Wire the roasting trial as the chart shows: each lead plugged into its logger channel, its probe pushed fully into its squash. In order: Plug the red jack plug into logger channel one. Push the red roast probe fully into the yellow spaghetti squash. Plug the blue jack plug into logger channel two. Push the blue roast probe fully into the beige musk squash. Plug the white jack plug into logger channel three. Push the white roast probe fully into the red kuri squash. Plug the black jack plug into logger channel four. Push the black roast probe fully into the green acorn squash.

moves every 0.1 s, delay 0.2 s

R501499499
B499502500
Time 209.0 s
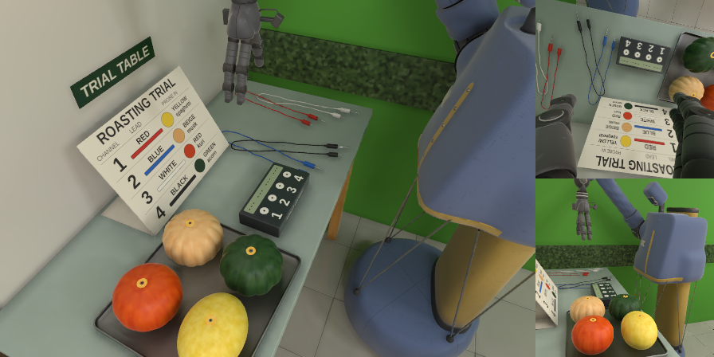C544 R489607455500600500470500405152t500408677i515590678m485590678e568507534

B495506500
R501499497 B489512500
B484519500
B479526500
B474531499
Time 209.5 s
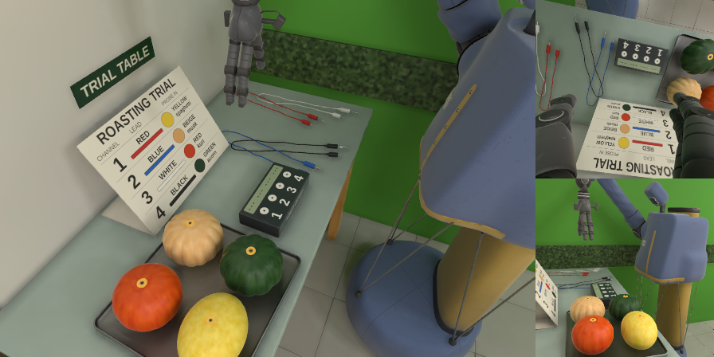C544 R491607451500600499470499405152t500408677i515590678m485590678e569507531

B470536499
B466541500
B462546500
B459549499
B456552499
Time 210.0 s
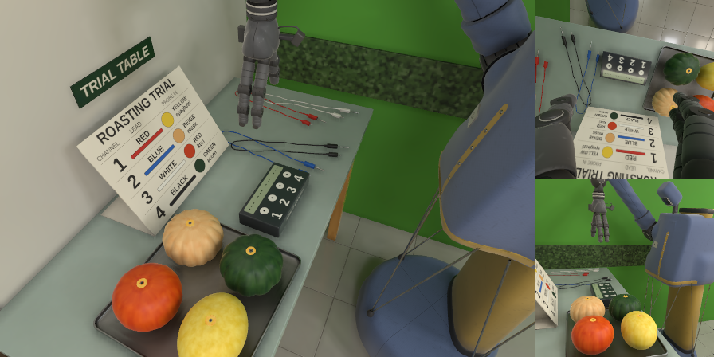C544 R500607429500600500470500405152t500408677i515590678m485590678e578507511

B454555500
B453557500
B453557499
B453557499
B453556500
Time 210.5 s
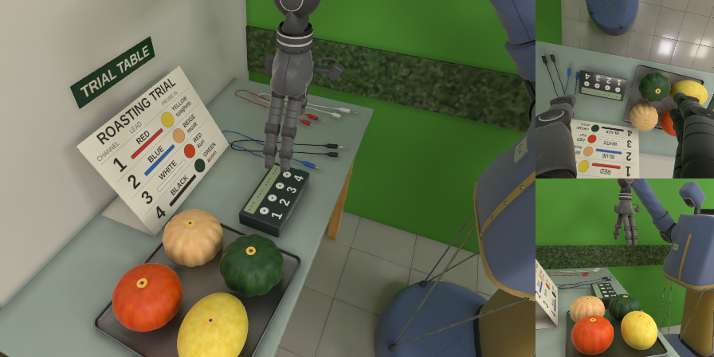C544 R514607395500600500470500405152t500408677i515590678m485590678e592507478

B454555500
B456553499
B459550499
B462545500
B466541500
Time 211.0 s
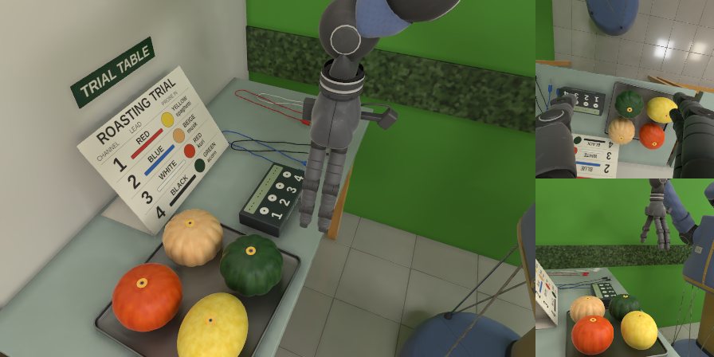C544 R528607361500600500469500405152t500408677i515590678m485590678e606507444

B470537500
B474532499
B478525499
B484519500
B489513500
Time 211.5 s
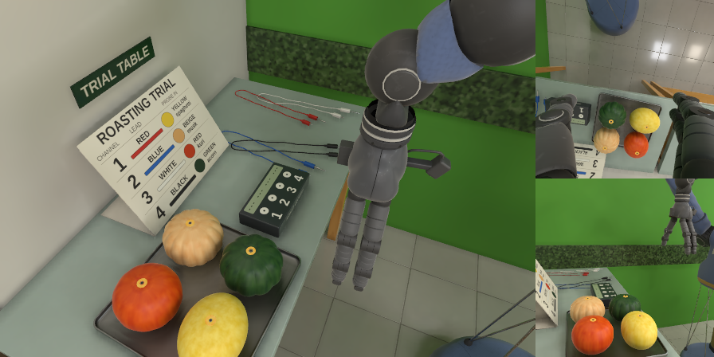C544 R538607338500600500469500405152t500408677i515590678m485590678e616507419

B495507500
hold
hold
hold
hold
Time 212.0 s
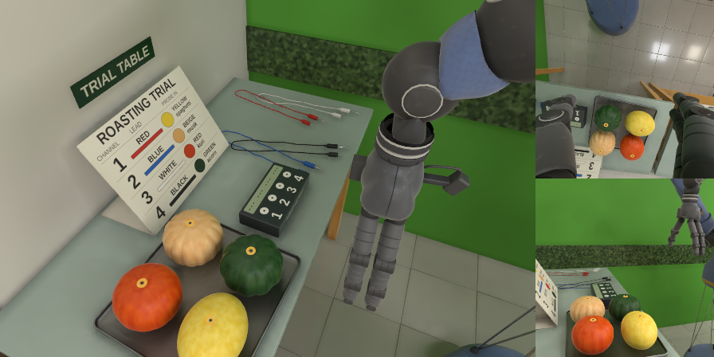C544 R540607333500600500469500405152t500408677i515590678m485590678e619507412

hold
hold
hold
hold
hold
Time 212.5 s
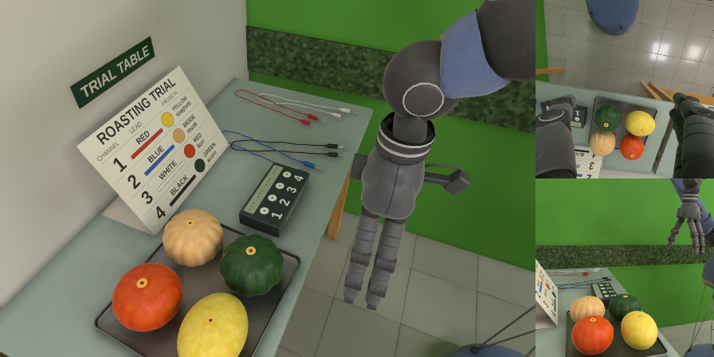C544 R540607333500600500469500405152t500408677i515590678m485590678e619507412

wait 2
Re496499501
hold
Re494497502
Re494497502
Re494496503
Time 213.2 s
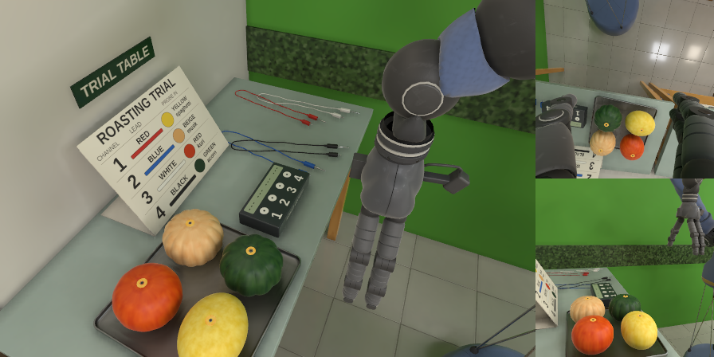C544 R540606333500600500469500405152t500408677i515590678m485590678e619506412

Re494497503
Re493496503
R501500499e493495503
Re492495503
Re492494503
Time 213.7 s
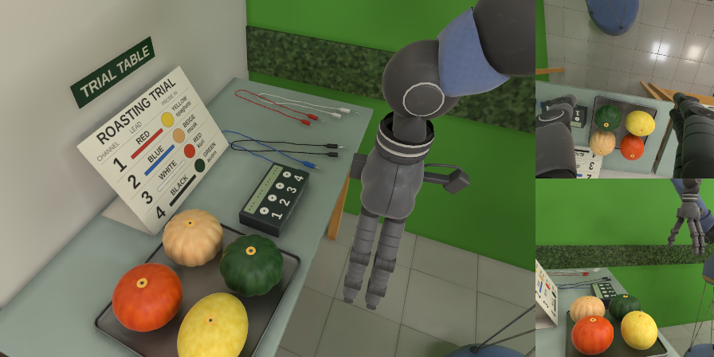C544 R540606333500600500469500405152t500408677i515590678m485590678e617504413

Re492493503
Re491493504
Re490493504
Re490493504
Re491492503
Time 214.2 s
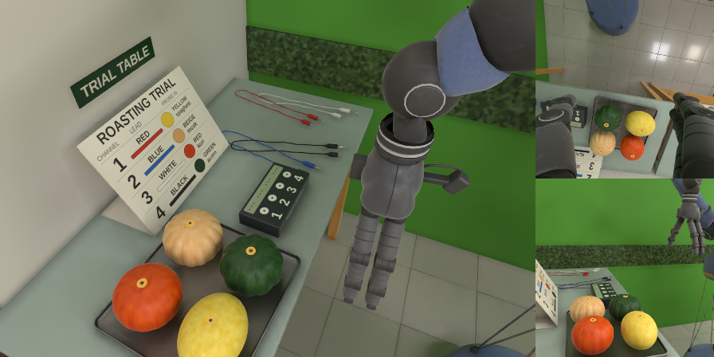C544 R540607333500600500469500405152t500408677i515590678m485590678e613499415

Re490492503
Re490491503
Re490491503
Re490492503
Re490492503
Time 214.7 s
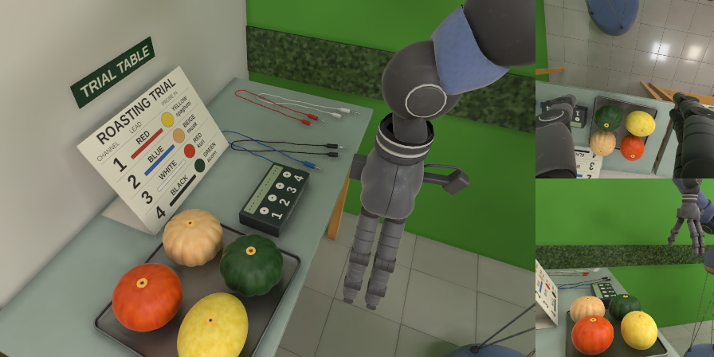C544 R540607333500600500469500405152t500408677i515590678m485590678e609494417

Re490492502
Re490492502
Re490493502
Re490492502
Re490492502
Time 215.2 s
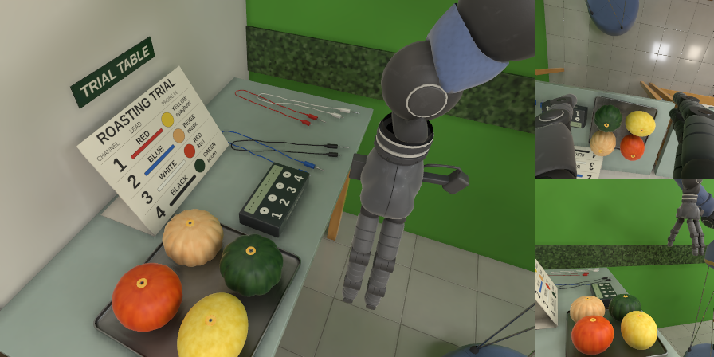C544 R540607333500600500469500405152t500408677i515590678m485590678e605489418

Re490492501
Re490492501
Re490492501
Re490492501
Re490492501
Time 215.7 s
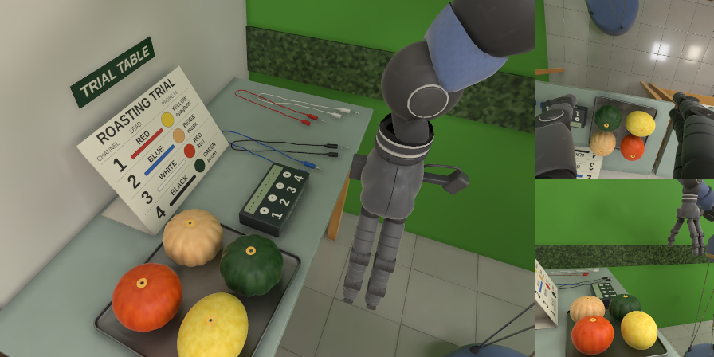C544 R540607333500600500469500405152t500408677i515590678m485590678e600484418

Re490492500
Re490492500
Re491492500
Re491493500
Re491494500
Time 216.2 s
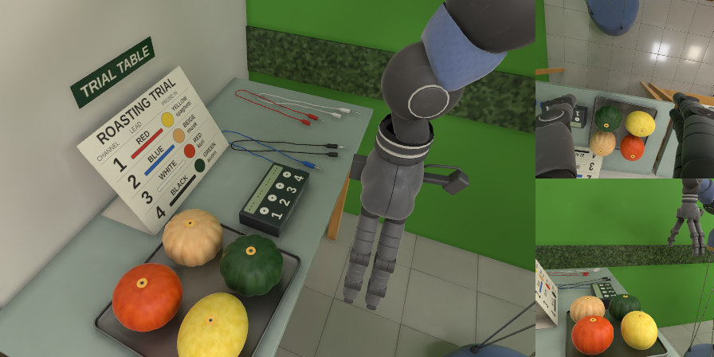C544 R540607333500600500469500405152t500408677i515590678m485590678e596479418

Re492493500
R501498498e492493500
Re492494500
Re492494500
Re492494500
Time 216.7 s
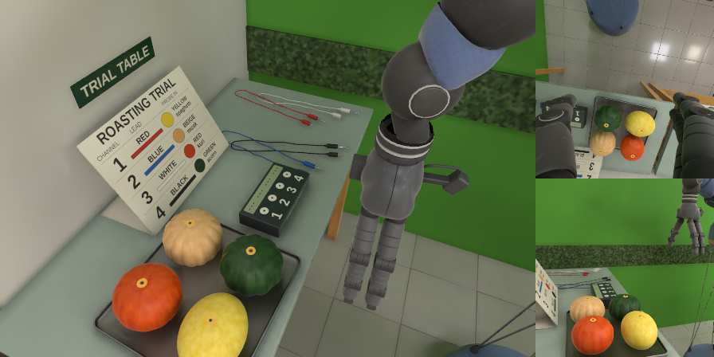C544 R540607333500600500469500405152t500408677i515590678m485590678e592474418

Re492494499
Re492494499
Re492494499
Re492494499
R501498499e493494499
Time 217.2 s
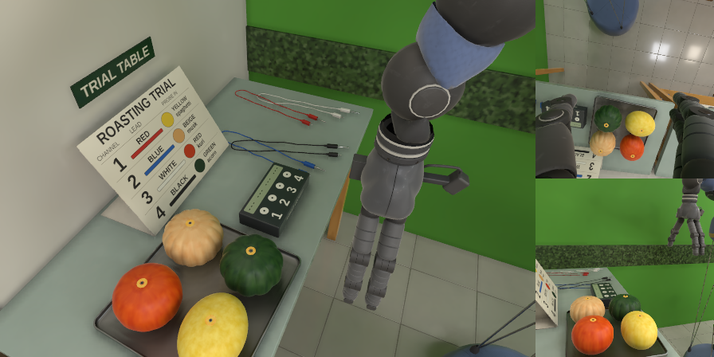C544 R540607333500600500469500405152t500408677i515590678m485590678e588470417

Re494495499
Re494496499
Re495497499
Re495497499
Re496498499
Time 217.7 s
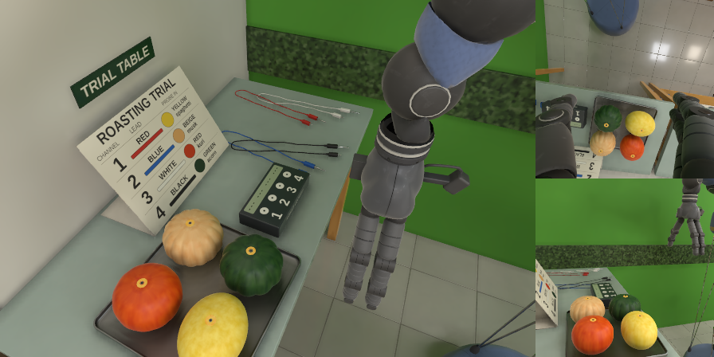C544 R540607333500600500469500405152t500408677i515590678m485590678e585466417

Re496498499
Re497499500
Re497499500
hold
Re498499500
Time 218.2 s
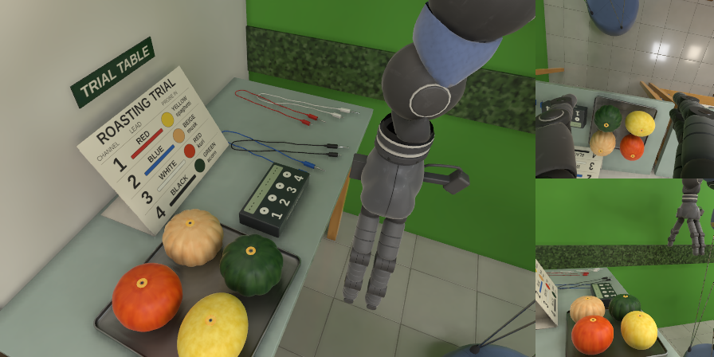C544 R540607333500600500469500405152t500408677i515590678m485590678e583464416

hold
Re498500500
R501499498
hold
hold
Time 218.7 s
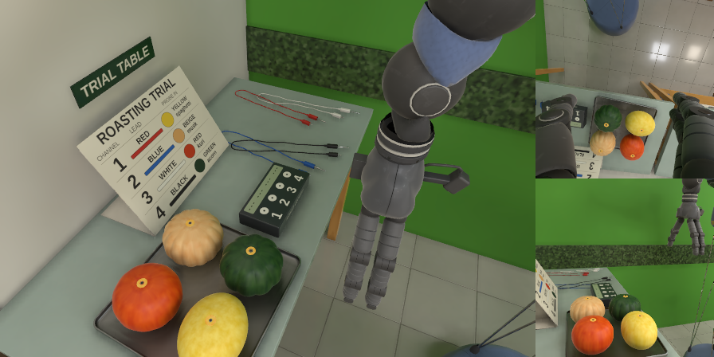C544 R540607333500600500469500405152t500408677i515590678m485590678e582463416

hold
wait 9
R498502503499502502500t500505500i500495500m500495500
R494505509498504504500t500512500i500488500m500488500
R489510519497508507500
R483515527495512511500t500510499i500490499m500490499
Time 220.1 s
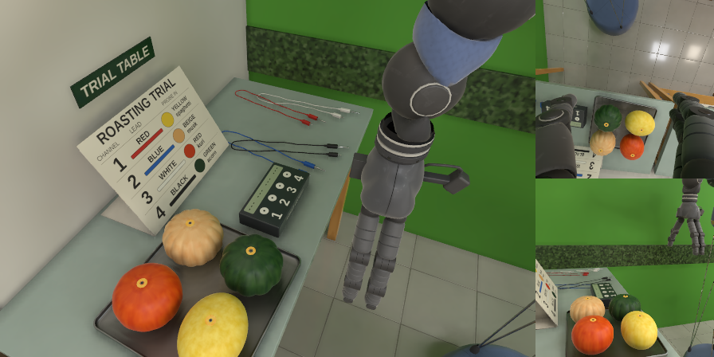C544 R539607333499600499468499405152t500409677i515589678m485589678e582463417

R479519535493516514500t500507499i500489499m500489499e509522546
R478521540492519516500t500507500i500489500m500489500e512525550
R477522542492522517500t500506500i500488500m500488500e514529552
R478523542491523517500t500507500i500487500m500487500e515534550
R477521542491525517500t500507500i500488500m500488500
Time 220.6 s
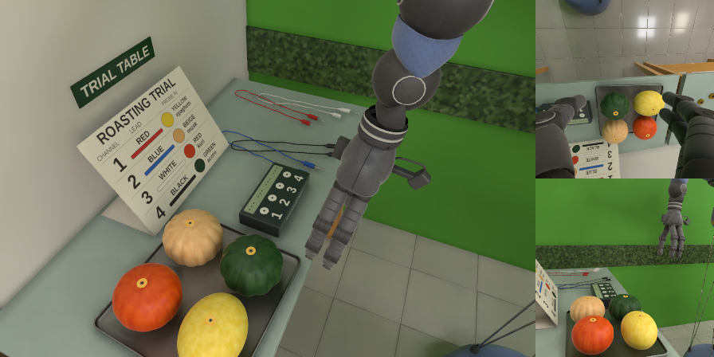C544 R529615348479597493449483416122t500425676i515570678m485570678e586471436

R478521542490526517500t500508500i500488500m500488500
R480520542490527517500t500508500i500488500m500488500e517540540
R481520542490527517500t500509500i500488496m500488496e516539534
R482518541490528517500t500509500i500488491m500488491e514542529
R483518542490529516500t500510500i500487484m500487484e512544525
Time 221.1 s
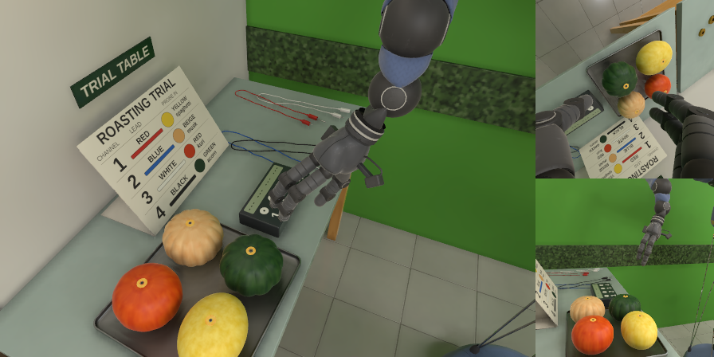C544 R517627371449586494427453450094t500436677i515552678m485552678e594489459

R484518542490529516500t500510500i500488486m500488486e512544521
R484516542491528517500t500511494i500489491m500489491e512544517
R486516543491528517500t500512489i500490497m500490497e512544513
R487516545491529516500t500512485i500497499m500497499e511546511
R488516546493528516500t500513487i500496500m500496500e510547506
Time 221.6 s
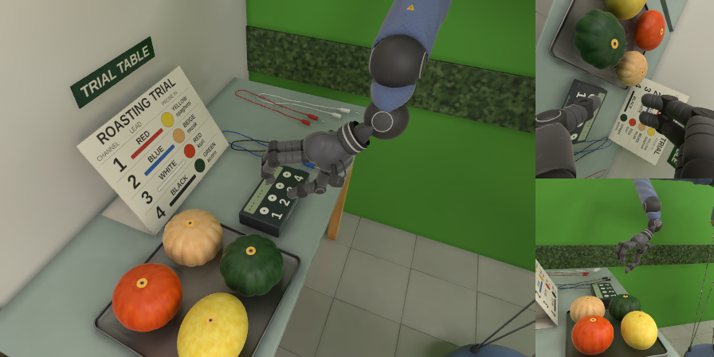C544 R507636394428569512431428498059t500451676i515532661m485532661e601510471

R489515546495528516500t500510492i500498500m500498500e510551506
R490514547497527515500t500507497e512554503
R492514548498526513500t500505500e515557500
R494512548500524511500t500495503i500497499m500497499e517555500
R496511548502522509500t500503500i500500499m500500499e520554498
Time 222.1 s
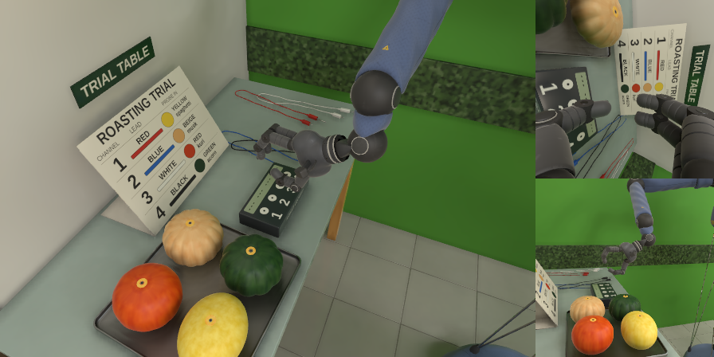C544 R501645420425552541461415535034t500469659i515526660m485526660e607535476

R498511547503521505500e524556499
R500510547503520503500i500501500m500501500e527553497
R502510548502520500500t500502499e526549496
R503510550501520498500e522544492
R506510551499520496500e518541488
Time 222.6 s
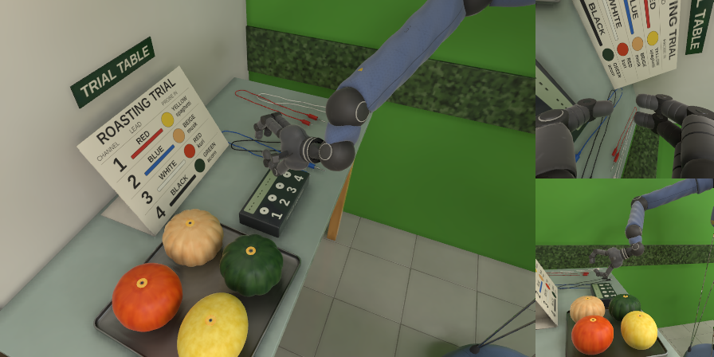C544 R499651446442543569487411544030t500473659i515525659m485525659e621565476

R508510552496520495500
R510510552493520494500
R513510553491520494500
R516511551487519494500
R519512551484519495500
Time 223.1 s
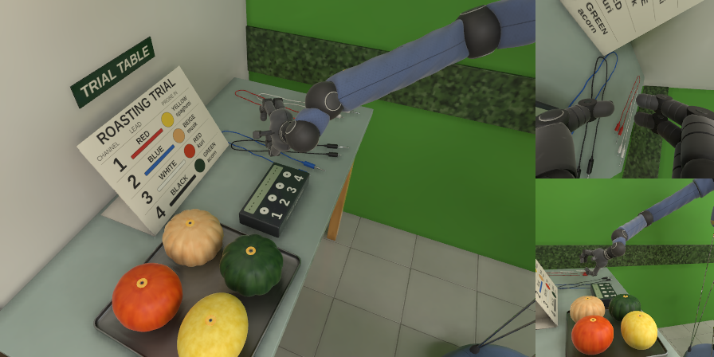C544 R503657474474551582497415552030t500473659i515526660m485526660e632588470

R521514550481519497500
R523515549480518499500e508523481
R525517547478518502500e508522481
R528519545477519505500e505519480
R528520542477519507500e500514480
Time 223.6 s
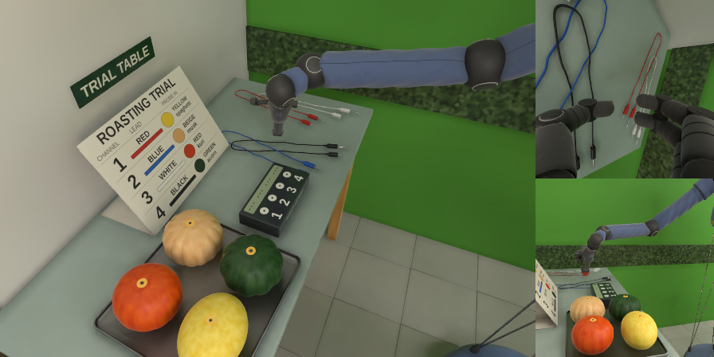C544 R514665501505576565512435575030t500473659i515526660m485526660e638604460

R529521539477519508500e496510482
R528521533479518508500e493505486
R524518526482516508500
R517514517487513507500
R511508510492509505500
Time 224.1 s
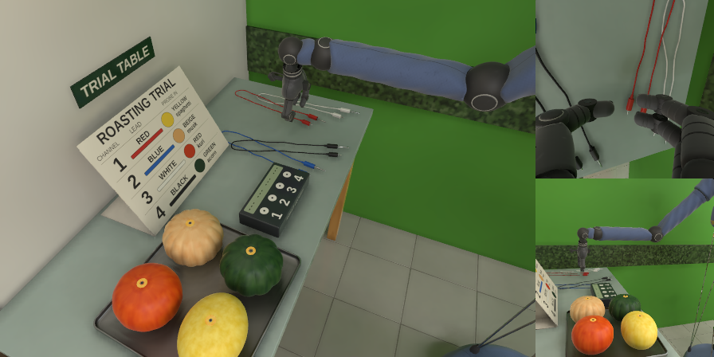C544 R528677522511596524545473585030t500473659i515526660m485526660e639612450

R506503502496505503500
R503499500
R501499499500500501500
hold
R501498499500500500500
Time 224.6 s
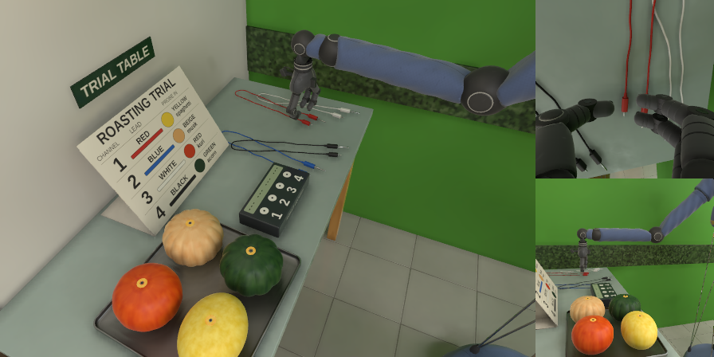C544 R533682526506600508559490580030t500473659i515526660m485526660e638613447

hold
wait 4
R501496497
hold
hold
hold
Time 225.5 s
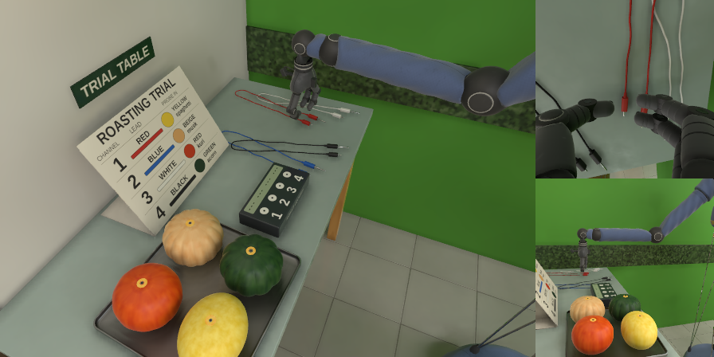C544 R534682526506600508559491580030t500473659i515526660m485526660e638613447

R501503498
R502508498t500505498i500496499m500496499
R503514497t500503500i500497500m500497500
R503517497t500506498i500495499m500495499
R502517497500501500500t500512494i500490496m500490496
R502512498t500501500i500498500m500498500
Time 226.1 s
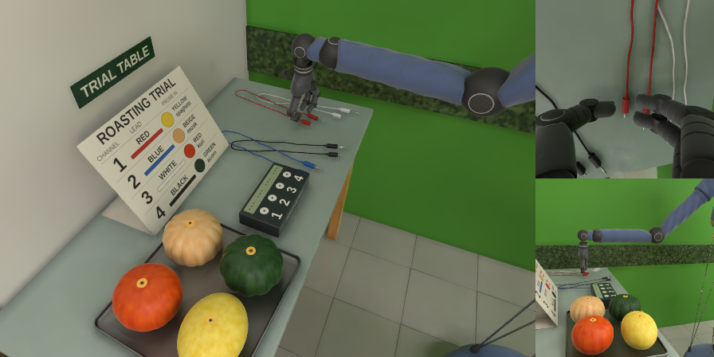C544 R534686526506600508559491580025t500476658i515523659m485523659e638613447

R501509499t500505498i500495498m500495498
R501507499t500493504i500505503m500505503
R500505499
R500505498m500506505
Rm500503502
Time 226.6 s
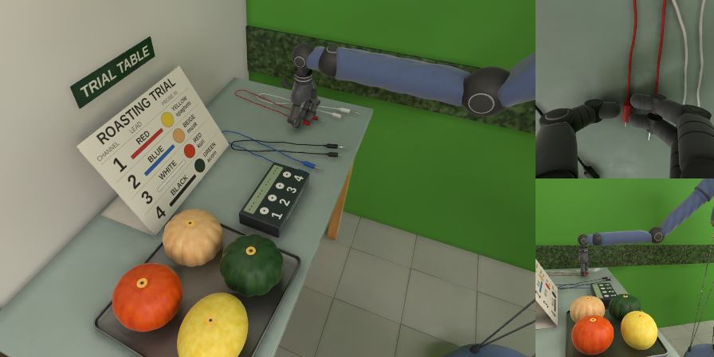C544 R535692526506600507559490580013t500482656i515517658m485517656e638613447

R501500499
Rt500498501
hold
Rt500498502
R500499499
R500498500t500498502
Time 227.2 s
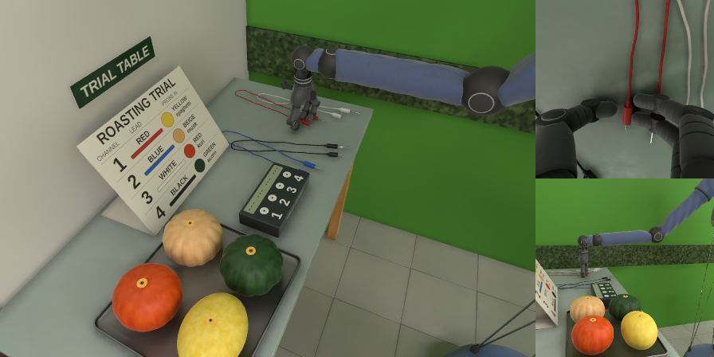C544 R534694526506600508559490580022t500477658i515522660m485522660e638613447

R500499500
R500500499t500498502
hold
Rt500504501i500495500m500495500
hold
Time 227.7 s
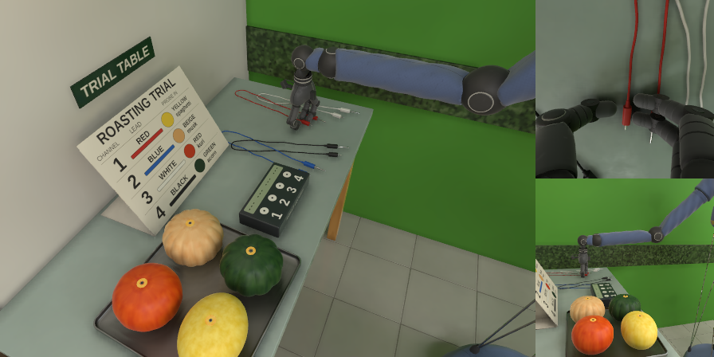C544 R534694526506600507559491580023t500477658i515522660m485522660e637612447

R501501499t500504500i500495500m500495500
Rt500503500i500495500m500495500
Rt500503500i500495500m500495500
Ri500495500m500495500
Rt500503501i500495500m500495500
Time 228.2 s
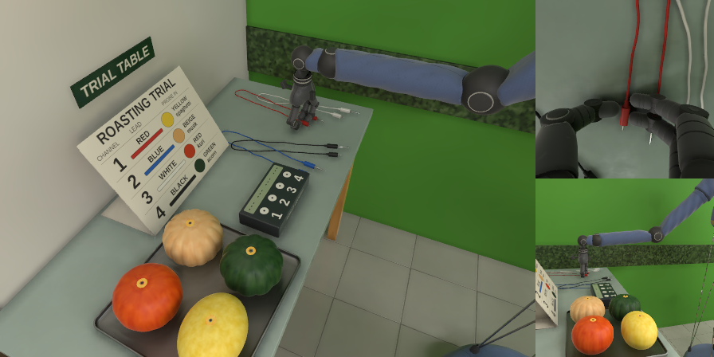C544 R534694526506600508559490580013t500481658i515516660m485517660e637612447

Rt500498501i500495500m500501500
Ri500495500
Rt500499500i500499499m500499499
Rt500509496i500494495m500492496
Rt500517491i500487492m500485493
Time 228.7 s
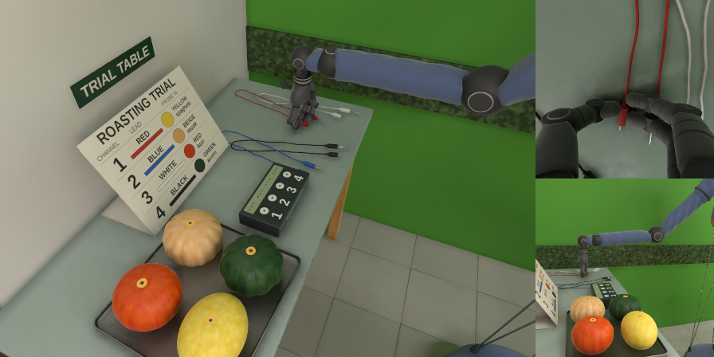C544 R534694526506600507559491580007t500483658i515510661m485514660e637612447

Rt500522486i500482488m500481489
hold
R502498499t500521486
R502495499m500481490
R501489499i500483490
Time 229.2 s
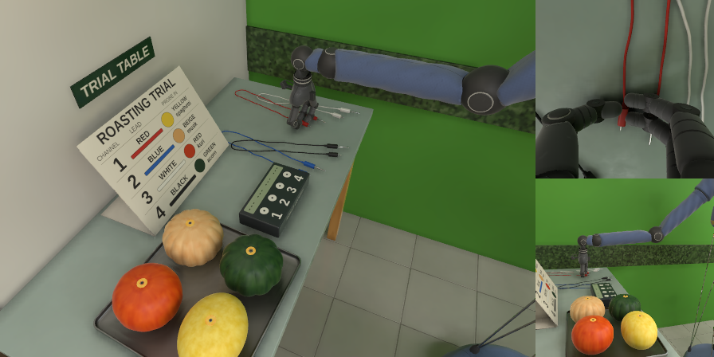C544 R534694526506600508559490580003t500485657i515508659m485512659e637612447

R500480499t500519488i500485491m500483491
R501476499t500516490i500487493m500485492
R501477498m500485493
R501484498t500517490i500486492m500484492
R501491499i500487492m500485492
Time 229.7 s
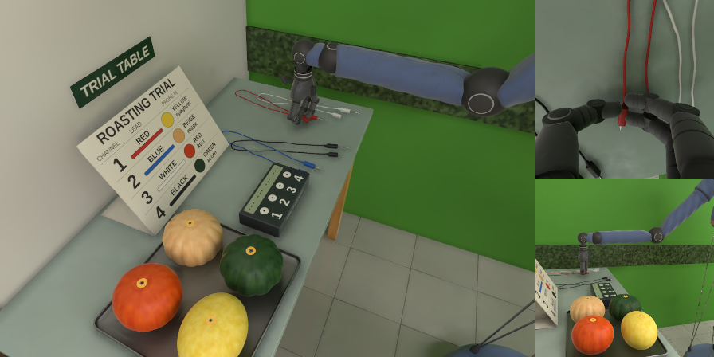C544 R534688526506600508559491580003t500485658i515509659m485512660e638613446

hold
hold
hold
hold
R497493494502499502500
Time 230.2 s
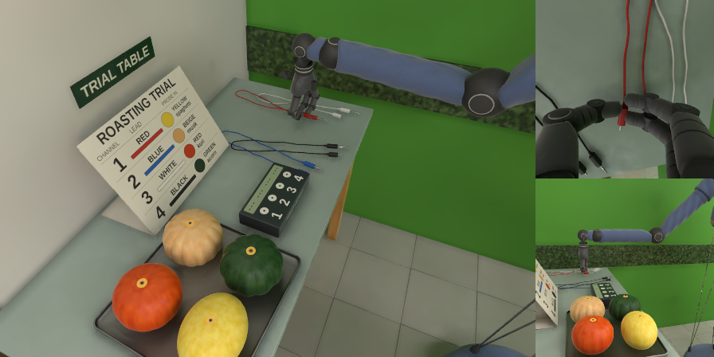C544 R534684526506600507559491580003t500485658i515509660m485511660e638613446

R493488487504497503500
R488482477508496506500
R483477468511495510500
R479474456512494515500t500518489i500486492m500484492
R476473447512493518500t500520487i500484490m500483490e535529478
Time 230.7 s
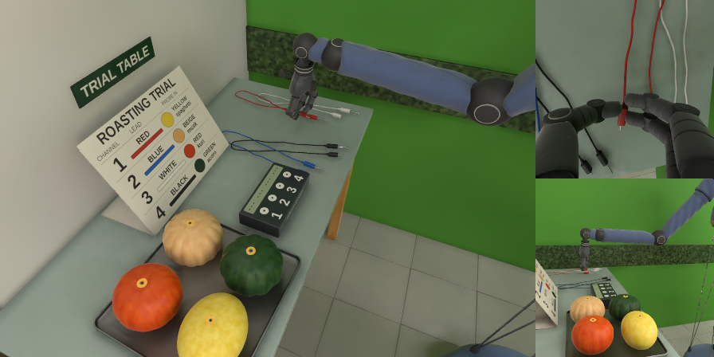C544 R530679520499599515557488581003t500485658i515508660m485511660e642618443

R476476440512494522500t500522485i500482489m500481489
R477479438510494525500t500523484i500481488m500480488
R478484437508494527500
R478487436507494528500e546522483
R480490434506493529500e546519484
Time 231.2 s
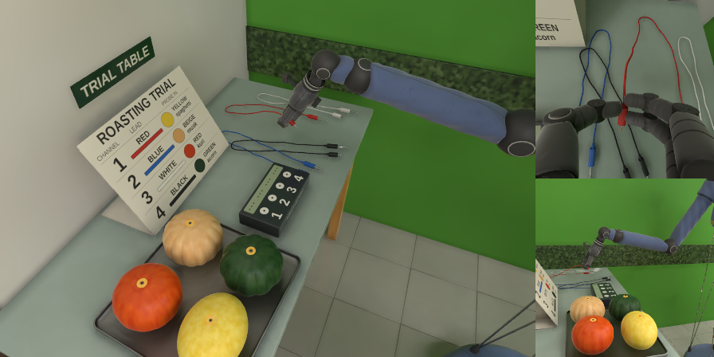C544 R517667492462587533552491585002t500485659i515508660m485512660e662633432

R482492433505492529500e543517482
R485494433506492528500e538515480
R486496432507492527500e532513478
R488500432509491526500e527511476
R490502432510491525500e520510474
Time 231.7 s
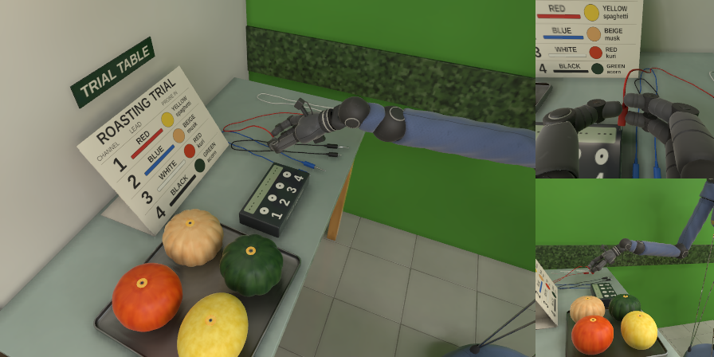C544 R506663459423555533542505590002t500485659i515508660m485512660e683642423

R492506433512492523500e513508474
R494509434514493521500e506506475
R497511439514494518500e501505477
R499511448513495515500e498503481
R500508463510497511500e496502487
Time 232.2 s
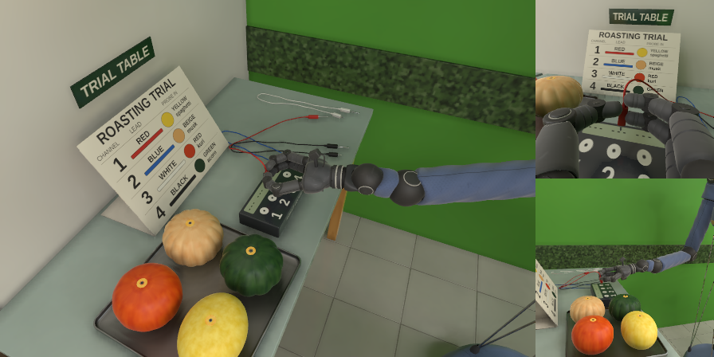C544 R501664424405515527528500596002t500485659i515508660m485512660e692647410

R501505477507498507500t500522485i500483489
R501502488t500520487i500485491m500482490
Rt500517490i500487493m500484492
Rt500517489
R500499498i500487492
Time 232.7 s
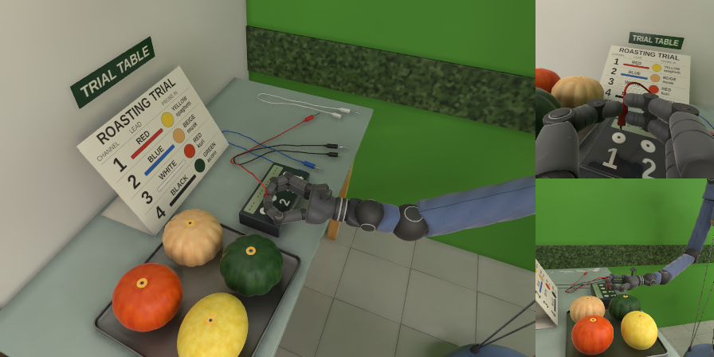C544 R501667411403499524524491597002t500485659i515508660m485512660e692648403

hold
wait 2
R501498499
hold
R501500499
R500504500501500501500
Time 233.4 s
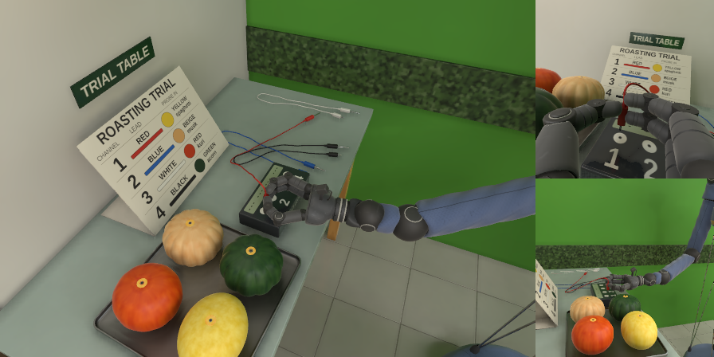C544 R501668410403499524524491597002t500485659i515508660m485511661e691648403

R500508500
R500510500
R499507500
R498505500
R498503500
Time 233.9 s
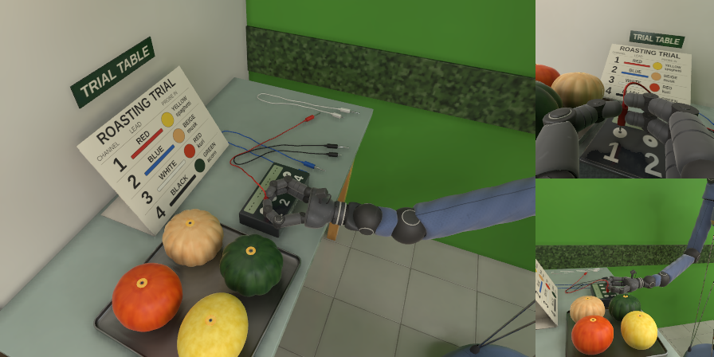C544 R501671411403498524524490597002t500485659i515508660m485511661e691648403

R498502500
R499502500
R500503499
hold
R501501499t500519488i500486491m500483491
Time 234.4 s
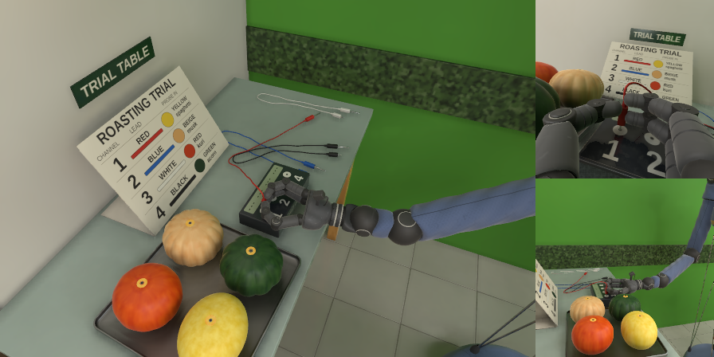C544 R499673411403498524524491597002t500485659i515508660m485511661e689648402

Rt500521486i500484490m500482489
Rt500523484i500482488m500480488
Rt500524483i500481488m500479487
R501501499
R501503499
R501504499
hold
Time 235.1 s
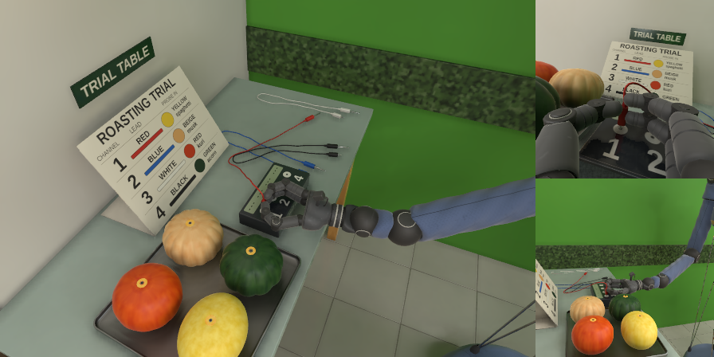C544 R499674411403498524524491597002t500485659i515508660m485512661e689648402

hold
hold
R501502499
R502504499
R502507499
R502509499
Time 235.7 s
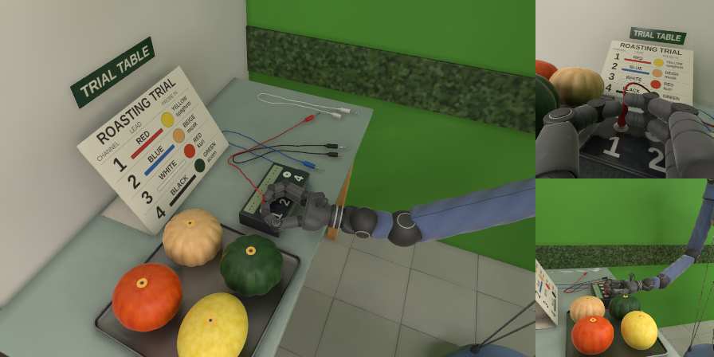C544 R499675411403498524524491597002t500485659i515508660m485512661e689648402

R501511499
R502512499
R501509499
hold
hold
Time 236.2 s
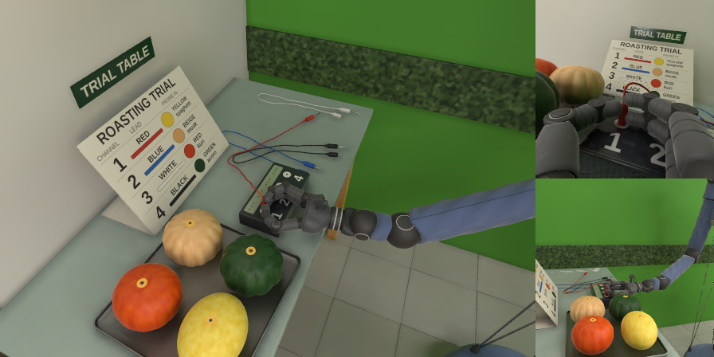C544 R499676411403497524524491597002t500485659i515508660m485512661e688648401

R501504499t500521485i500484489m500481489
R501500499t500510493i500496495m500492494
R501499499t500497498i500509499m500506498
Rt500492500i500514500m500510499
R502499499t500490500i500514500m500511500
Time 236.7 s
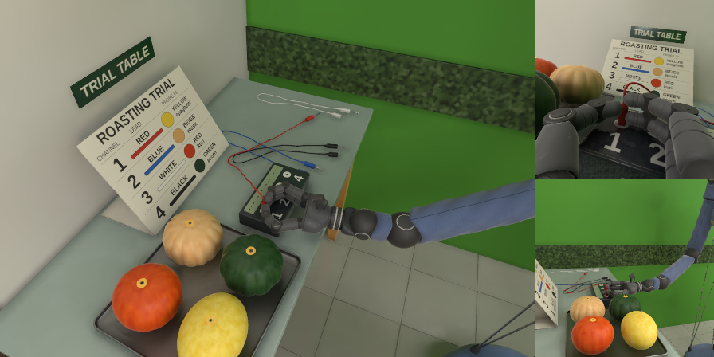C544 R499676411403498524524491597002t500485659i515508660m485512661e688648401

Rt500492501i500509501
R502498499t500497500i500503500m500503500
hold
R501499499t500501500m500499500
hold
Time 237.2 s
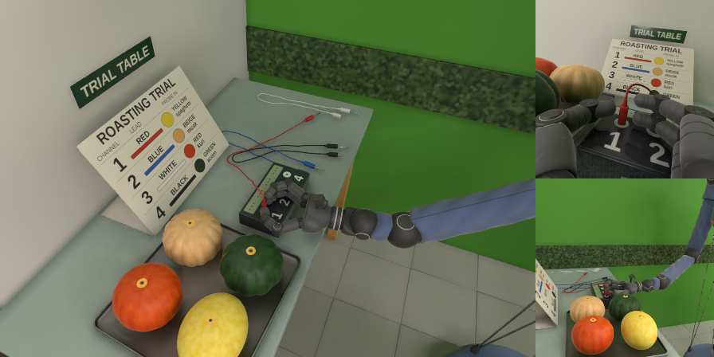C544 R500676411403498524524491597025t500475658i515523660m485523660e689648401

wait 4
R501499499
hold
hold
hold
R503499498t500497500i500503500m500503500e501499505
R507498498e504500505
R512496498501500499500
R516494498501501499500
R519490505503503497500
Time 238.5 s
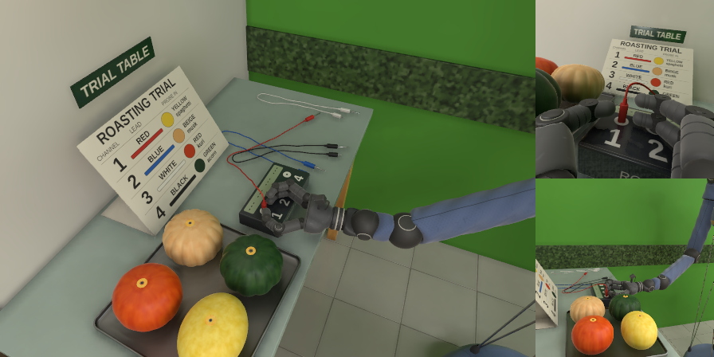C544 R501677411403498524524490597028t500474659i515524660m485524660e690648402

R521487515506505494500
R519484530508508490500
R517482542509510486500e510498516
R516484553508511480500e503497519
R515487559505512477500e496496519
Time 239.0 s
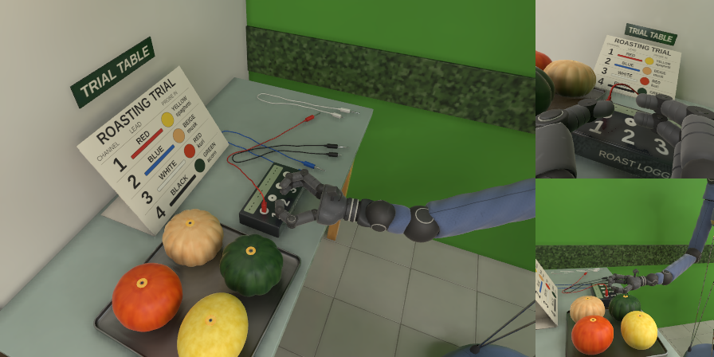C544 R510672418405505531529481594030t500473659i515525660m485525660e699649405

R514492562502511474500e488495518
R513496564499510472500e479493520
R511499565496509471500e471491524
R510502564493508470500e464488527
R510505565492505469500e459486528
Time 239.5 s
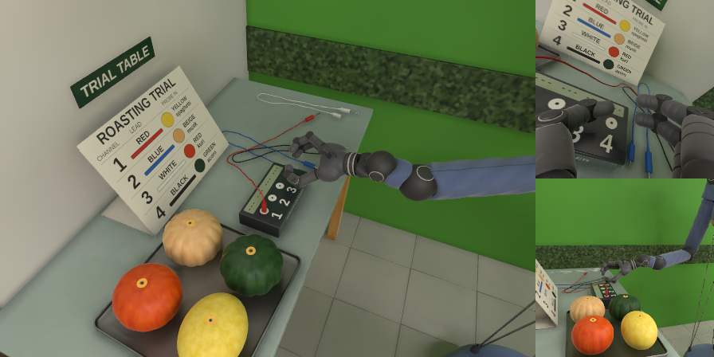C544 R518668449421538548533460586030t500473659i515525660m485525660e697647415

R510506566491502467500e454483527
R511507566491498466500
R513507566492494465500
R515509565491488466500
R516509564490483467500
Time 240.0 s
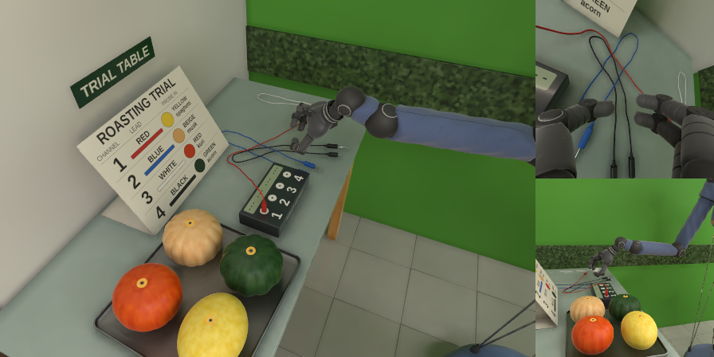C544 R524673484457579544514457589030t500473659i515526660m485525660e677639429

R518511561488477471500
R519510559487474475500
R518510549487474482500
R515508539488477488500
R511506524490483493500
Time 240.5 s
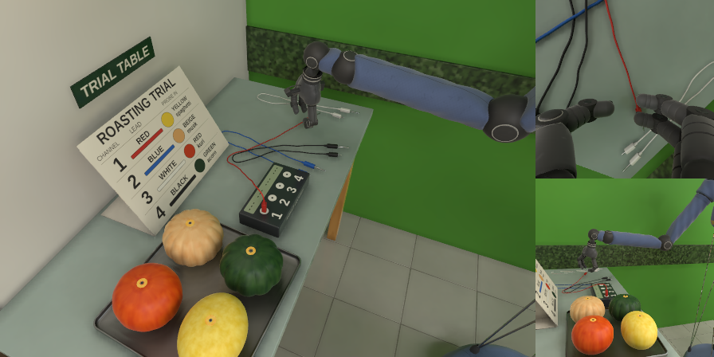C544 R534680517496598520463480591030t500473659i515526660m485525660e650625439

R507502514494489497500
R504500506497494499500
R503498502
hold
R501498499
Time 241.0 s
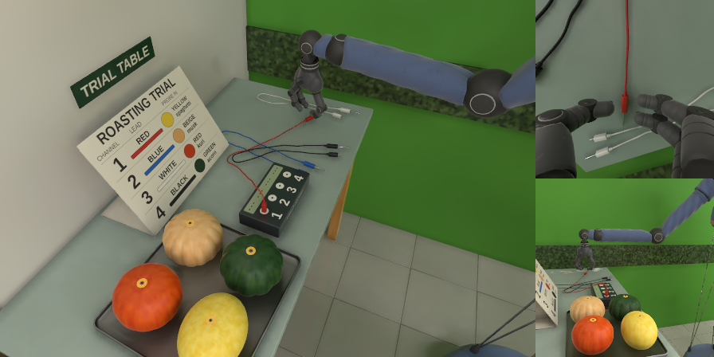C544 R539684529505600505438499578030t500473659i515526660m485525660e640614447

hold
hold
hold
R501504499t500503500i500499500m500499500
R501510499t500508497i500495498m500495498
R501515499t500503500i500499500m500499500
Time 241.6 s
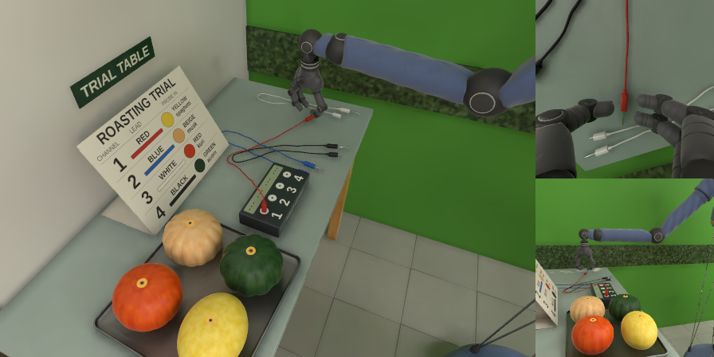C544 R539684529505600505438499578030t500473659i515526660m485525660e640614447

R500516499500500500500t500506497i500495498m500495498
R500515499t500498502i500499501m500499501
R501511498t500502499i500497499m500497499
R501506498t500497502i500501501m500501501
R501503498m500501501
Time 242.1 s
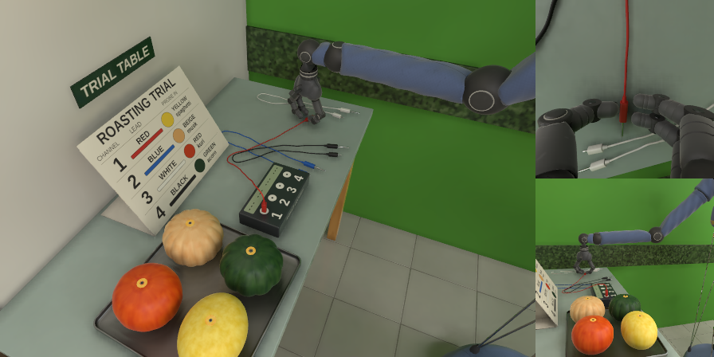C544 R539692530506600504438500578020t500479657i515521659m485521659e640613448

R500501499i500501501
hold
hold
Rt500504500i500497501m500496500
Rt500505500m500495500
Ri500496501m500495500
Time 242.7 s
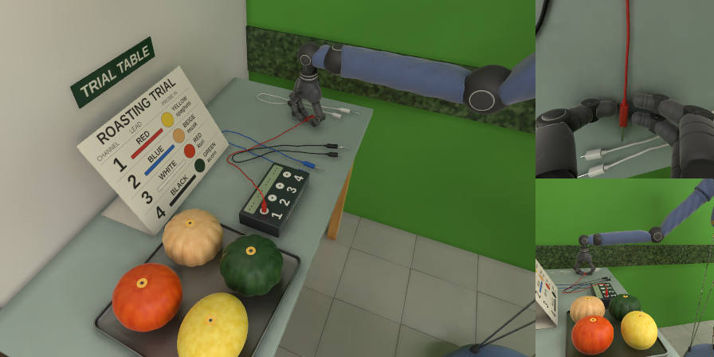C544 R539694530505600504438500578022t500477658i515521659m485522660e640613449

Rt500503500i500496501m500495500
Rt500503500i500496501m500495500
Ri500496501m500495500
Rt500498500i500496501m500499500
Rt500498500i500496501m500501500
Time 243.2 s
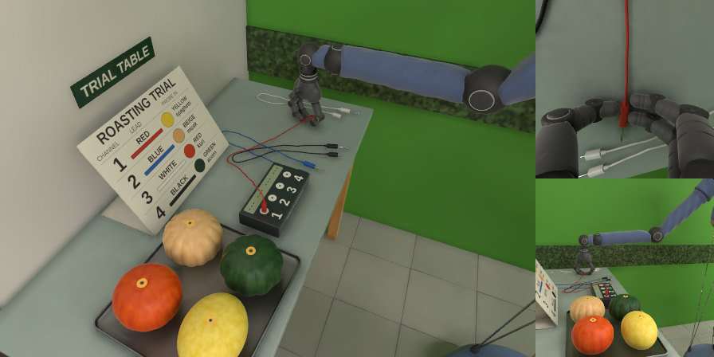C544 R539694530505600505438500578011t500482658i515516659m485515660e640613449

Ri500496500
Ri500496501
Ri500496501
Rt500505498i500499499m500496498
Rt500513493i500493495m500489494
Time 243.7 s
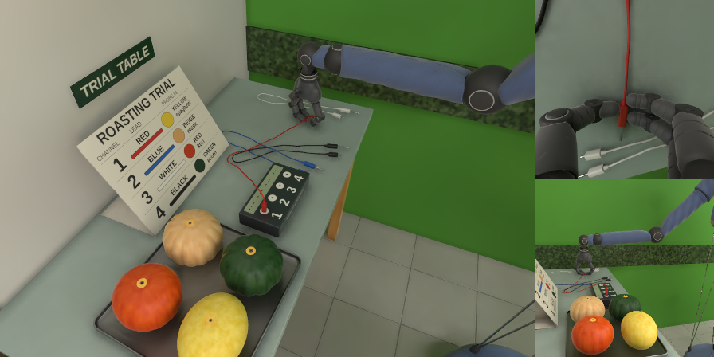C544 R539694530505600505438500578009t500481658i515511659m485515660e640613449

Rt500521487i500487491m500483490
R501498498t500521486i500483490m500481489
R501496498
R501492498t500520487
R501484499t500521487
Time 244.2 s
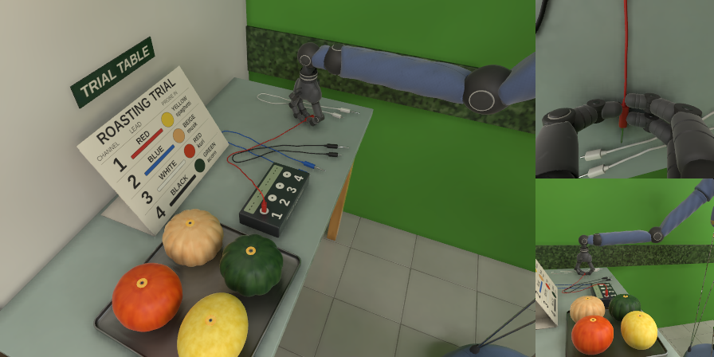C544 R539694530505600504438500578004t500485657i515509658m485513659e640613449

R501478499m500481490
R501476499
R501480499t500521485i500483490
R501487499
hold
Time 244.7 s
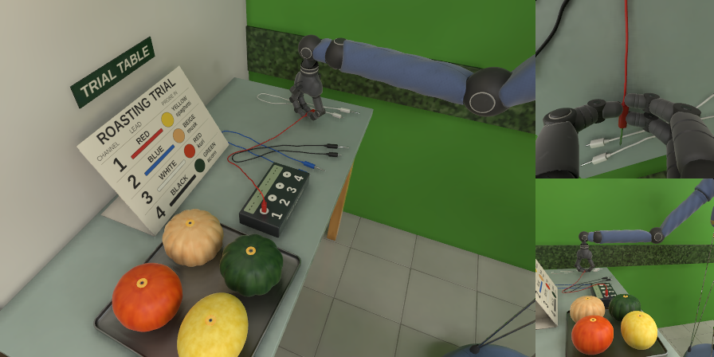C544 R539687529505600505438499578003t500485658i515509659m485513659e640614448

hold
hold
R497494494501502500500
R492489487503504501500
R484482477505507502500t500522485i500482490m500480489
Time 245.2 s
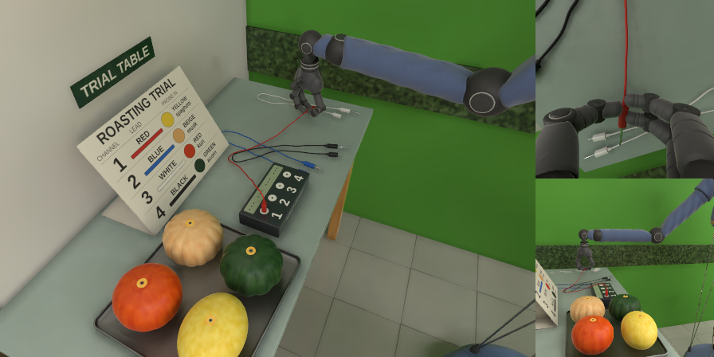C544 R539684530505600505438500578003t500485658i515509659m485512659e640614447

R478477468507510504500
R472471458509513506500
R470469451509514509500
R468467448508514512500
R469467447507514514500
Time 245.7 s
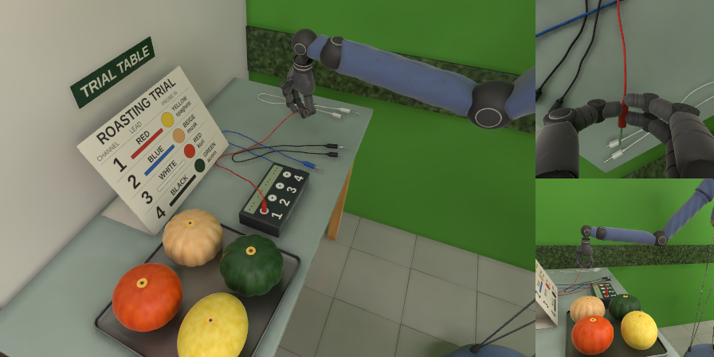C544 R528674514500599516452486587003t500485659i515508660m485512660e641619441

R469469446506514516500
R470470445505513518500
R471471444503511519500
R472471444502510520500
R473473443501509521500
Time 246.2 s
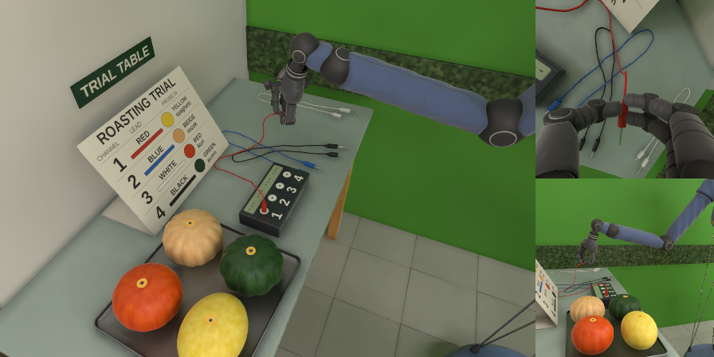C544 R511658487479593529482467593003t500485659i515508660m485512660e647626432

R474474442501507522500e511511485
R476475441500505523500e512512483
R477477440499503523500e511512480
R478479439499502523500
R479482437499500522500
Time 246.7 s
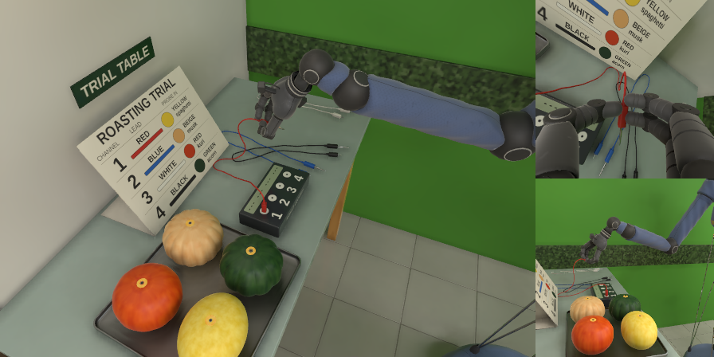C544 R497645458450579535508464593003t500485659i515508660m485512660e652631426

R481485437500499521500
R483489435500498521500e510512472
R485492434501496520500e512512473
R487494434501495519500e512511471
R488497433501494518500e511510471
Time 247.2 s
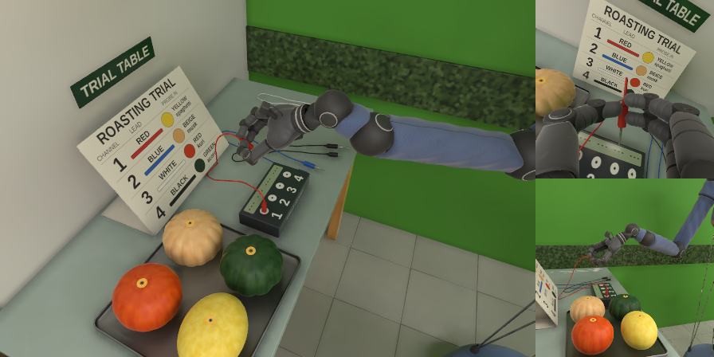C544 R486637425424556534520471594003t500485659i515508660m485512660e657637415

R489499433500494518500e510509473
R491502432499493518500e510508474
R492503433499493517500e508506476
R493505432498492516500e506504478
R494506432498491515500e504503480
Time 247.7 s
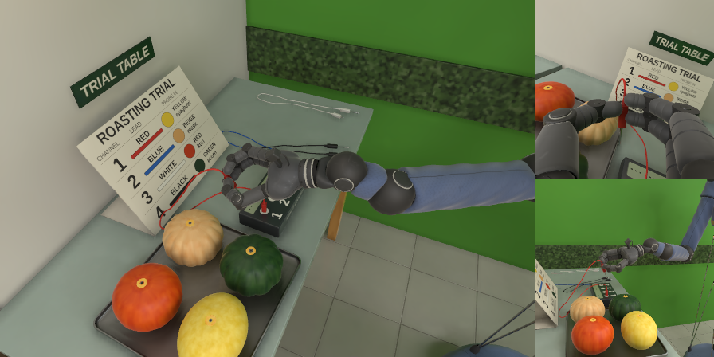C544 R479636390408529525519478596003t500485659i515508660m485512660e662641400

R495506433497490515500e502502482
R496507433495489514500e500501483
R496508433494488513500e497500483
R497508434494487512500e494499484
R498507440494488510500e493498487
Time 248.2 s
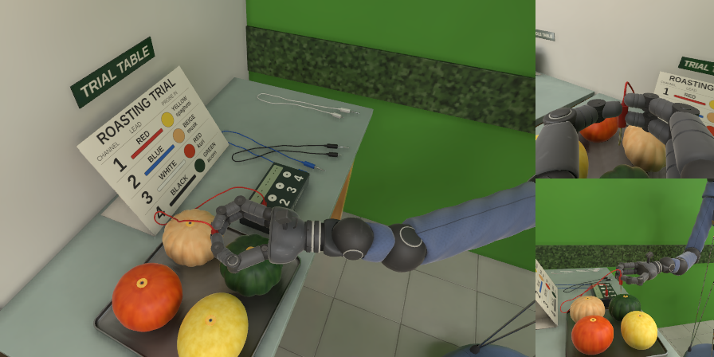C544 R476638355400505508508488599003t500485659i515508660m485512660e664643388

R500506450494489508500e492497490
R500504464496491506500
R501503477498494503500
R501501489499497501500
R501499495
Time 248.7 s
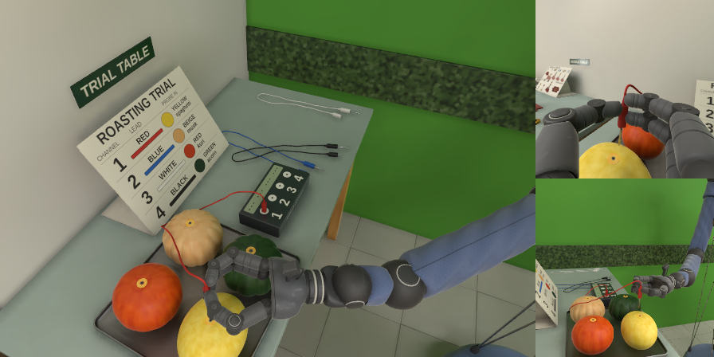C544 R475641329401490491491497600003t500485659i515508660m485512660e661642381

hold
hold
hold
R501499499500499501500
hold
hold
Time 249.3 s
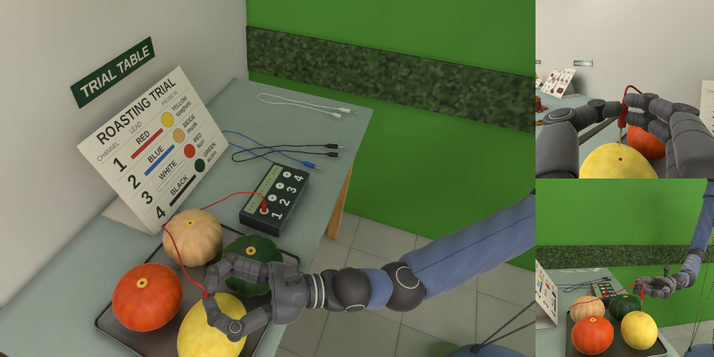C544 R475641328401490490490498599003t500485659i515508660m485512660e661642380

hold
R501503499501500499500
R502507499
R503511500502500499500
R503511500
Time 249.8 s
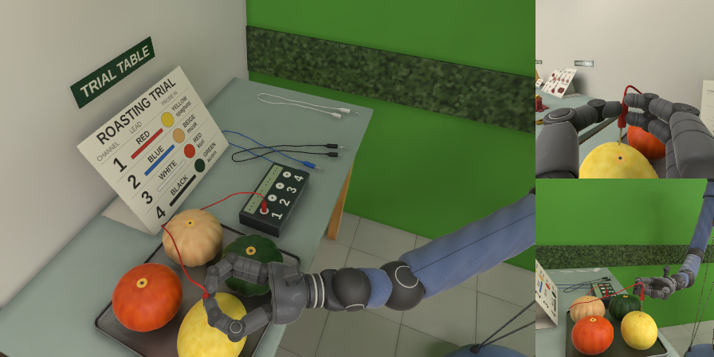C544 R475643328401490489489498599003t500485659i515508660m485512660e661642381

R501509500
R498506499501500500500
R497504498
R497503498
R499503499
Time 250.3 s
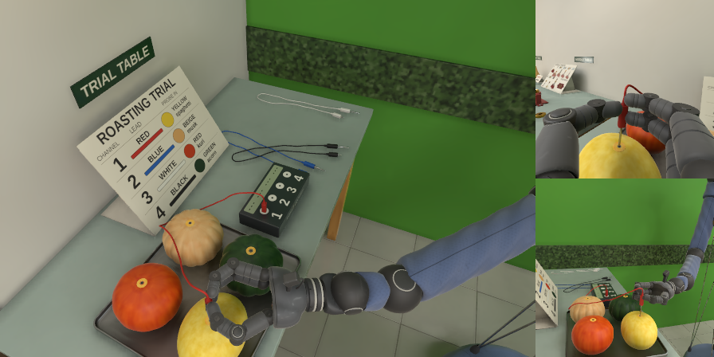C544 R475648328401490489489496599003t500485659i515508660m485512660e661642381

R500503499
hold
hold
R500499499
hold
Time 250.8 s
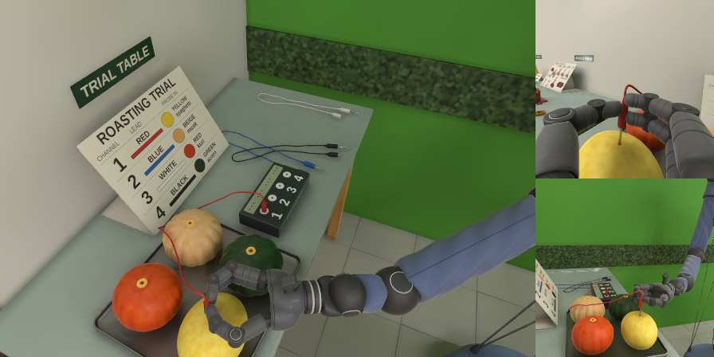C544 R475649328401491489489495599003t500485659i515508660m485512660e660642380

hold
hold
R501502499
R501506499
R501509498
R501510498e496498499
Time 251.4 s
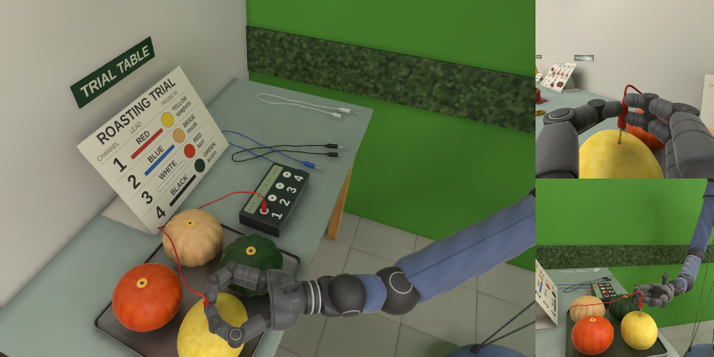C544 R475650328401491488489495599003t500485659i515508660m485512660e660642380

R501511499e496498499
R501513499e497499498
R501513499e498500497
R502517499t500524483i500481488e498500497
R502517499e498500497
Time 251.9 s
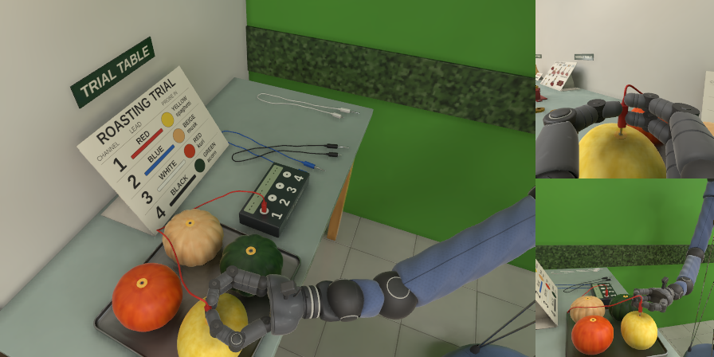C544 R475654328401490488489495599003t500485659i515508660m485512660e659641380

R502513499e499499498
R502509499e499500498
Re499500499
hold
hold
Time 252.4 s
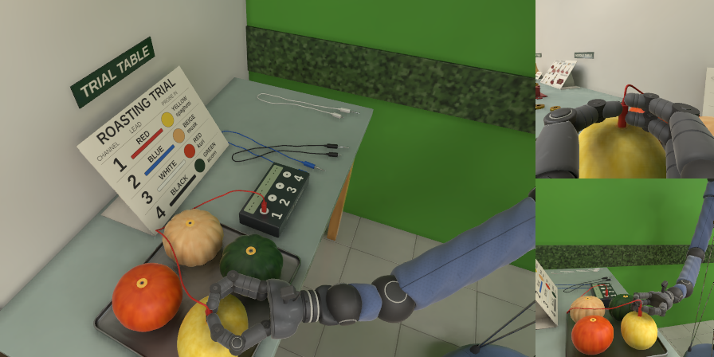C544 R475658328401490488489495599003t500485659i515509660m485512660e659641379

R502504499t500521485i500483489m500482490
R501501499t500510493i500495495m500493495
R501500499t500496499i500508499m500505499
Rt500491501i500513500m500510500
Rt500490501i500514500m500510500
R502498499t500493500i500509501
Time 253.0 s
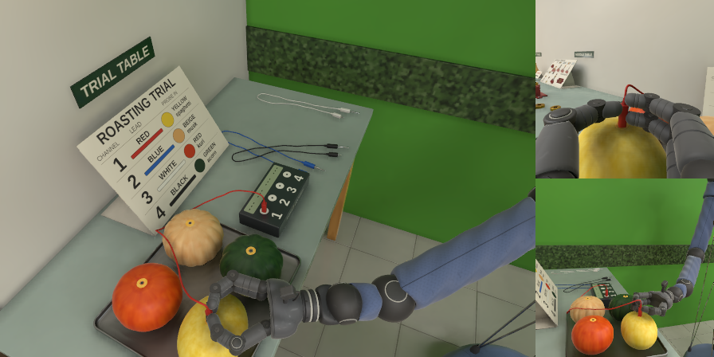C544 R474658328401491488489495599005t500485659i515510659m485514660e659641379

R502498499t500498499i500503500m500503500
hold
Rm500499500
hold
hold
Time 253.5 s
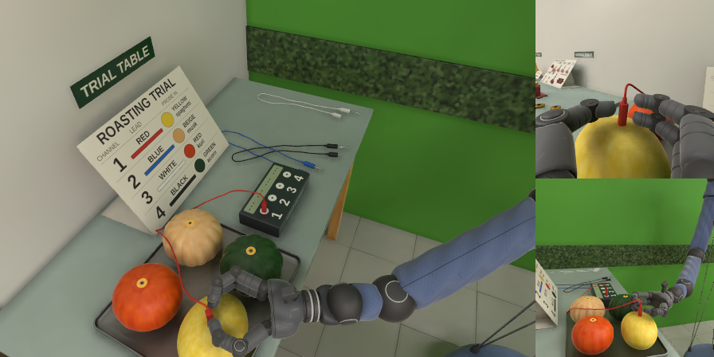C544 R475659328401491489489495599024t500476658i515522660m485522660e660642379

hold
R504499499t500501500
R507499500
R512498501500501500500
R516496504501501499500
R517494512503503497500
R513491522504505495500e514505515
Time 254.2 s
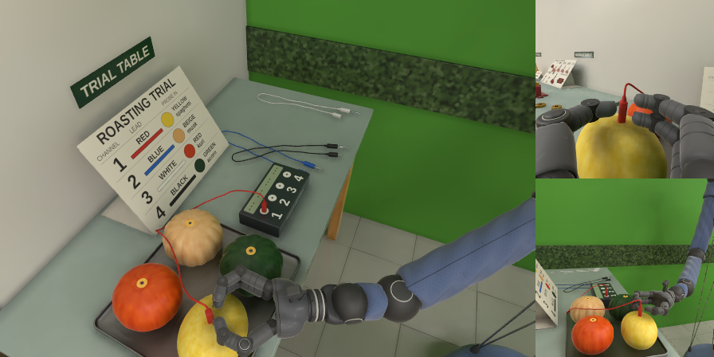C544 R478658329401491489490496599023t500477658i515522660m485522660e662642379

R508489532505507491500
R504488544506508487500
R502488553506510484500
R502489559505511481500e499499516
R502491562502510479500e494497516
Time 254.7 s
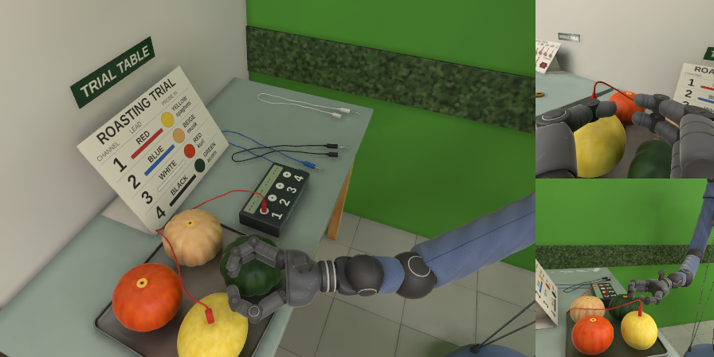C544 R483654346400507500499488599023t500477658i515522660m485522660e670645387

R503493564500510479500e490495514
R504496565498511478500e486494512
R504498564496511478500e480493511
R504500564495511477500e475491510
R505502564494511477500e471488510
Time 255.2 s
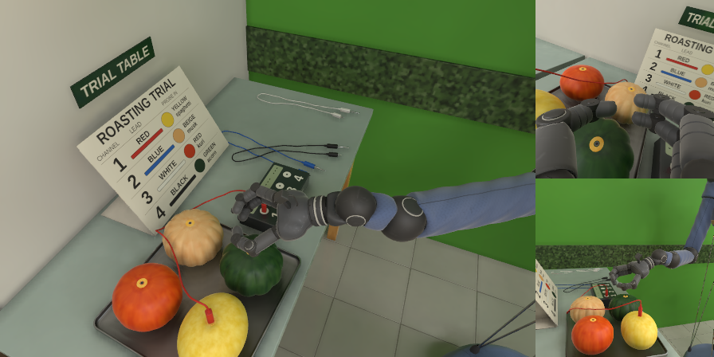C544 R485652380411543517511485598023t500477658i515522660m485522660e668644395

R507504564493511476500e467486511
R508505564492511476500e464483512
R509507563491512476500e461481513
R510510563490512476500e459478515
R512514562489512477500
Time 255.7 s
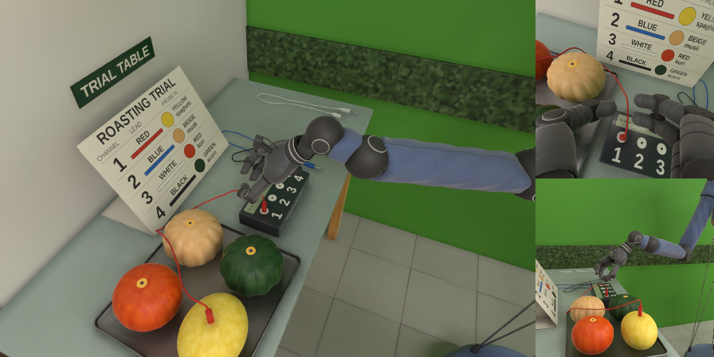C544 R489656414439576523524490597023t500477658i515522660m485522660e655639400

R513516562489512477500
R515520559489512478500
R517523558489511480500
R519528554489511482500
R519531550489510484500
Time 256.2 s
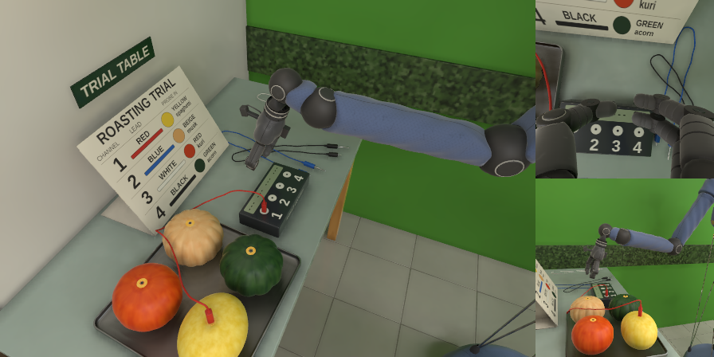C544 R496666446478597514541496591023t500477658i515522660m485522660e636627408

R518531542491509487500
R516528532493507490500
R512520521496505493500
R508511512498503496500
R505505505
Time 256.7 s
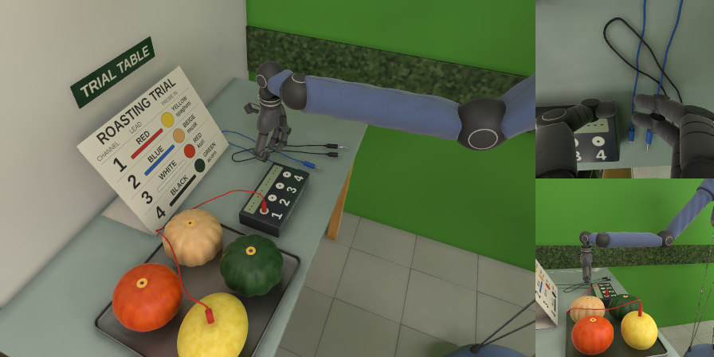C544 R506682468503600497554500584023t500477658i515522660m485522660e623615417

R503500502500500500500
hold
hold
hold
R501503499
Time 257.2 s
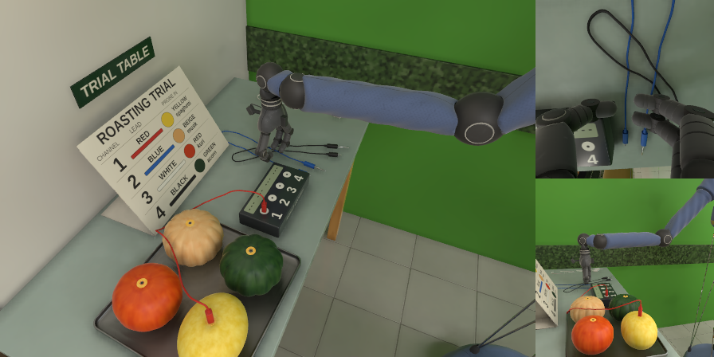C544 R507684471505600496556500583023t500477658i515522660m485522660e621613419

R501509499
R502514498
R502515498
R502514499
R501510499
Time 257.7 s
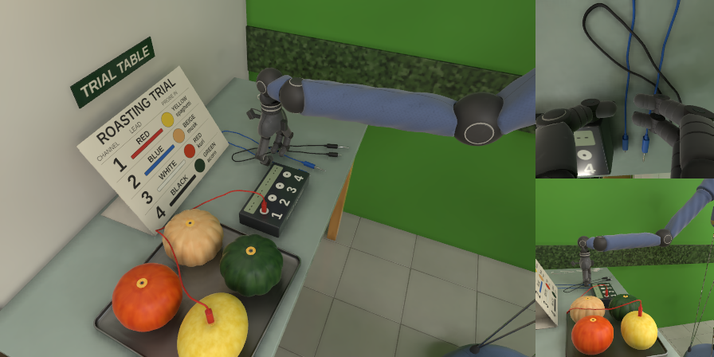C544 R508689471506600496556500583023t500477658i515522660m485522660e621613418

R501506499
R501504499
R501501499
hold
Ri500500501
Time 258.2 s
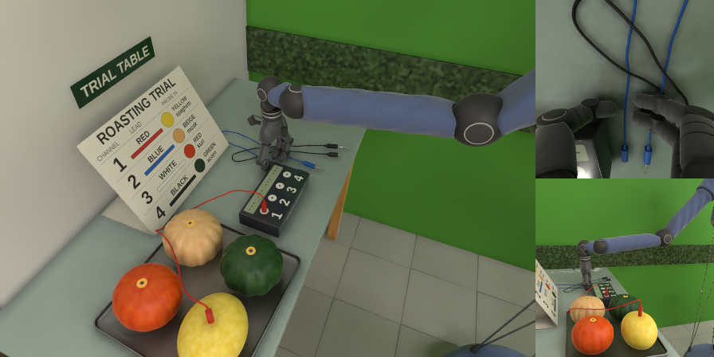C544 R508694471505600496556500583023t500477658i515522659m485522660e621613418

hold
hold
R501501499i500499502
R501502499
Ri500500502
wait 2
Rt500505500i500496501m500495500
hold
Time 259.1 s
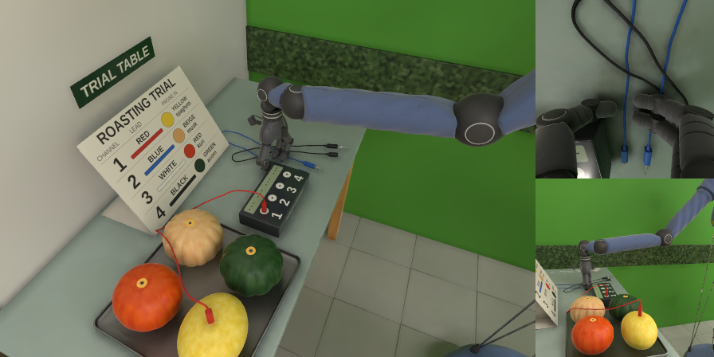C544 R508694471505600497556500583022t500477658i515521659m485522660e621613418

hold
Rt500503500i500497501m500495500
Ri500497501m500495500
Rt500503500i500497501
Rt500503500i500497501m500495500
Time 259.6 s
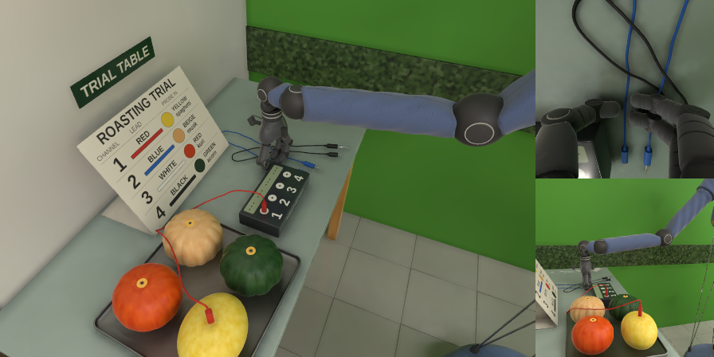C544 R508694471505600496556500583011t500482658i515517659m485516660e620613417

R501501498i500497501m500495500
Rt500503501i500497502
Rt500503501i500497502m500495500
Rt500504500i500497501m500495500
Rt500504500i500496501m500495500
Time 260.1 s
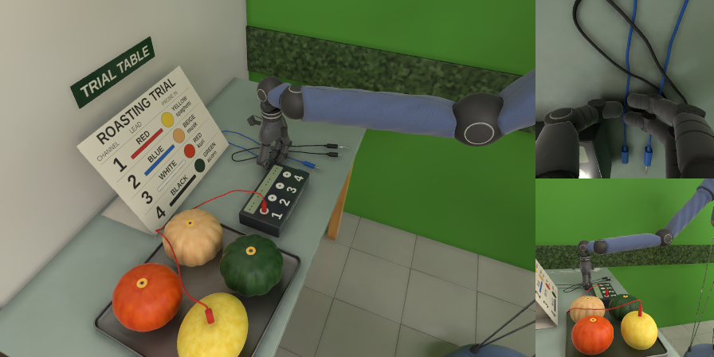C544 R508694471505600496556500583002t500486658i515513659m485509660e620613417

Rt500504500i500496501m500495500
hold
Rt500504500i500496501
Rt500504500i500496501
Rt500499500i500496501m500498499
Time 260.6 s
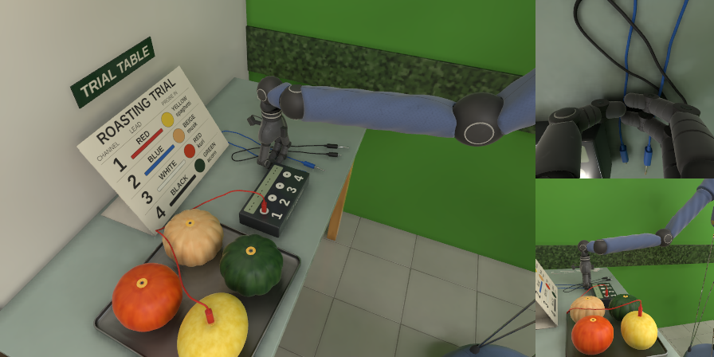C544 R508694471505600496556500583000t500490659i515508659m485505661e620613417

Rt500500499i500499501
Rt500503498i500498499m500495498
Rt500508496i500496498m500493496
Rt500510495i500494497m500491495
Rm500492495
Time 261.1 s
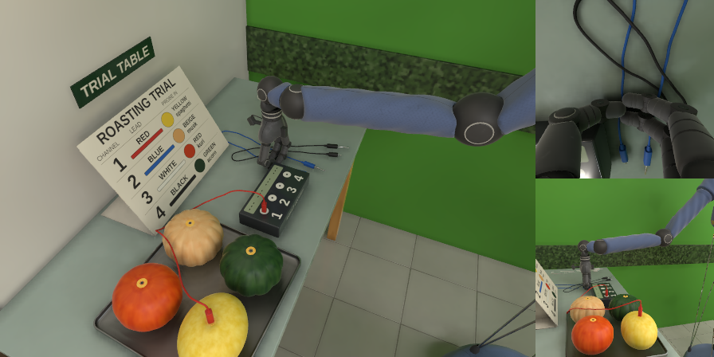C544 R508694471505600496556500583000t500490659i515506659m485504661e620613417

R502501498
R502499498
R501496499
R498492501
R493488505m500491495
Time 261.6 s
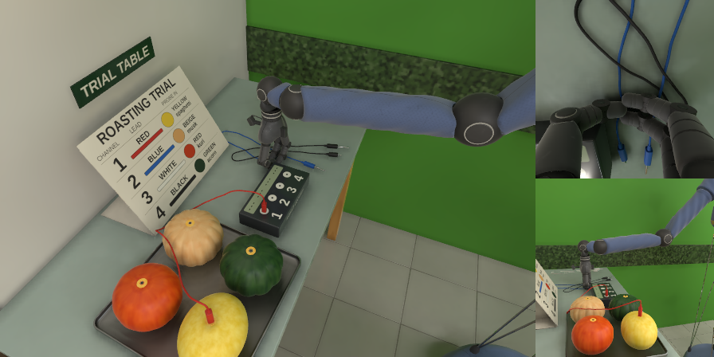C544 R508694471505600496556500583000t500491659i515505659m485504661e620613417

R487487508t500509494
R483489511
R480491513
R479494514
R479496515
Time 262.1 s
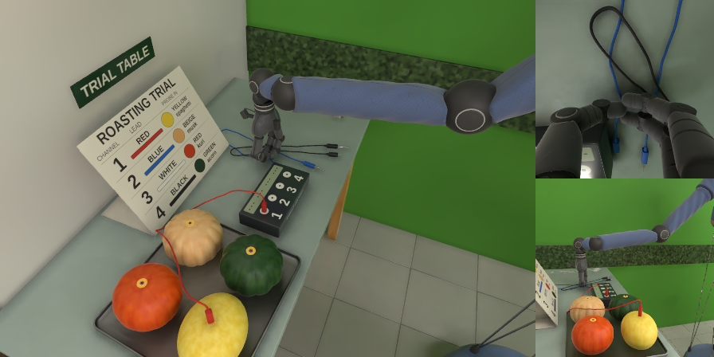C544 R501690475506600496556500583000t500492659i515505659m485504661e614606420

R481497513
R484497510e468439525
R488497507501500501500e473436530
Re481451524
hold
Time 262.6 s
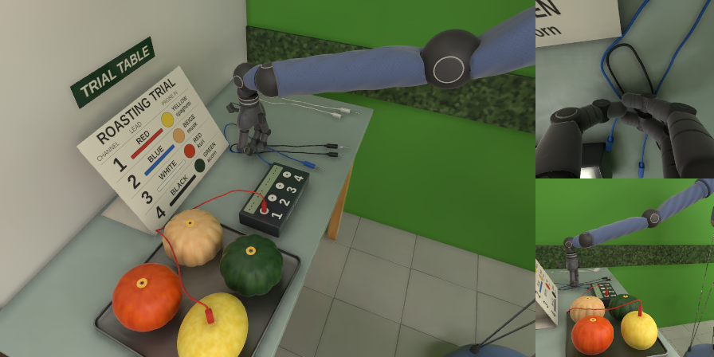C544 R491690482506600496556500583000t500492659i515505659m485504661e599583429

hold
hold
hold
hold
R503497499501500502500e509514500
R501498500503500504500e516533496
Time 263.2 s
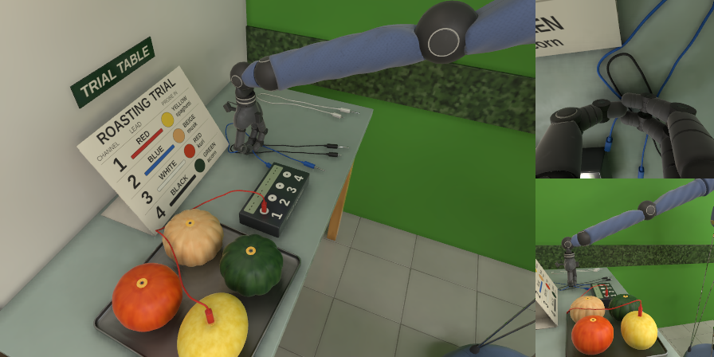C544 R489690484506600496556500583000t500492659i515505659m485504661e594571434

R500501502504500506500
R496500503505500508500
R495499503505500508500i500495497
R497500501504500506500
R498499501
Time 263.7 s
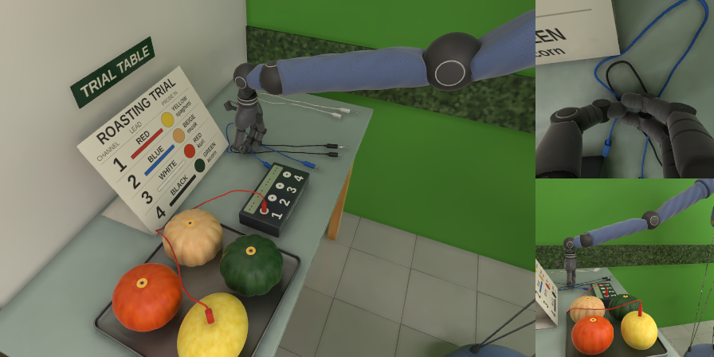C544 R487691486498600501556500583000t500492659i515504659m485504661e603587431

hold
hold
hold
hold
hold
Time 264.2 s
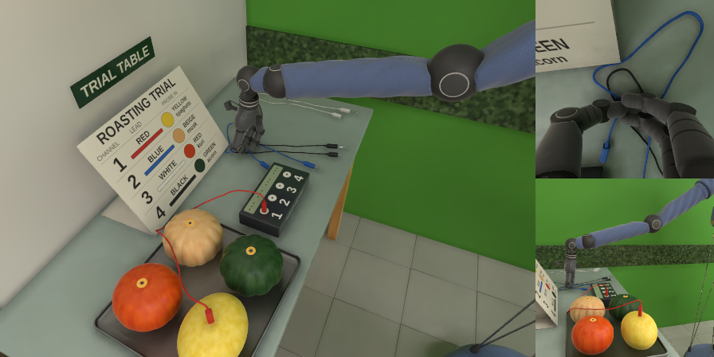C544 R485691486493600505556500583000t500492659i515504659m485504661e605591430

R503497498
R503496498
R503497498
hold
hold
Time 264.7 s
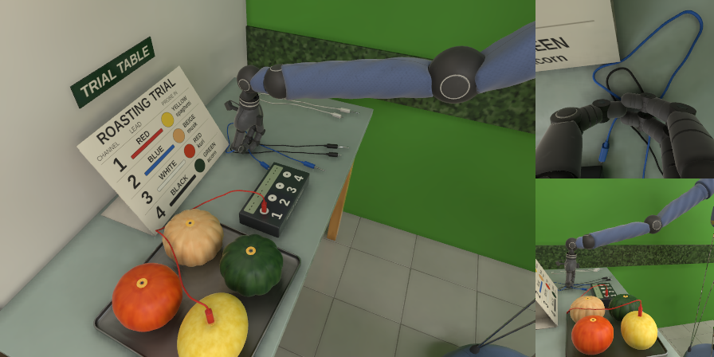C544 R485691486493600505556500583000t500492659i515504659m485504661e606592429

hold
R504496498t500507495i500497497m500494495
R505495497t500504497i500500499m500498497
R505492497t500492500i500511501m500511499
R502489498t500481501i500521501m500521499
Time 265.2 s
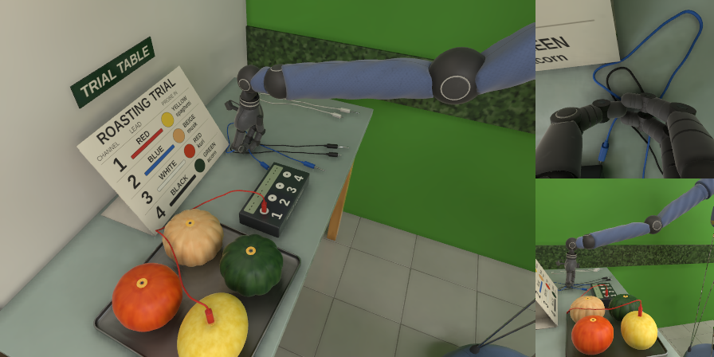C544 R486691486493600505556500583000t500492659i515504659m485504661e606593429

R502489499t500479501i500523501m500523499
R502489498t500487500i500514500m500514500
R504491495500501499500i500505500
R507494490499502498500t500500499m500500501
R511495485498503497500t500501500
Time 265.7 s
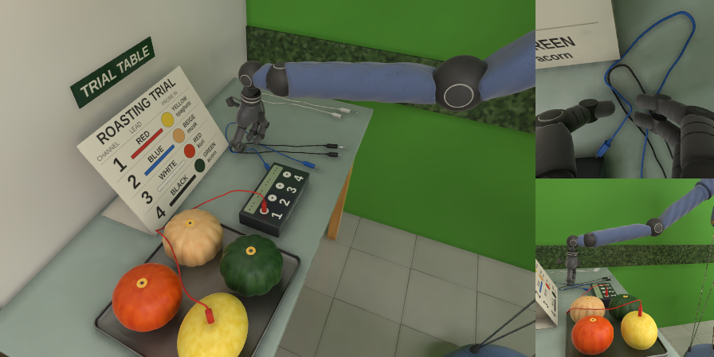C544 R487687486493600505556500583030t500473659i515526660m485525659e609597428

R515495481497503496500
R516494479497504496500
R516493479497504496500
R516495478496504495500
R515495479496504495500
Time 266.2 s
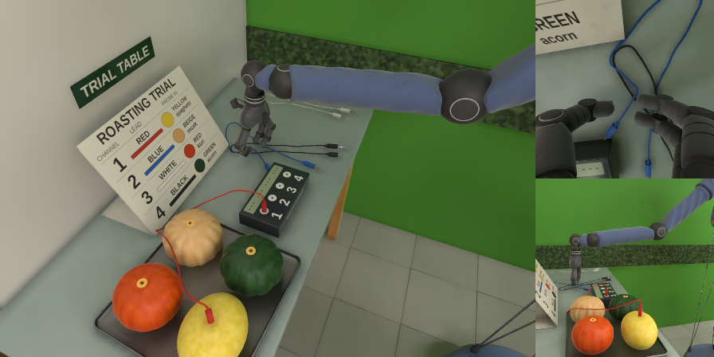C544 R492685478498600501560500580030t500473658i515526660m485526660e613603424

R512496483497503496500
R510496488498503497500
R505496493
hold
hold
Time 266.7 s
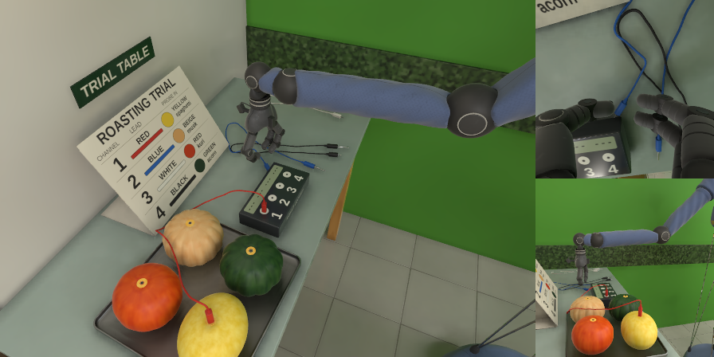C544 R499683469504600496565501576030t500473658i515526660m485525660e616609419

hold
R501498499
hold
R501499500
R500499500
hold
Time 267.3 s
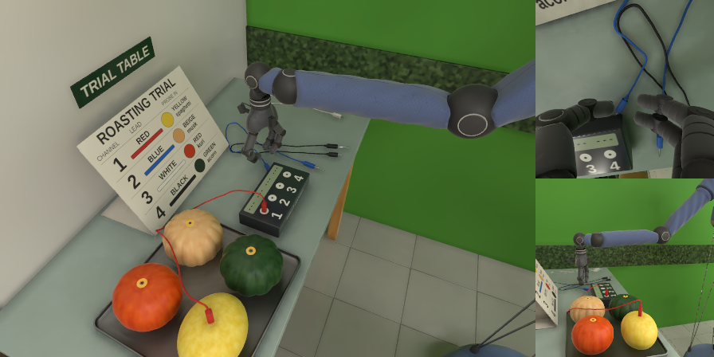C544 R499683469505600495565500576030t500473658i515526660m485525660e616609419

hold
hold
R502500498500504500500
R502502497500509500500t500502499i500498500m500498499
R503506496500515500500t500503500i500497500m500497500
R504508496500519500500t500502499i500499499m500498499
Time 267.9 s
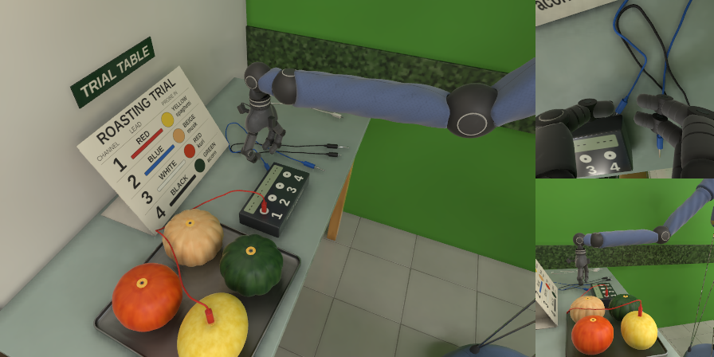C544 R499683469505600495567500574030t500473658i515526660m485525660e616608419

R505509496500521499500t500505499i500496499m500496499
R504508496500520499500t500499500i500499500m500499500
R503509496501516500500t500502499i500497500m500497499
R503509497501510500500t500499501i500500501m500500501
R502509498500505500500t500503499i500498499m500497499
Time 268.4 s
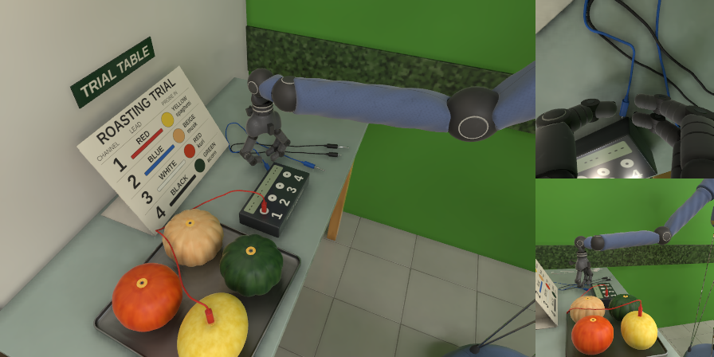C544 R501688467504600493587500549022t500477658i515523659m485522659e615609417

R501508499t500501500i500499500m500499500
R501507499t500499501i500500501m500501501
R501504499m500502501
hold
hold
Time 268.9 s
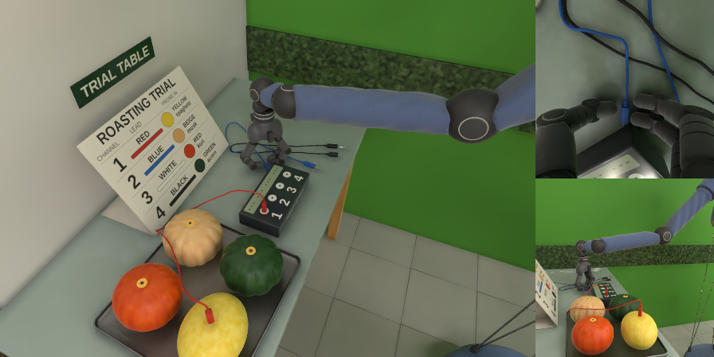C544 R501694467503600493592500540021t500478658i515521659m485520659e615609415

R501499499
R500498500
R500499500i500501501
hold
hold
R501500499t500506500i500496501m500495500
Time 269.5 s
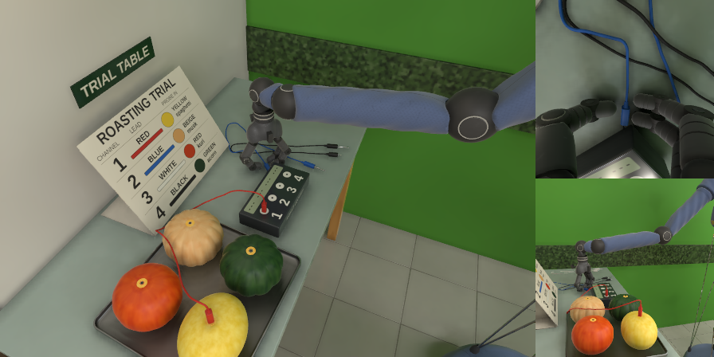C544 R501694467503600493591500540023t500476659i515522659m485522660e614608415

Rt500505500
Rt500505500i500496501m500495500
Rt500503500i500496501m500495500
Rt500503500i500496501m500495500
Rt500503500i500496501m500495500
Rt500501500i500496501m500499500
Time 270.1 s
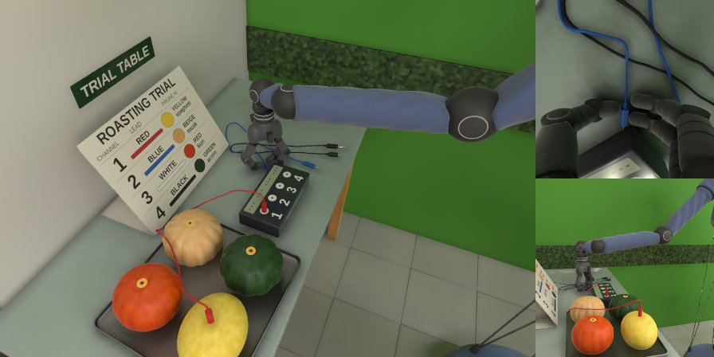C544 R501694467503600493592500540013t500482659i515517659m485516660e614608416

Rt500498500i500496501m500501500
Ri500496501
Ri500496501
Ri500496501
Ri500496501
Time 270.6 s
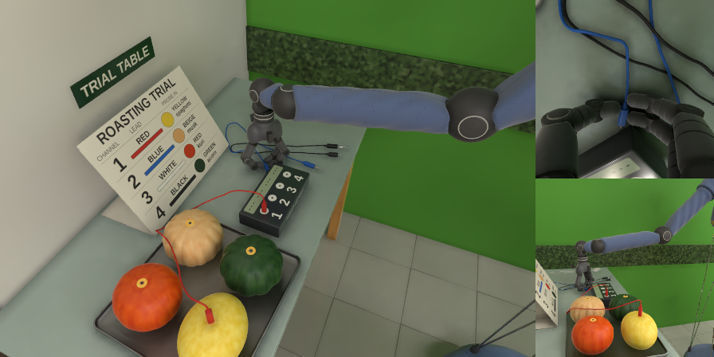C544 R501694467503600493592500540009t500482659i515512660m485515660e614608416

Ri500495501
hold
Ri500495501
Rt500506497i500497498m500496498
Rt500515492i500491494m500489494
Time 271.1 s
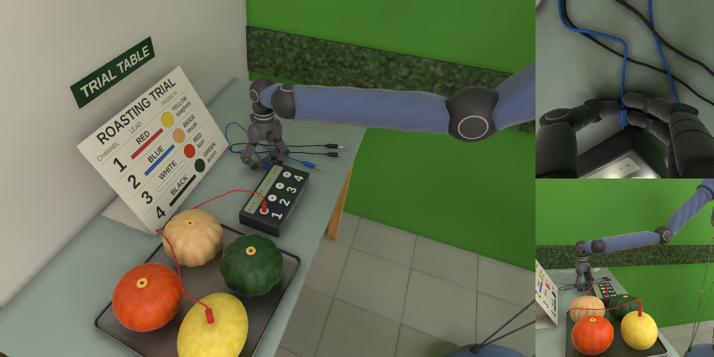C544 R501694467503600493592500540008t500481659i515507660m485515660e614608416

Rt500522486i500485489m500482490
R501498498t500523486i500483489m500481489
R501495498
R501489498
R502480498i500483489m500480489
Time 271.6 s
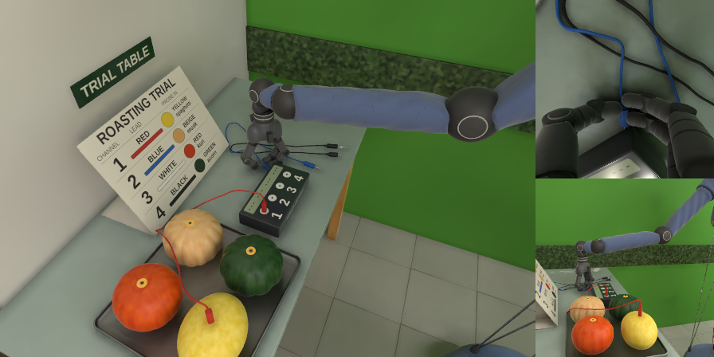C544 R501694467503600493592500540002t500485657i515505659m485513659e614608416

R502475499t500520487i500484490m500482490
R502477499t500518489i500486492m500484491
R502484499t500520487i500484491m500482490
R501491499t500523485i500482489m500480489
Rm500480488
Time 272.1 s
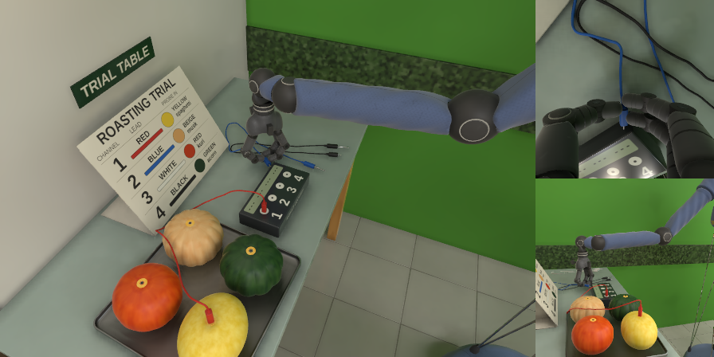C544 R501686467502600494592500540002t500485658i515505659m485513660e616610416

Rt500523484
Rt500522485m500481489
R501497499502498501500t500519488i500485491m500483491
R500495499504496504500t500517489i500486492m500485492
R499492499507492508500
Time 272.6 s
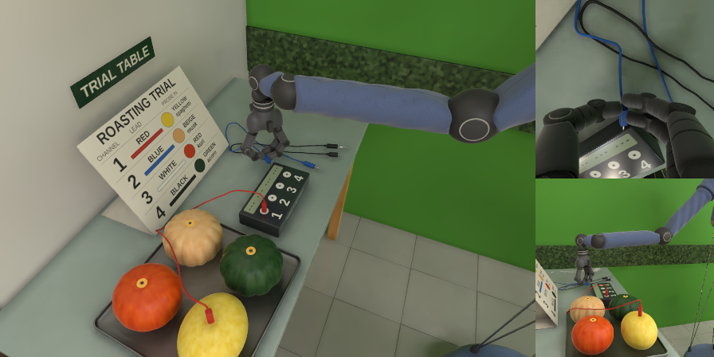C544 R501684467503600493592500540001t500485659i515505660m485513660e616610416

R497488498512487512500
R498486495516483516500t500519488i500485491m500484491
R499482489520479520500t500521486i500484489m500482489e554541487
R501480483522477523500t500523485i500482488m500480488e564543486
R502480478523477525500t500523483i500481487m500479487e567540486
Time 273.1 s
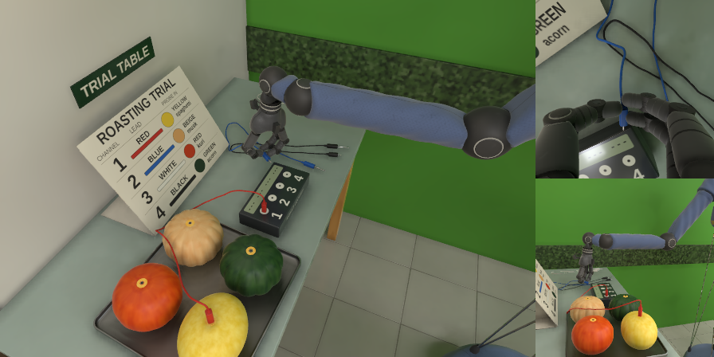C544 R499680467486599509582506557001t500485659i515505660m485513661e628621413

R504481475522478525500e568536485
R506482471522478526500t500523483e569532486
R508484467520478528500e570527487
R509485464518478530500e569522490
R510488460514478530500e564516496
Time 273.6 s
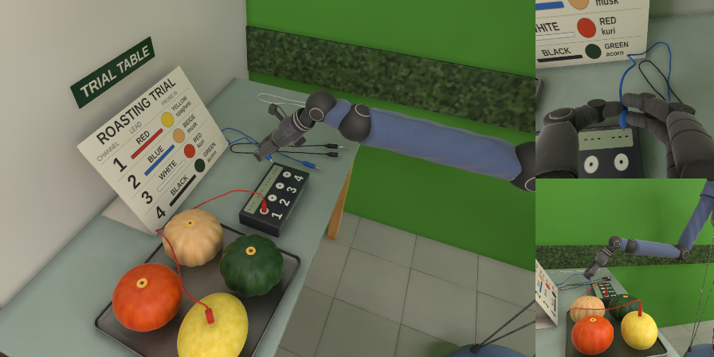C544 R499670457441575529550505587001t500485659i515504660m485513661e663641407

R511494455509477530500e555511500
R512501453504477529500e543507498
R514506455499478526500e531503503
R513508462497481521500
R510508474497486514500
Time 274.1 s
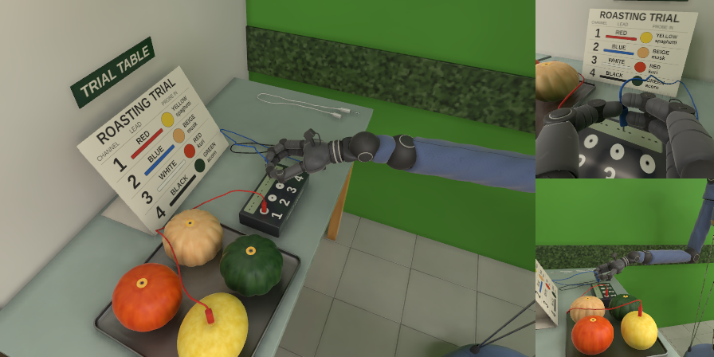C544 R503665435406531511512501599001t500485659i515504660m485513661e693648404

R506507484497491508500
R503503492
R501500496500498502500t500523484i500482488m500480488
R501498498t500520487i500484490m500482490
Rt500517489i500486491m500484491
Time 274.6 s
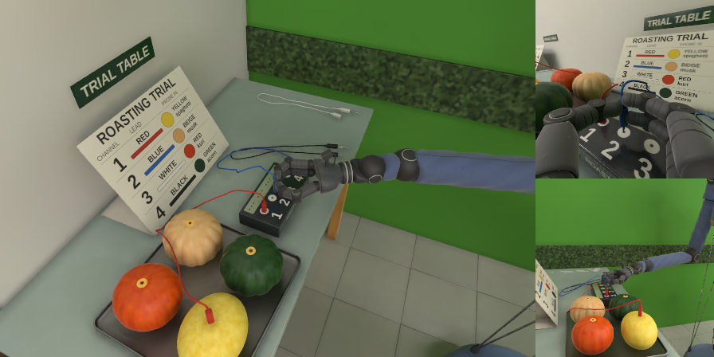C544 R507669423401510490490506599001t500485659i515504660m485513661e699649406

hold
hold
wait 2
R500499498
hold
hold
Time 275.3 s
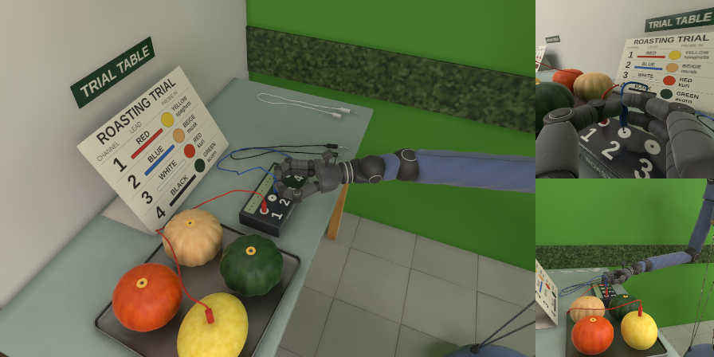C544 R507669423401509489489506599001t500485659i515504660m485513661e699648407

hold
R499503499500500502500
R498507500500500503500
R497507500500500503500
R497505499
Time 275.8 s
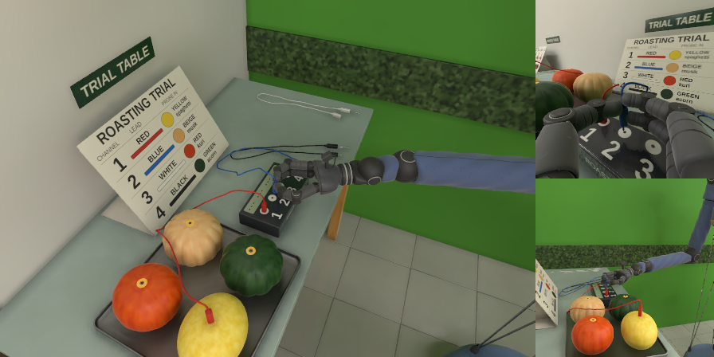C544 R506670423401507489489506599001t500485659i515504660m485513661e698648407

R497503498
R498502498
R499503499
R500503499
Rt500519488m500483491
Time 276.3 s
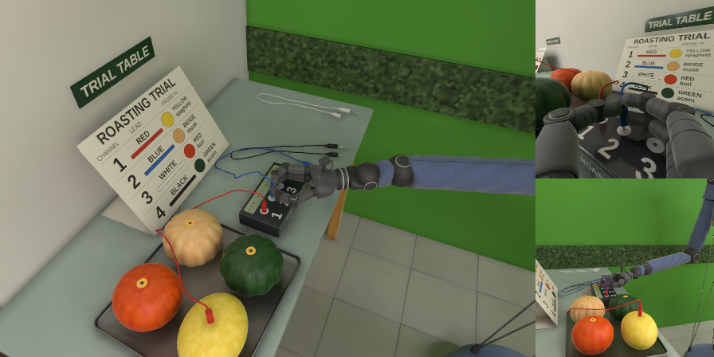C544 R505673423401505489489505599001t500485659i515504660m485513661e696648406

hold
Rt500521486i500483489m500481489
Rt500523484i500482488m500480488
Rt500524483i500481487m500479487
R501502499
R501505499
R501508499
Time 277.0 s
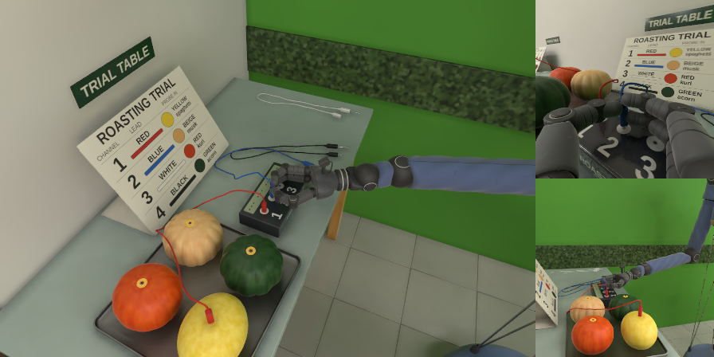C544 R505674423401505489489505599001t500485659i515504660m485513661e695648406

R502509499
R502511499
R501511499
hold
hold
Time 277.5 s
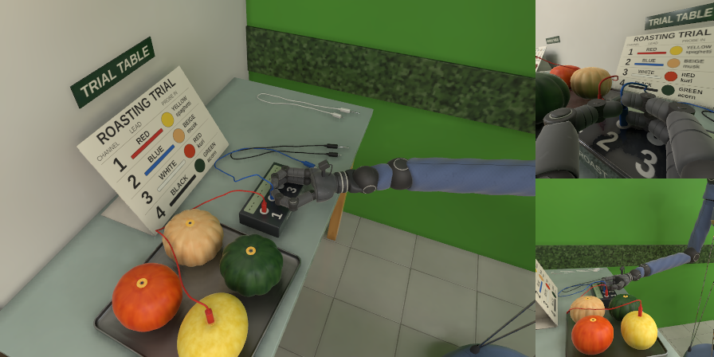C544 R505676423401505489489505599001t500485659i515504660m485513661e695648406

hold
R501505499t500521485i500484489m500482489
R501501499t500510493i500497495m500492494
R501500499t500496499i500512499m500505498
Rt500491501i500516500m500509499
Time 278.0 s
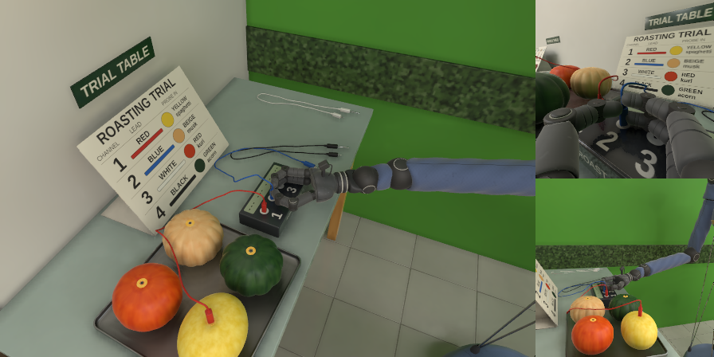C544 R505676423401505489489505599001t500485659i515504660m485513661e694648406

Rt500490501i500518501m500509500
Rt500492501i500511501
Rt500498499i500504500m500504500
Rm500502500
Ri500499500m500500501
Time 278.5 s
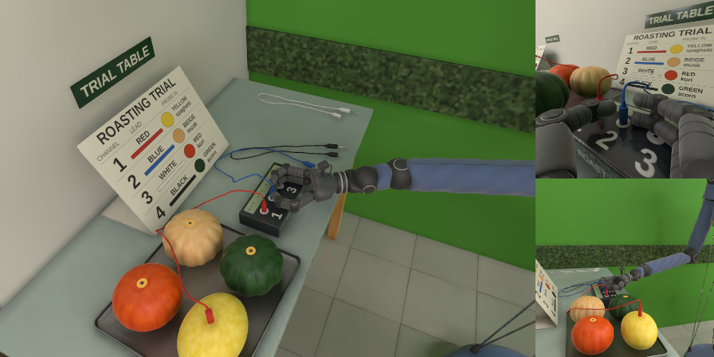C544 R505677423401506489489505599024t500476659i515522660m485522660e695648406

Rt500501500m500499500
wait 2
R504498499t500497500i500503500m500503500
R507498499
R512497500501501500500
R515494502502501500500
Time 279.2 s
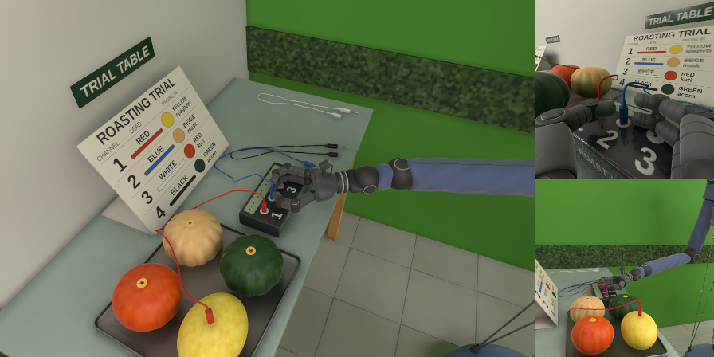C544 R506676423401506489489505599026t500475658i515523660m485524660e696648406

R517491505507503497500
R517489511511507494500
R516486518516511488500
R515486525518514483500e513501496
R513486532516517478500e501501496
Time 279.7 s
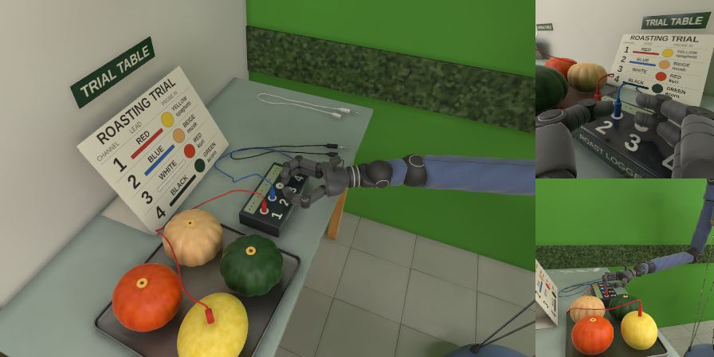C544 R513673427401513497496494600030t500473658i515525660m485526660e704649405

R513491537511518474500
R513495539504519472500
R513499539497519471500
R513502536489520471500
R512504534483520472500e443491511
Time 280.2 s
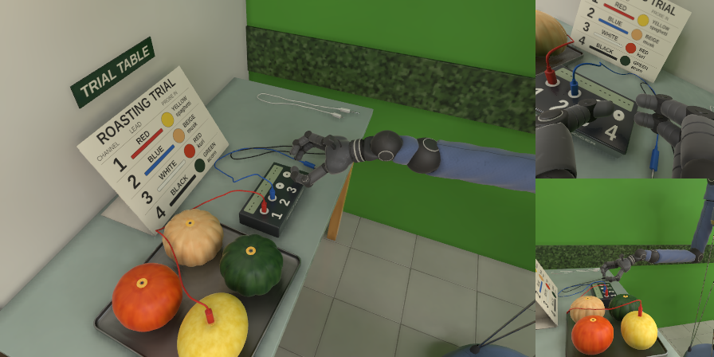C544 R521670446418550529516472595030t500473658i515525660m485526660e704650403

R511507531480520473500e438487518
R510509530479519473500
R509512525477518472500
R509515522477516472500
R507515516479513474500
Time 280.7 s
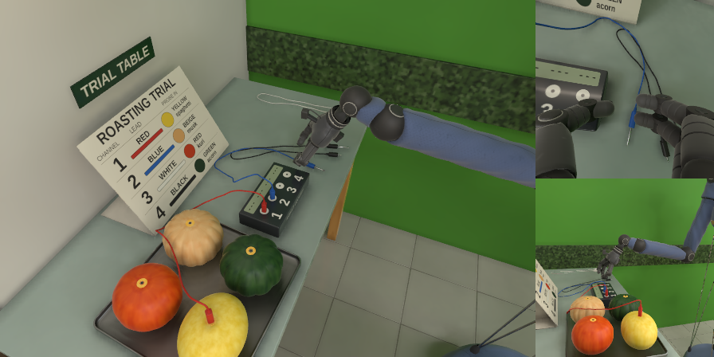C544 R528676463461589526538490592030t500473658i515525660m485526660e677645406

R506513510482511477500
R505509505486507482500
R504506501491504488500
R503502499495502493500
hold
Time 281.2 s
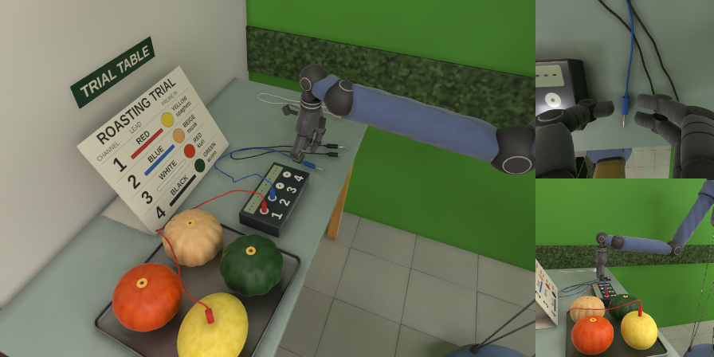C544 R532684469501600499553500585030t500473658i515525660m485526660e650633416

R500498499
hold
hold
hold
R501504499t500503500i500497500m500497500
R501510499t500504499i500498499m500498499
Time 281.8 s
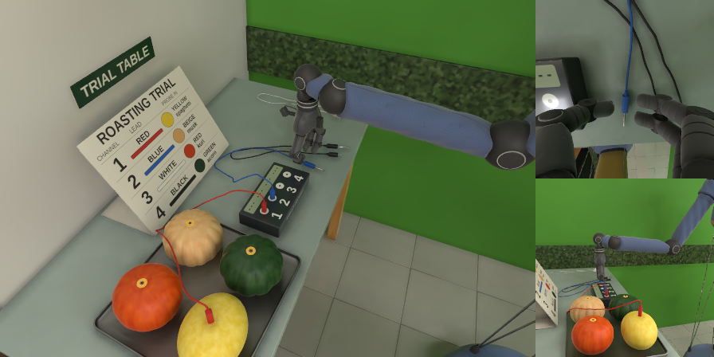C544 R533684469505600496554501584030t500473658i515525660m485526660e646631417

R501515498500501499500t500508497i500495498m500495498
R501515498t500501500i500499500m500499500
R501514499t500504498i500495498m500495498
R501511499t500496502i500501501m500501501
R501507499t500502500i500497500m500497500
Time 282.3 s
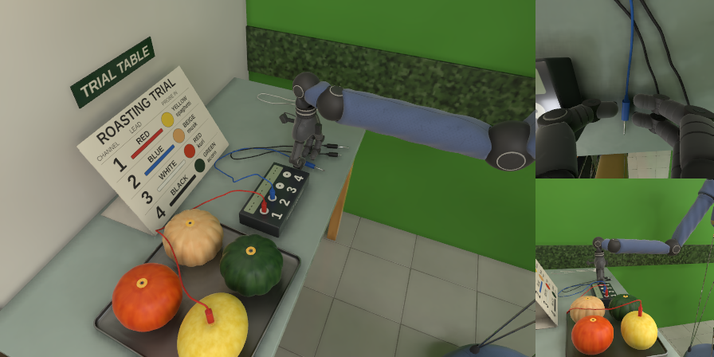C544 R533691469507600496555500584021t500479657i515522659m485522659e646631416

R501504499t500497502i500502502m500501502
R501503498501500500500i500501501m500501501
hold
R500501498t500498501
Rt500498501i500502501
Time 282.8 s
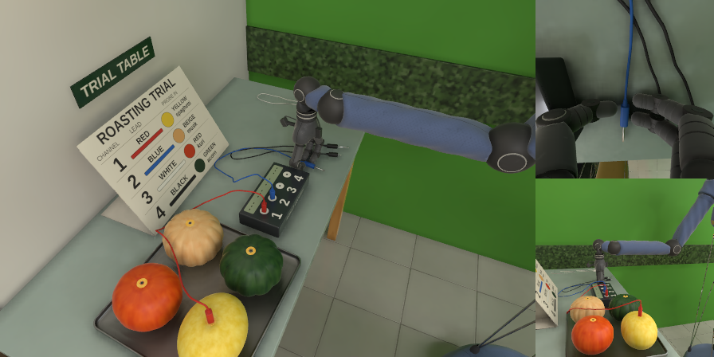C544 R533694469505600495555501584021t500477658i515520659m485521660e645631415

Ri500503501
R501500497
R502499496i500503502
R502500496i500503502
hold
Rt500505500i500496501m500495500
R501501497
Rt500505500m500495500
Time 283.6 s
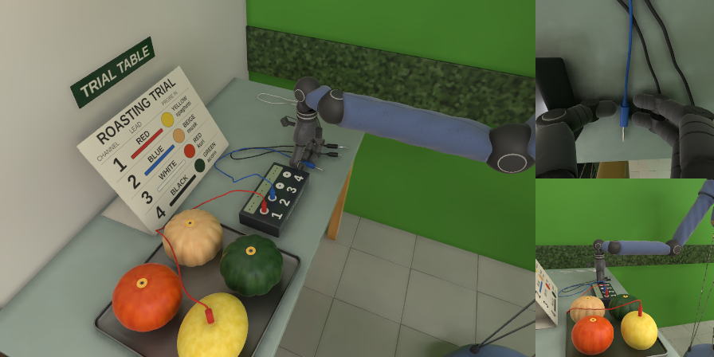C544 R533694469505600495555501583023t500477659i515521659m485522660e646631415

Rt500504500i500495501m500495500
Rm500495500
Rt500504500i500495501m500495500
Rt500504499i500495500m500495499
Rt500499499i500495500m500500499
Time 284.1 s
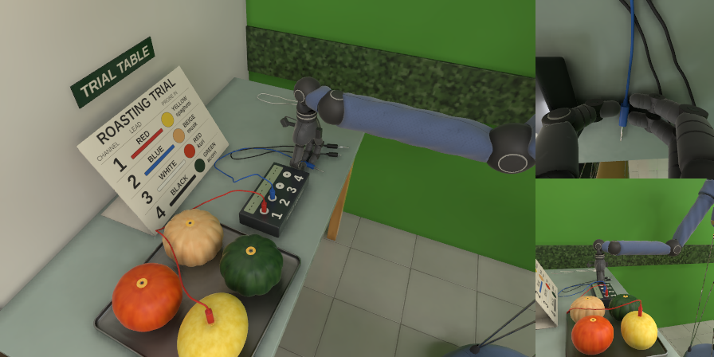C544 R533694469505600495555501583010t500482659i515515660m485515660e646631415

Rt500504497i500497499m500496498
Rt500513492i500490495m500489494
Rt500521487i500485491m500482490
Rt500522485i500483490m500481489
R501499497i500483490m500481489
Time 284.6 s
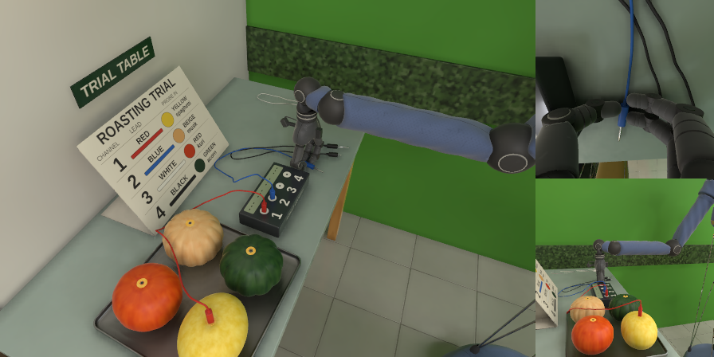C544 R533694469505600496555501584006t500484658i515512659m485513660e646631415

R501497497t500521485
R501490498i500483490m500480489
R501481498t500521485
R501476499
R501477499
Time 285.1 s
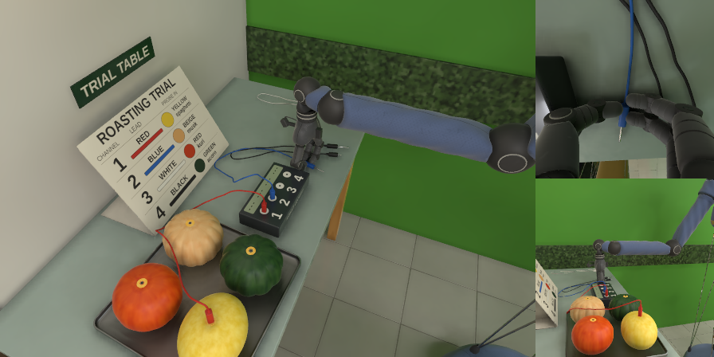C544 R533693469506600495555501583004t500486658i515511659m485513660e646632415

R500483499
R500491499
hold
hold
R496493496502499502500
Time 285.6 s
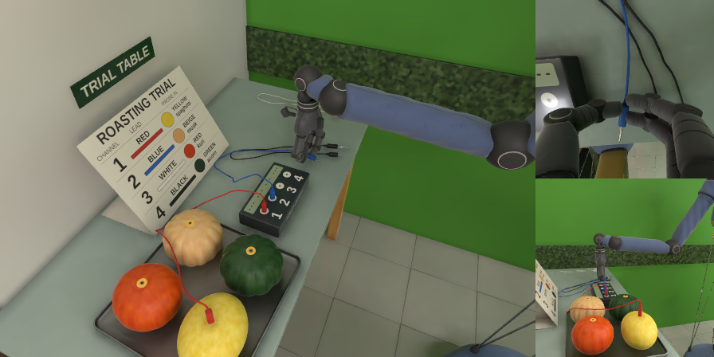C544 R533684469506600496555500584003t500486658i515511659m485513660e647631418

R490486492504499504500
R481477486506497508500
R473469480508496512500
R465461474511495516500
R460456469513494519500
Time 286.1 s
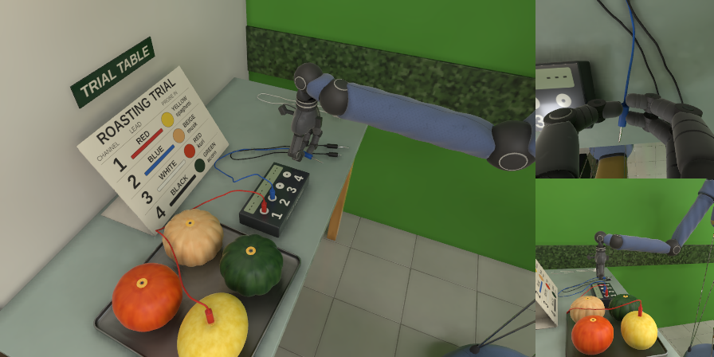C544 R529680466500600501553499585003t500486658i515511659m485513660e647632417

R459454467513494521500
R459455466512493522500
R459456465513492523500
R459458464513492524500e508506487
R459461462513491525500
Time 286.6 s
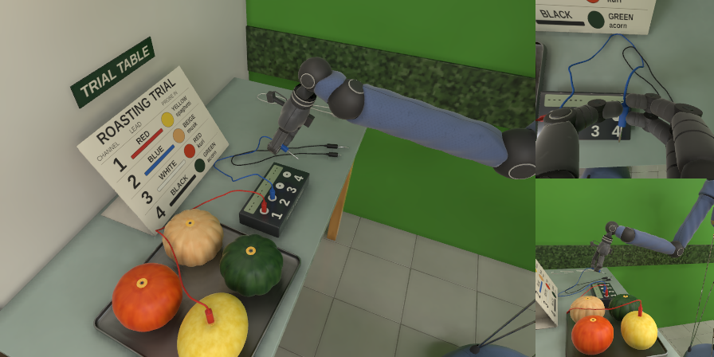C544 R508658451467592520544497590003t500486658i515510659m485512660e650634412

R458465459514490526500
R458472455514488526500e510509481
R458479452514487527500e511508482
R459489447512485527500e511508483
R461496444509484527500e508505487
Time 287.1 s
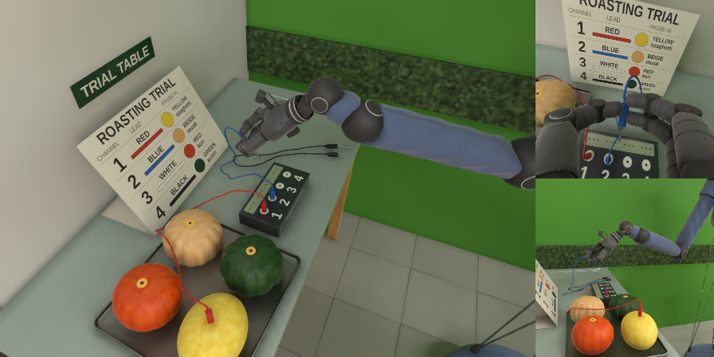C544 R484639432429564530531491595003t500486658i515510659m485512660e654637407

R463505442505482526500e504503493
R466510442502480524500e498499498
R473514446499480520500e493497502
R480513454496482517500e489494504
R487510467496486512500e489494505
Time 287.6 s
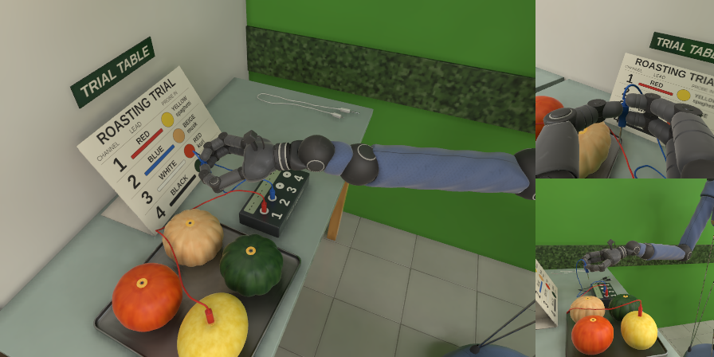C544 R463637403403523512509487599003t500486658i515510659m485512660e656639401

R493507478497490507500e490495504
R497504489498495503500e493497504
R499501495499497501500e495498503
Re496498502
hold
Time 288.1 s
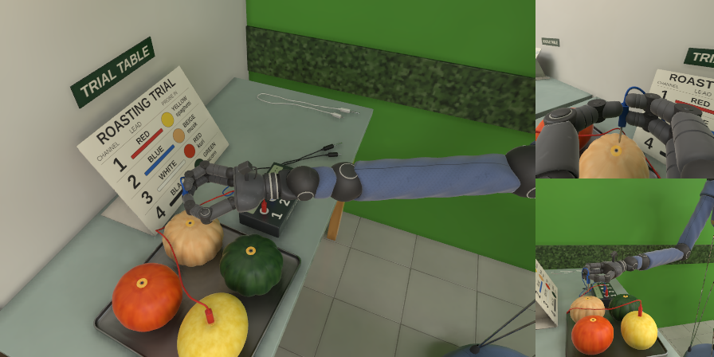C544 R456642387401505491490492599003t500486658i515510659m485512660e652637401

hold
hold
hold
R501502498500500501500
R502507498500500502500
R503511498500500502500
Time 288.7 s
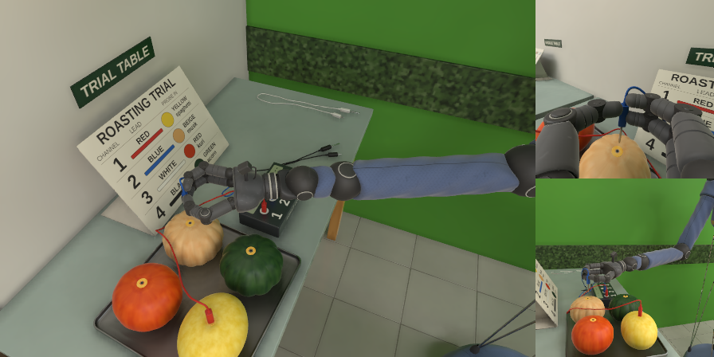C544 R456642387401504489489492599003t500486658i515510659m485512660e652637402

R502511498
R500508498500500501500
R499505499
R498504499
R498503499
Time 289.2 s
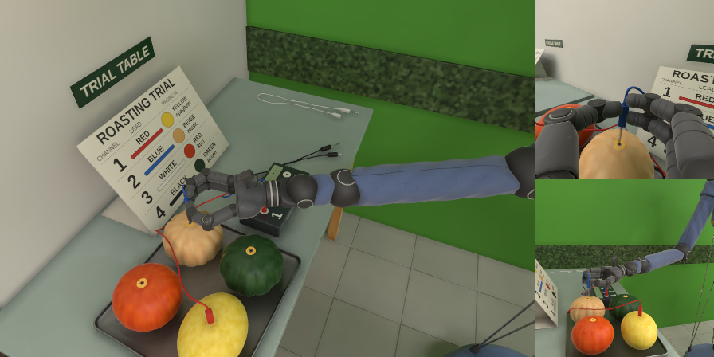C544 R456647386401502489489492599003t500486658i515510659m485512660e652637400

R499503499
R500502499
hold
R501499499
R501499499
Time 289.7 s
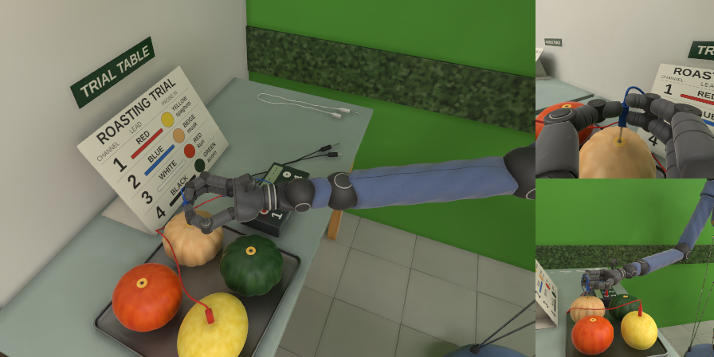C544 R455649386401501489489492599003t500486658i515510659m485512660e651637400

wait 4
R501502499
R501506499
R501509498
R501509498
R501510499e496498501
R502513499e497498502
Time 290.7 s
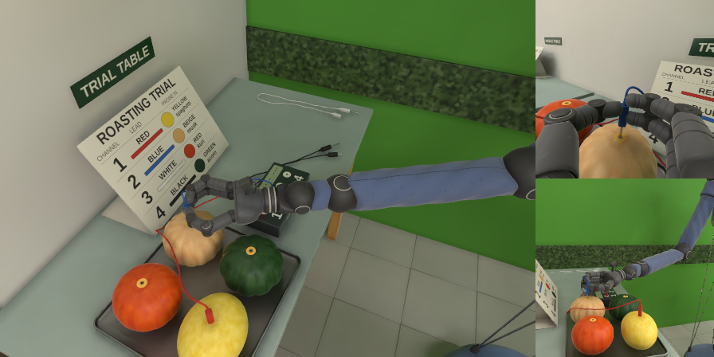C544 R456652386401501489489492599003t500486658i515510659m485513660e651637400

R501514499e497498500
R502516499e497499499
R502519499e498500499
R502520499e498500499
R502512499t500522484i500483490m500479488e499500499
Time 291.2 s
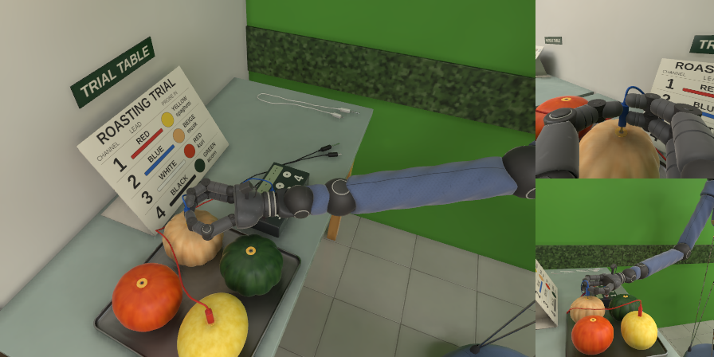C544 R455655386401501489489492599003t500486658i515510659m485513660e650636400

Re500499499
hold
hold
R502503498
R501500499t500516489i500490494m500486492
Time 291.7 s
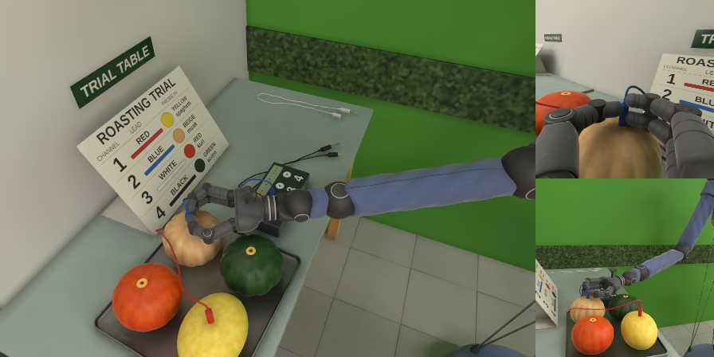C544 R455659386401501489489492599003t500486659i515510659m485512660e649636399

R501499499t500502496i500502499m500499497
Rt500492500i500511501m500509499
Rt500491500i500513501m500510499
Rt500490502i500512502m500510500
R502498498t500496501i500505501m500505501
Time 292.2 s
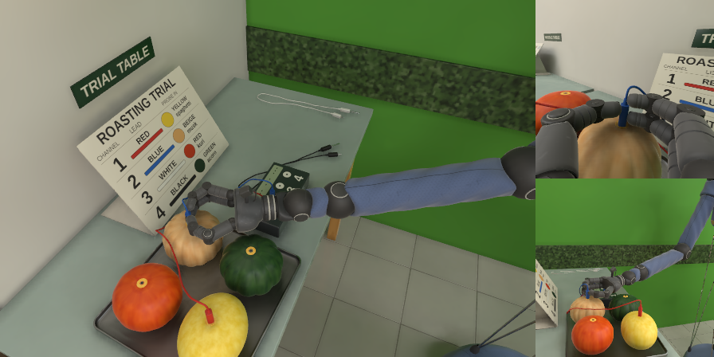C544 R455659386401502489489492599011t500482658i515515659m485516659e650636399

Ri500501500m500501500
Ri500499500m500499500
Rm500499500
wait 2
R504498499t500497499i500503500m500503500
R508498500
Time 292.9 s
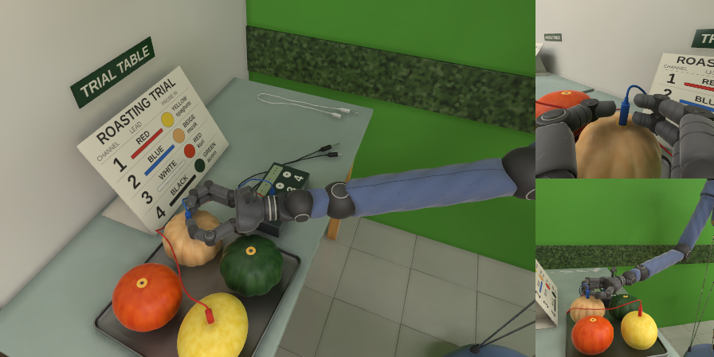C544 R456659386401502489489492599024t500476659i515522660m485522660e650636399

R513497502500501500500t500497500i500503500
R516495504501502499500
R519496512502503495500e518507508
R519494522504506492500e519507511
R520496534505509487500e517505511
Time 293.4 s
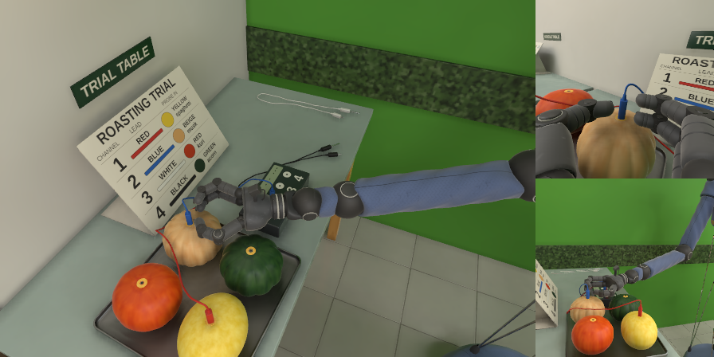C544 R461658388400503491491492599030t500473659i515525660m485525660e655639399

R520498542506512483500e513503509
R523500551504513479500e509501510
R526503554502514478500e505501510
R529503557500514478500e502499512
R531504556499514479500e499498513
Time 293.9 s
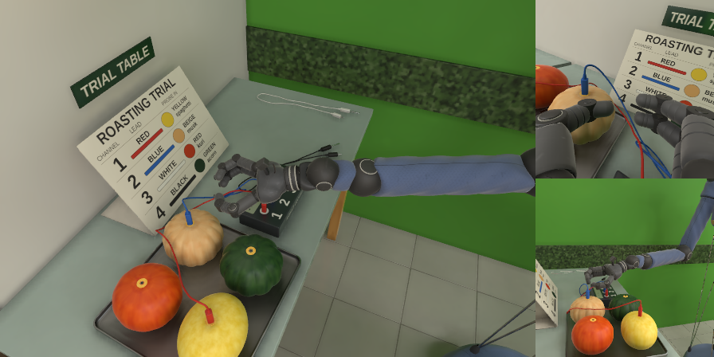C544 R472658410406531510505485599030t500473659i515525660m485525660e664641405

R532505555497514480500e497496513
R533507555496514480500e495495514
R534507555496513481500e493494515
R534508554495512482500e492494515
R535509553494512482500e491493515
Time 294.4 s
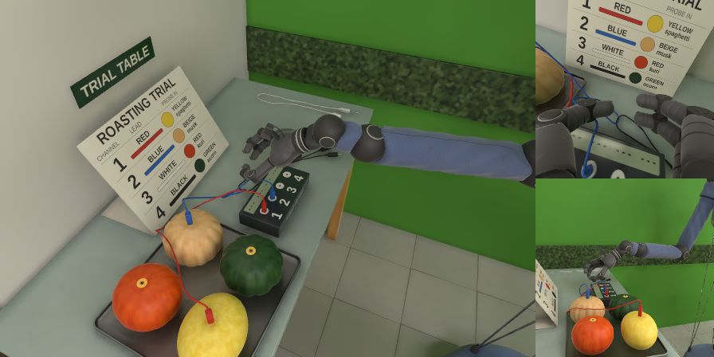C544 R489662440427562528523484596030t500473659i515525660m485525660e666641412

R536509554494511482500e490492516
R537509553495511483500
R537509553495510484500
R538509553494509484500
R538509552494509485500
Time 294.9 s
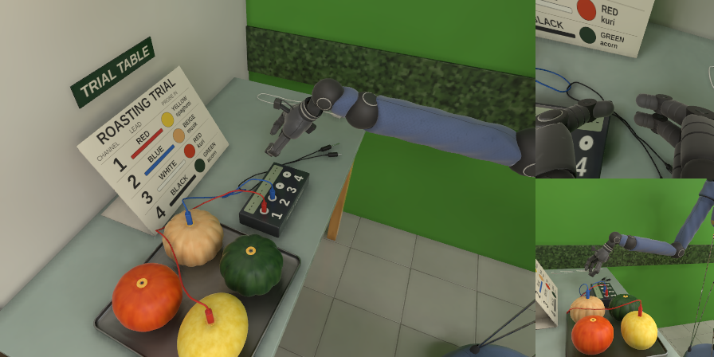C544 R509668468454583532536484592030t500473659i515525660m485525660e664638419

R539509552494508485500
R539510552494507486500
R540510552494507487500
R541511551493507488500
R541509551493506489500
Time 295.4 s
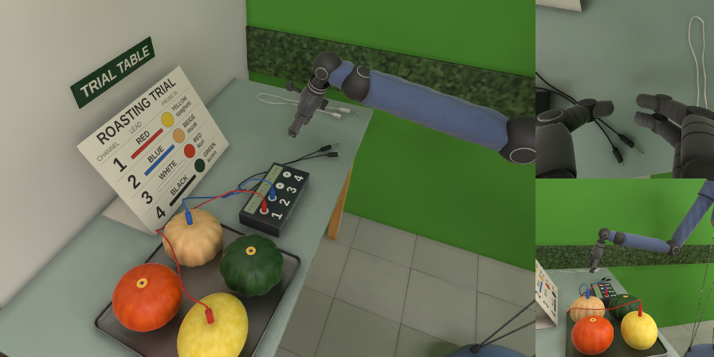C544 R529674496481594526545485588030t500473659i515525660m485525660e661635427

R542510550493505490500
R543511550493505491500
R542510549493505493500
R538508543494504495500
R532508535494503496500
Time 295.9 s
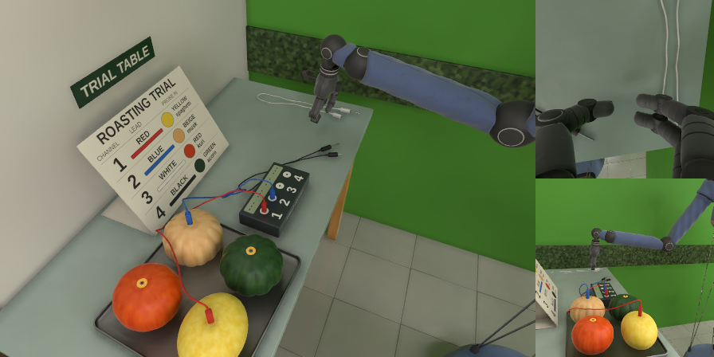C544 R551681523500599514551488585030t500473659i515525660m485525660e658630436

R523505524496502497500
R515502515498501498500
R508500505
R504498501
hold
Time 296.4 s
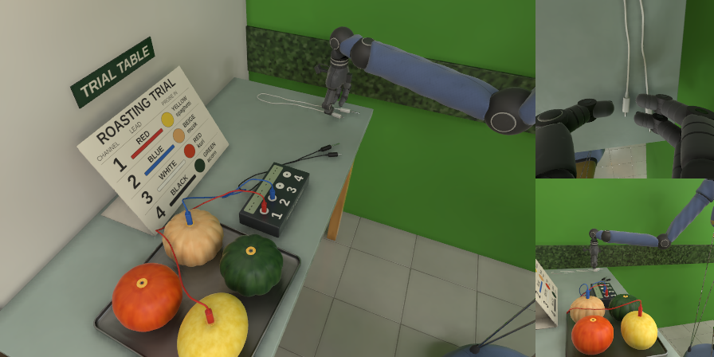C544 R564685537505600505554493584030t500473659i515525660m485525660e657625444

R501498499
hold
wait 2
R500504499500501500500t500503500i500499500m500499500
R499510498t500508497i500495498m500495498
R499514497t500503500i500499500m500499500
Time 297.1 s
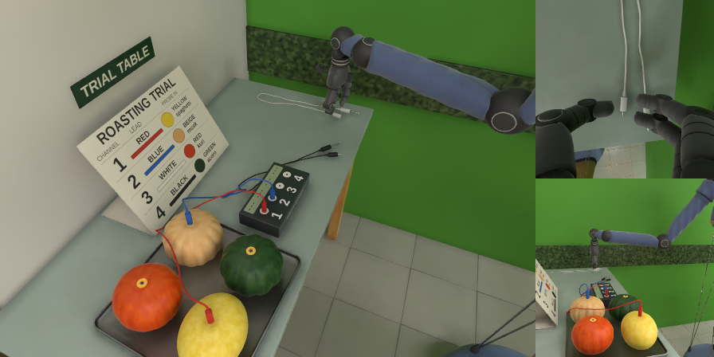C544 R565685537505600506554492584030t500473659i515525660m485525660e658625444

R499515497t500507497i500495498m500495498
R500514498500501500500t500499501i500499501m500499501
R501511499t500502499i500497499m500497499
R501506499t500497502i500501501m500501501
R500503499m500501501
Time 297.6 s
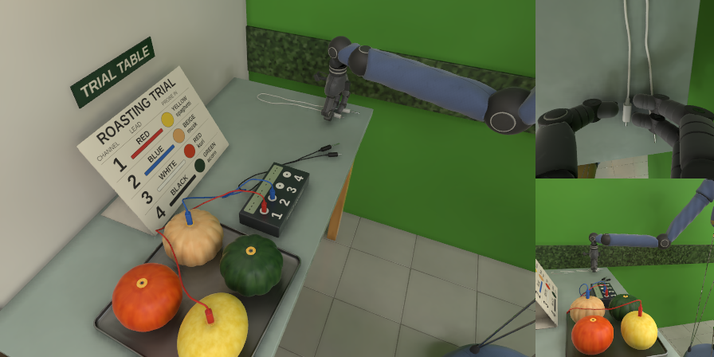C544 R564693537506600505555493583020t500479657i515521659m485521659e656625444

R500502499
R501502499m500501502
Rt500498501m500501502
hold
Rt500503501i500496500m500497501
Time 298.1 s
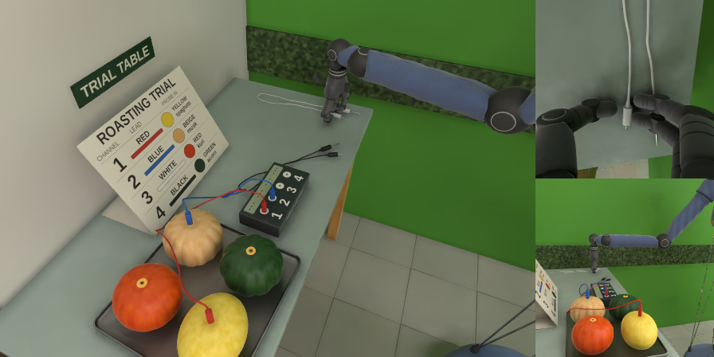C544 R564694537506600506555492583021t500478658i515522660m485521659e656625444

Rt500504501m500496501
Ri500495500m500496500
Rt500504500i500495500m500495500
Rt500503500i500496500m500495500
Rt500503500i500495500
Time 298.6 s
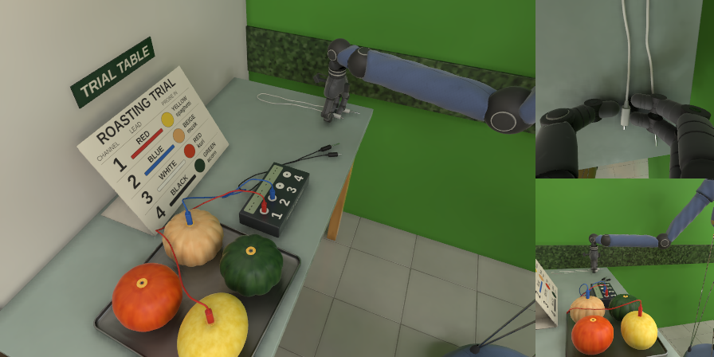C544 R564694537506600506555492583014t500481658i515518660m485518660e656625444

Rt500503501i500495501m500496501
Rt500498501m500502501
Ri500495500
Rt500497500i500494499
Rt500500501i500499499m500501500
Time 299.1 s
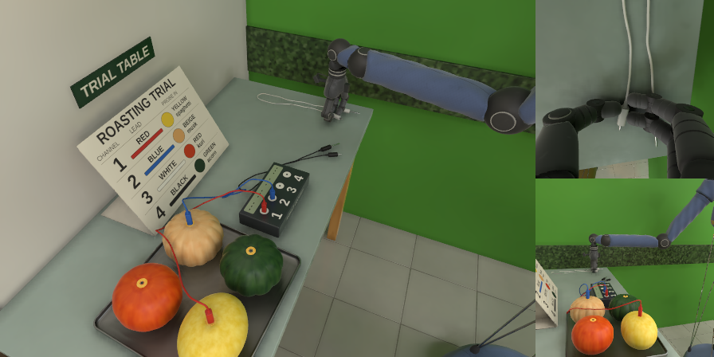C544 R564694537506600506555492583007t500484658i515512661m485514660e656625444

Rt500509496i500494496m500494498
Rt500517491i500488492m500487494
Rt500522485i500482488m500482490
R502500499t500521486
R502498499t500521486i500483489
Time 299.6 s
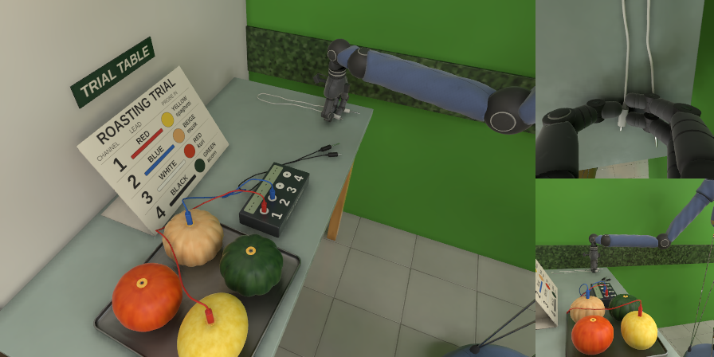C544 R564694537506600506555492583004t500485658i515509660m485513659e656625444

R501495499
R501486499i500482489m500482490
R501478499t500520487i500483490m500482491
R501475499t500517489i500486492m500485492
R501480498t500516491i500487493m500486494
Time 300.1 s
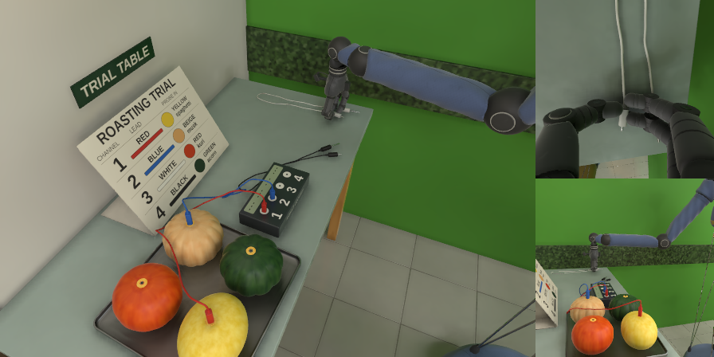C544 R564691537506600505555492583003t500486658i515508659m485513659e657625444

R501487499t500516490m500486493
R501495499
hold
hold
hold
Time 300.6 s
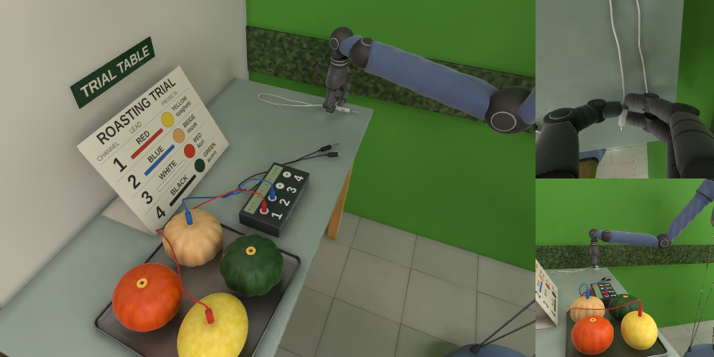C544 R564685537506600505555493583003t500485658i515509660m485513660e657625444

hold
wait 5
R497493495503498501500
R492488489506497503500
R485482480510495506500
R480476472513494509500t500518489i500485491m500485492
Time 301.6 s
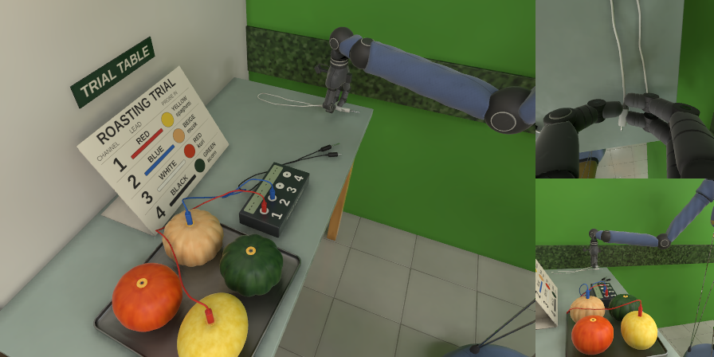C544 R564684536505600506554492583003t500485658i515509660m485513660e657626444

R474473461516491513500
R470472454518490516500t500520487i500483490m500483491
R468474448519489519500t500522485i500482488m500481489e542522477
R468477446518488522500t500523484i500481488m500480489e545520479
R469481444516487524500m500480488e544518478
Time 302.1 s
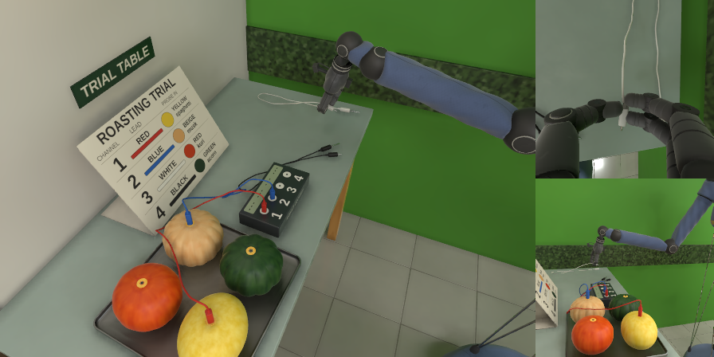C544 R552673521485594530546480586003t500486659i515508660m485513660e671635434

R469483444515486525500i500481488
R470486443514485525500
R472489441513485526500e536513474
R473493439511485526500e533510475
R475496440509485526500e528508477
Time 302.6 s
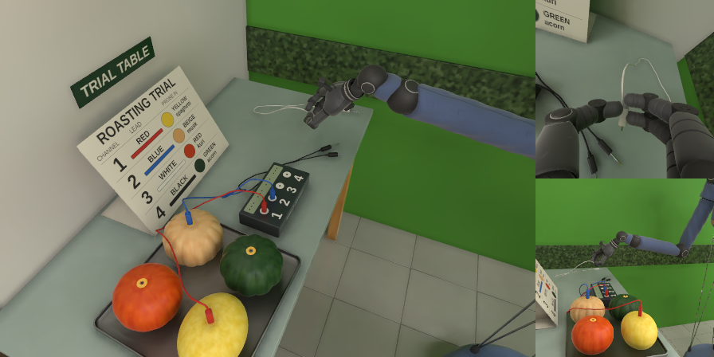C544 R534663493443569545536471589002t500486659i515508660m485513660e693644425

R476499440506485527500e523506478
R478504439502484526500e517505482
R480509438498484525500e510504486
R482514440495484524500e503503490
R485516447493485521500e497501493
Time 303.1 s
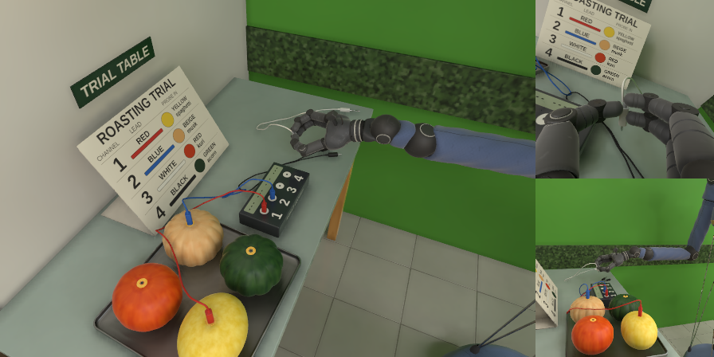C544 R520661462411530533525474593002t500486659i515508660m485513660e706648413

R489516455493487516500e493500495
R494513468494491511500e493500498
R497508480496494507500e495500501
R499503490498496503500t500522485i500482489m500481489e496500502
R500500495499498501500t500519487i500484491m500483491e497500502
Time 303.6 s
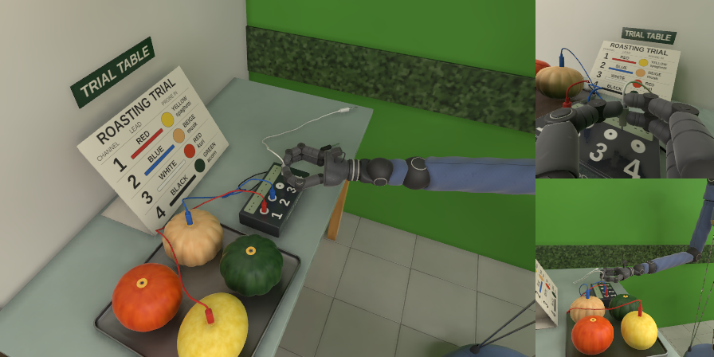C544 R513668437401502510510490599002t500486659i515508660m485513660e705649407

Rt500517489i500486492m500485492
hold
hold
hold
hold
hold
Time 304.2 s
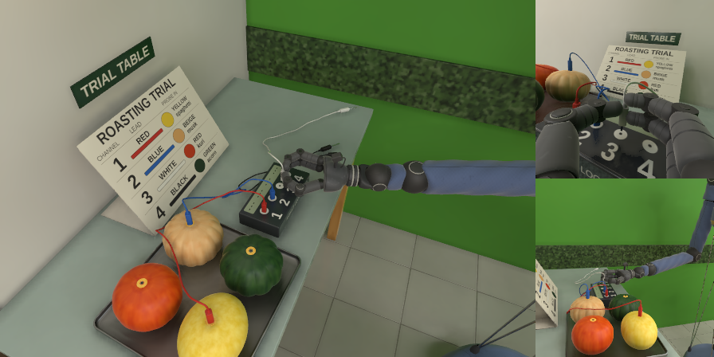C544 R512669434400499507507493599002t500486659i515508661m485513660e705649407

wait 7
R499502498
R498505498
R497505499
R497504499
R497503499
R498503499
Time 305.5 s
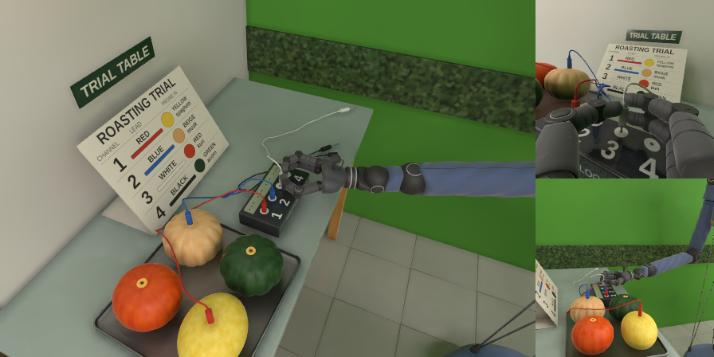C544 R511671434400499507507493599002t500486659i515508661m485513660e703649407

R498502499
R498502499
R499502499
R500503499t500519487i500484490m500483491
Rt500522485i500482488m500481489
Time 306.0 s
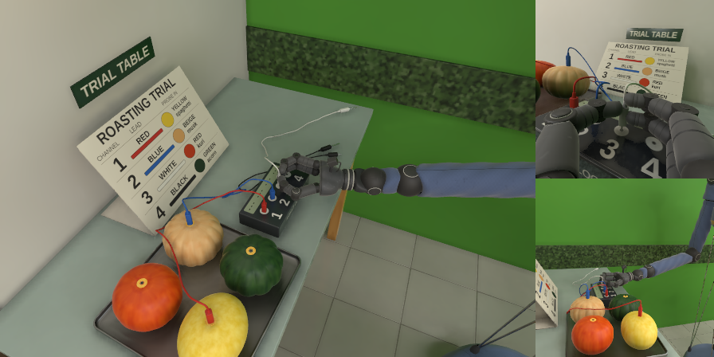C544 R510673434400499507507493599002t500486659i515508661m485513660e702649407

Rt500523483i500480487m500479488
hold
hold
R500503499
R500505498
hold
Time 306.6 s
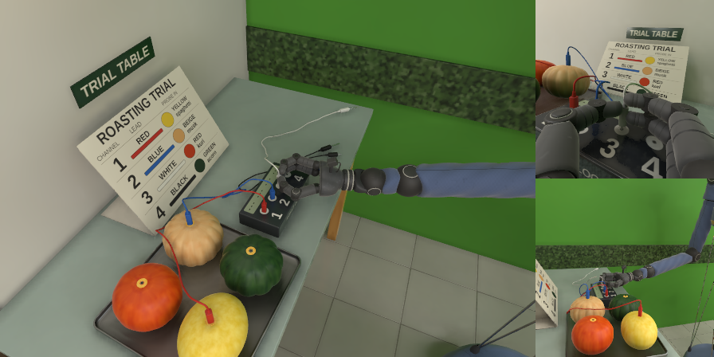C544 R510674434400500507507493599002t500486659i515508661m485513660e701649407

hold
R501504499
R501506499
R501509499
R501511499
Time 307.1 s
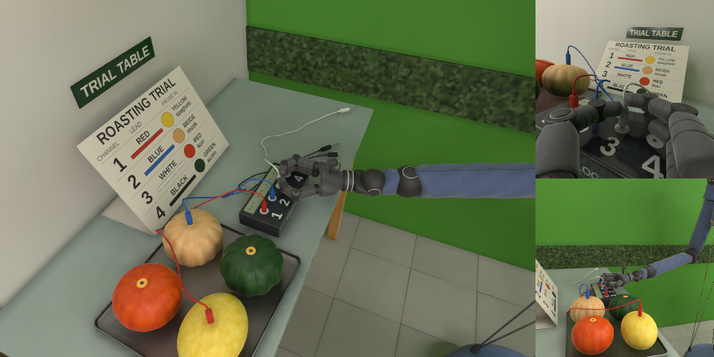C544 R510675434400499507507493599002t500486659i515508661m485513660e701649407

R501513499
R501515499
hold
hold
R501514499
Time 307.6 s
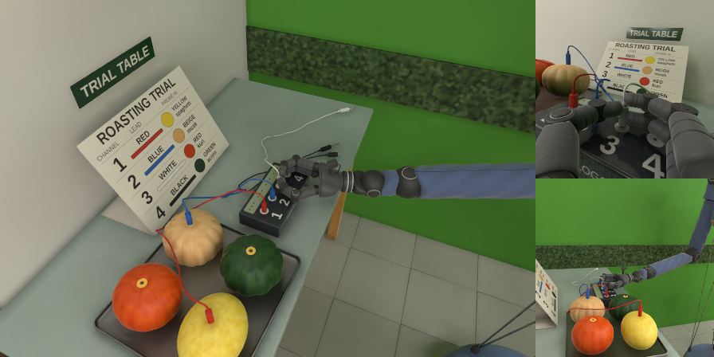C544 R510675434400499507507493599002t500486659i515508661m485513660e700649407

hold
hold
R501515499
R501516499
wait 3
R501514499500500500500
R502511499500500501500
R502508499501499502500
R501503499501499504500
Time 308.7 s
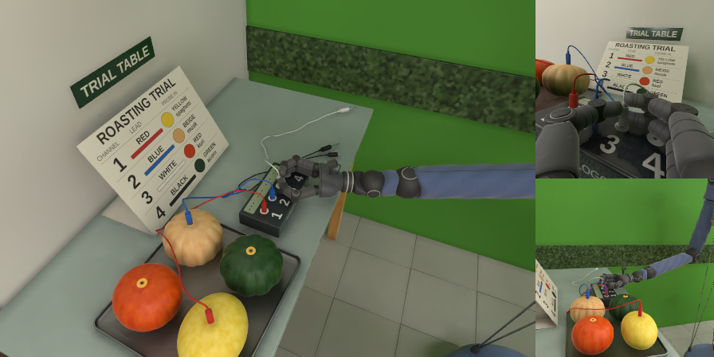C544 R510675434400498507507493599002t500486659i515508661m485513660e700649407

R501504499
R501507498
R501510498
R501512498
R501512499
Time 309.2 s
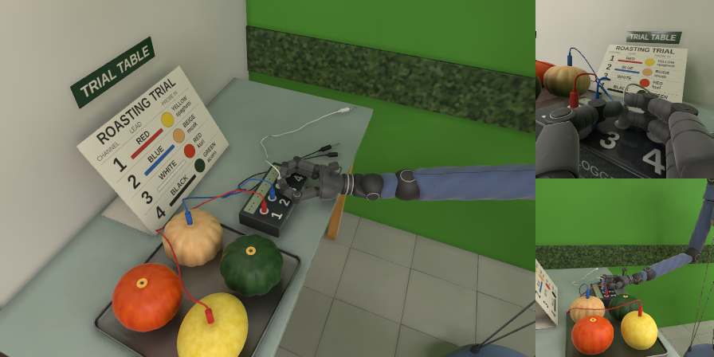C544 R510676434400494506506493600002t500486659i515508661m485512660e700649407

hold
hold
hold
hold
hold
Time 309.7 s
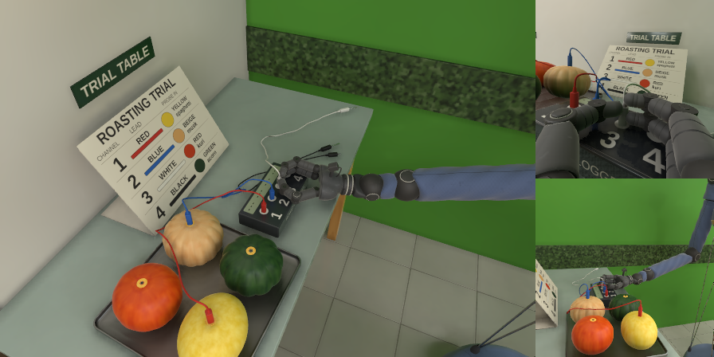C544 R510676434400494506506492600002t500486659i515508661m485512660e699649407

hold
hold
hold
hold
R502506499t500522484i500482488m500481489
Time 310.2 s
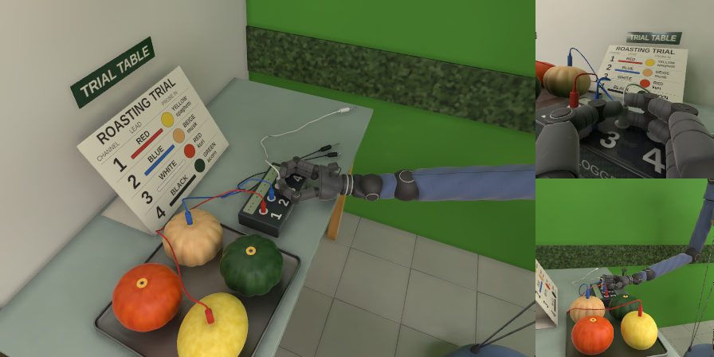C544 R510676434400494506506493600002t500485659i515508661m485512660e699649407

R502501499t500512492i500494494m500491494
R502500499t500498497i500508498m500504498
Rt500491499i500514499m500510499
Rt500490500i500515500m500510500
Rt500491501i500510501m500509501
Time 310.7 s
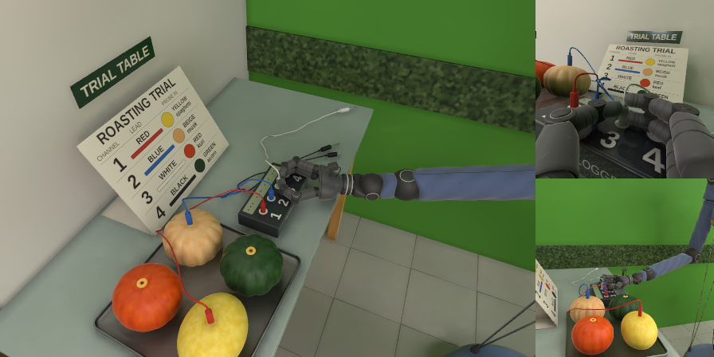C544 R510676434400495506506493600004t500485659i515510660m485513660e700649407

Rt500497501i500503501m500506501
R502499499m500504500
Rt500501500i500499500
Rm500501500
Rm500500501
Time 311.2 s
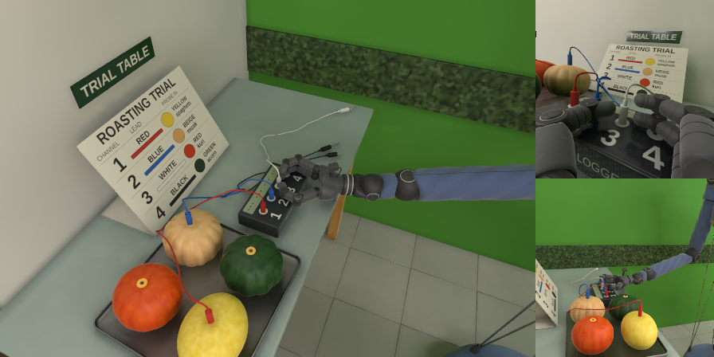C544 R510677434400495506506492599026t500475659i515523660m485525660e700649407

Rm500499500
Rt500497500i500503500m500502500
R503499499
R507498499i500503500m500502500
R513497499
R517495500501501500500
R519491507503504497500m500499500
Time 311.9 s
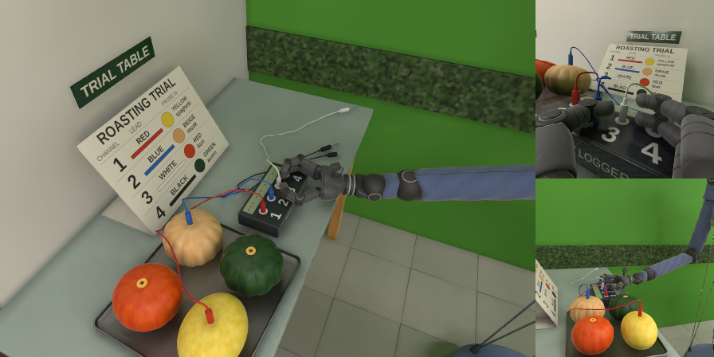C544 R512676434400495506506492599030t500473659i515525660m485527660e702649407

R518486516506508495500e519500500
R517483528508512490500
R516482539510515485500m500499500
R517483549509517480500
R520487555508518477500
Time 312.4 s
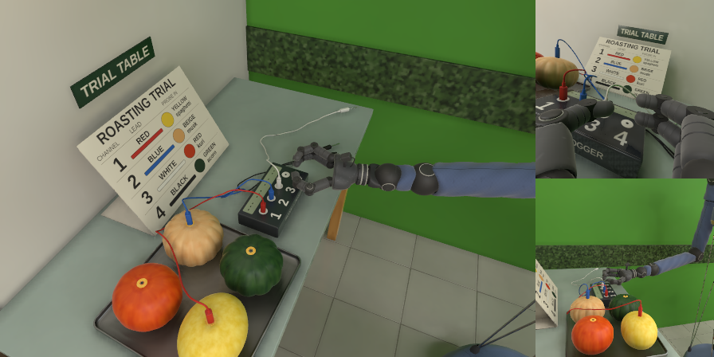C544 R521671444402504519518482597030t500473659i515525660m485526660e711649406

R522491558504517474500e490499508
R523496559500516472500e482497515
R524500560496514471500e475496522
R524503559493512471500e469493527
R525506558491510470500
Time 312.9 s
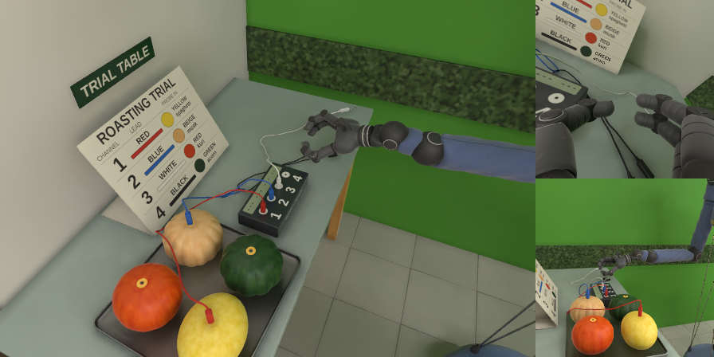C544 R532668474421542545531463588030t500473659i515525660m485526660e710649409

R526506558490508470500
R528508558489505469500
R529508559489501468500
R531508559489496468500
R532509559488491469500
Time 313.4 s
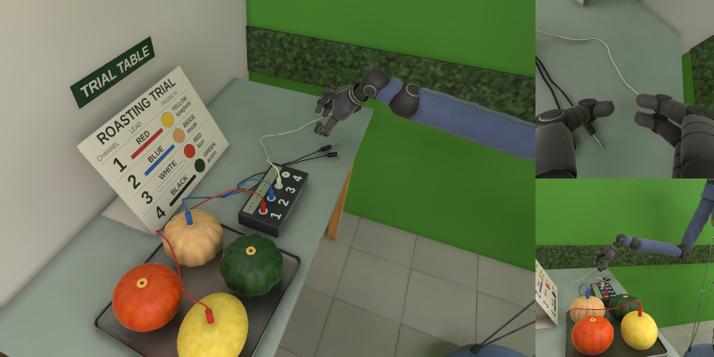C544 R547674504459581543522463590030t500473659i515525660m485526660e694644423

R534511558486486472500
R534511556484482475500
R531511547484481480500
R527509538486482486500
R520506525489486492500
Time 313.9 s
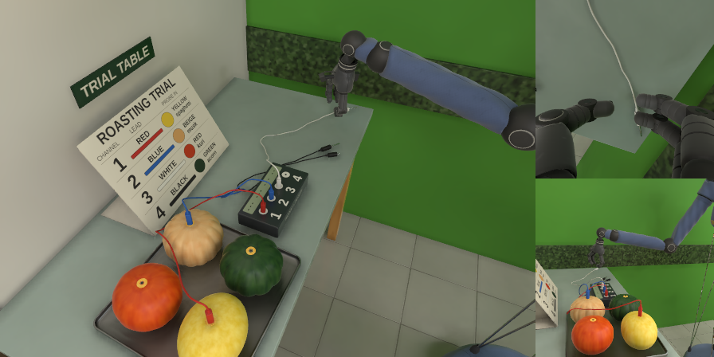C544 R565680534497598517486483597030t500473659i515525660m485526660e668633437

R512502514493490496500
R506500505497495498500
R503499501499498499500
R501498499
hold
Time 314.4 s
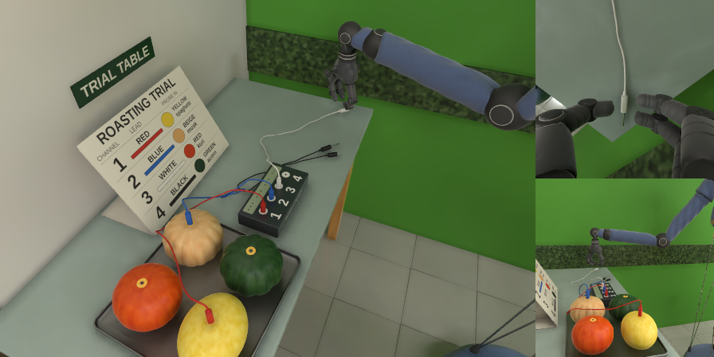C544 R572684544506600503466500594030t500473659i515525660m485526660e658624447

hold
hold
R502504499t500503500i500497500m500496500
R502510499500499500500t500504498i500496498m500496498
R502515499t500503500i500497500m500497500
R502516500500499500500t500505498i500495498m500496498
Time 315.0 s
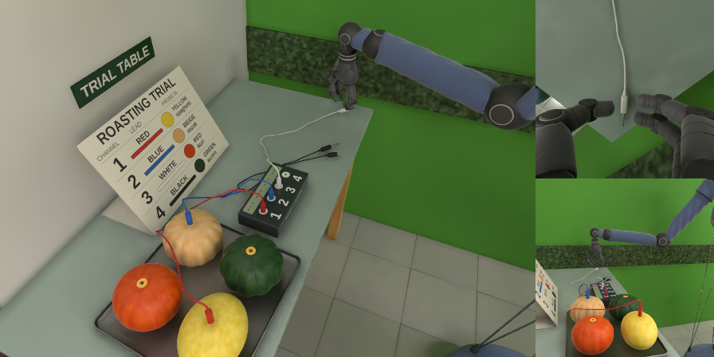C544 R573685544506600502466500594027t500474659i515524660m485524660e658624447

R502515499t500500501i500500501m500500501
R501511499501499500500t500503499i500497499m500497499
R500507498t500498501i500502501m500501501
R501504498
hold
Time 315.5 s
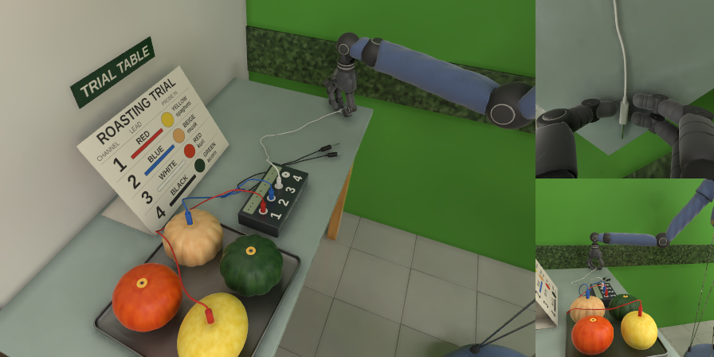C544 R573693544507600503464500593020t500478658i515520659m485521659e659624448

Ri500501501
hold
hold
Rt500505500i500496501m500495500
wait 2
Rt500503500i500496501m500495500
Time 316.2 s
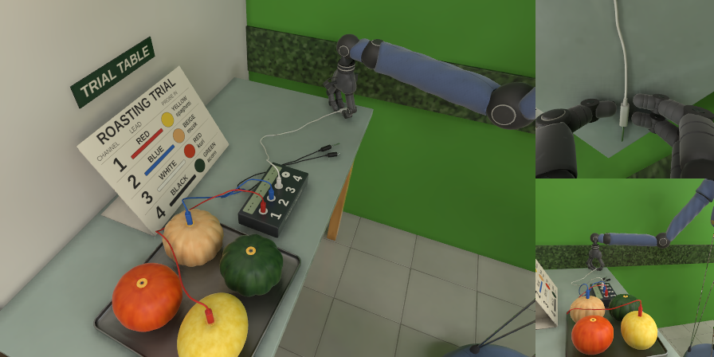C544 R573694544506600503464499593021t500477658i515521659m485521660e660624448

Rt500503500i500496501m500495500
Ri500496501
Rt500499500i500496501m500500501
Ri500496501m500501500
Ri500496501
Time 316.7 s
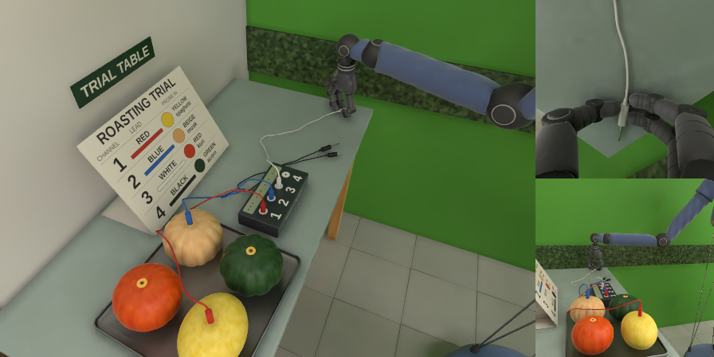C544 R573694544506600503464499593009t500483658i515515659m485514660e660624448

Ri500495500
Ri500499500
Rt500509496i500495498m500493497
Rt500517490i500490493m500486492
Rt500523486i500483490m500481489
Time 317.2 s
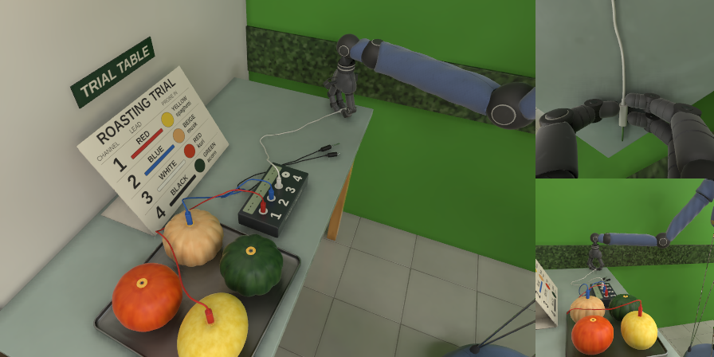C544 R573694544506600503464499593009t500481658i515510660m485515660e660624448

R500498499m500481489
R500495499
R501489499t500521486i500483490
R501480499
R501476498
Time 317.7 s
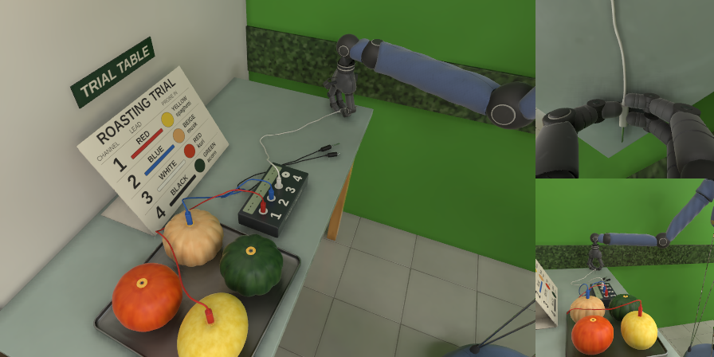C544 R573694544507600503464500593004t500485658i515509659m485513659e660624448

R500477498
R501484499
R500491500
hold
hold
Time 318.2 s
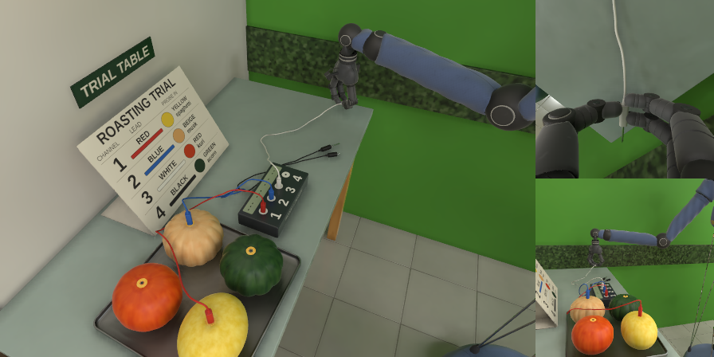C544 R573685544506600503464499593003t500485658i515509659m485513659e659624447

hold
R496494494500502500500
R490491488501503499500
R480485478502505499500
R473480471502507499500
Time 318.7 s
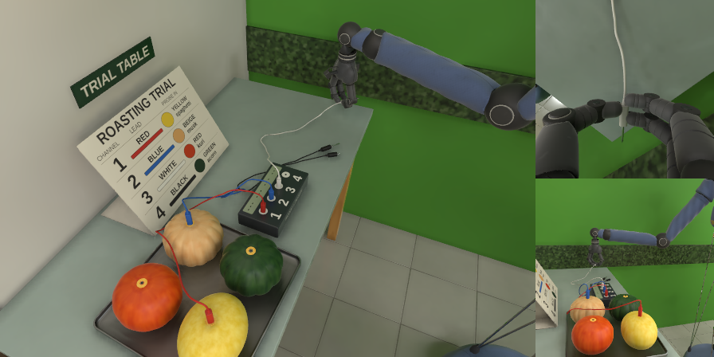C544 R572683543507600503466500594003t500485658i515509659m485513659e658624447

R465475462502508500500
R460473456503510500500
R458471453504510501500
R459471454504510502500
R460472453503510503500
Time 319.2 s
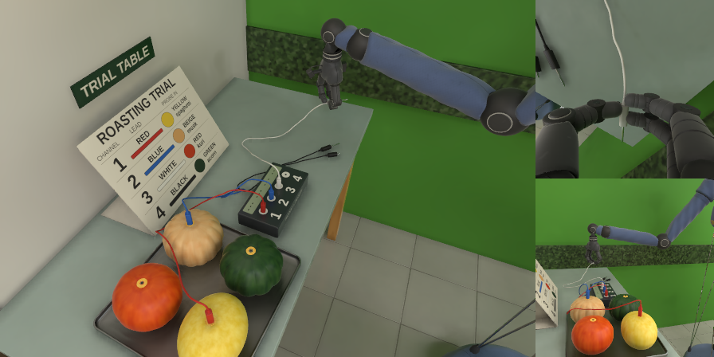C544 R555673525508599507479495598003t500485658i515509659m485513659e653624442

R460473453503510504500
R460473453504510506500
R460473452504509507500
R460474451504508508500e482497484
R461474451503508508500
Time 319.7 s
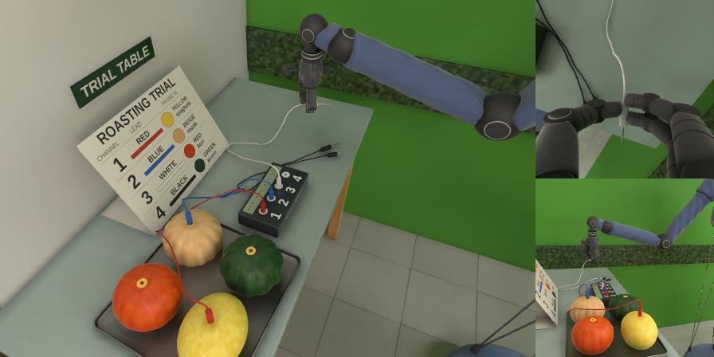C544 R533659501503599513498487599003t500485658i515509659m485513659e646624436

R461475451503508510500
R461476450503507511500
R462477450503506512500
R462478449502506513500
R462479449502505514500
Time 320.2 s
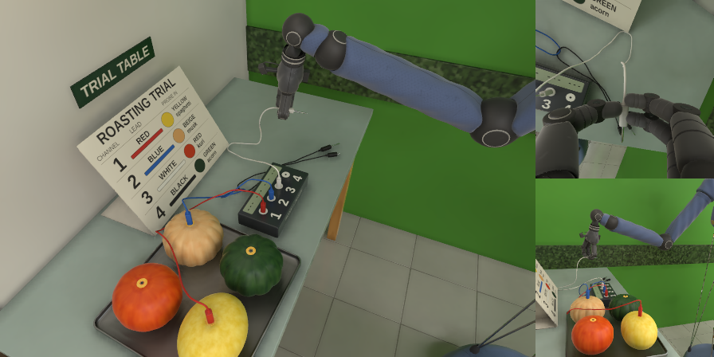C544 R512647476489597520515481597003t500485658i515509659m485513659e639623429

R462480448501504514500
R463482448501503515500
R463484447501503516500
R463486446501502517500
R464487446500501517500
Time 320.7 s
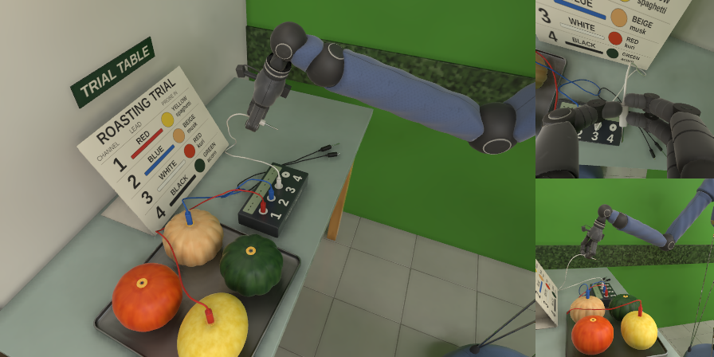C544 R491637450468591525527483595003t500485658i515509659m485513659e634622422

R464489445500501518500
R464491444500500518500e496503483
R465494443500499519500
R466496443500498520500
R467498442501498520500
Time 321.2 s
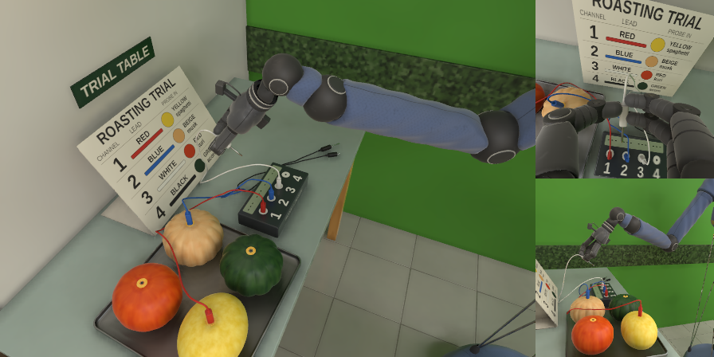C544 R471632422443578527533492594003t500485658i515509659m485513659e631622414

R468500442501497520500e497502478
R469503441501497521500e497502477
R470506440502496521500e497502474
R472509440503495521500e496502472
R474511439504494522500e495500472
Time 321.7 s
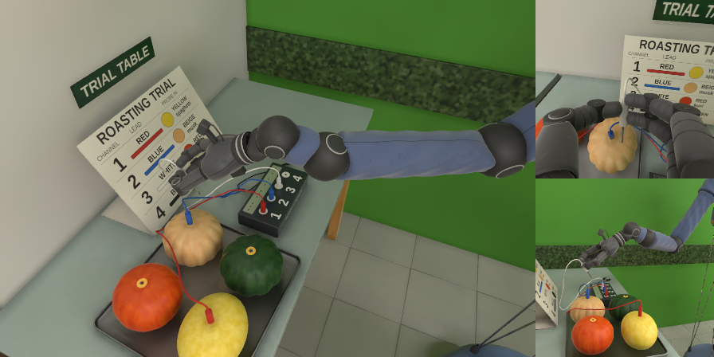C544 R453632392419553525531503595003t500485658i515509659m485513659e629623404

R477515439505493522500e493498473
R479517440505491521500e490494473
R483516445505490519500e488492476
R488514454505490516500e488491479
R494511467504492511500e490493485
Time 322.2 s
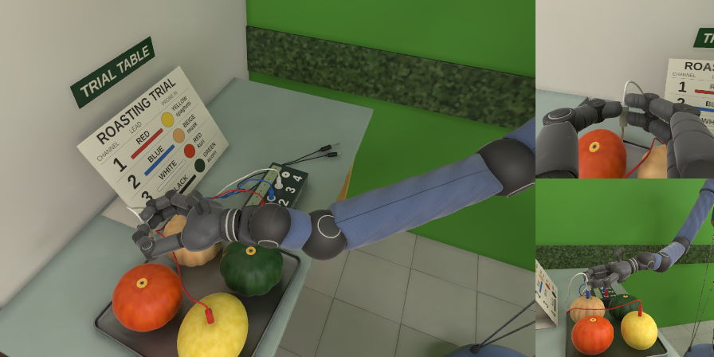C544 R439638361403519516518505598003t500485658i515509659m485513659e626623389

R498507479503495507500e492494491
R500503490502497504500
R500501496
R500499499
hold
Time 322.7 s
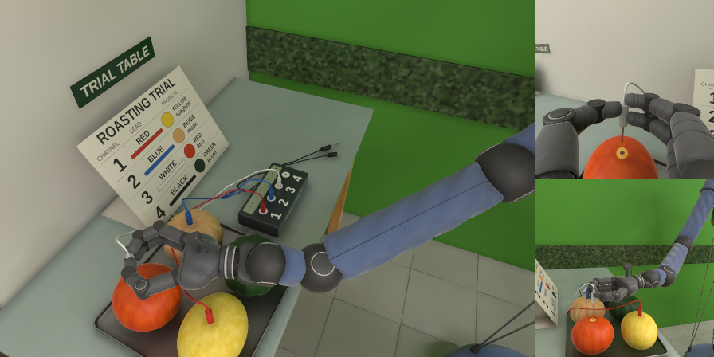C544 R437642348400503508508501600003t500485658i515509659m485513659e622620383

hold
hold
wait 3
R502499500
hold
hold
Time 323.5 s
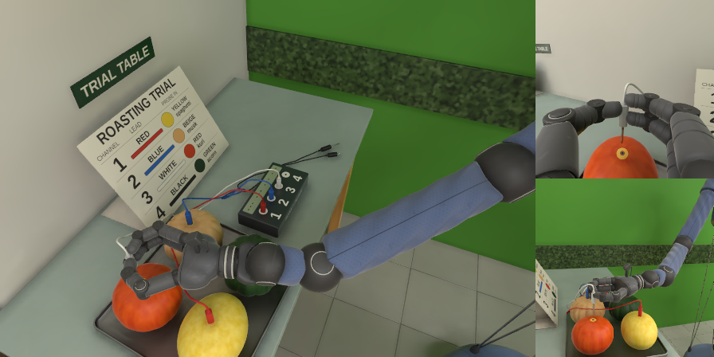C544 R436642348400503507507501600003t500485658i515509659m485513659e622620383

hold
R501502499500500501500
R502507499501500502500
R503510499502500502500
R504511499502500502500
R502509499501500502500
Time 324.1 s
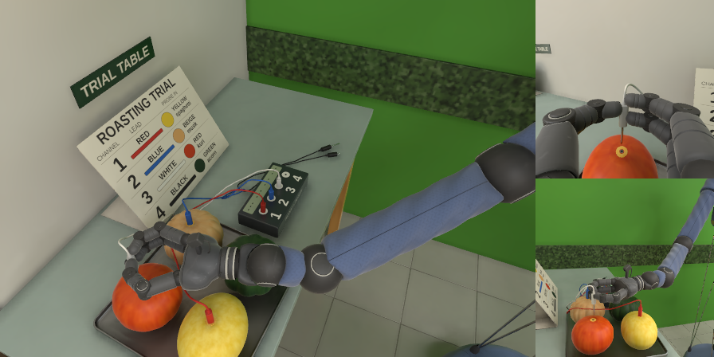C544 R437644348400502507507501600003t500485658i515509659m485513659e622620382

R500506499
R498503499
R498502499
R499502499
R500503499
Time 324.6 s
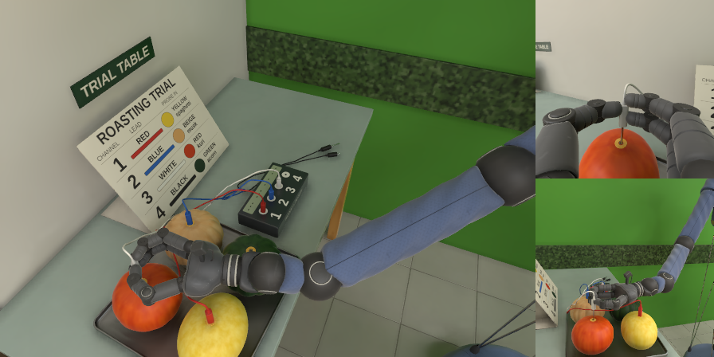C544 R437649348400499507507500600003t500485658i515509659m485513659e622620380

hold
hold
hold
R501502499
R501506499
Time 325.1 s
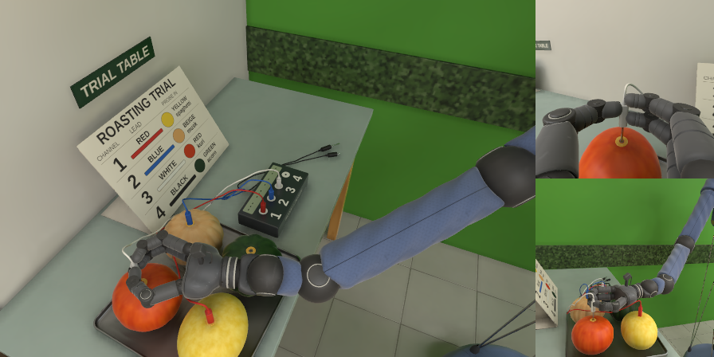C544 R436650348400499507507500600003t500485658i515509659m485513659e621619379

R501509499
R501509499
R502510499
R502512498
R501513498
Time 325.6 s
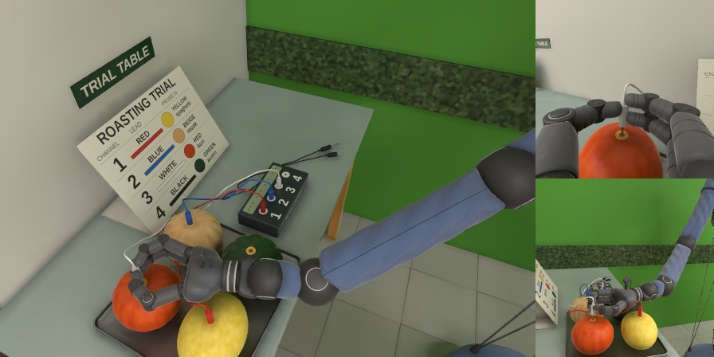C544 R436654348400499507507500600003t500485658i515508659m485513659e620618377

R501515499
R501513499t500522485i500483490m500480489
R502511499
R502508499
R502508499
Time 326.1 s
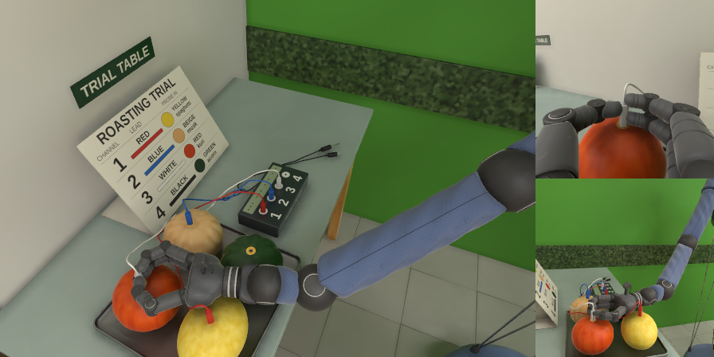C544 R436659348400499507507500600003t500485658i515508659m485513660e619617374

hold
hold
R502504499t500520487i500485491m500482490
R501500499t500509494i500496496m500492495
R501499498t500496500i500509500m500504499
Rt500491502i500513501m500509500
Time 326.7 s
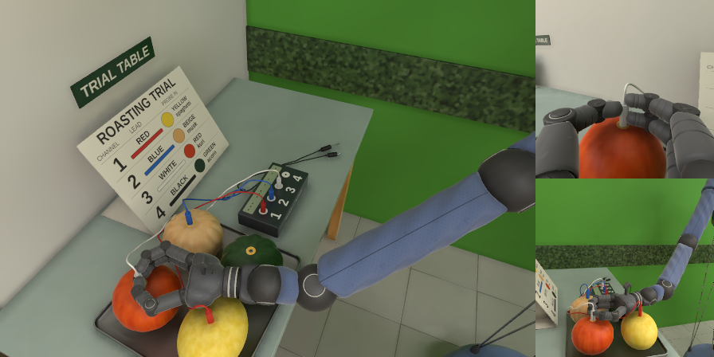C544 R436659348400499507507500600003t500485658i515509659m485513660e619617373

Rt500490502i500514502m500509500
Rt500492501i500509502
R502497499t500498499i500503500m500502500e495495501
hold
hold
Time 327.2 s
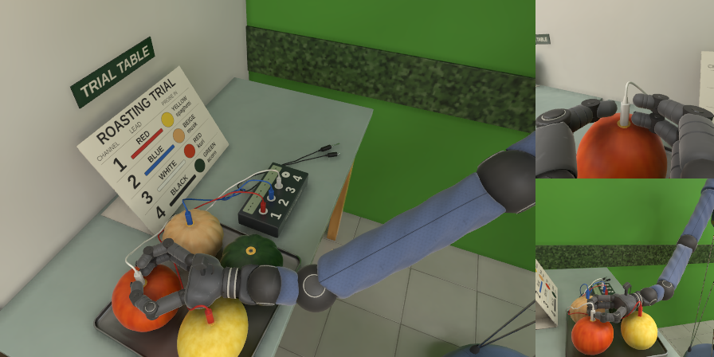C544 R436659347400500507507500600024t500476659i515522660m485522660e619617374

hold
R504498499t500497500i500503500m500503500
R508498499
R513497500
R516495501501501500500
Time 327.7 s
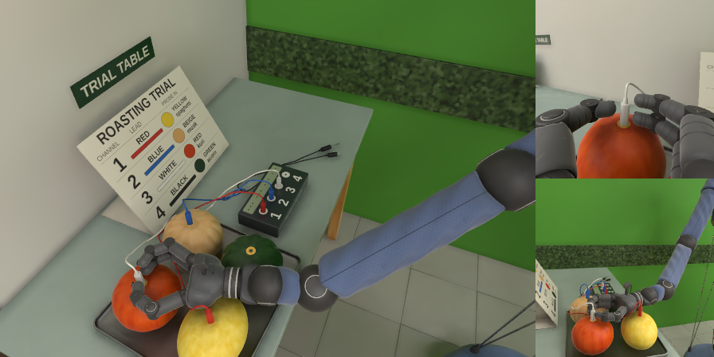C544 R437659347400500507507500600026t500475658i515523660m485524660e619617375

R521493507501505498500
R524491515500509495500
R527490527500513492500e521515506
R528490538499517489500e517511504
R530492547497518486500e515510503
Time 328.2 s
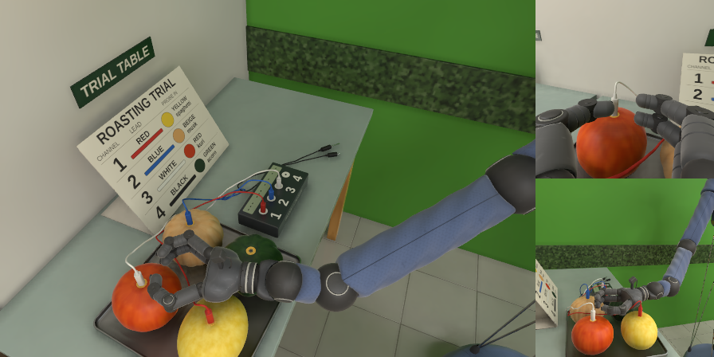C544 R447656352401505516516498599029t500473658i515525660m485525660e629625380

R532494551495518484500e514509502
R533496554493516483500e512508505
R533496555491514483500e510506508
R532497556490512484500e509504511
R531498556490510484500e506503514
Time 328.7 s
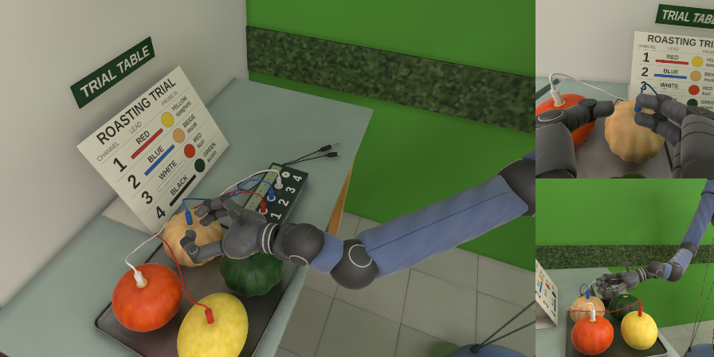C544 R464654379414533540542498591030t500473658i515525660m485526660e639632384

R530501558489508484500e505502518
R529501558488506484500e504501520
R529501558489504485500e504500521
R530502557490502485500e504500522
R532504556491500484500e505500521
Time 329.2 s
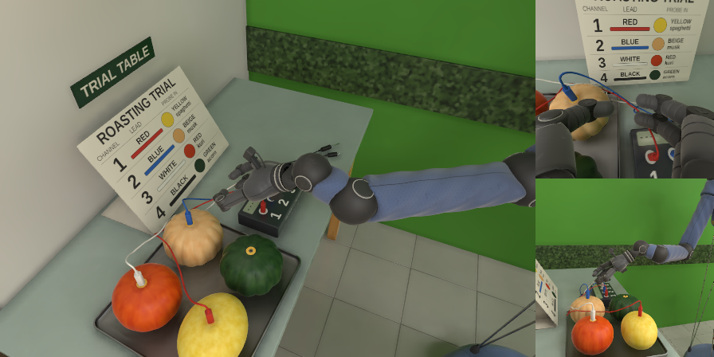C544 R480655408433562541554502584030t500473658i515525660m485526660e645635393

R533506555492499484500e505500520
R536508553493496484500e506500518
R538509551495494484500
R541511548496492484500
R542514545497490484500
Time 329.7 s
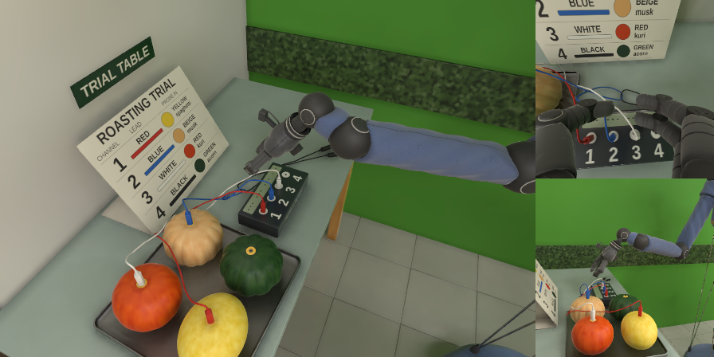C544 R498660437453583529551500586030t500473658i515525660m485526660e650636403

R545517542498487484500
R546518539499485484500
R548520536500483484500
R549521534501481484500
R550523532500480485500
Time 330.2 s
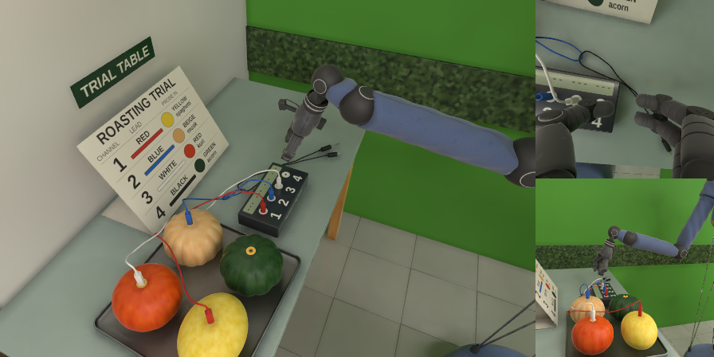C544 R521669460473595517529492595030t500473658i515525660m485526660e657638410

R549524530500480485500
R545521526500481487500
R539518521499484489500
R528513513499489492500
R517507508500493495500
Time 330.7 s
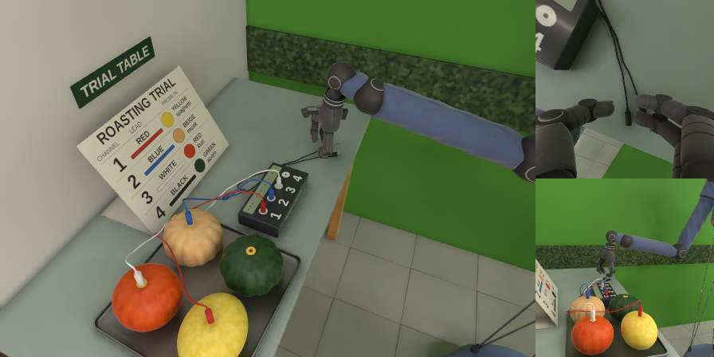C544 R546681476492599511491489599030t500473658i515525660m485526660e667640416

R509502503500496497500
R505499501
hold
hold
hold
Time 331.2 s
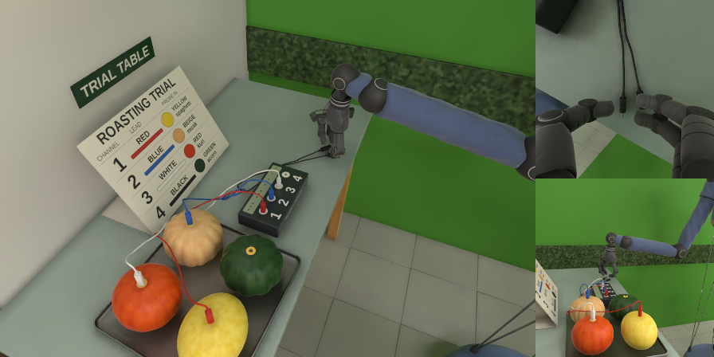C544 R553684479498600509481491598030t500473658i515525660m485526660e670641417

hold
hold
R500498498
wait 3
R501504497t500503500i500499500m500499500
R501510496500499500500t500508497i500495498m500495498
R501514496500498500500t500503499i500498499m500498499
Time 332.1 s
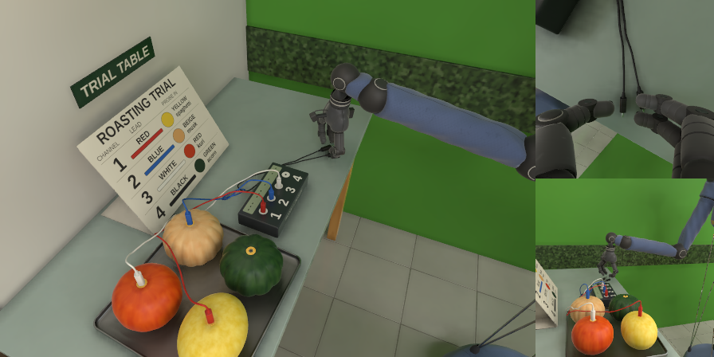C544 R553684479498600509481491598030t500473658i515525660m485526660e670641417

R501514497t500507497i500495498m500494498
R501513496t500498502i500500501m500499501
R501510495501500500500t500501500i500498500m500497500
R502507494t500496502i500501501m500501501
R502504493i500501501m500501501
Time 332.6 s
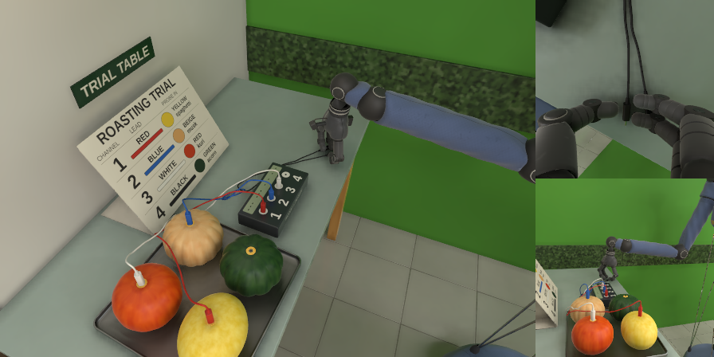C544 R553691478498600509480491597018t500480656i515521658m485521659e671642415

R502502493i500501501
R501501495
R501501497t500499501
Rt500498502
hold
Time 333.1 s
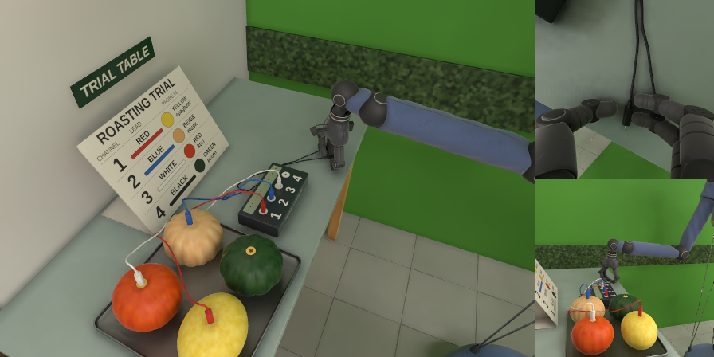C544 R554694475498600510480490597022t500478657i515522660m485522660e673642414

hold
Rt500497503
Rt500503502i500495500m500495500
hold
Rt500503501m500495500
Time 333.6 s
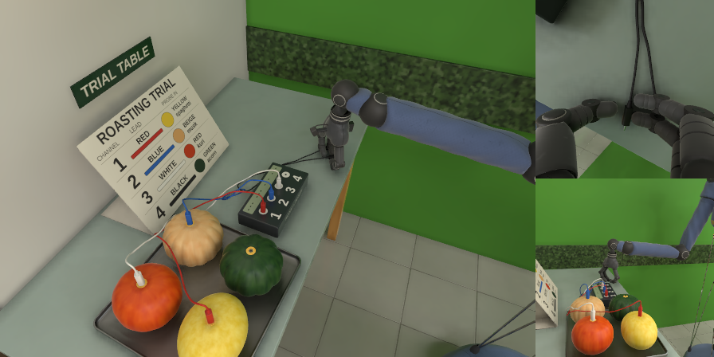C544 R554694475498600510480490597021t500478658i515522660m485522660e673642414

Rt500503501i500495500m500495500
Ri500495500m500495500
Rt500502501m500495500
Rt500503501i500495500m500495500
Rt500498501i500495500m500500499
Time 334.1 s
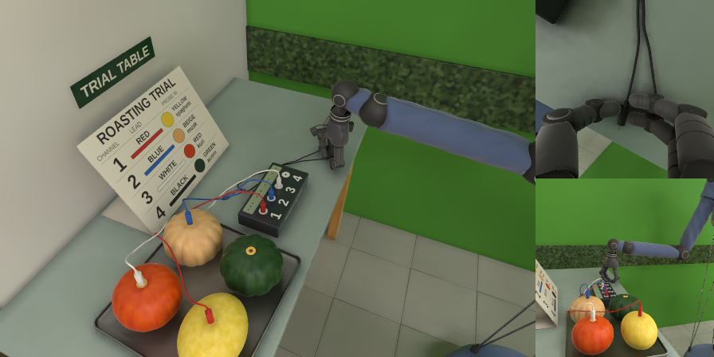C544 R553694475498600509480490597009t500483658i515514660m485514660e672642414

Ri500495500m500501500
R501501499t500499500i500499499m500499499
Rt500508496i500494496m500492496
Rt500516491i500488492m500485492
Rt500522487i500482489m500481489
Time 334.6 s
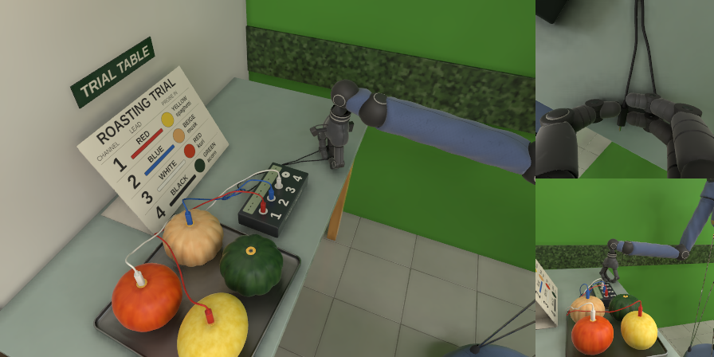C544 R553694475498600509480490597007t500483657i515511660m485513660e672642414

Rm500481489
R501499500
R501496500t500521486m500481489
R500490499
R500481499t500520487i500484491m500481490
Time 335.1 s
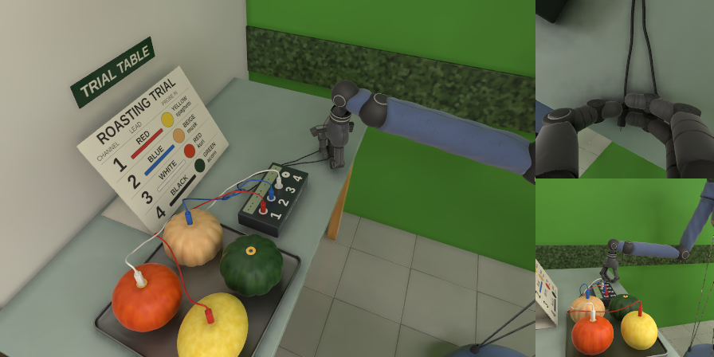C544 R554694475498600510480490597003t500485657i515509659m485512659e673642414

R501477499t500517490i500486493m500484492
R501478499t500516491i500488494m500485493
R500484499i500487493m500485492
R500491499
hold
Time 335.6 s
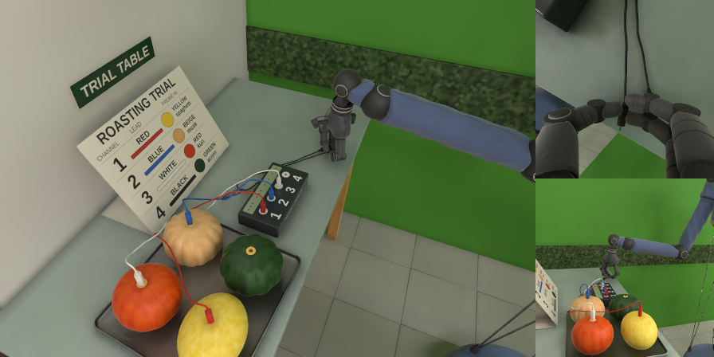C544 R554686475498599510480490597003t500485658i515509660m485512660e673642416

hold
R497495498502499504500
R493491497506498508500
R487486494511496515500
R482482492515494522500
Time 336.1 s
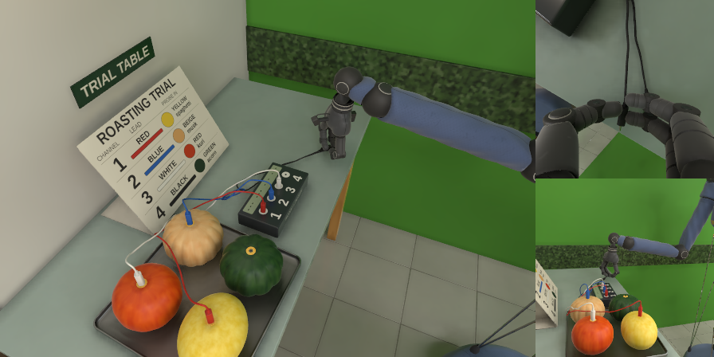C544 R552684475494599511479488597003t500485658i515509660m485512660e673642416

R477477488517493529500t500519488i500485491m500483490
R473474485518492533500t500522486i500482489m500480489e546513477
R472475482517491534500t500523484i500482488m500479487e544511472
R473479482516490534500e539509469
R474483481512490535500i500481488m500479487e533508468
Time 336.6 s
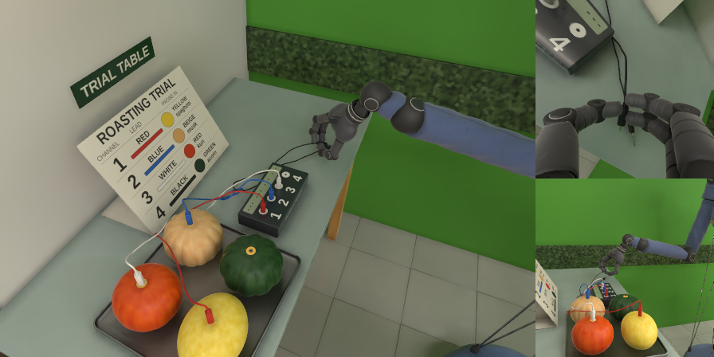C544 R539673470451581533482453587003t500485658i515509660m485512661e690647410

R476487480506490535500e528505475
R478490479501489534500e521503486
R480494477494488534500
R482500475488486533500e501501496
R485505475480483531500e491499505
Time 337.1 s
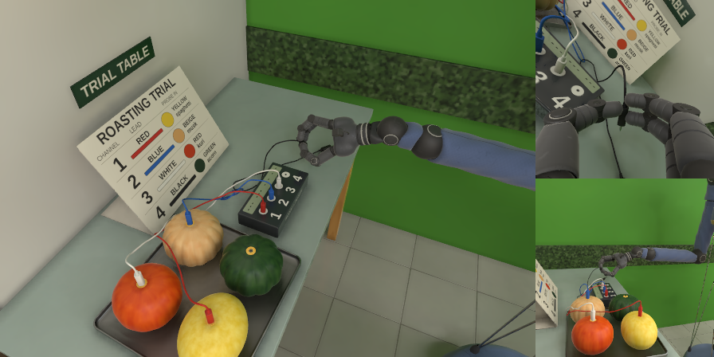C544 R525665461411535529501438579002t500485658i515509660m485512661e705650398

R487508476475481527500e482497516
R492510481474481522500
R495509486476484516500
R498507490482488510500
R499504493488492506500
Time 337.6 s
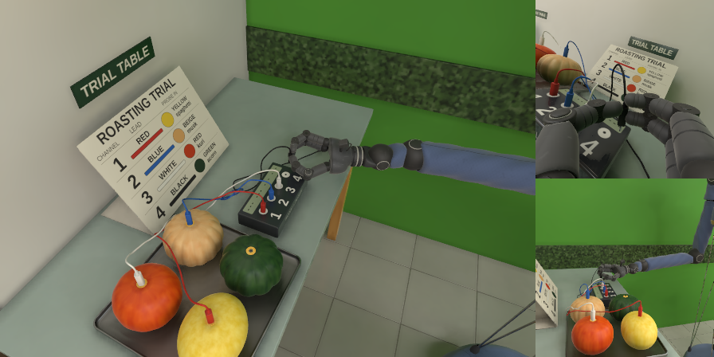C544 R518668449400495497499474596002t500485659i515509660m485512661e701650400

R500501496494495503500t500522485i500483489m500480488
Rt500519488i500485491m500482490
R500498499499499500500t500517489i500487492m500484491
hold
hold
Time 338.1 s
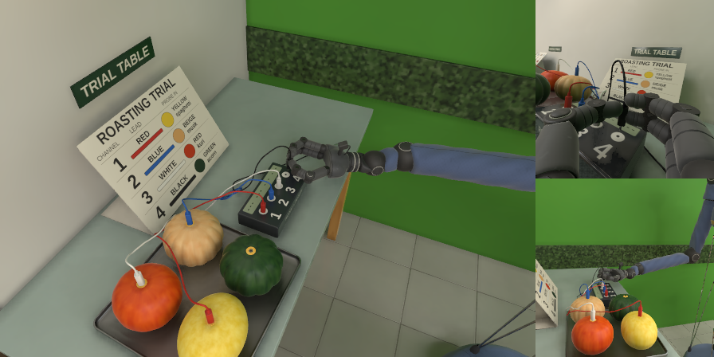C544 R517669446402486489490489599002t500485659i515509660m485511661e696649405

R499501498501500497500
R498504497501500493500
R498505497501500493500
R497504498501500495500
R496503498
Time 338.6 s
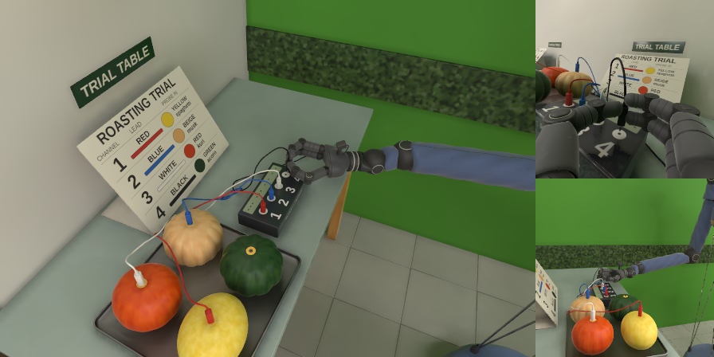C544 R516671446401492489489489599003t500485659i515509660m485512661e696649405

R496502499500501499500
R497502499
R498502499
R499502498t500518488i500486491m500483490
R500504498t500520487i500484490m500481489
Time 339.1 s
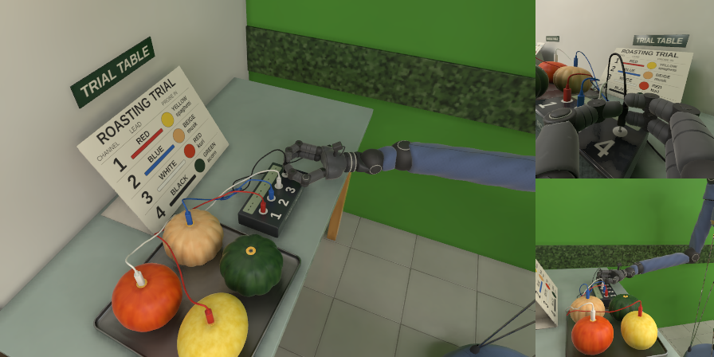C544 R514673446401495489490489599003t500485659i515509660m485512661e695648405

Rt500522485i500482489m500479488
Rt500523484i500482488m500479487
hold
hold
R501501499
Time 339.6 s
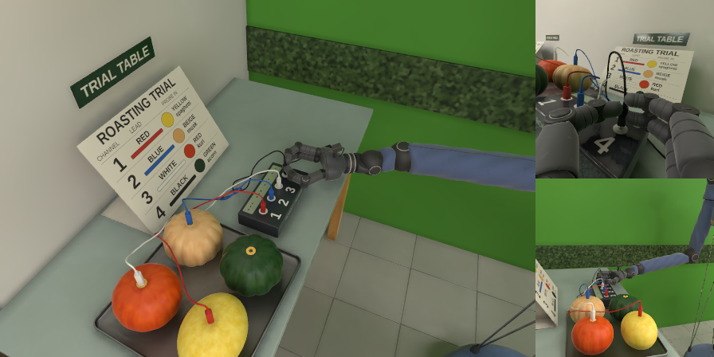C544 R514674446401496489490489599002t500485659i515509660m485512661e694648405

R501504499
R501507499
R501511499
R501513498
R501514498
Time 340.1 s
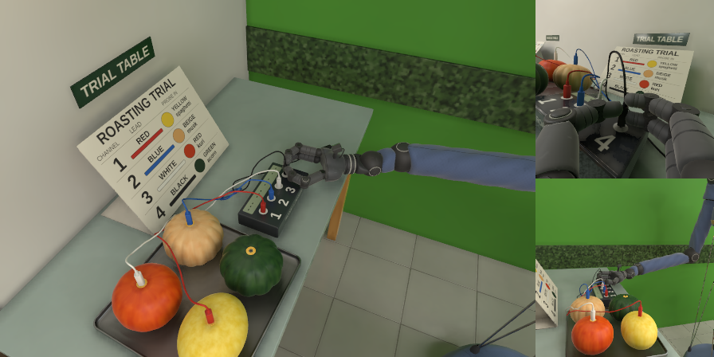C544 R515675446401495489490489599002t500485659i515509660m485512661e694648405

hold
R500512499
hold
hold
R500506499t500521486i500484490m500481489
R501501499t500510493i500495495m500493494
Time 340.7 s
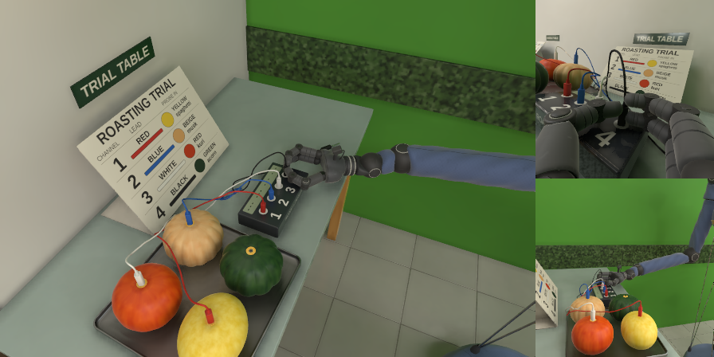C544 R515676446401494489490489599002t500485659i515509660m485511661e693648406

R501500499t500496498i500508499m500506498
Rt500491500i500513500m500510499
Rt500490501i500514501m500511500
Rt500492501i500509501m500508501
R502497498t500498501i500503501m500503501
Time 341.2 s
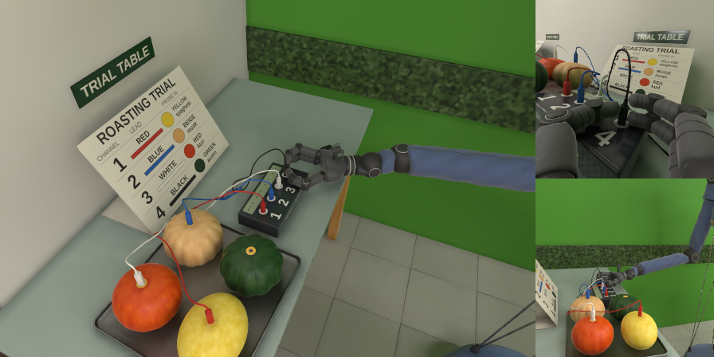C544 R514677446401496489490489599015t500480658i515517659m485518659e694648405

hold
Rt500501500i500499500m500499500
hold
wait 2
R504498499t500497500i500503500m500503500
R507498499
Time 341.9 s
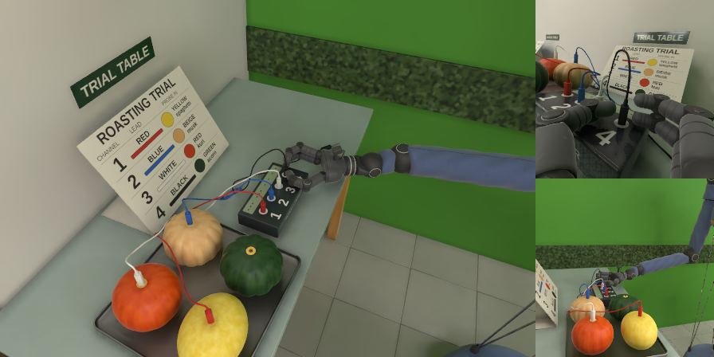C544 R515677446401495489490489599024t500476658i515522660m485522660e694648405

R513497501501500500500
R516494502503502499500
R519490505509505497500
R520487508514509495500
R519484514521514491500
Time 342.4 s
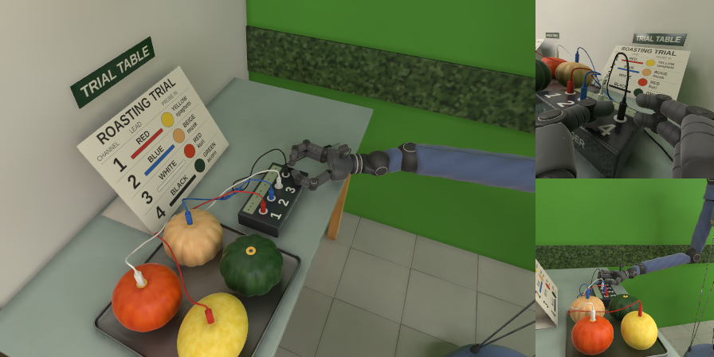C544 R520676447400497491492486599030t500473659i515525660m485525660e699649404

R517483518525517486500
R516485523526519480500
R515489527525519475500
R514496529520516470500
R514502530513514466500
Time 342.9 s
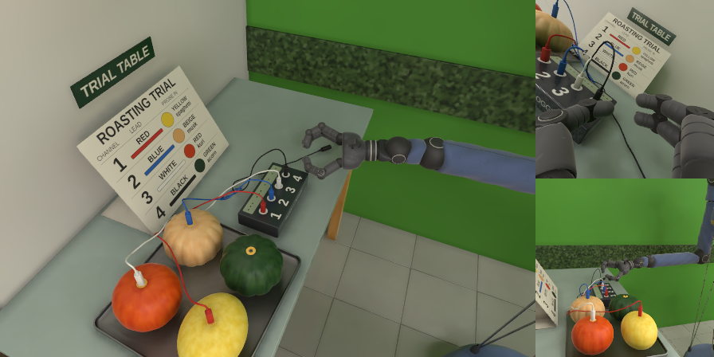C544 R529669457404519520507448585030t500473659i515525660m485525660e712651395

R513507528505511465500
R511510525498508465500
R511513523492506465500
R512513522488504465500
R513514522485502464500
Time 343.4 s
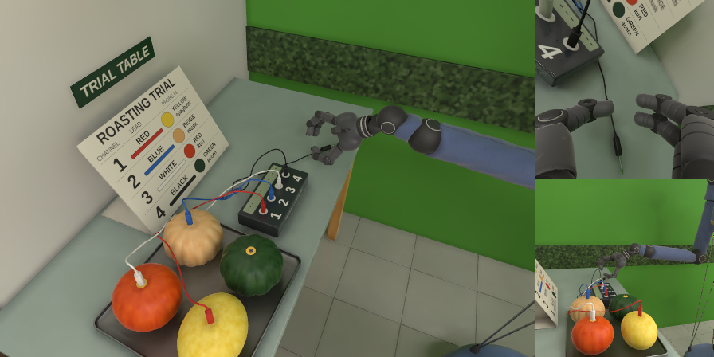C544 R537674473434564539486438577030t500473659i515525660m485525660e702650397

R513514523483500463500
R513512521482498465500
R513508516483497469500
R511504510486496475500
R508500506490496483500
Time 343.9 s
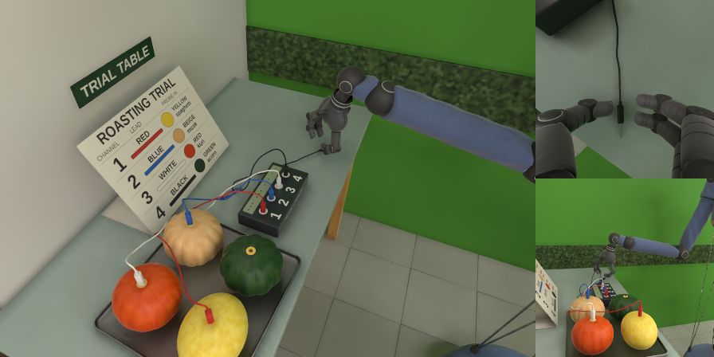C544 R545683484485597517459478589030t500473659i515525660m485525660e674642415

R505499502494498490500
R502498500497499496500
R501498500
hold
R501499499500500499500
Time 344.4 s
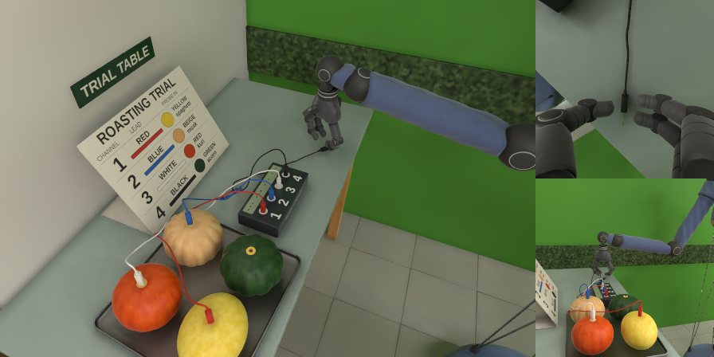C544 R549684486505600504453499588030t500473659i515525660m485525660e659636422

hold
R500498499
hold
hold
R501504499t500503499i500498499m500499499
R501510499t500508497i500495498m500495498
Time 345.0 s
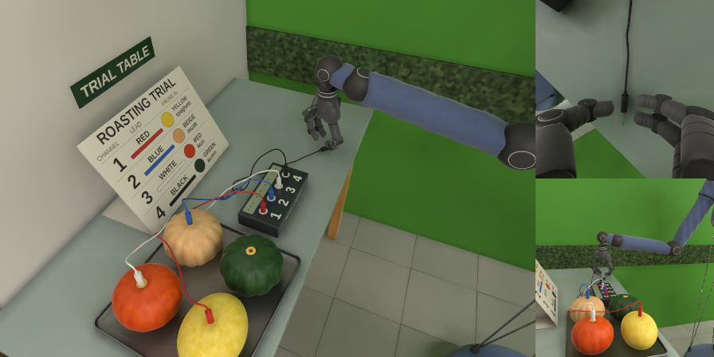C544 R549684486506600503453500588030t500473659i515525660m485525660e659635422

R501515499t500503499i500498499m500498499
R501516499t500506498i500495498m500495498
R501515499t500510496i500492497m500492497
R501512499t500499501i500499501m500500501
R501507499t500495503i500503502
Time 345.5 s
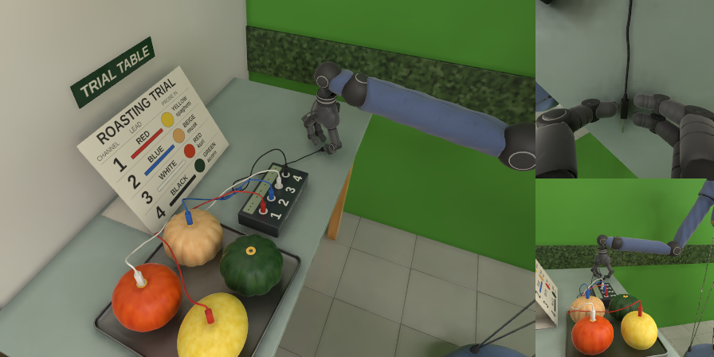C544 R549690486506600503453500588021t500478657i515522659m485522659e659636421

R501504499m500504503
hold
hold
Rt500505500i500497501m500496500
Rt500506500m500495500
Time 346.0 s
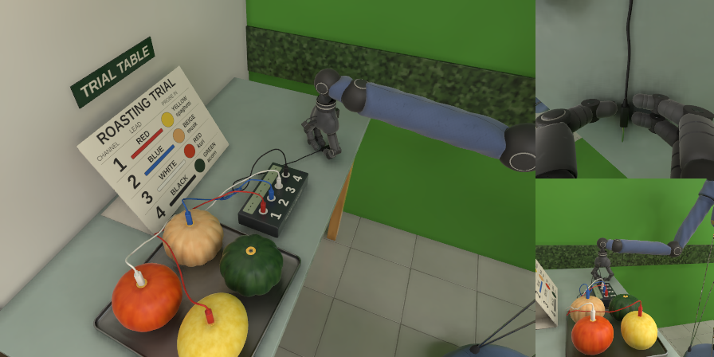C544 R549694486506600503453500588022t500477658i515521659m485522660e659636421

Ri500496501m500495500
Rt500503500i500496501m500495500
R501499498500500500500t500502500i500496501m500495500
Rt500503500i500496501m500495500
Rt500498500i500496501m500499500
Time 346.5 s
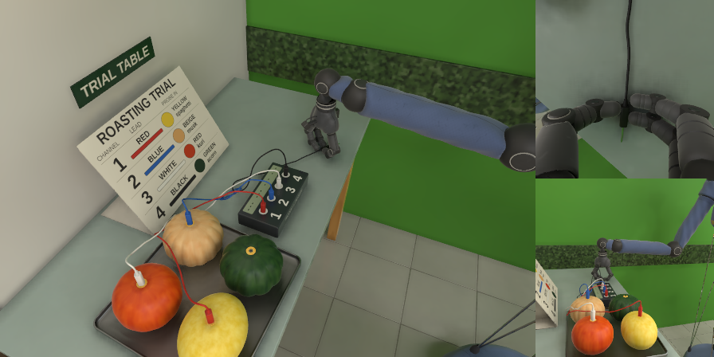C544 R549694487506600504453500588011t500483658i515516659m485516660e659636421

Ri500496501m500501500
R501500499t500504498i500498499m500496498
Rt500514493i500492495m500489494
Rt500521487i500486491m500482490
Rt500521486i500484491m500481489
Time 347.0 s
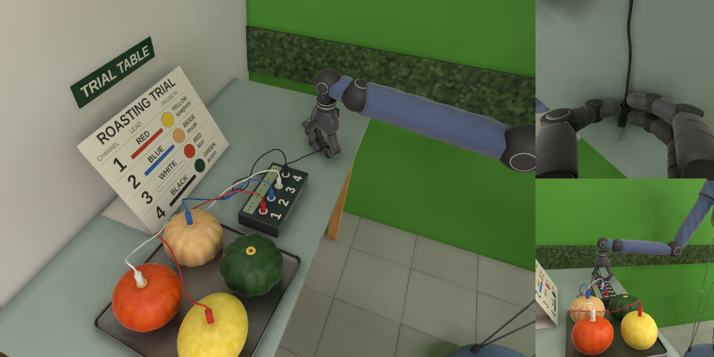C544 R549694487506600503453500588007t500483658i515512659m485514660e659636421

Rt500521486i500484491
R501496499m500481489
R501493499t500521486
R500485499i500484491
R500478499
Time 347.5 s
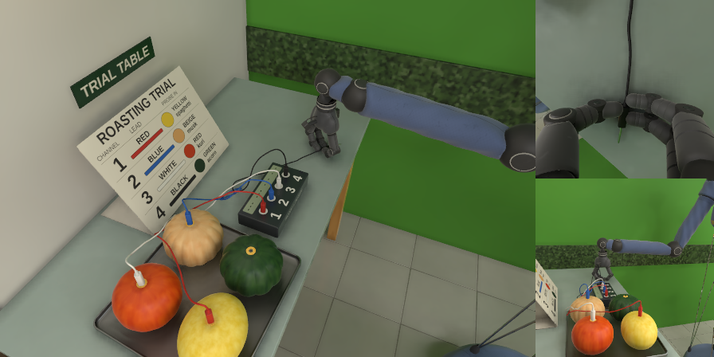C544 R549694486506600503453500588004t500486658i515511658m485513659e659636421

R500476499
R501480499
R501487499
hold
hold
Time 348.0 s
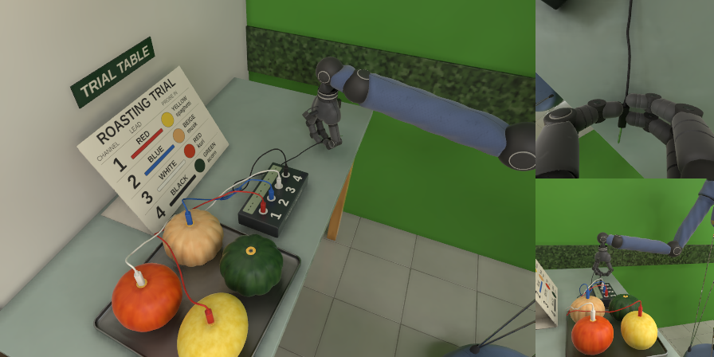C544 R549685486506600504453500588003t500486658i515511659m485513659e659636422

hold
R496494496501502502500
R489488492503503504500
R480480486505505506500
R473474482507508509500
R465468476508510514500
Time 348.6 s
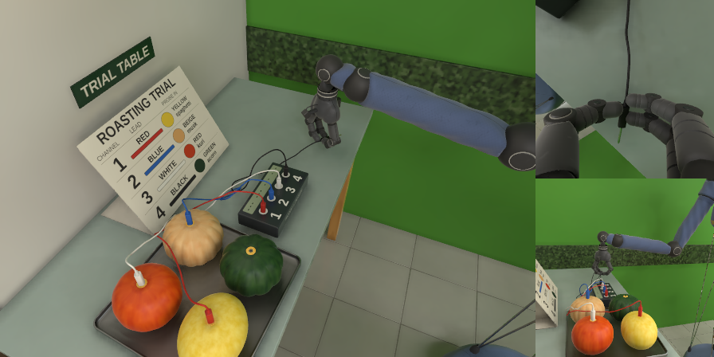C544 R547683485503600505455497589003t500486658i515511659m485513659e659636421

R461464471509511517500
R459462468508511519500
R460462468507510520500
R460462466506509521500
R461463465505507523500
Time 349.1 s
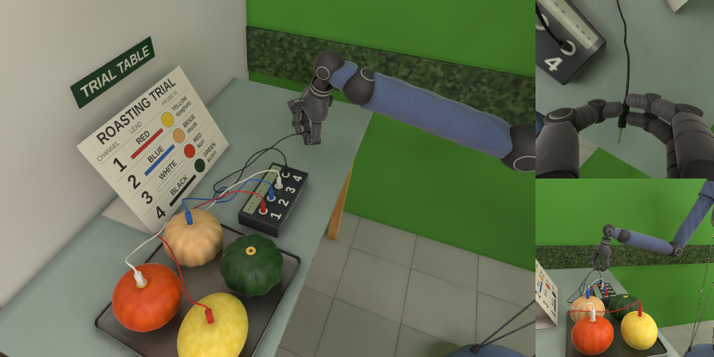C544 R528667473482596520474475593003t500486658i515511659m485513659e660636421

R461464463505505524500
R463466460505504525500e505505490
R465467457505502525500e507506489
R468470455505499525500e508508483
R472474451506497525500
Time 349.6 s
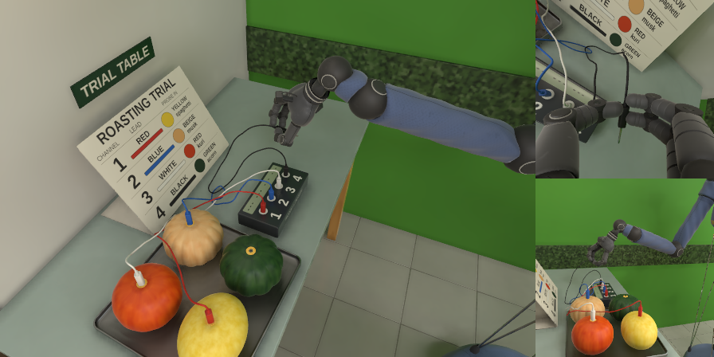C544 R506648455449580533499461592003t500486658i515511659m485513659e661637420

R477480446506495525500
R483487441505493525500e521514470
R487491439503492524500e524513472
R492497437501491522500e525512476
R497501436498489520500e526511480
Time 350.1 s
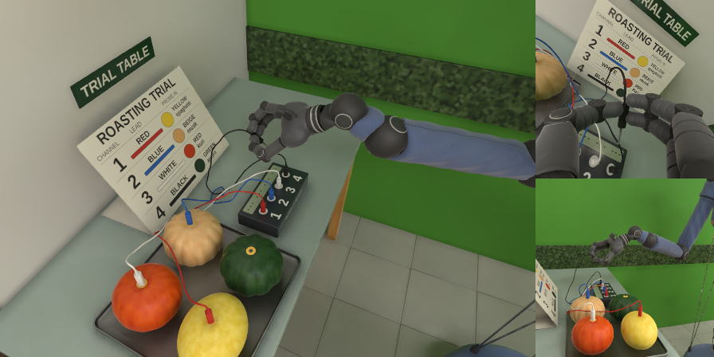C544 R492636430420548535512456589003t500486658i515511659m485513659e667641410

R500505435495488519500e526510484
R502508436492487518500e524507487
R505511437489486516500e521506490
R507511438487485513500
R507511443487485511500
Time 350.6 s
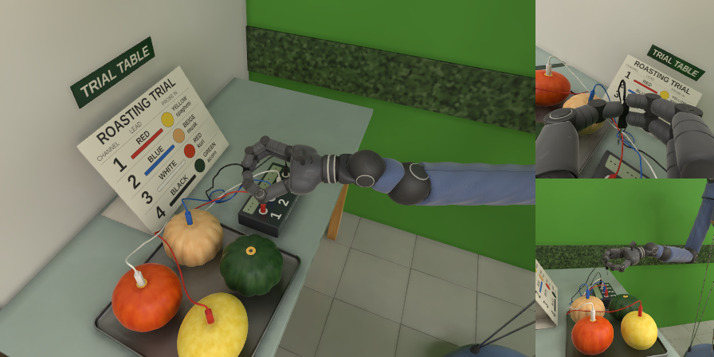C544 R489636397403519517510466593003t500486658i515511658m485513659e679647400

R507509452488486508500
R506508466491490505500
R504504479494493503500
R503502489497496502500
R502501496499498501500
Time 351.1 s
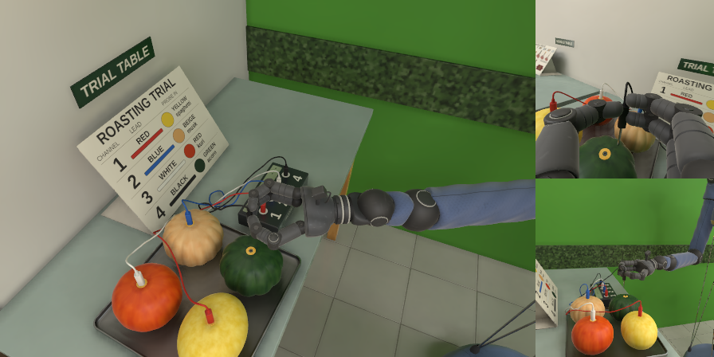C544 R492641370400503494493487599003t500486658i515510658m485513659e686649395

R501500498
R501499498500499500500
hold
hold
hold
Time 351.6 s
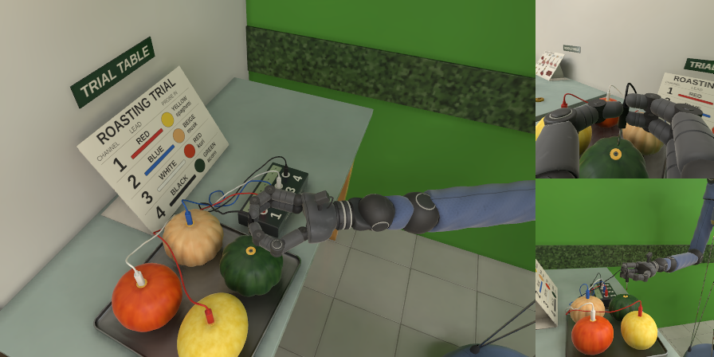C544 R493641367401501490490490599003t500486658i515510658m485513659e686649395

R501503499500500501500
R501508498501500502500
R501511497501500503500e500499502
R501511497501500504500e499499502
R500509498
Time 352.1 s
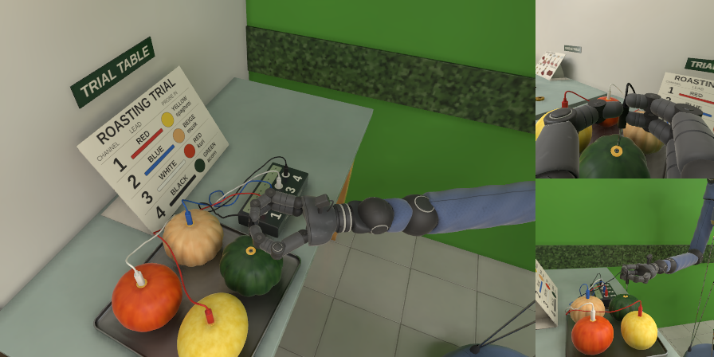C544 R493644367401499489490489599003t500486658i515511658m485513660e687649395

R499507498
R498504498
R498504498
R499503499
R500502499
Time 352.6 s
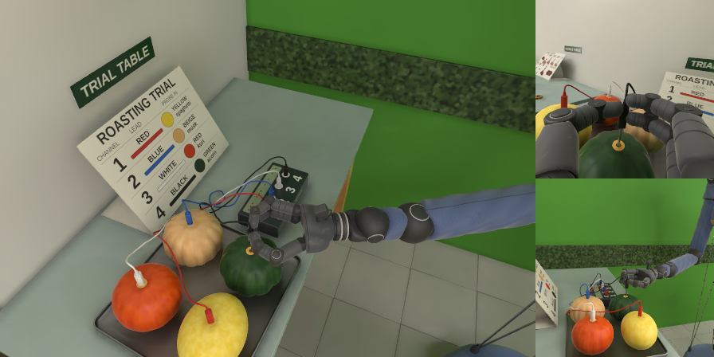C544 R492648366401496489490489599003t500486658i515510658m485513660e686648395

R501501499
hold
hold
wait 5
R500502499
R501506499
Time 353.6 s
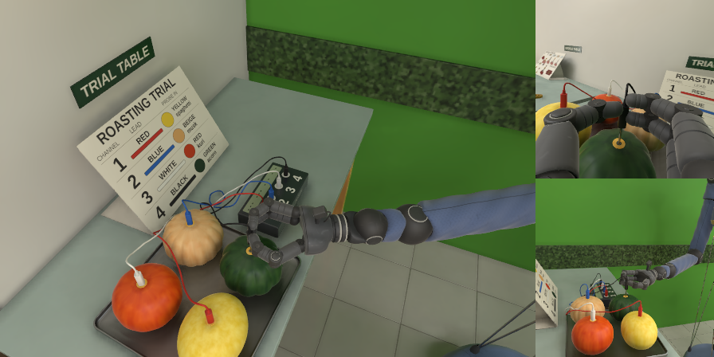C544 R492649366401496489490489599003t500486658i515510658m485513660e686648395

R501509499
R501510499
R501511499
R502514499
R501514499t500522485i500484491m500480489
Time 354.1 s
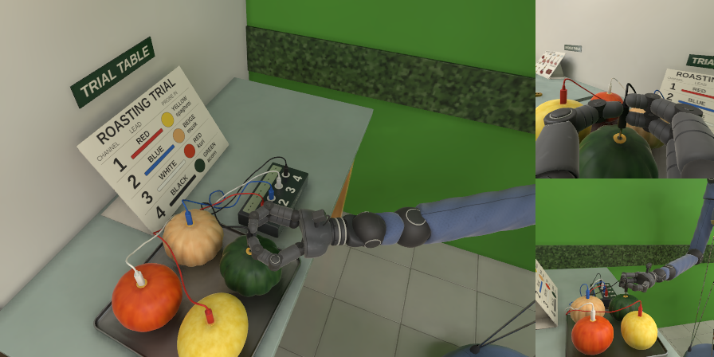C544 R492653367401496489490489599003t500486658i515511658m485513660e686648394

R502517499
R502519499
R501514499
R501510499
R502508499
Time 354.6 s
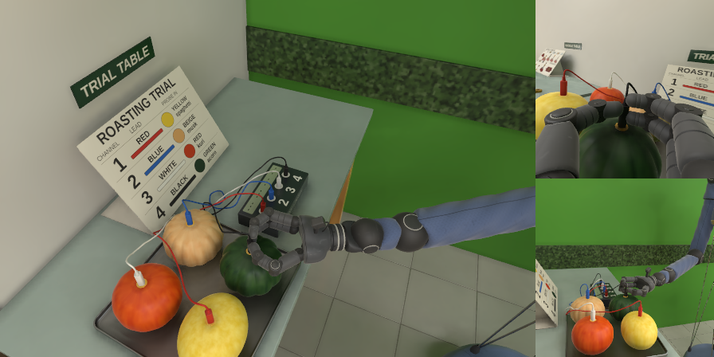C544 R492658367401496489490489599003t500486658i515511659m485513660e685648393

hold
Rt500522484i500482490m500479488
Ri500483490
R501504499t500515489i500489493m500486491
R501500499t500501497i500501498m500499497
Rt500491501i500510501m500508499
R501500499t500489502i500512502m500509500
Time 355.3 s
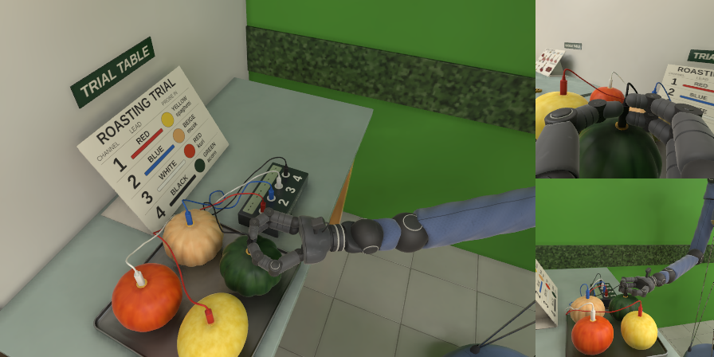C544 R492658367401496489490489599003t500486659i515511659m485513660e685648393

R502499500t500489502i500512503m500509501
Rt500496500i500505501m500505501
Ri500501500m500501500
hold
Rt500501500
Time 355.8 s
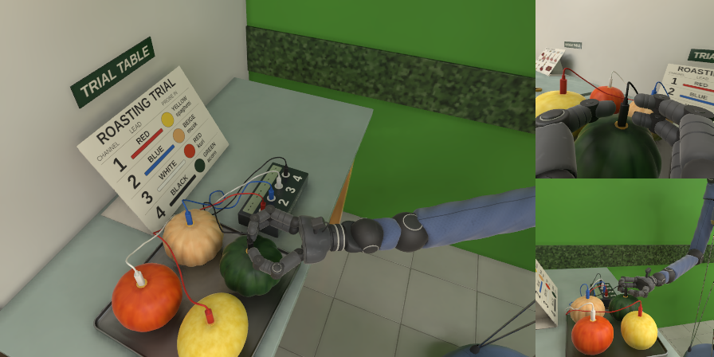C544 R492658367401497489490489599025t500475659i515523660m485523660e686649393

Ri500499500
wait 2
R504498499t500492500i500508500m500508500
R509498499t500487501i500513501m500513501e506501505
R515497500
R519495501m500507501
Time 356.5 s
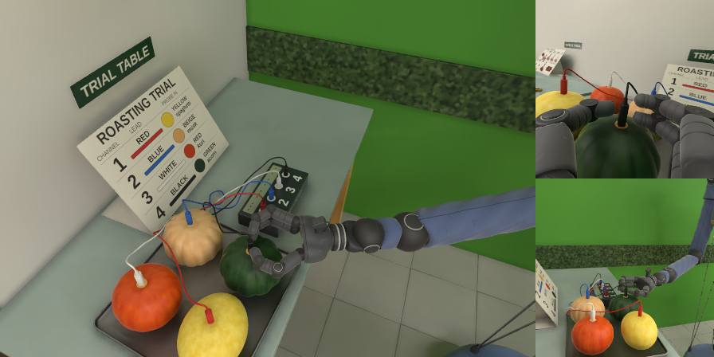C544 R493658367401497489490489599030t500473659i515525660m485526660e686649393

R522488501
R524482501
R526473501
R527466501
R527461502e523500509
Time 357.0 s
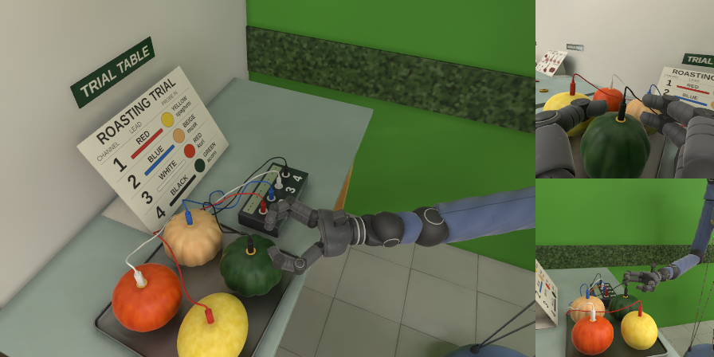C544 R504653368401497489490489599049t500463660i515535661m485535661e696650396

R527461502e522500510
R526461502e521500509
R526461501e520500507
R525462501e519499507
R524465501e517498506
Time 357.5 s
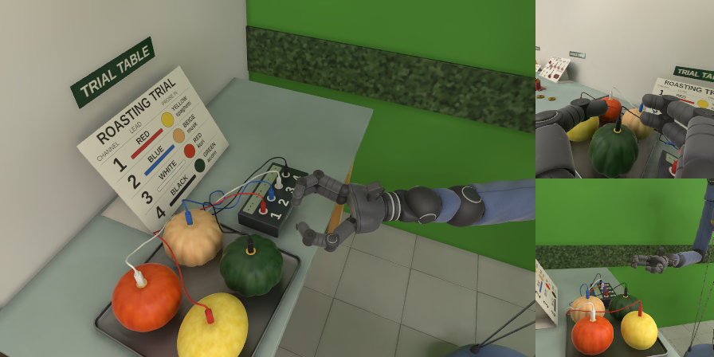C544 R518634369401497489490489599049t500463660i515535661m485535661e709650400

R519473501e513499505
R512482500e508499504
R506491499e503500503
hold
hold
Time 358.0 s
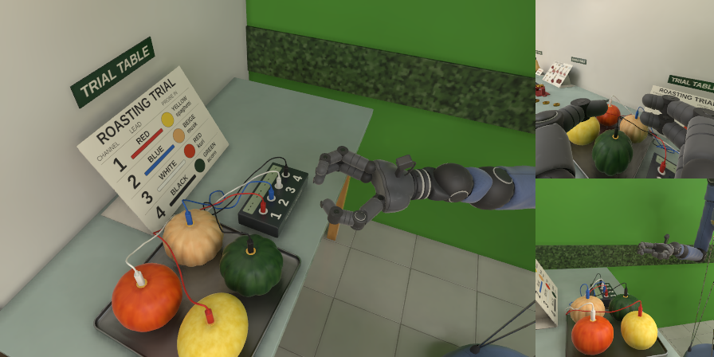C544 R527620370401497489490489599049t500463660i515535661m485535661e716650402

hold
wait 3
R501500498
hold
hold
hold
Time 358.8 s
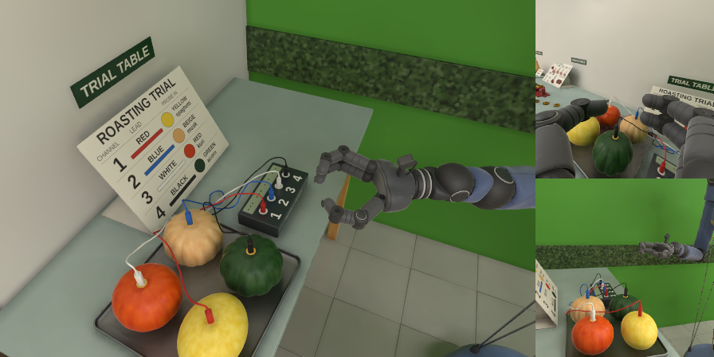C544 R527620370401497489490489599049t500463660i515535661m485535661e717650402

hold
hold
hold
hold
hold
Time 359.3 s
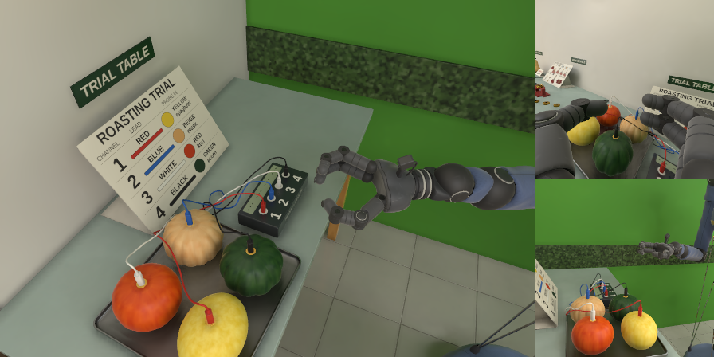C544 R527620370401497489490489599049t500463660i515535661m485535661e717650402

hold
hold
hold
hold
hold
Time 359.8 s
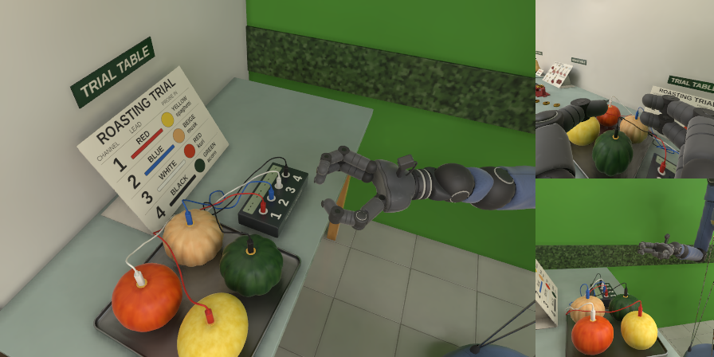C544 R527620370401497489490489599049t500463660i515535661m485535661e717650402

done
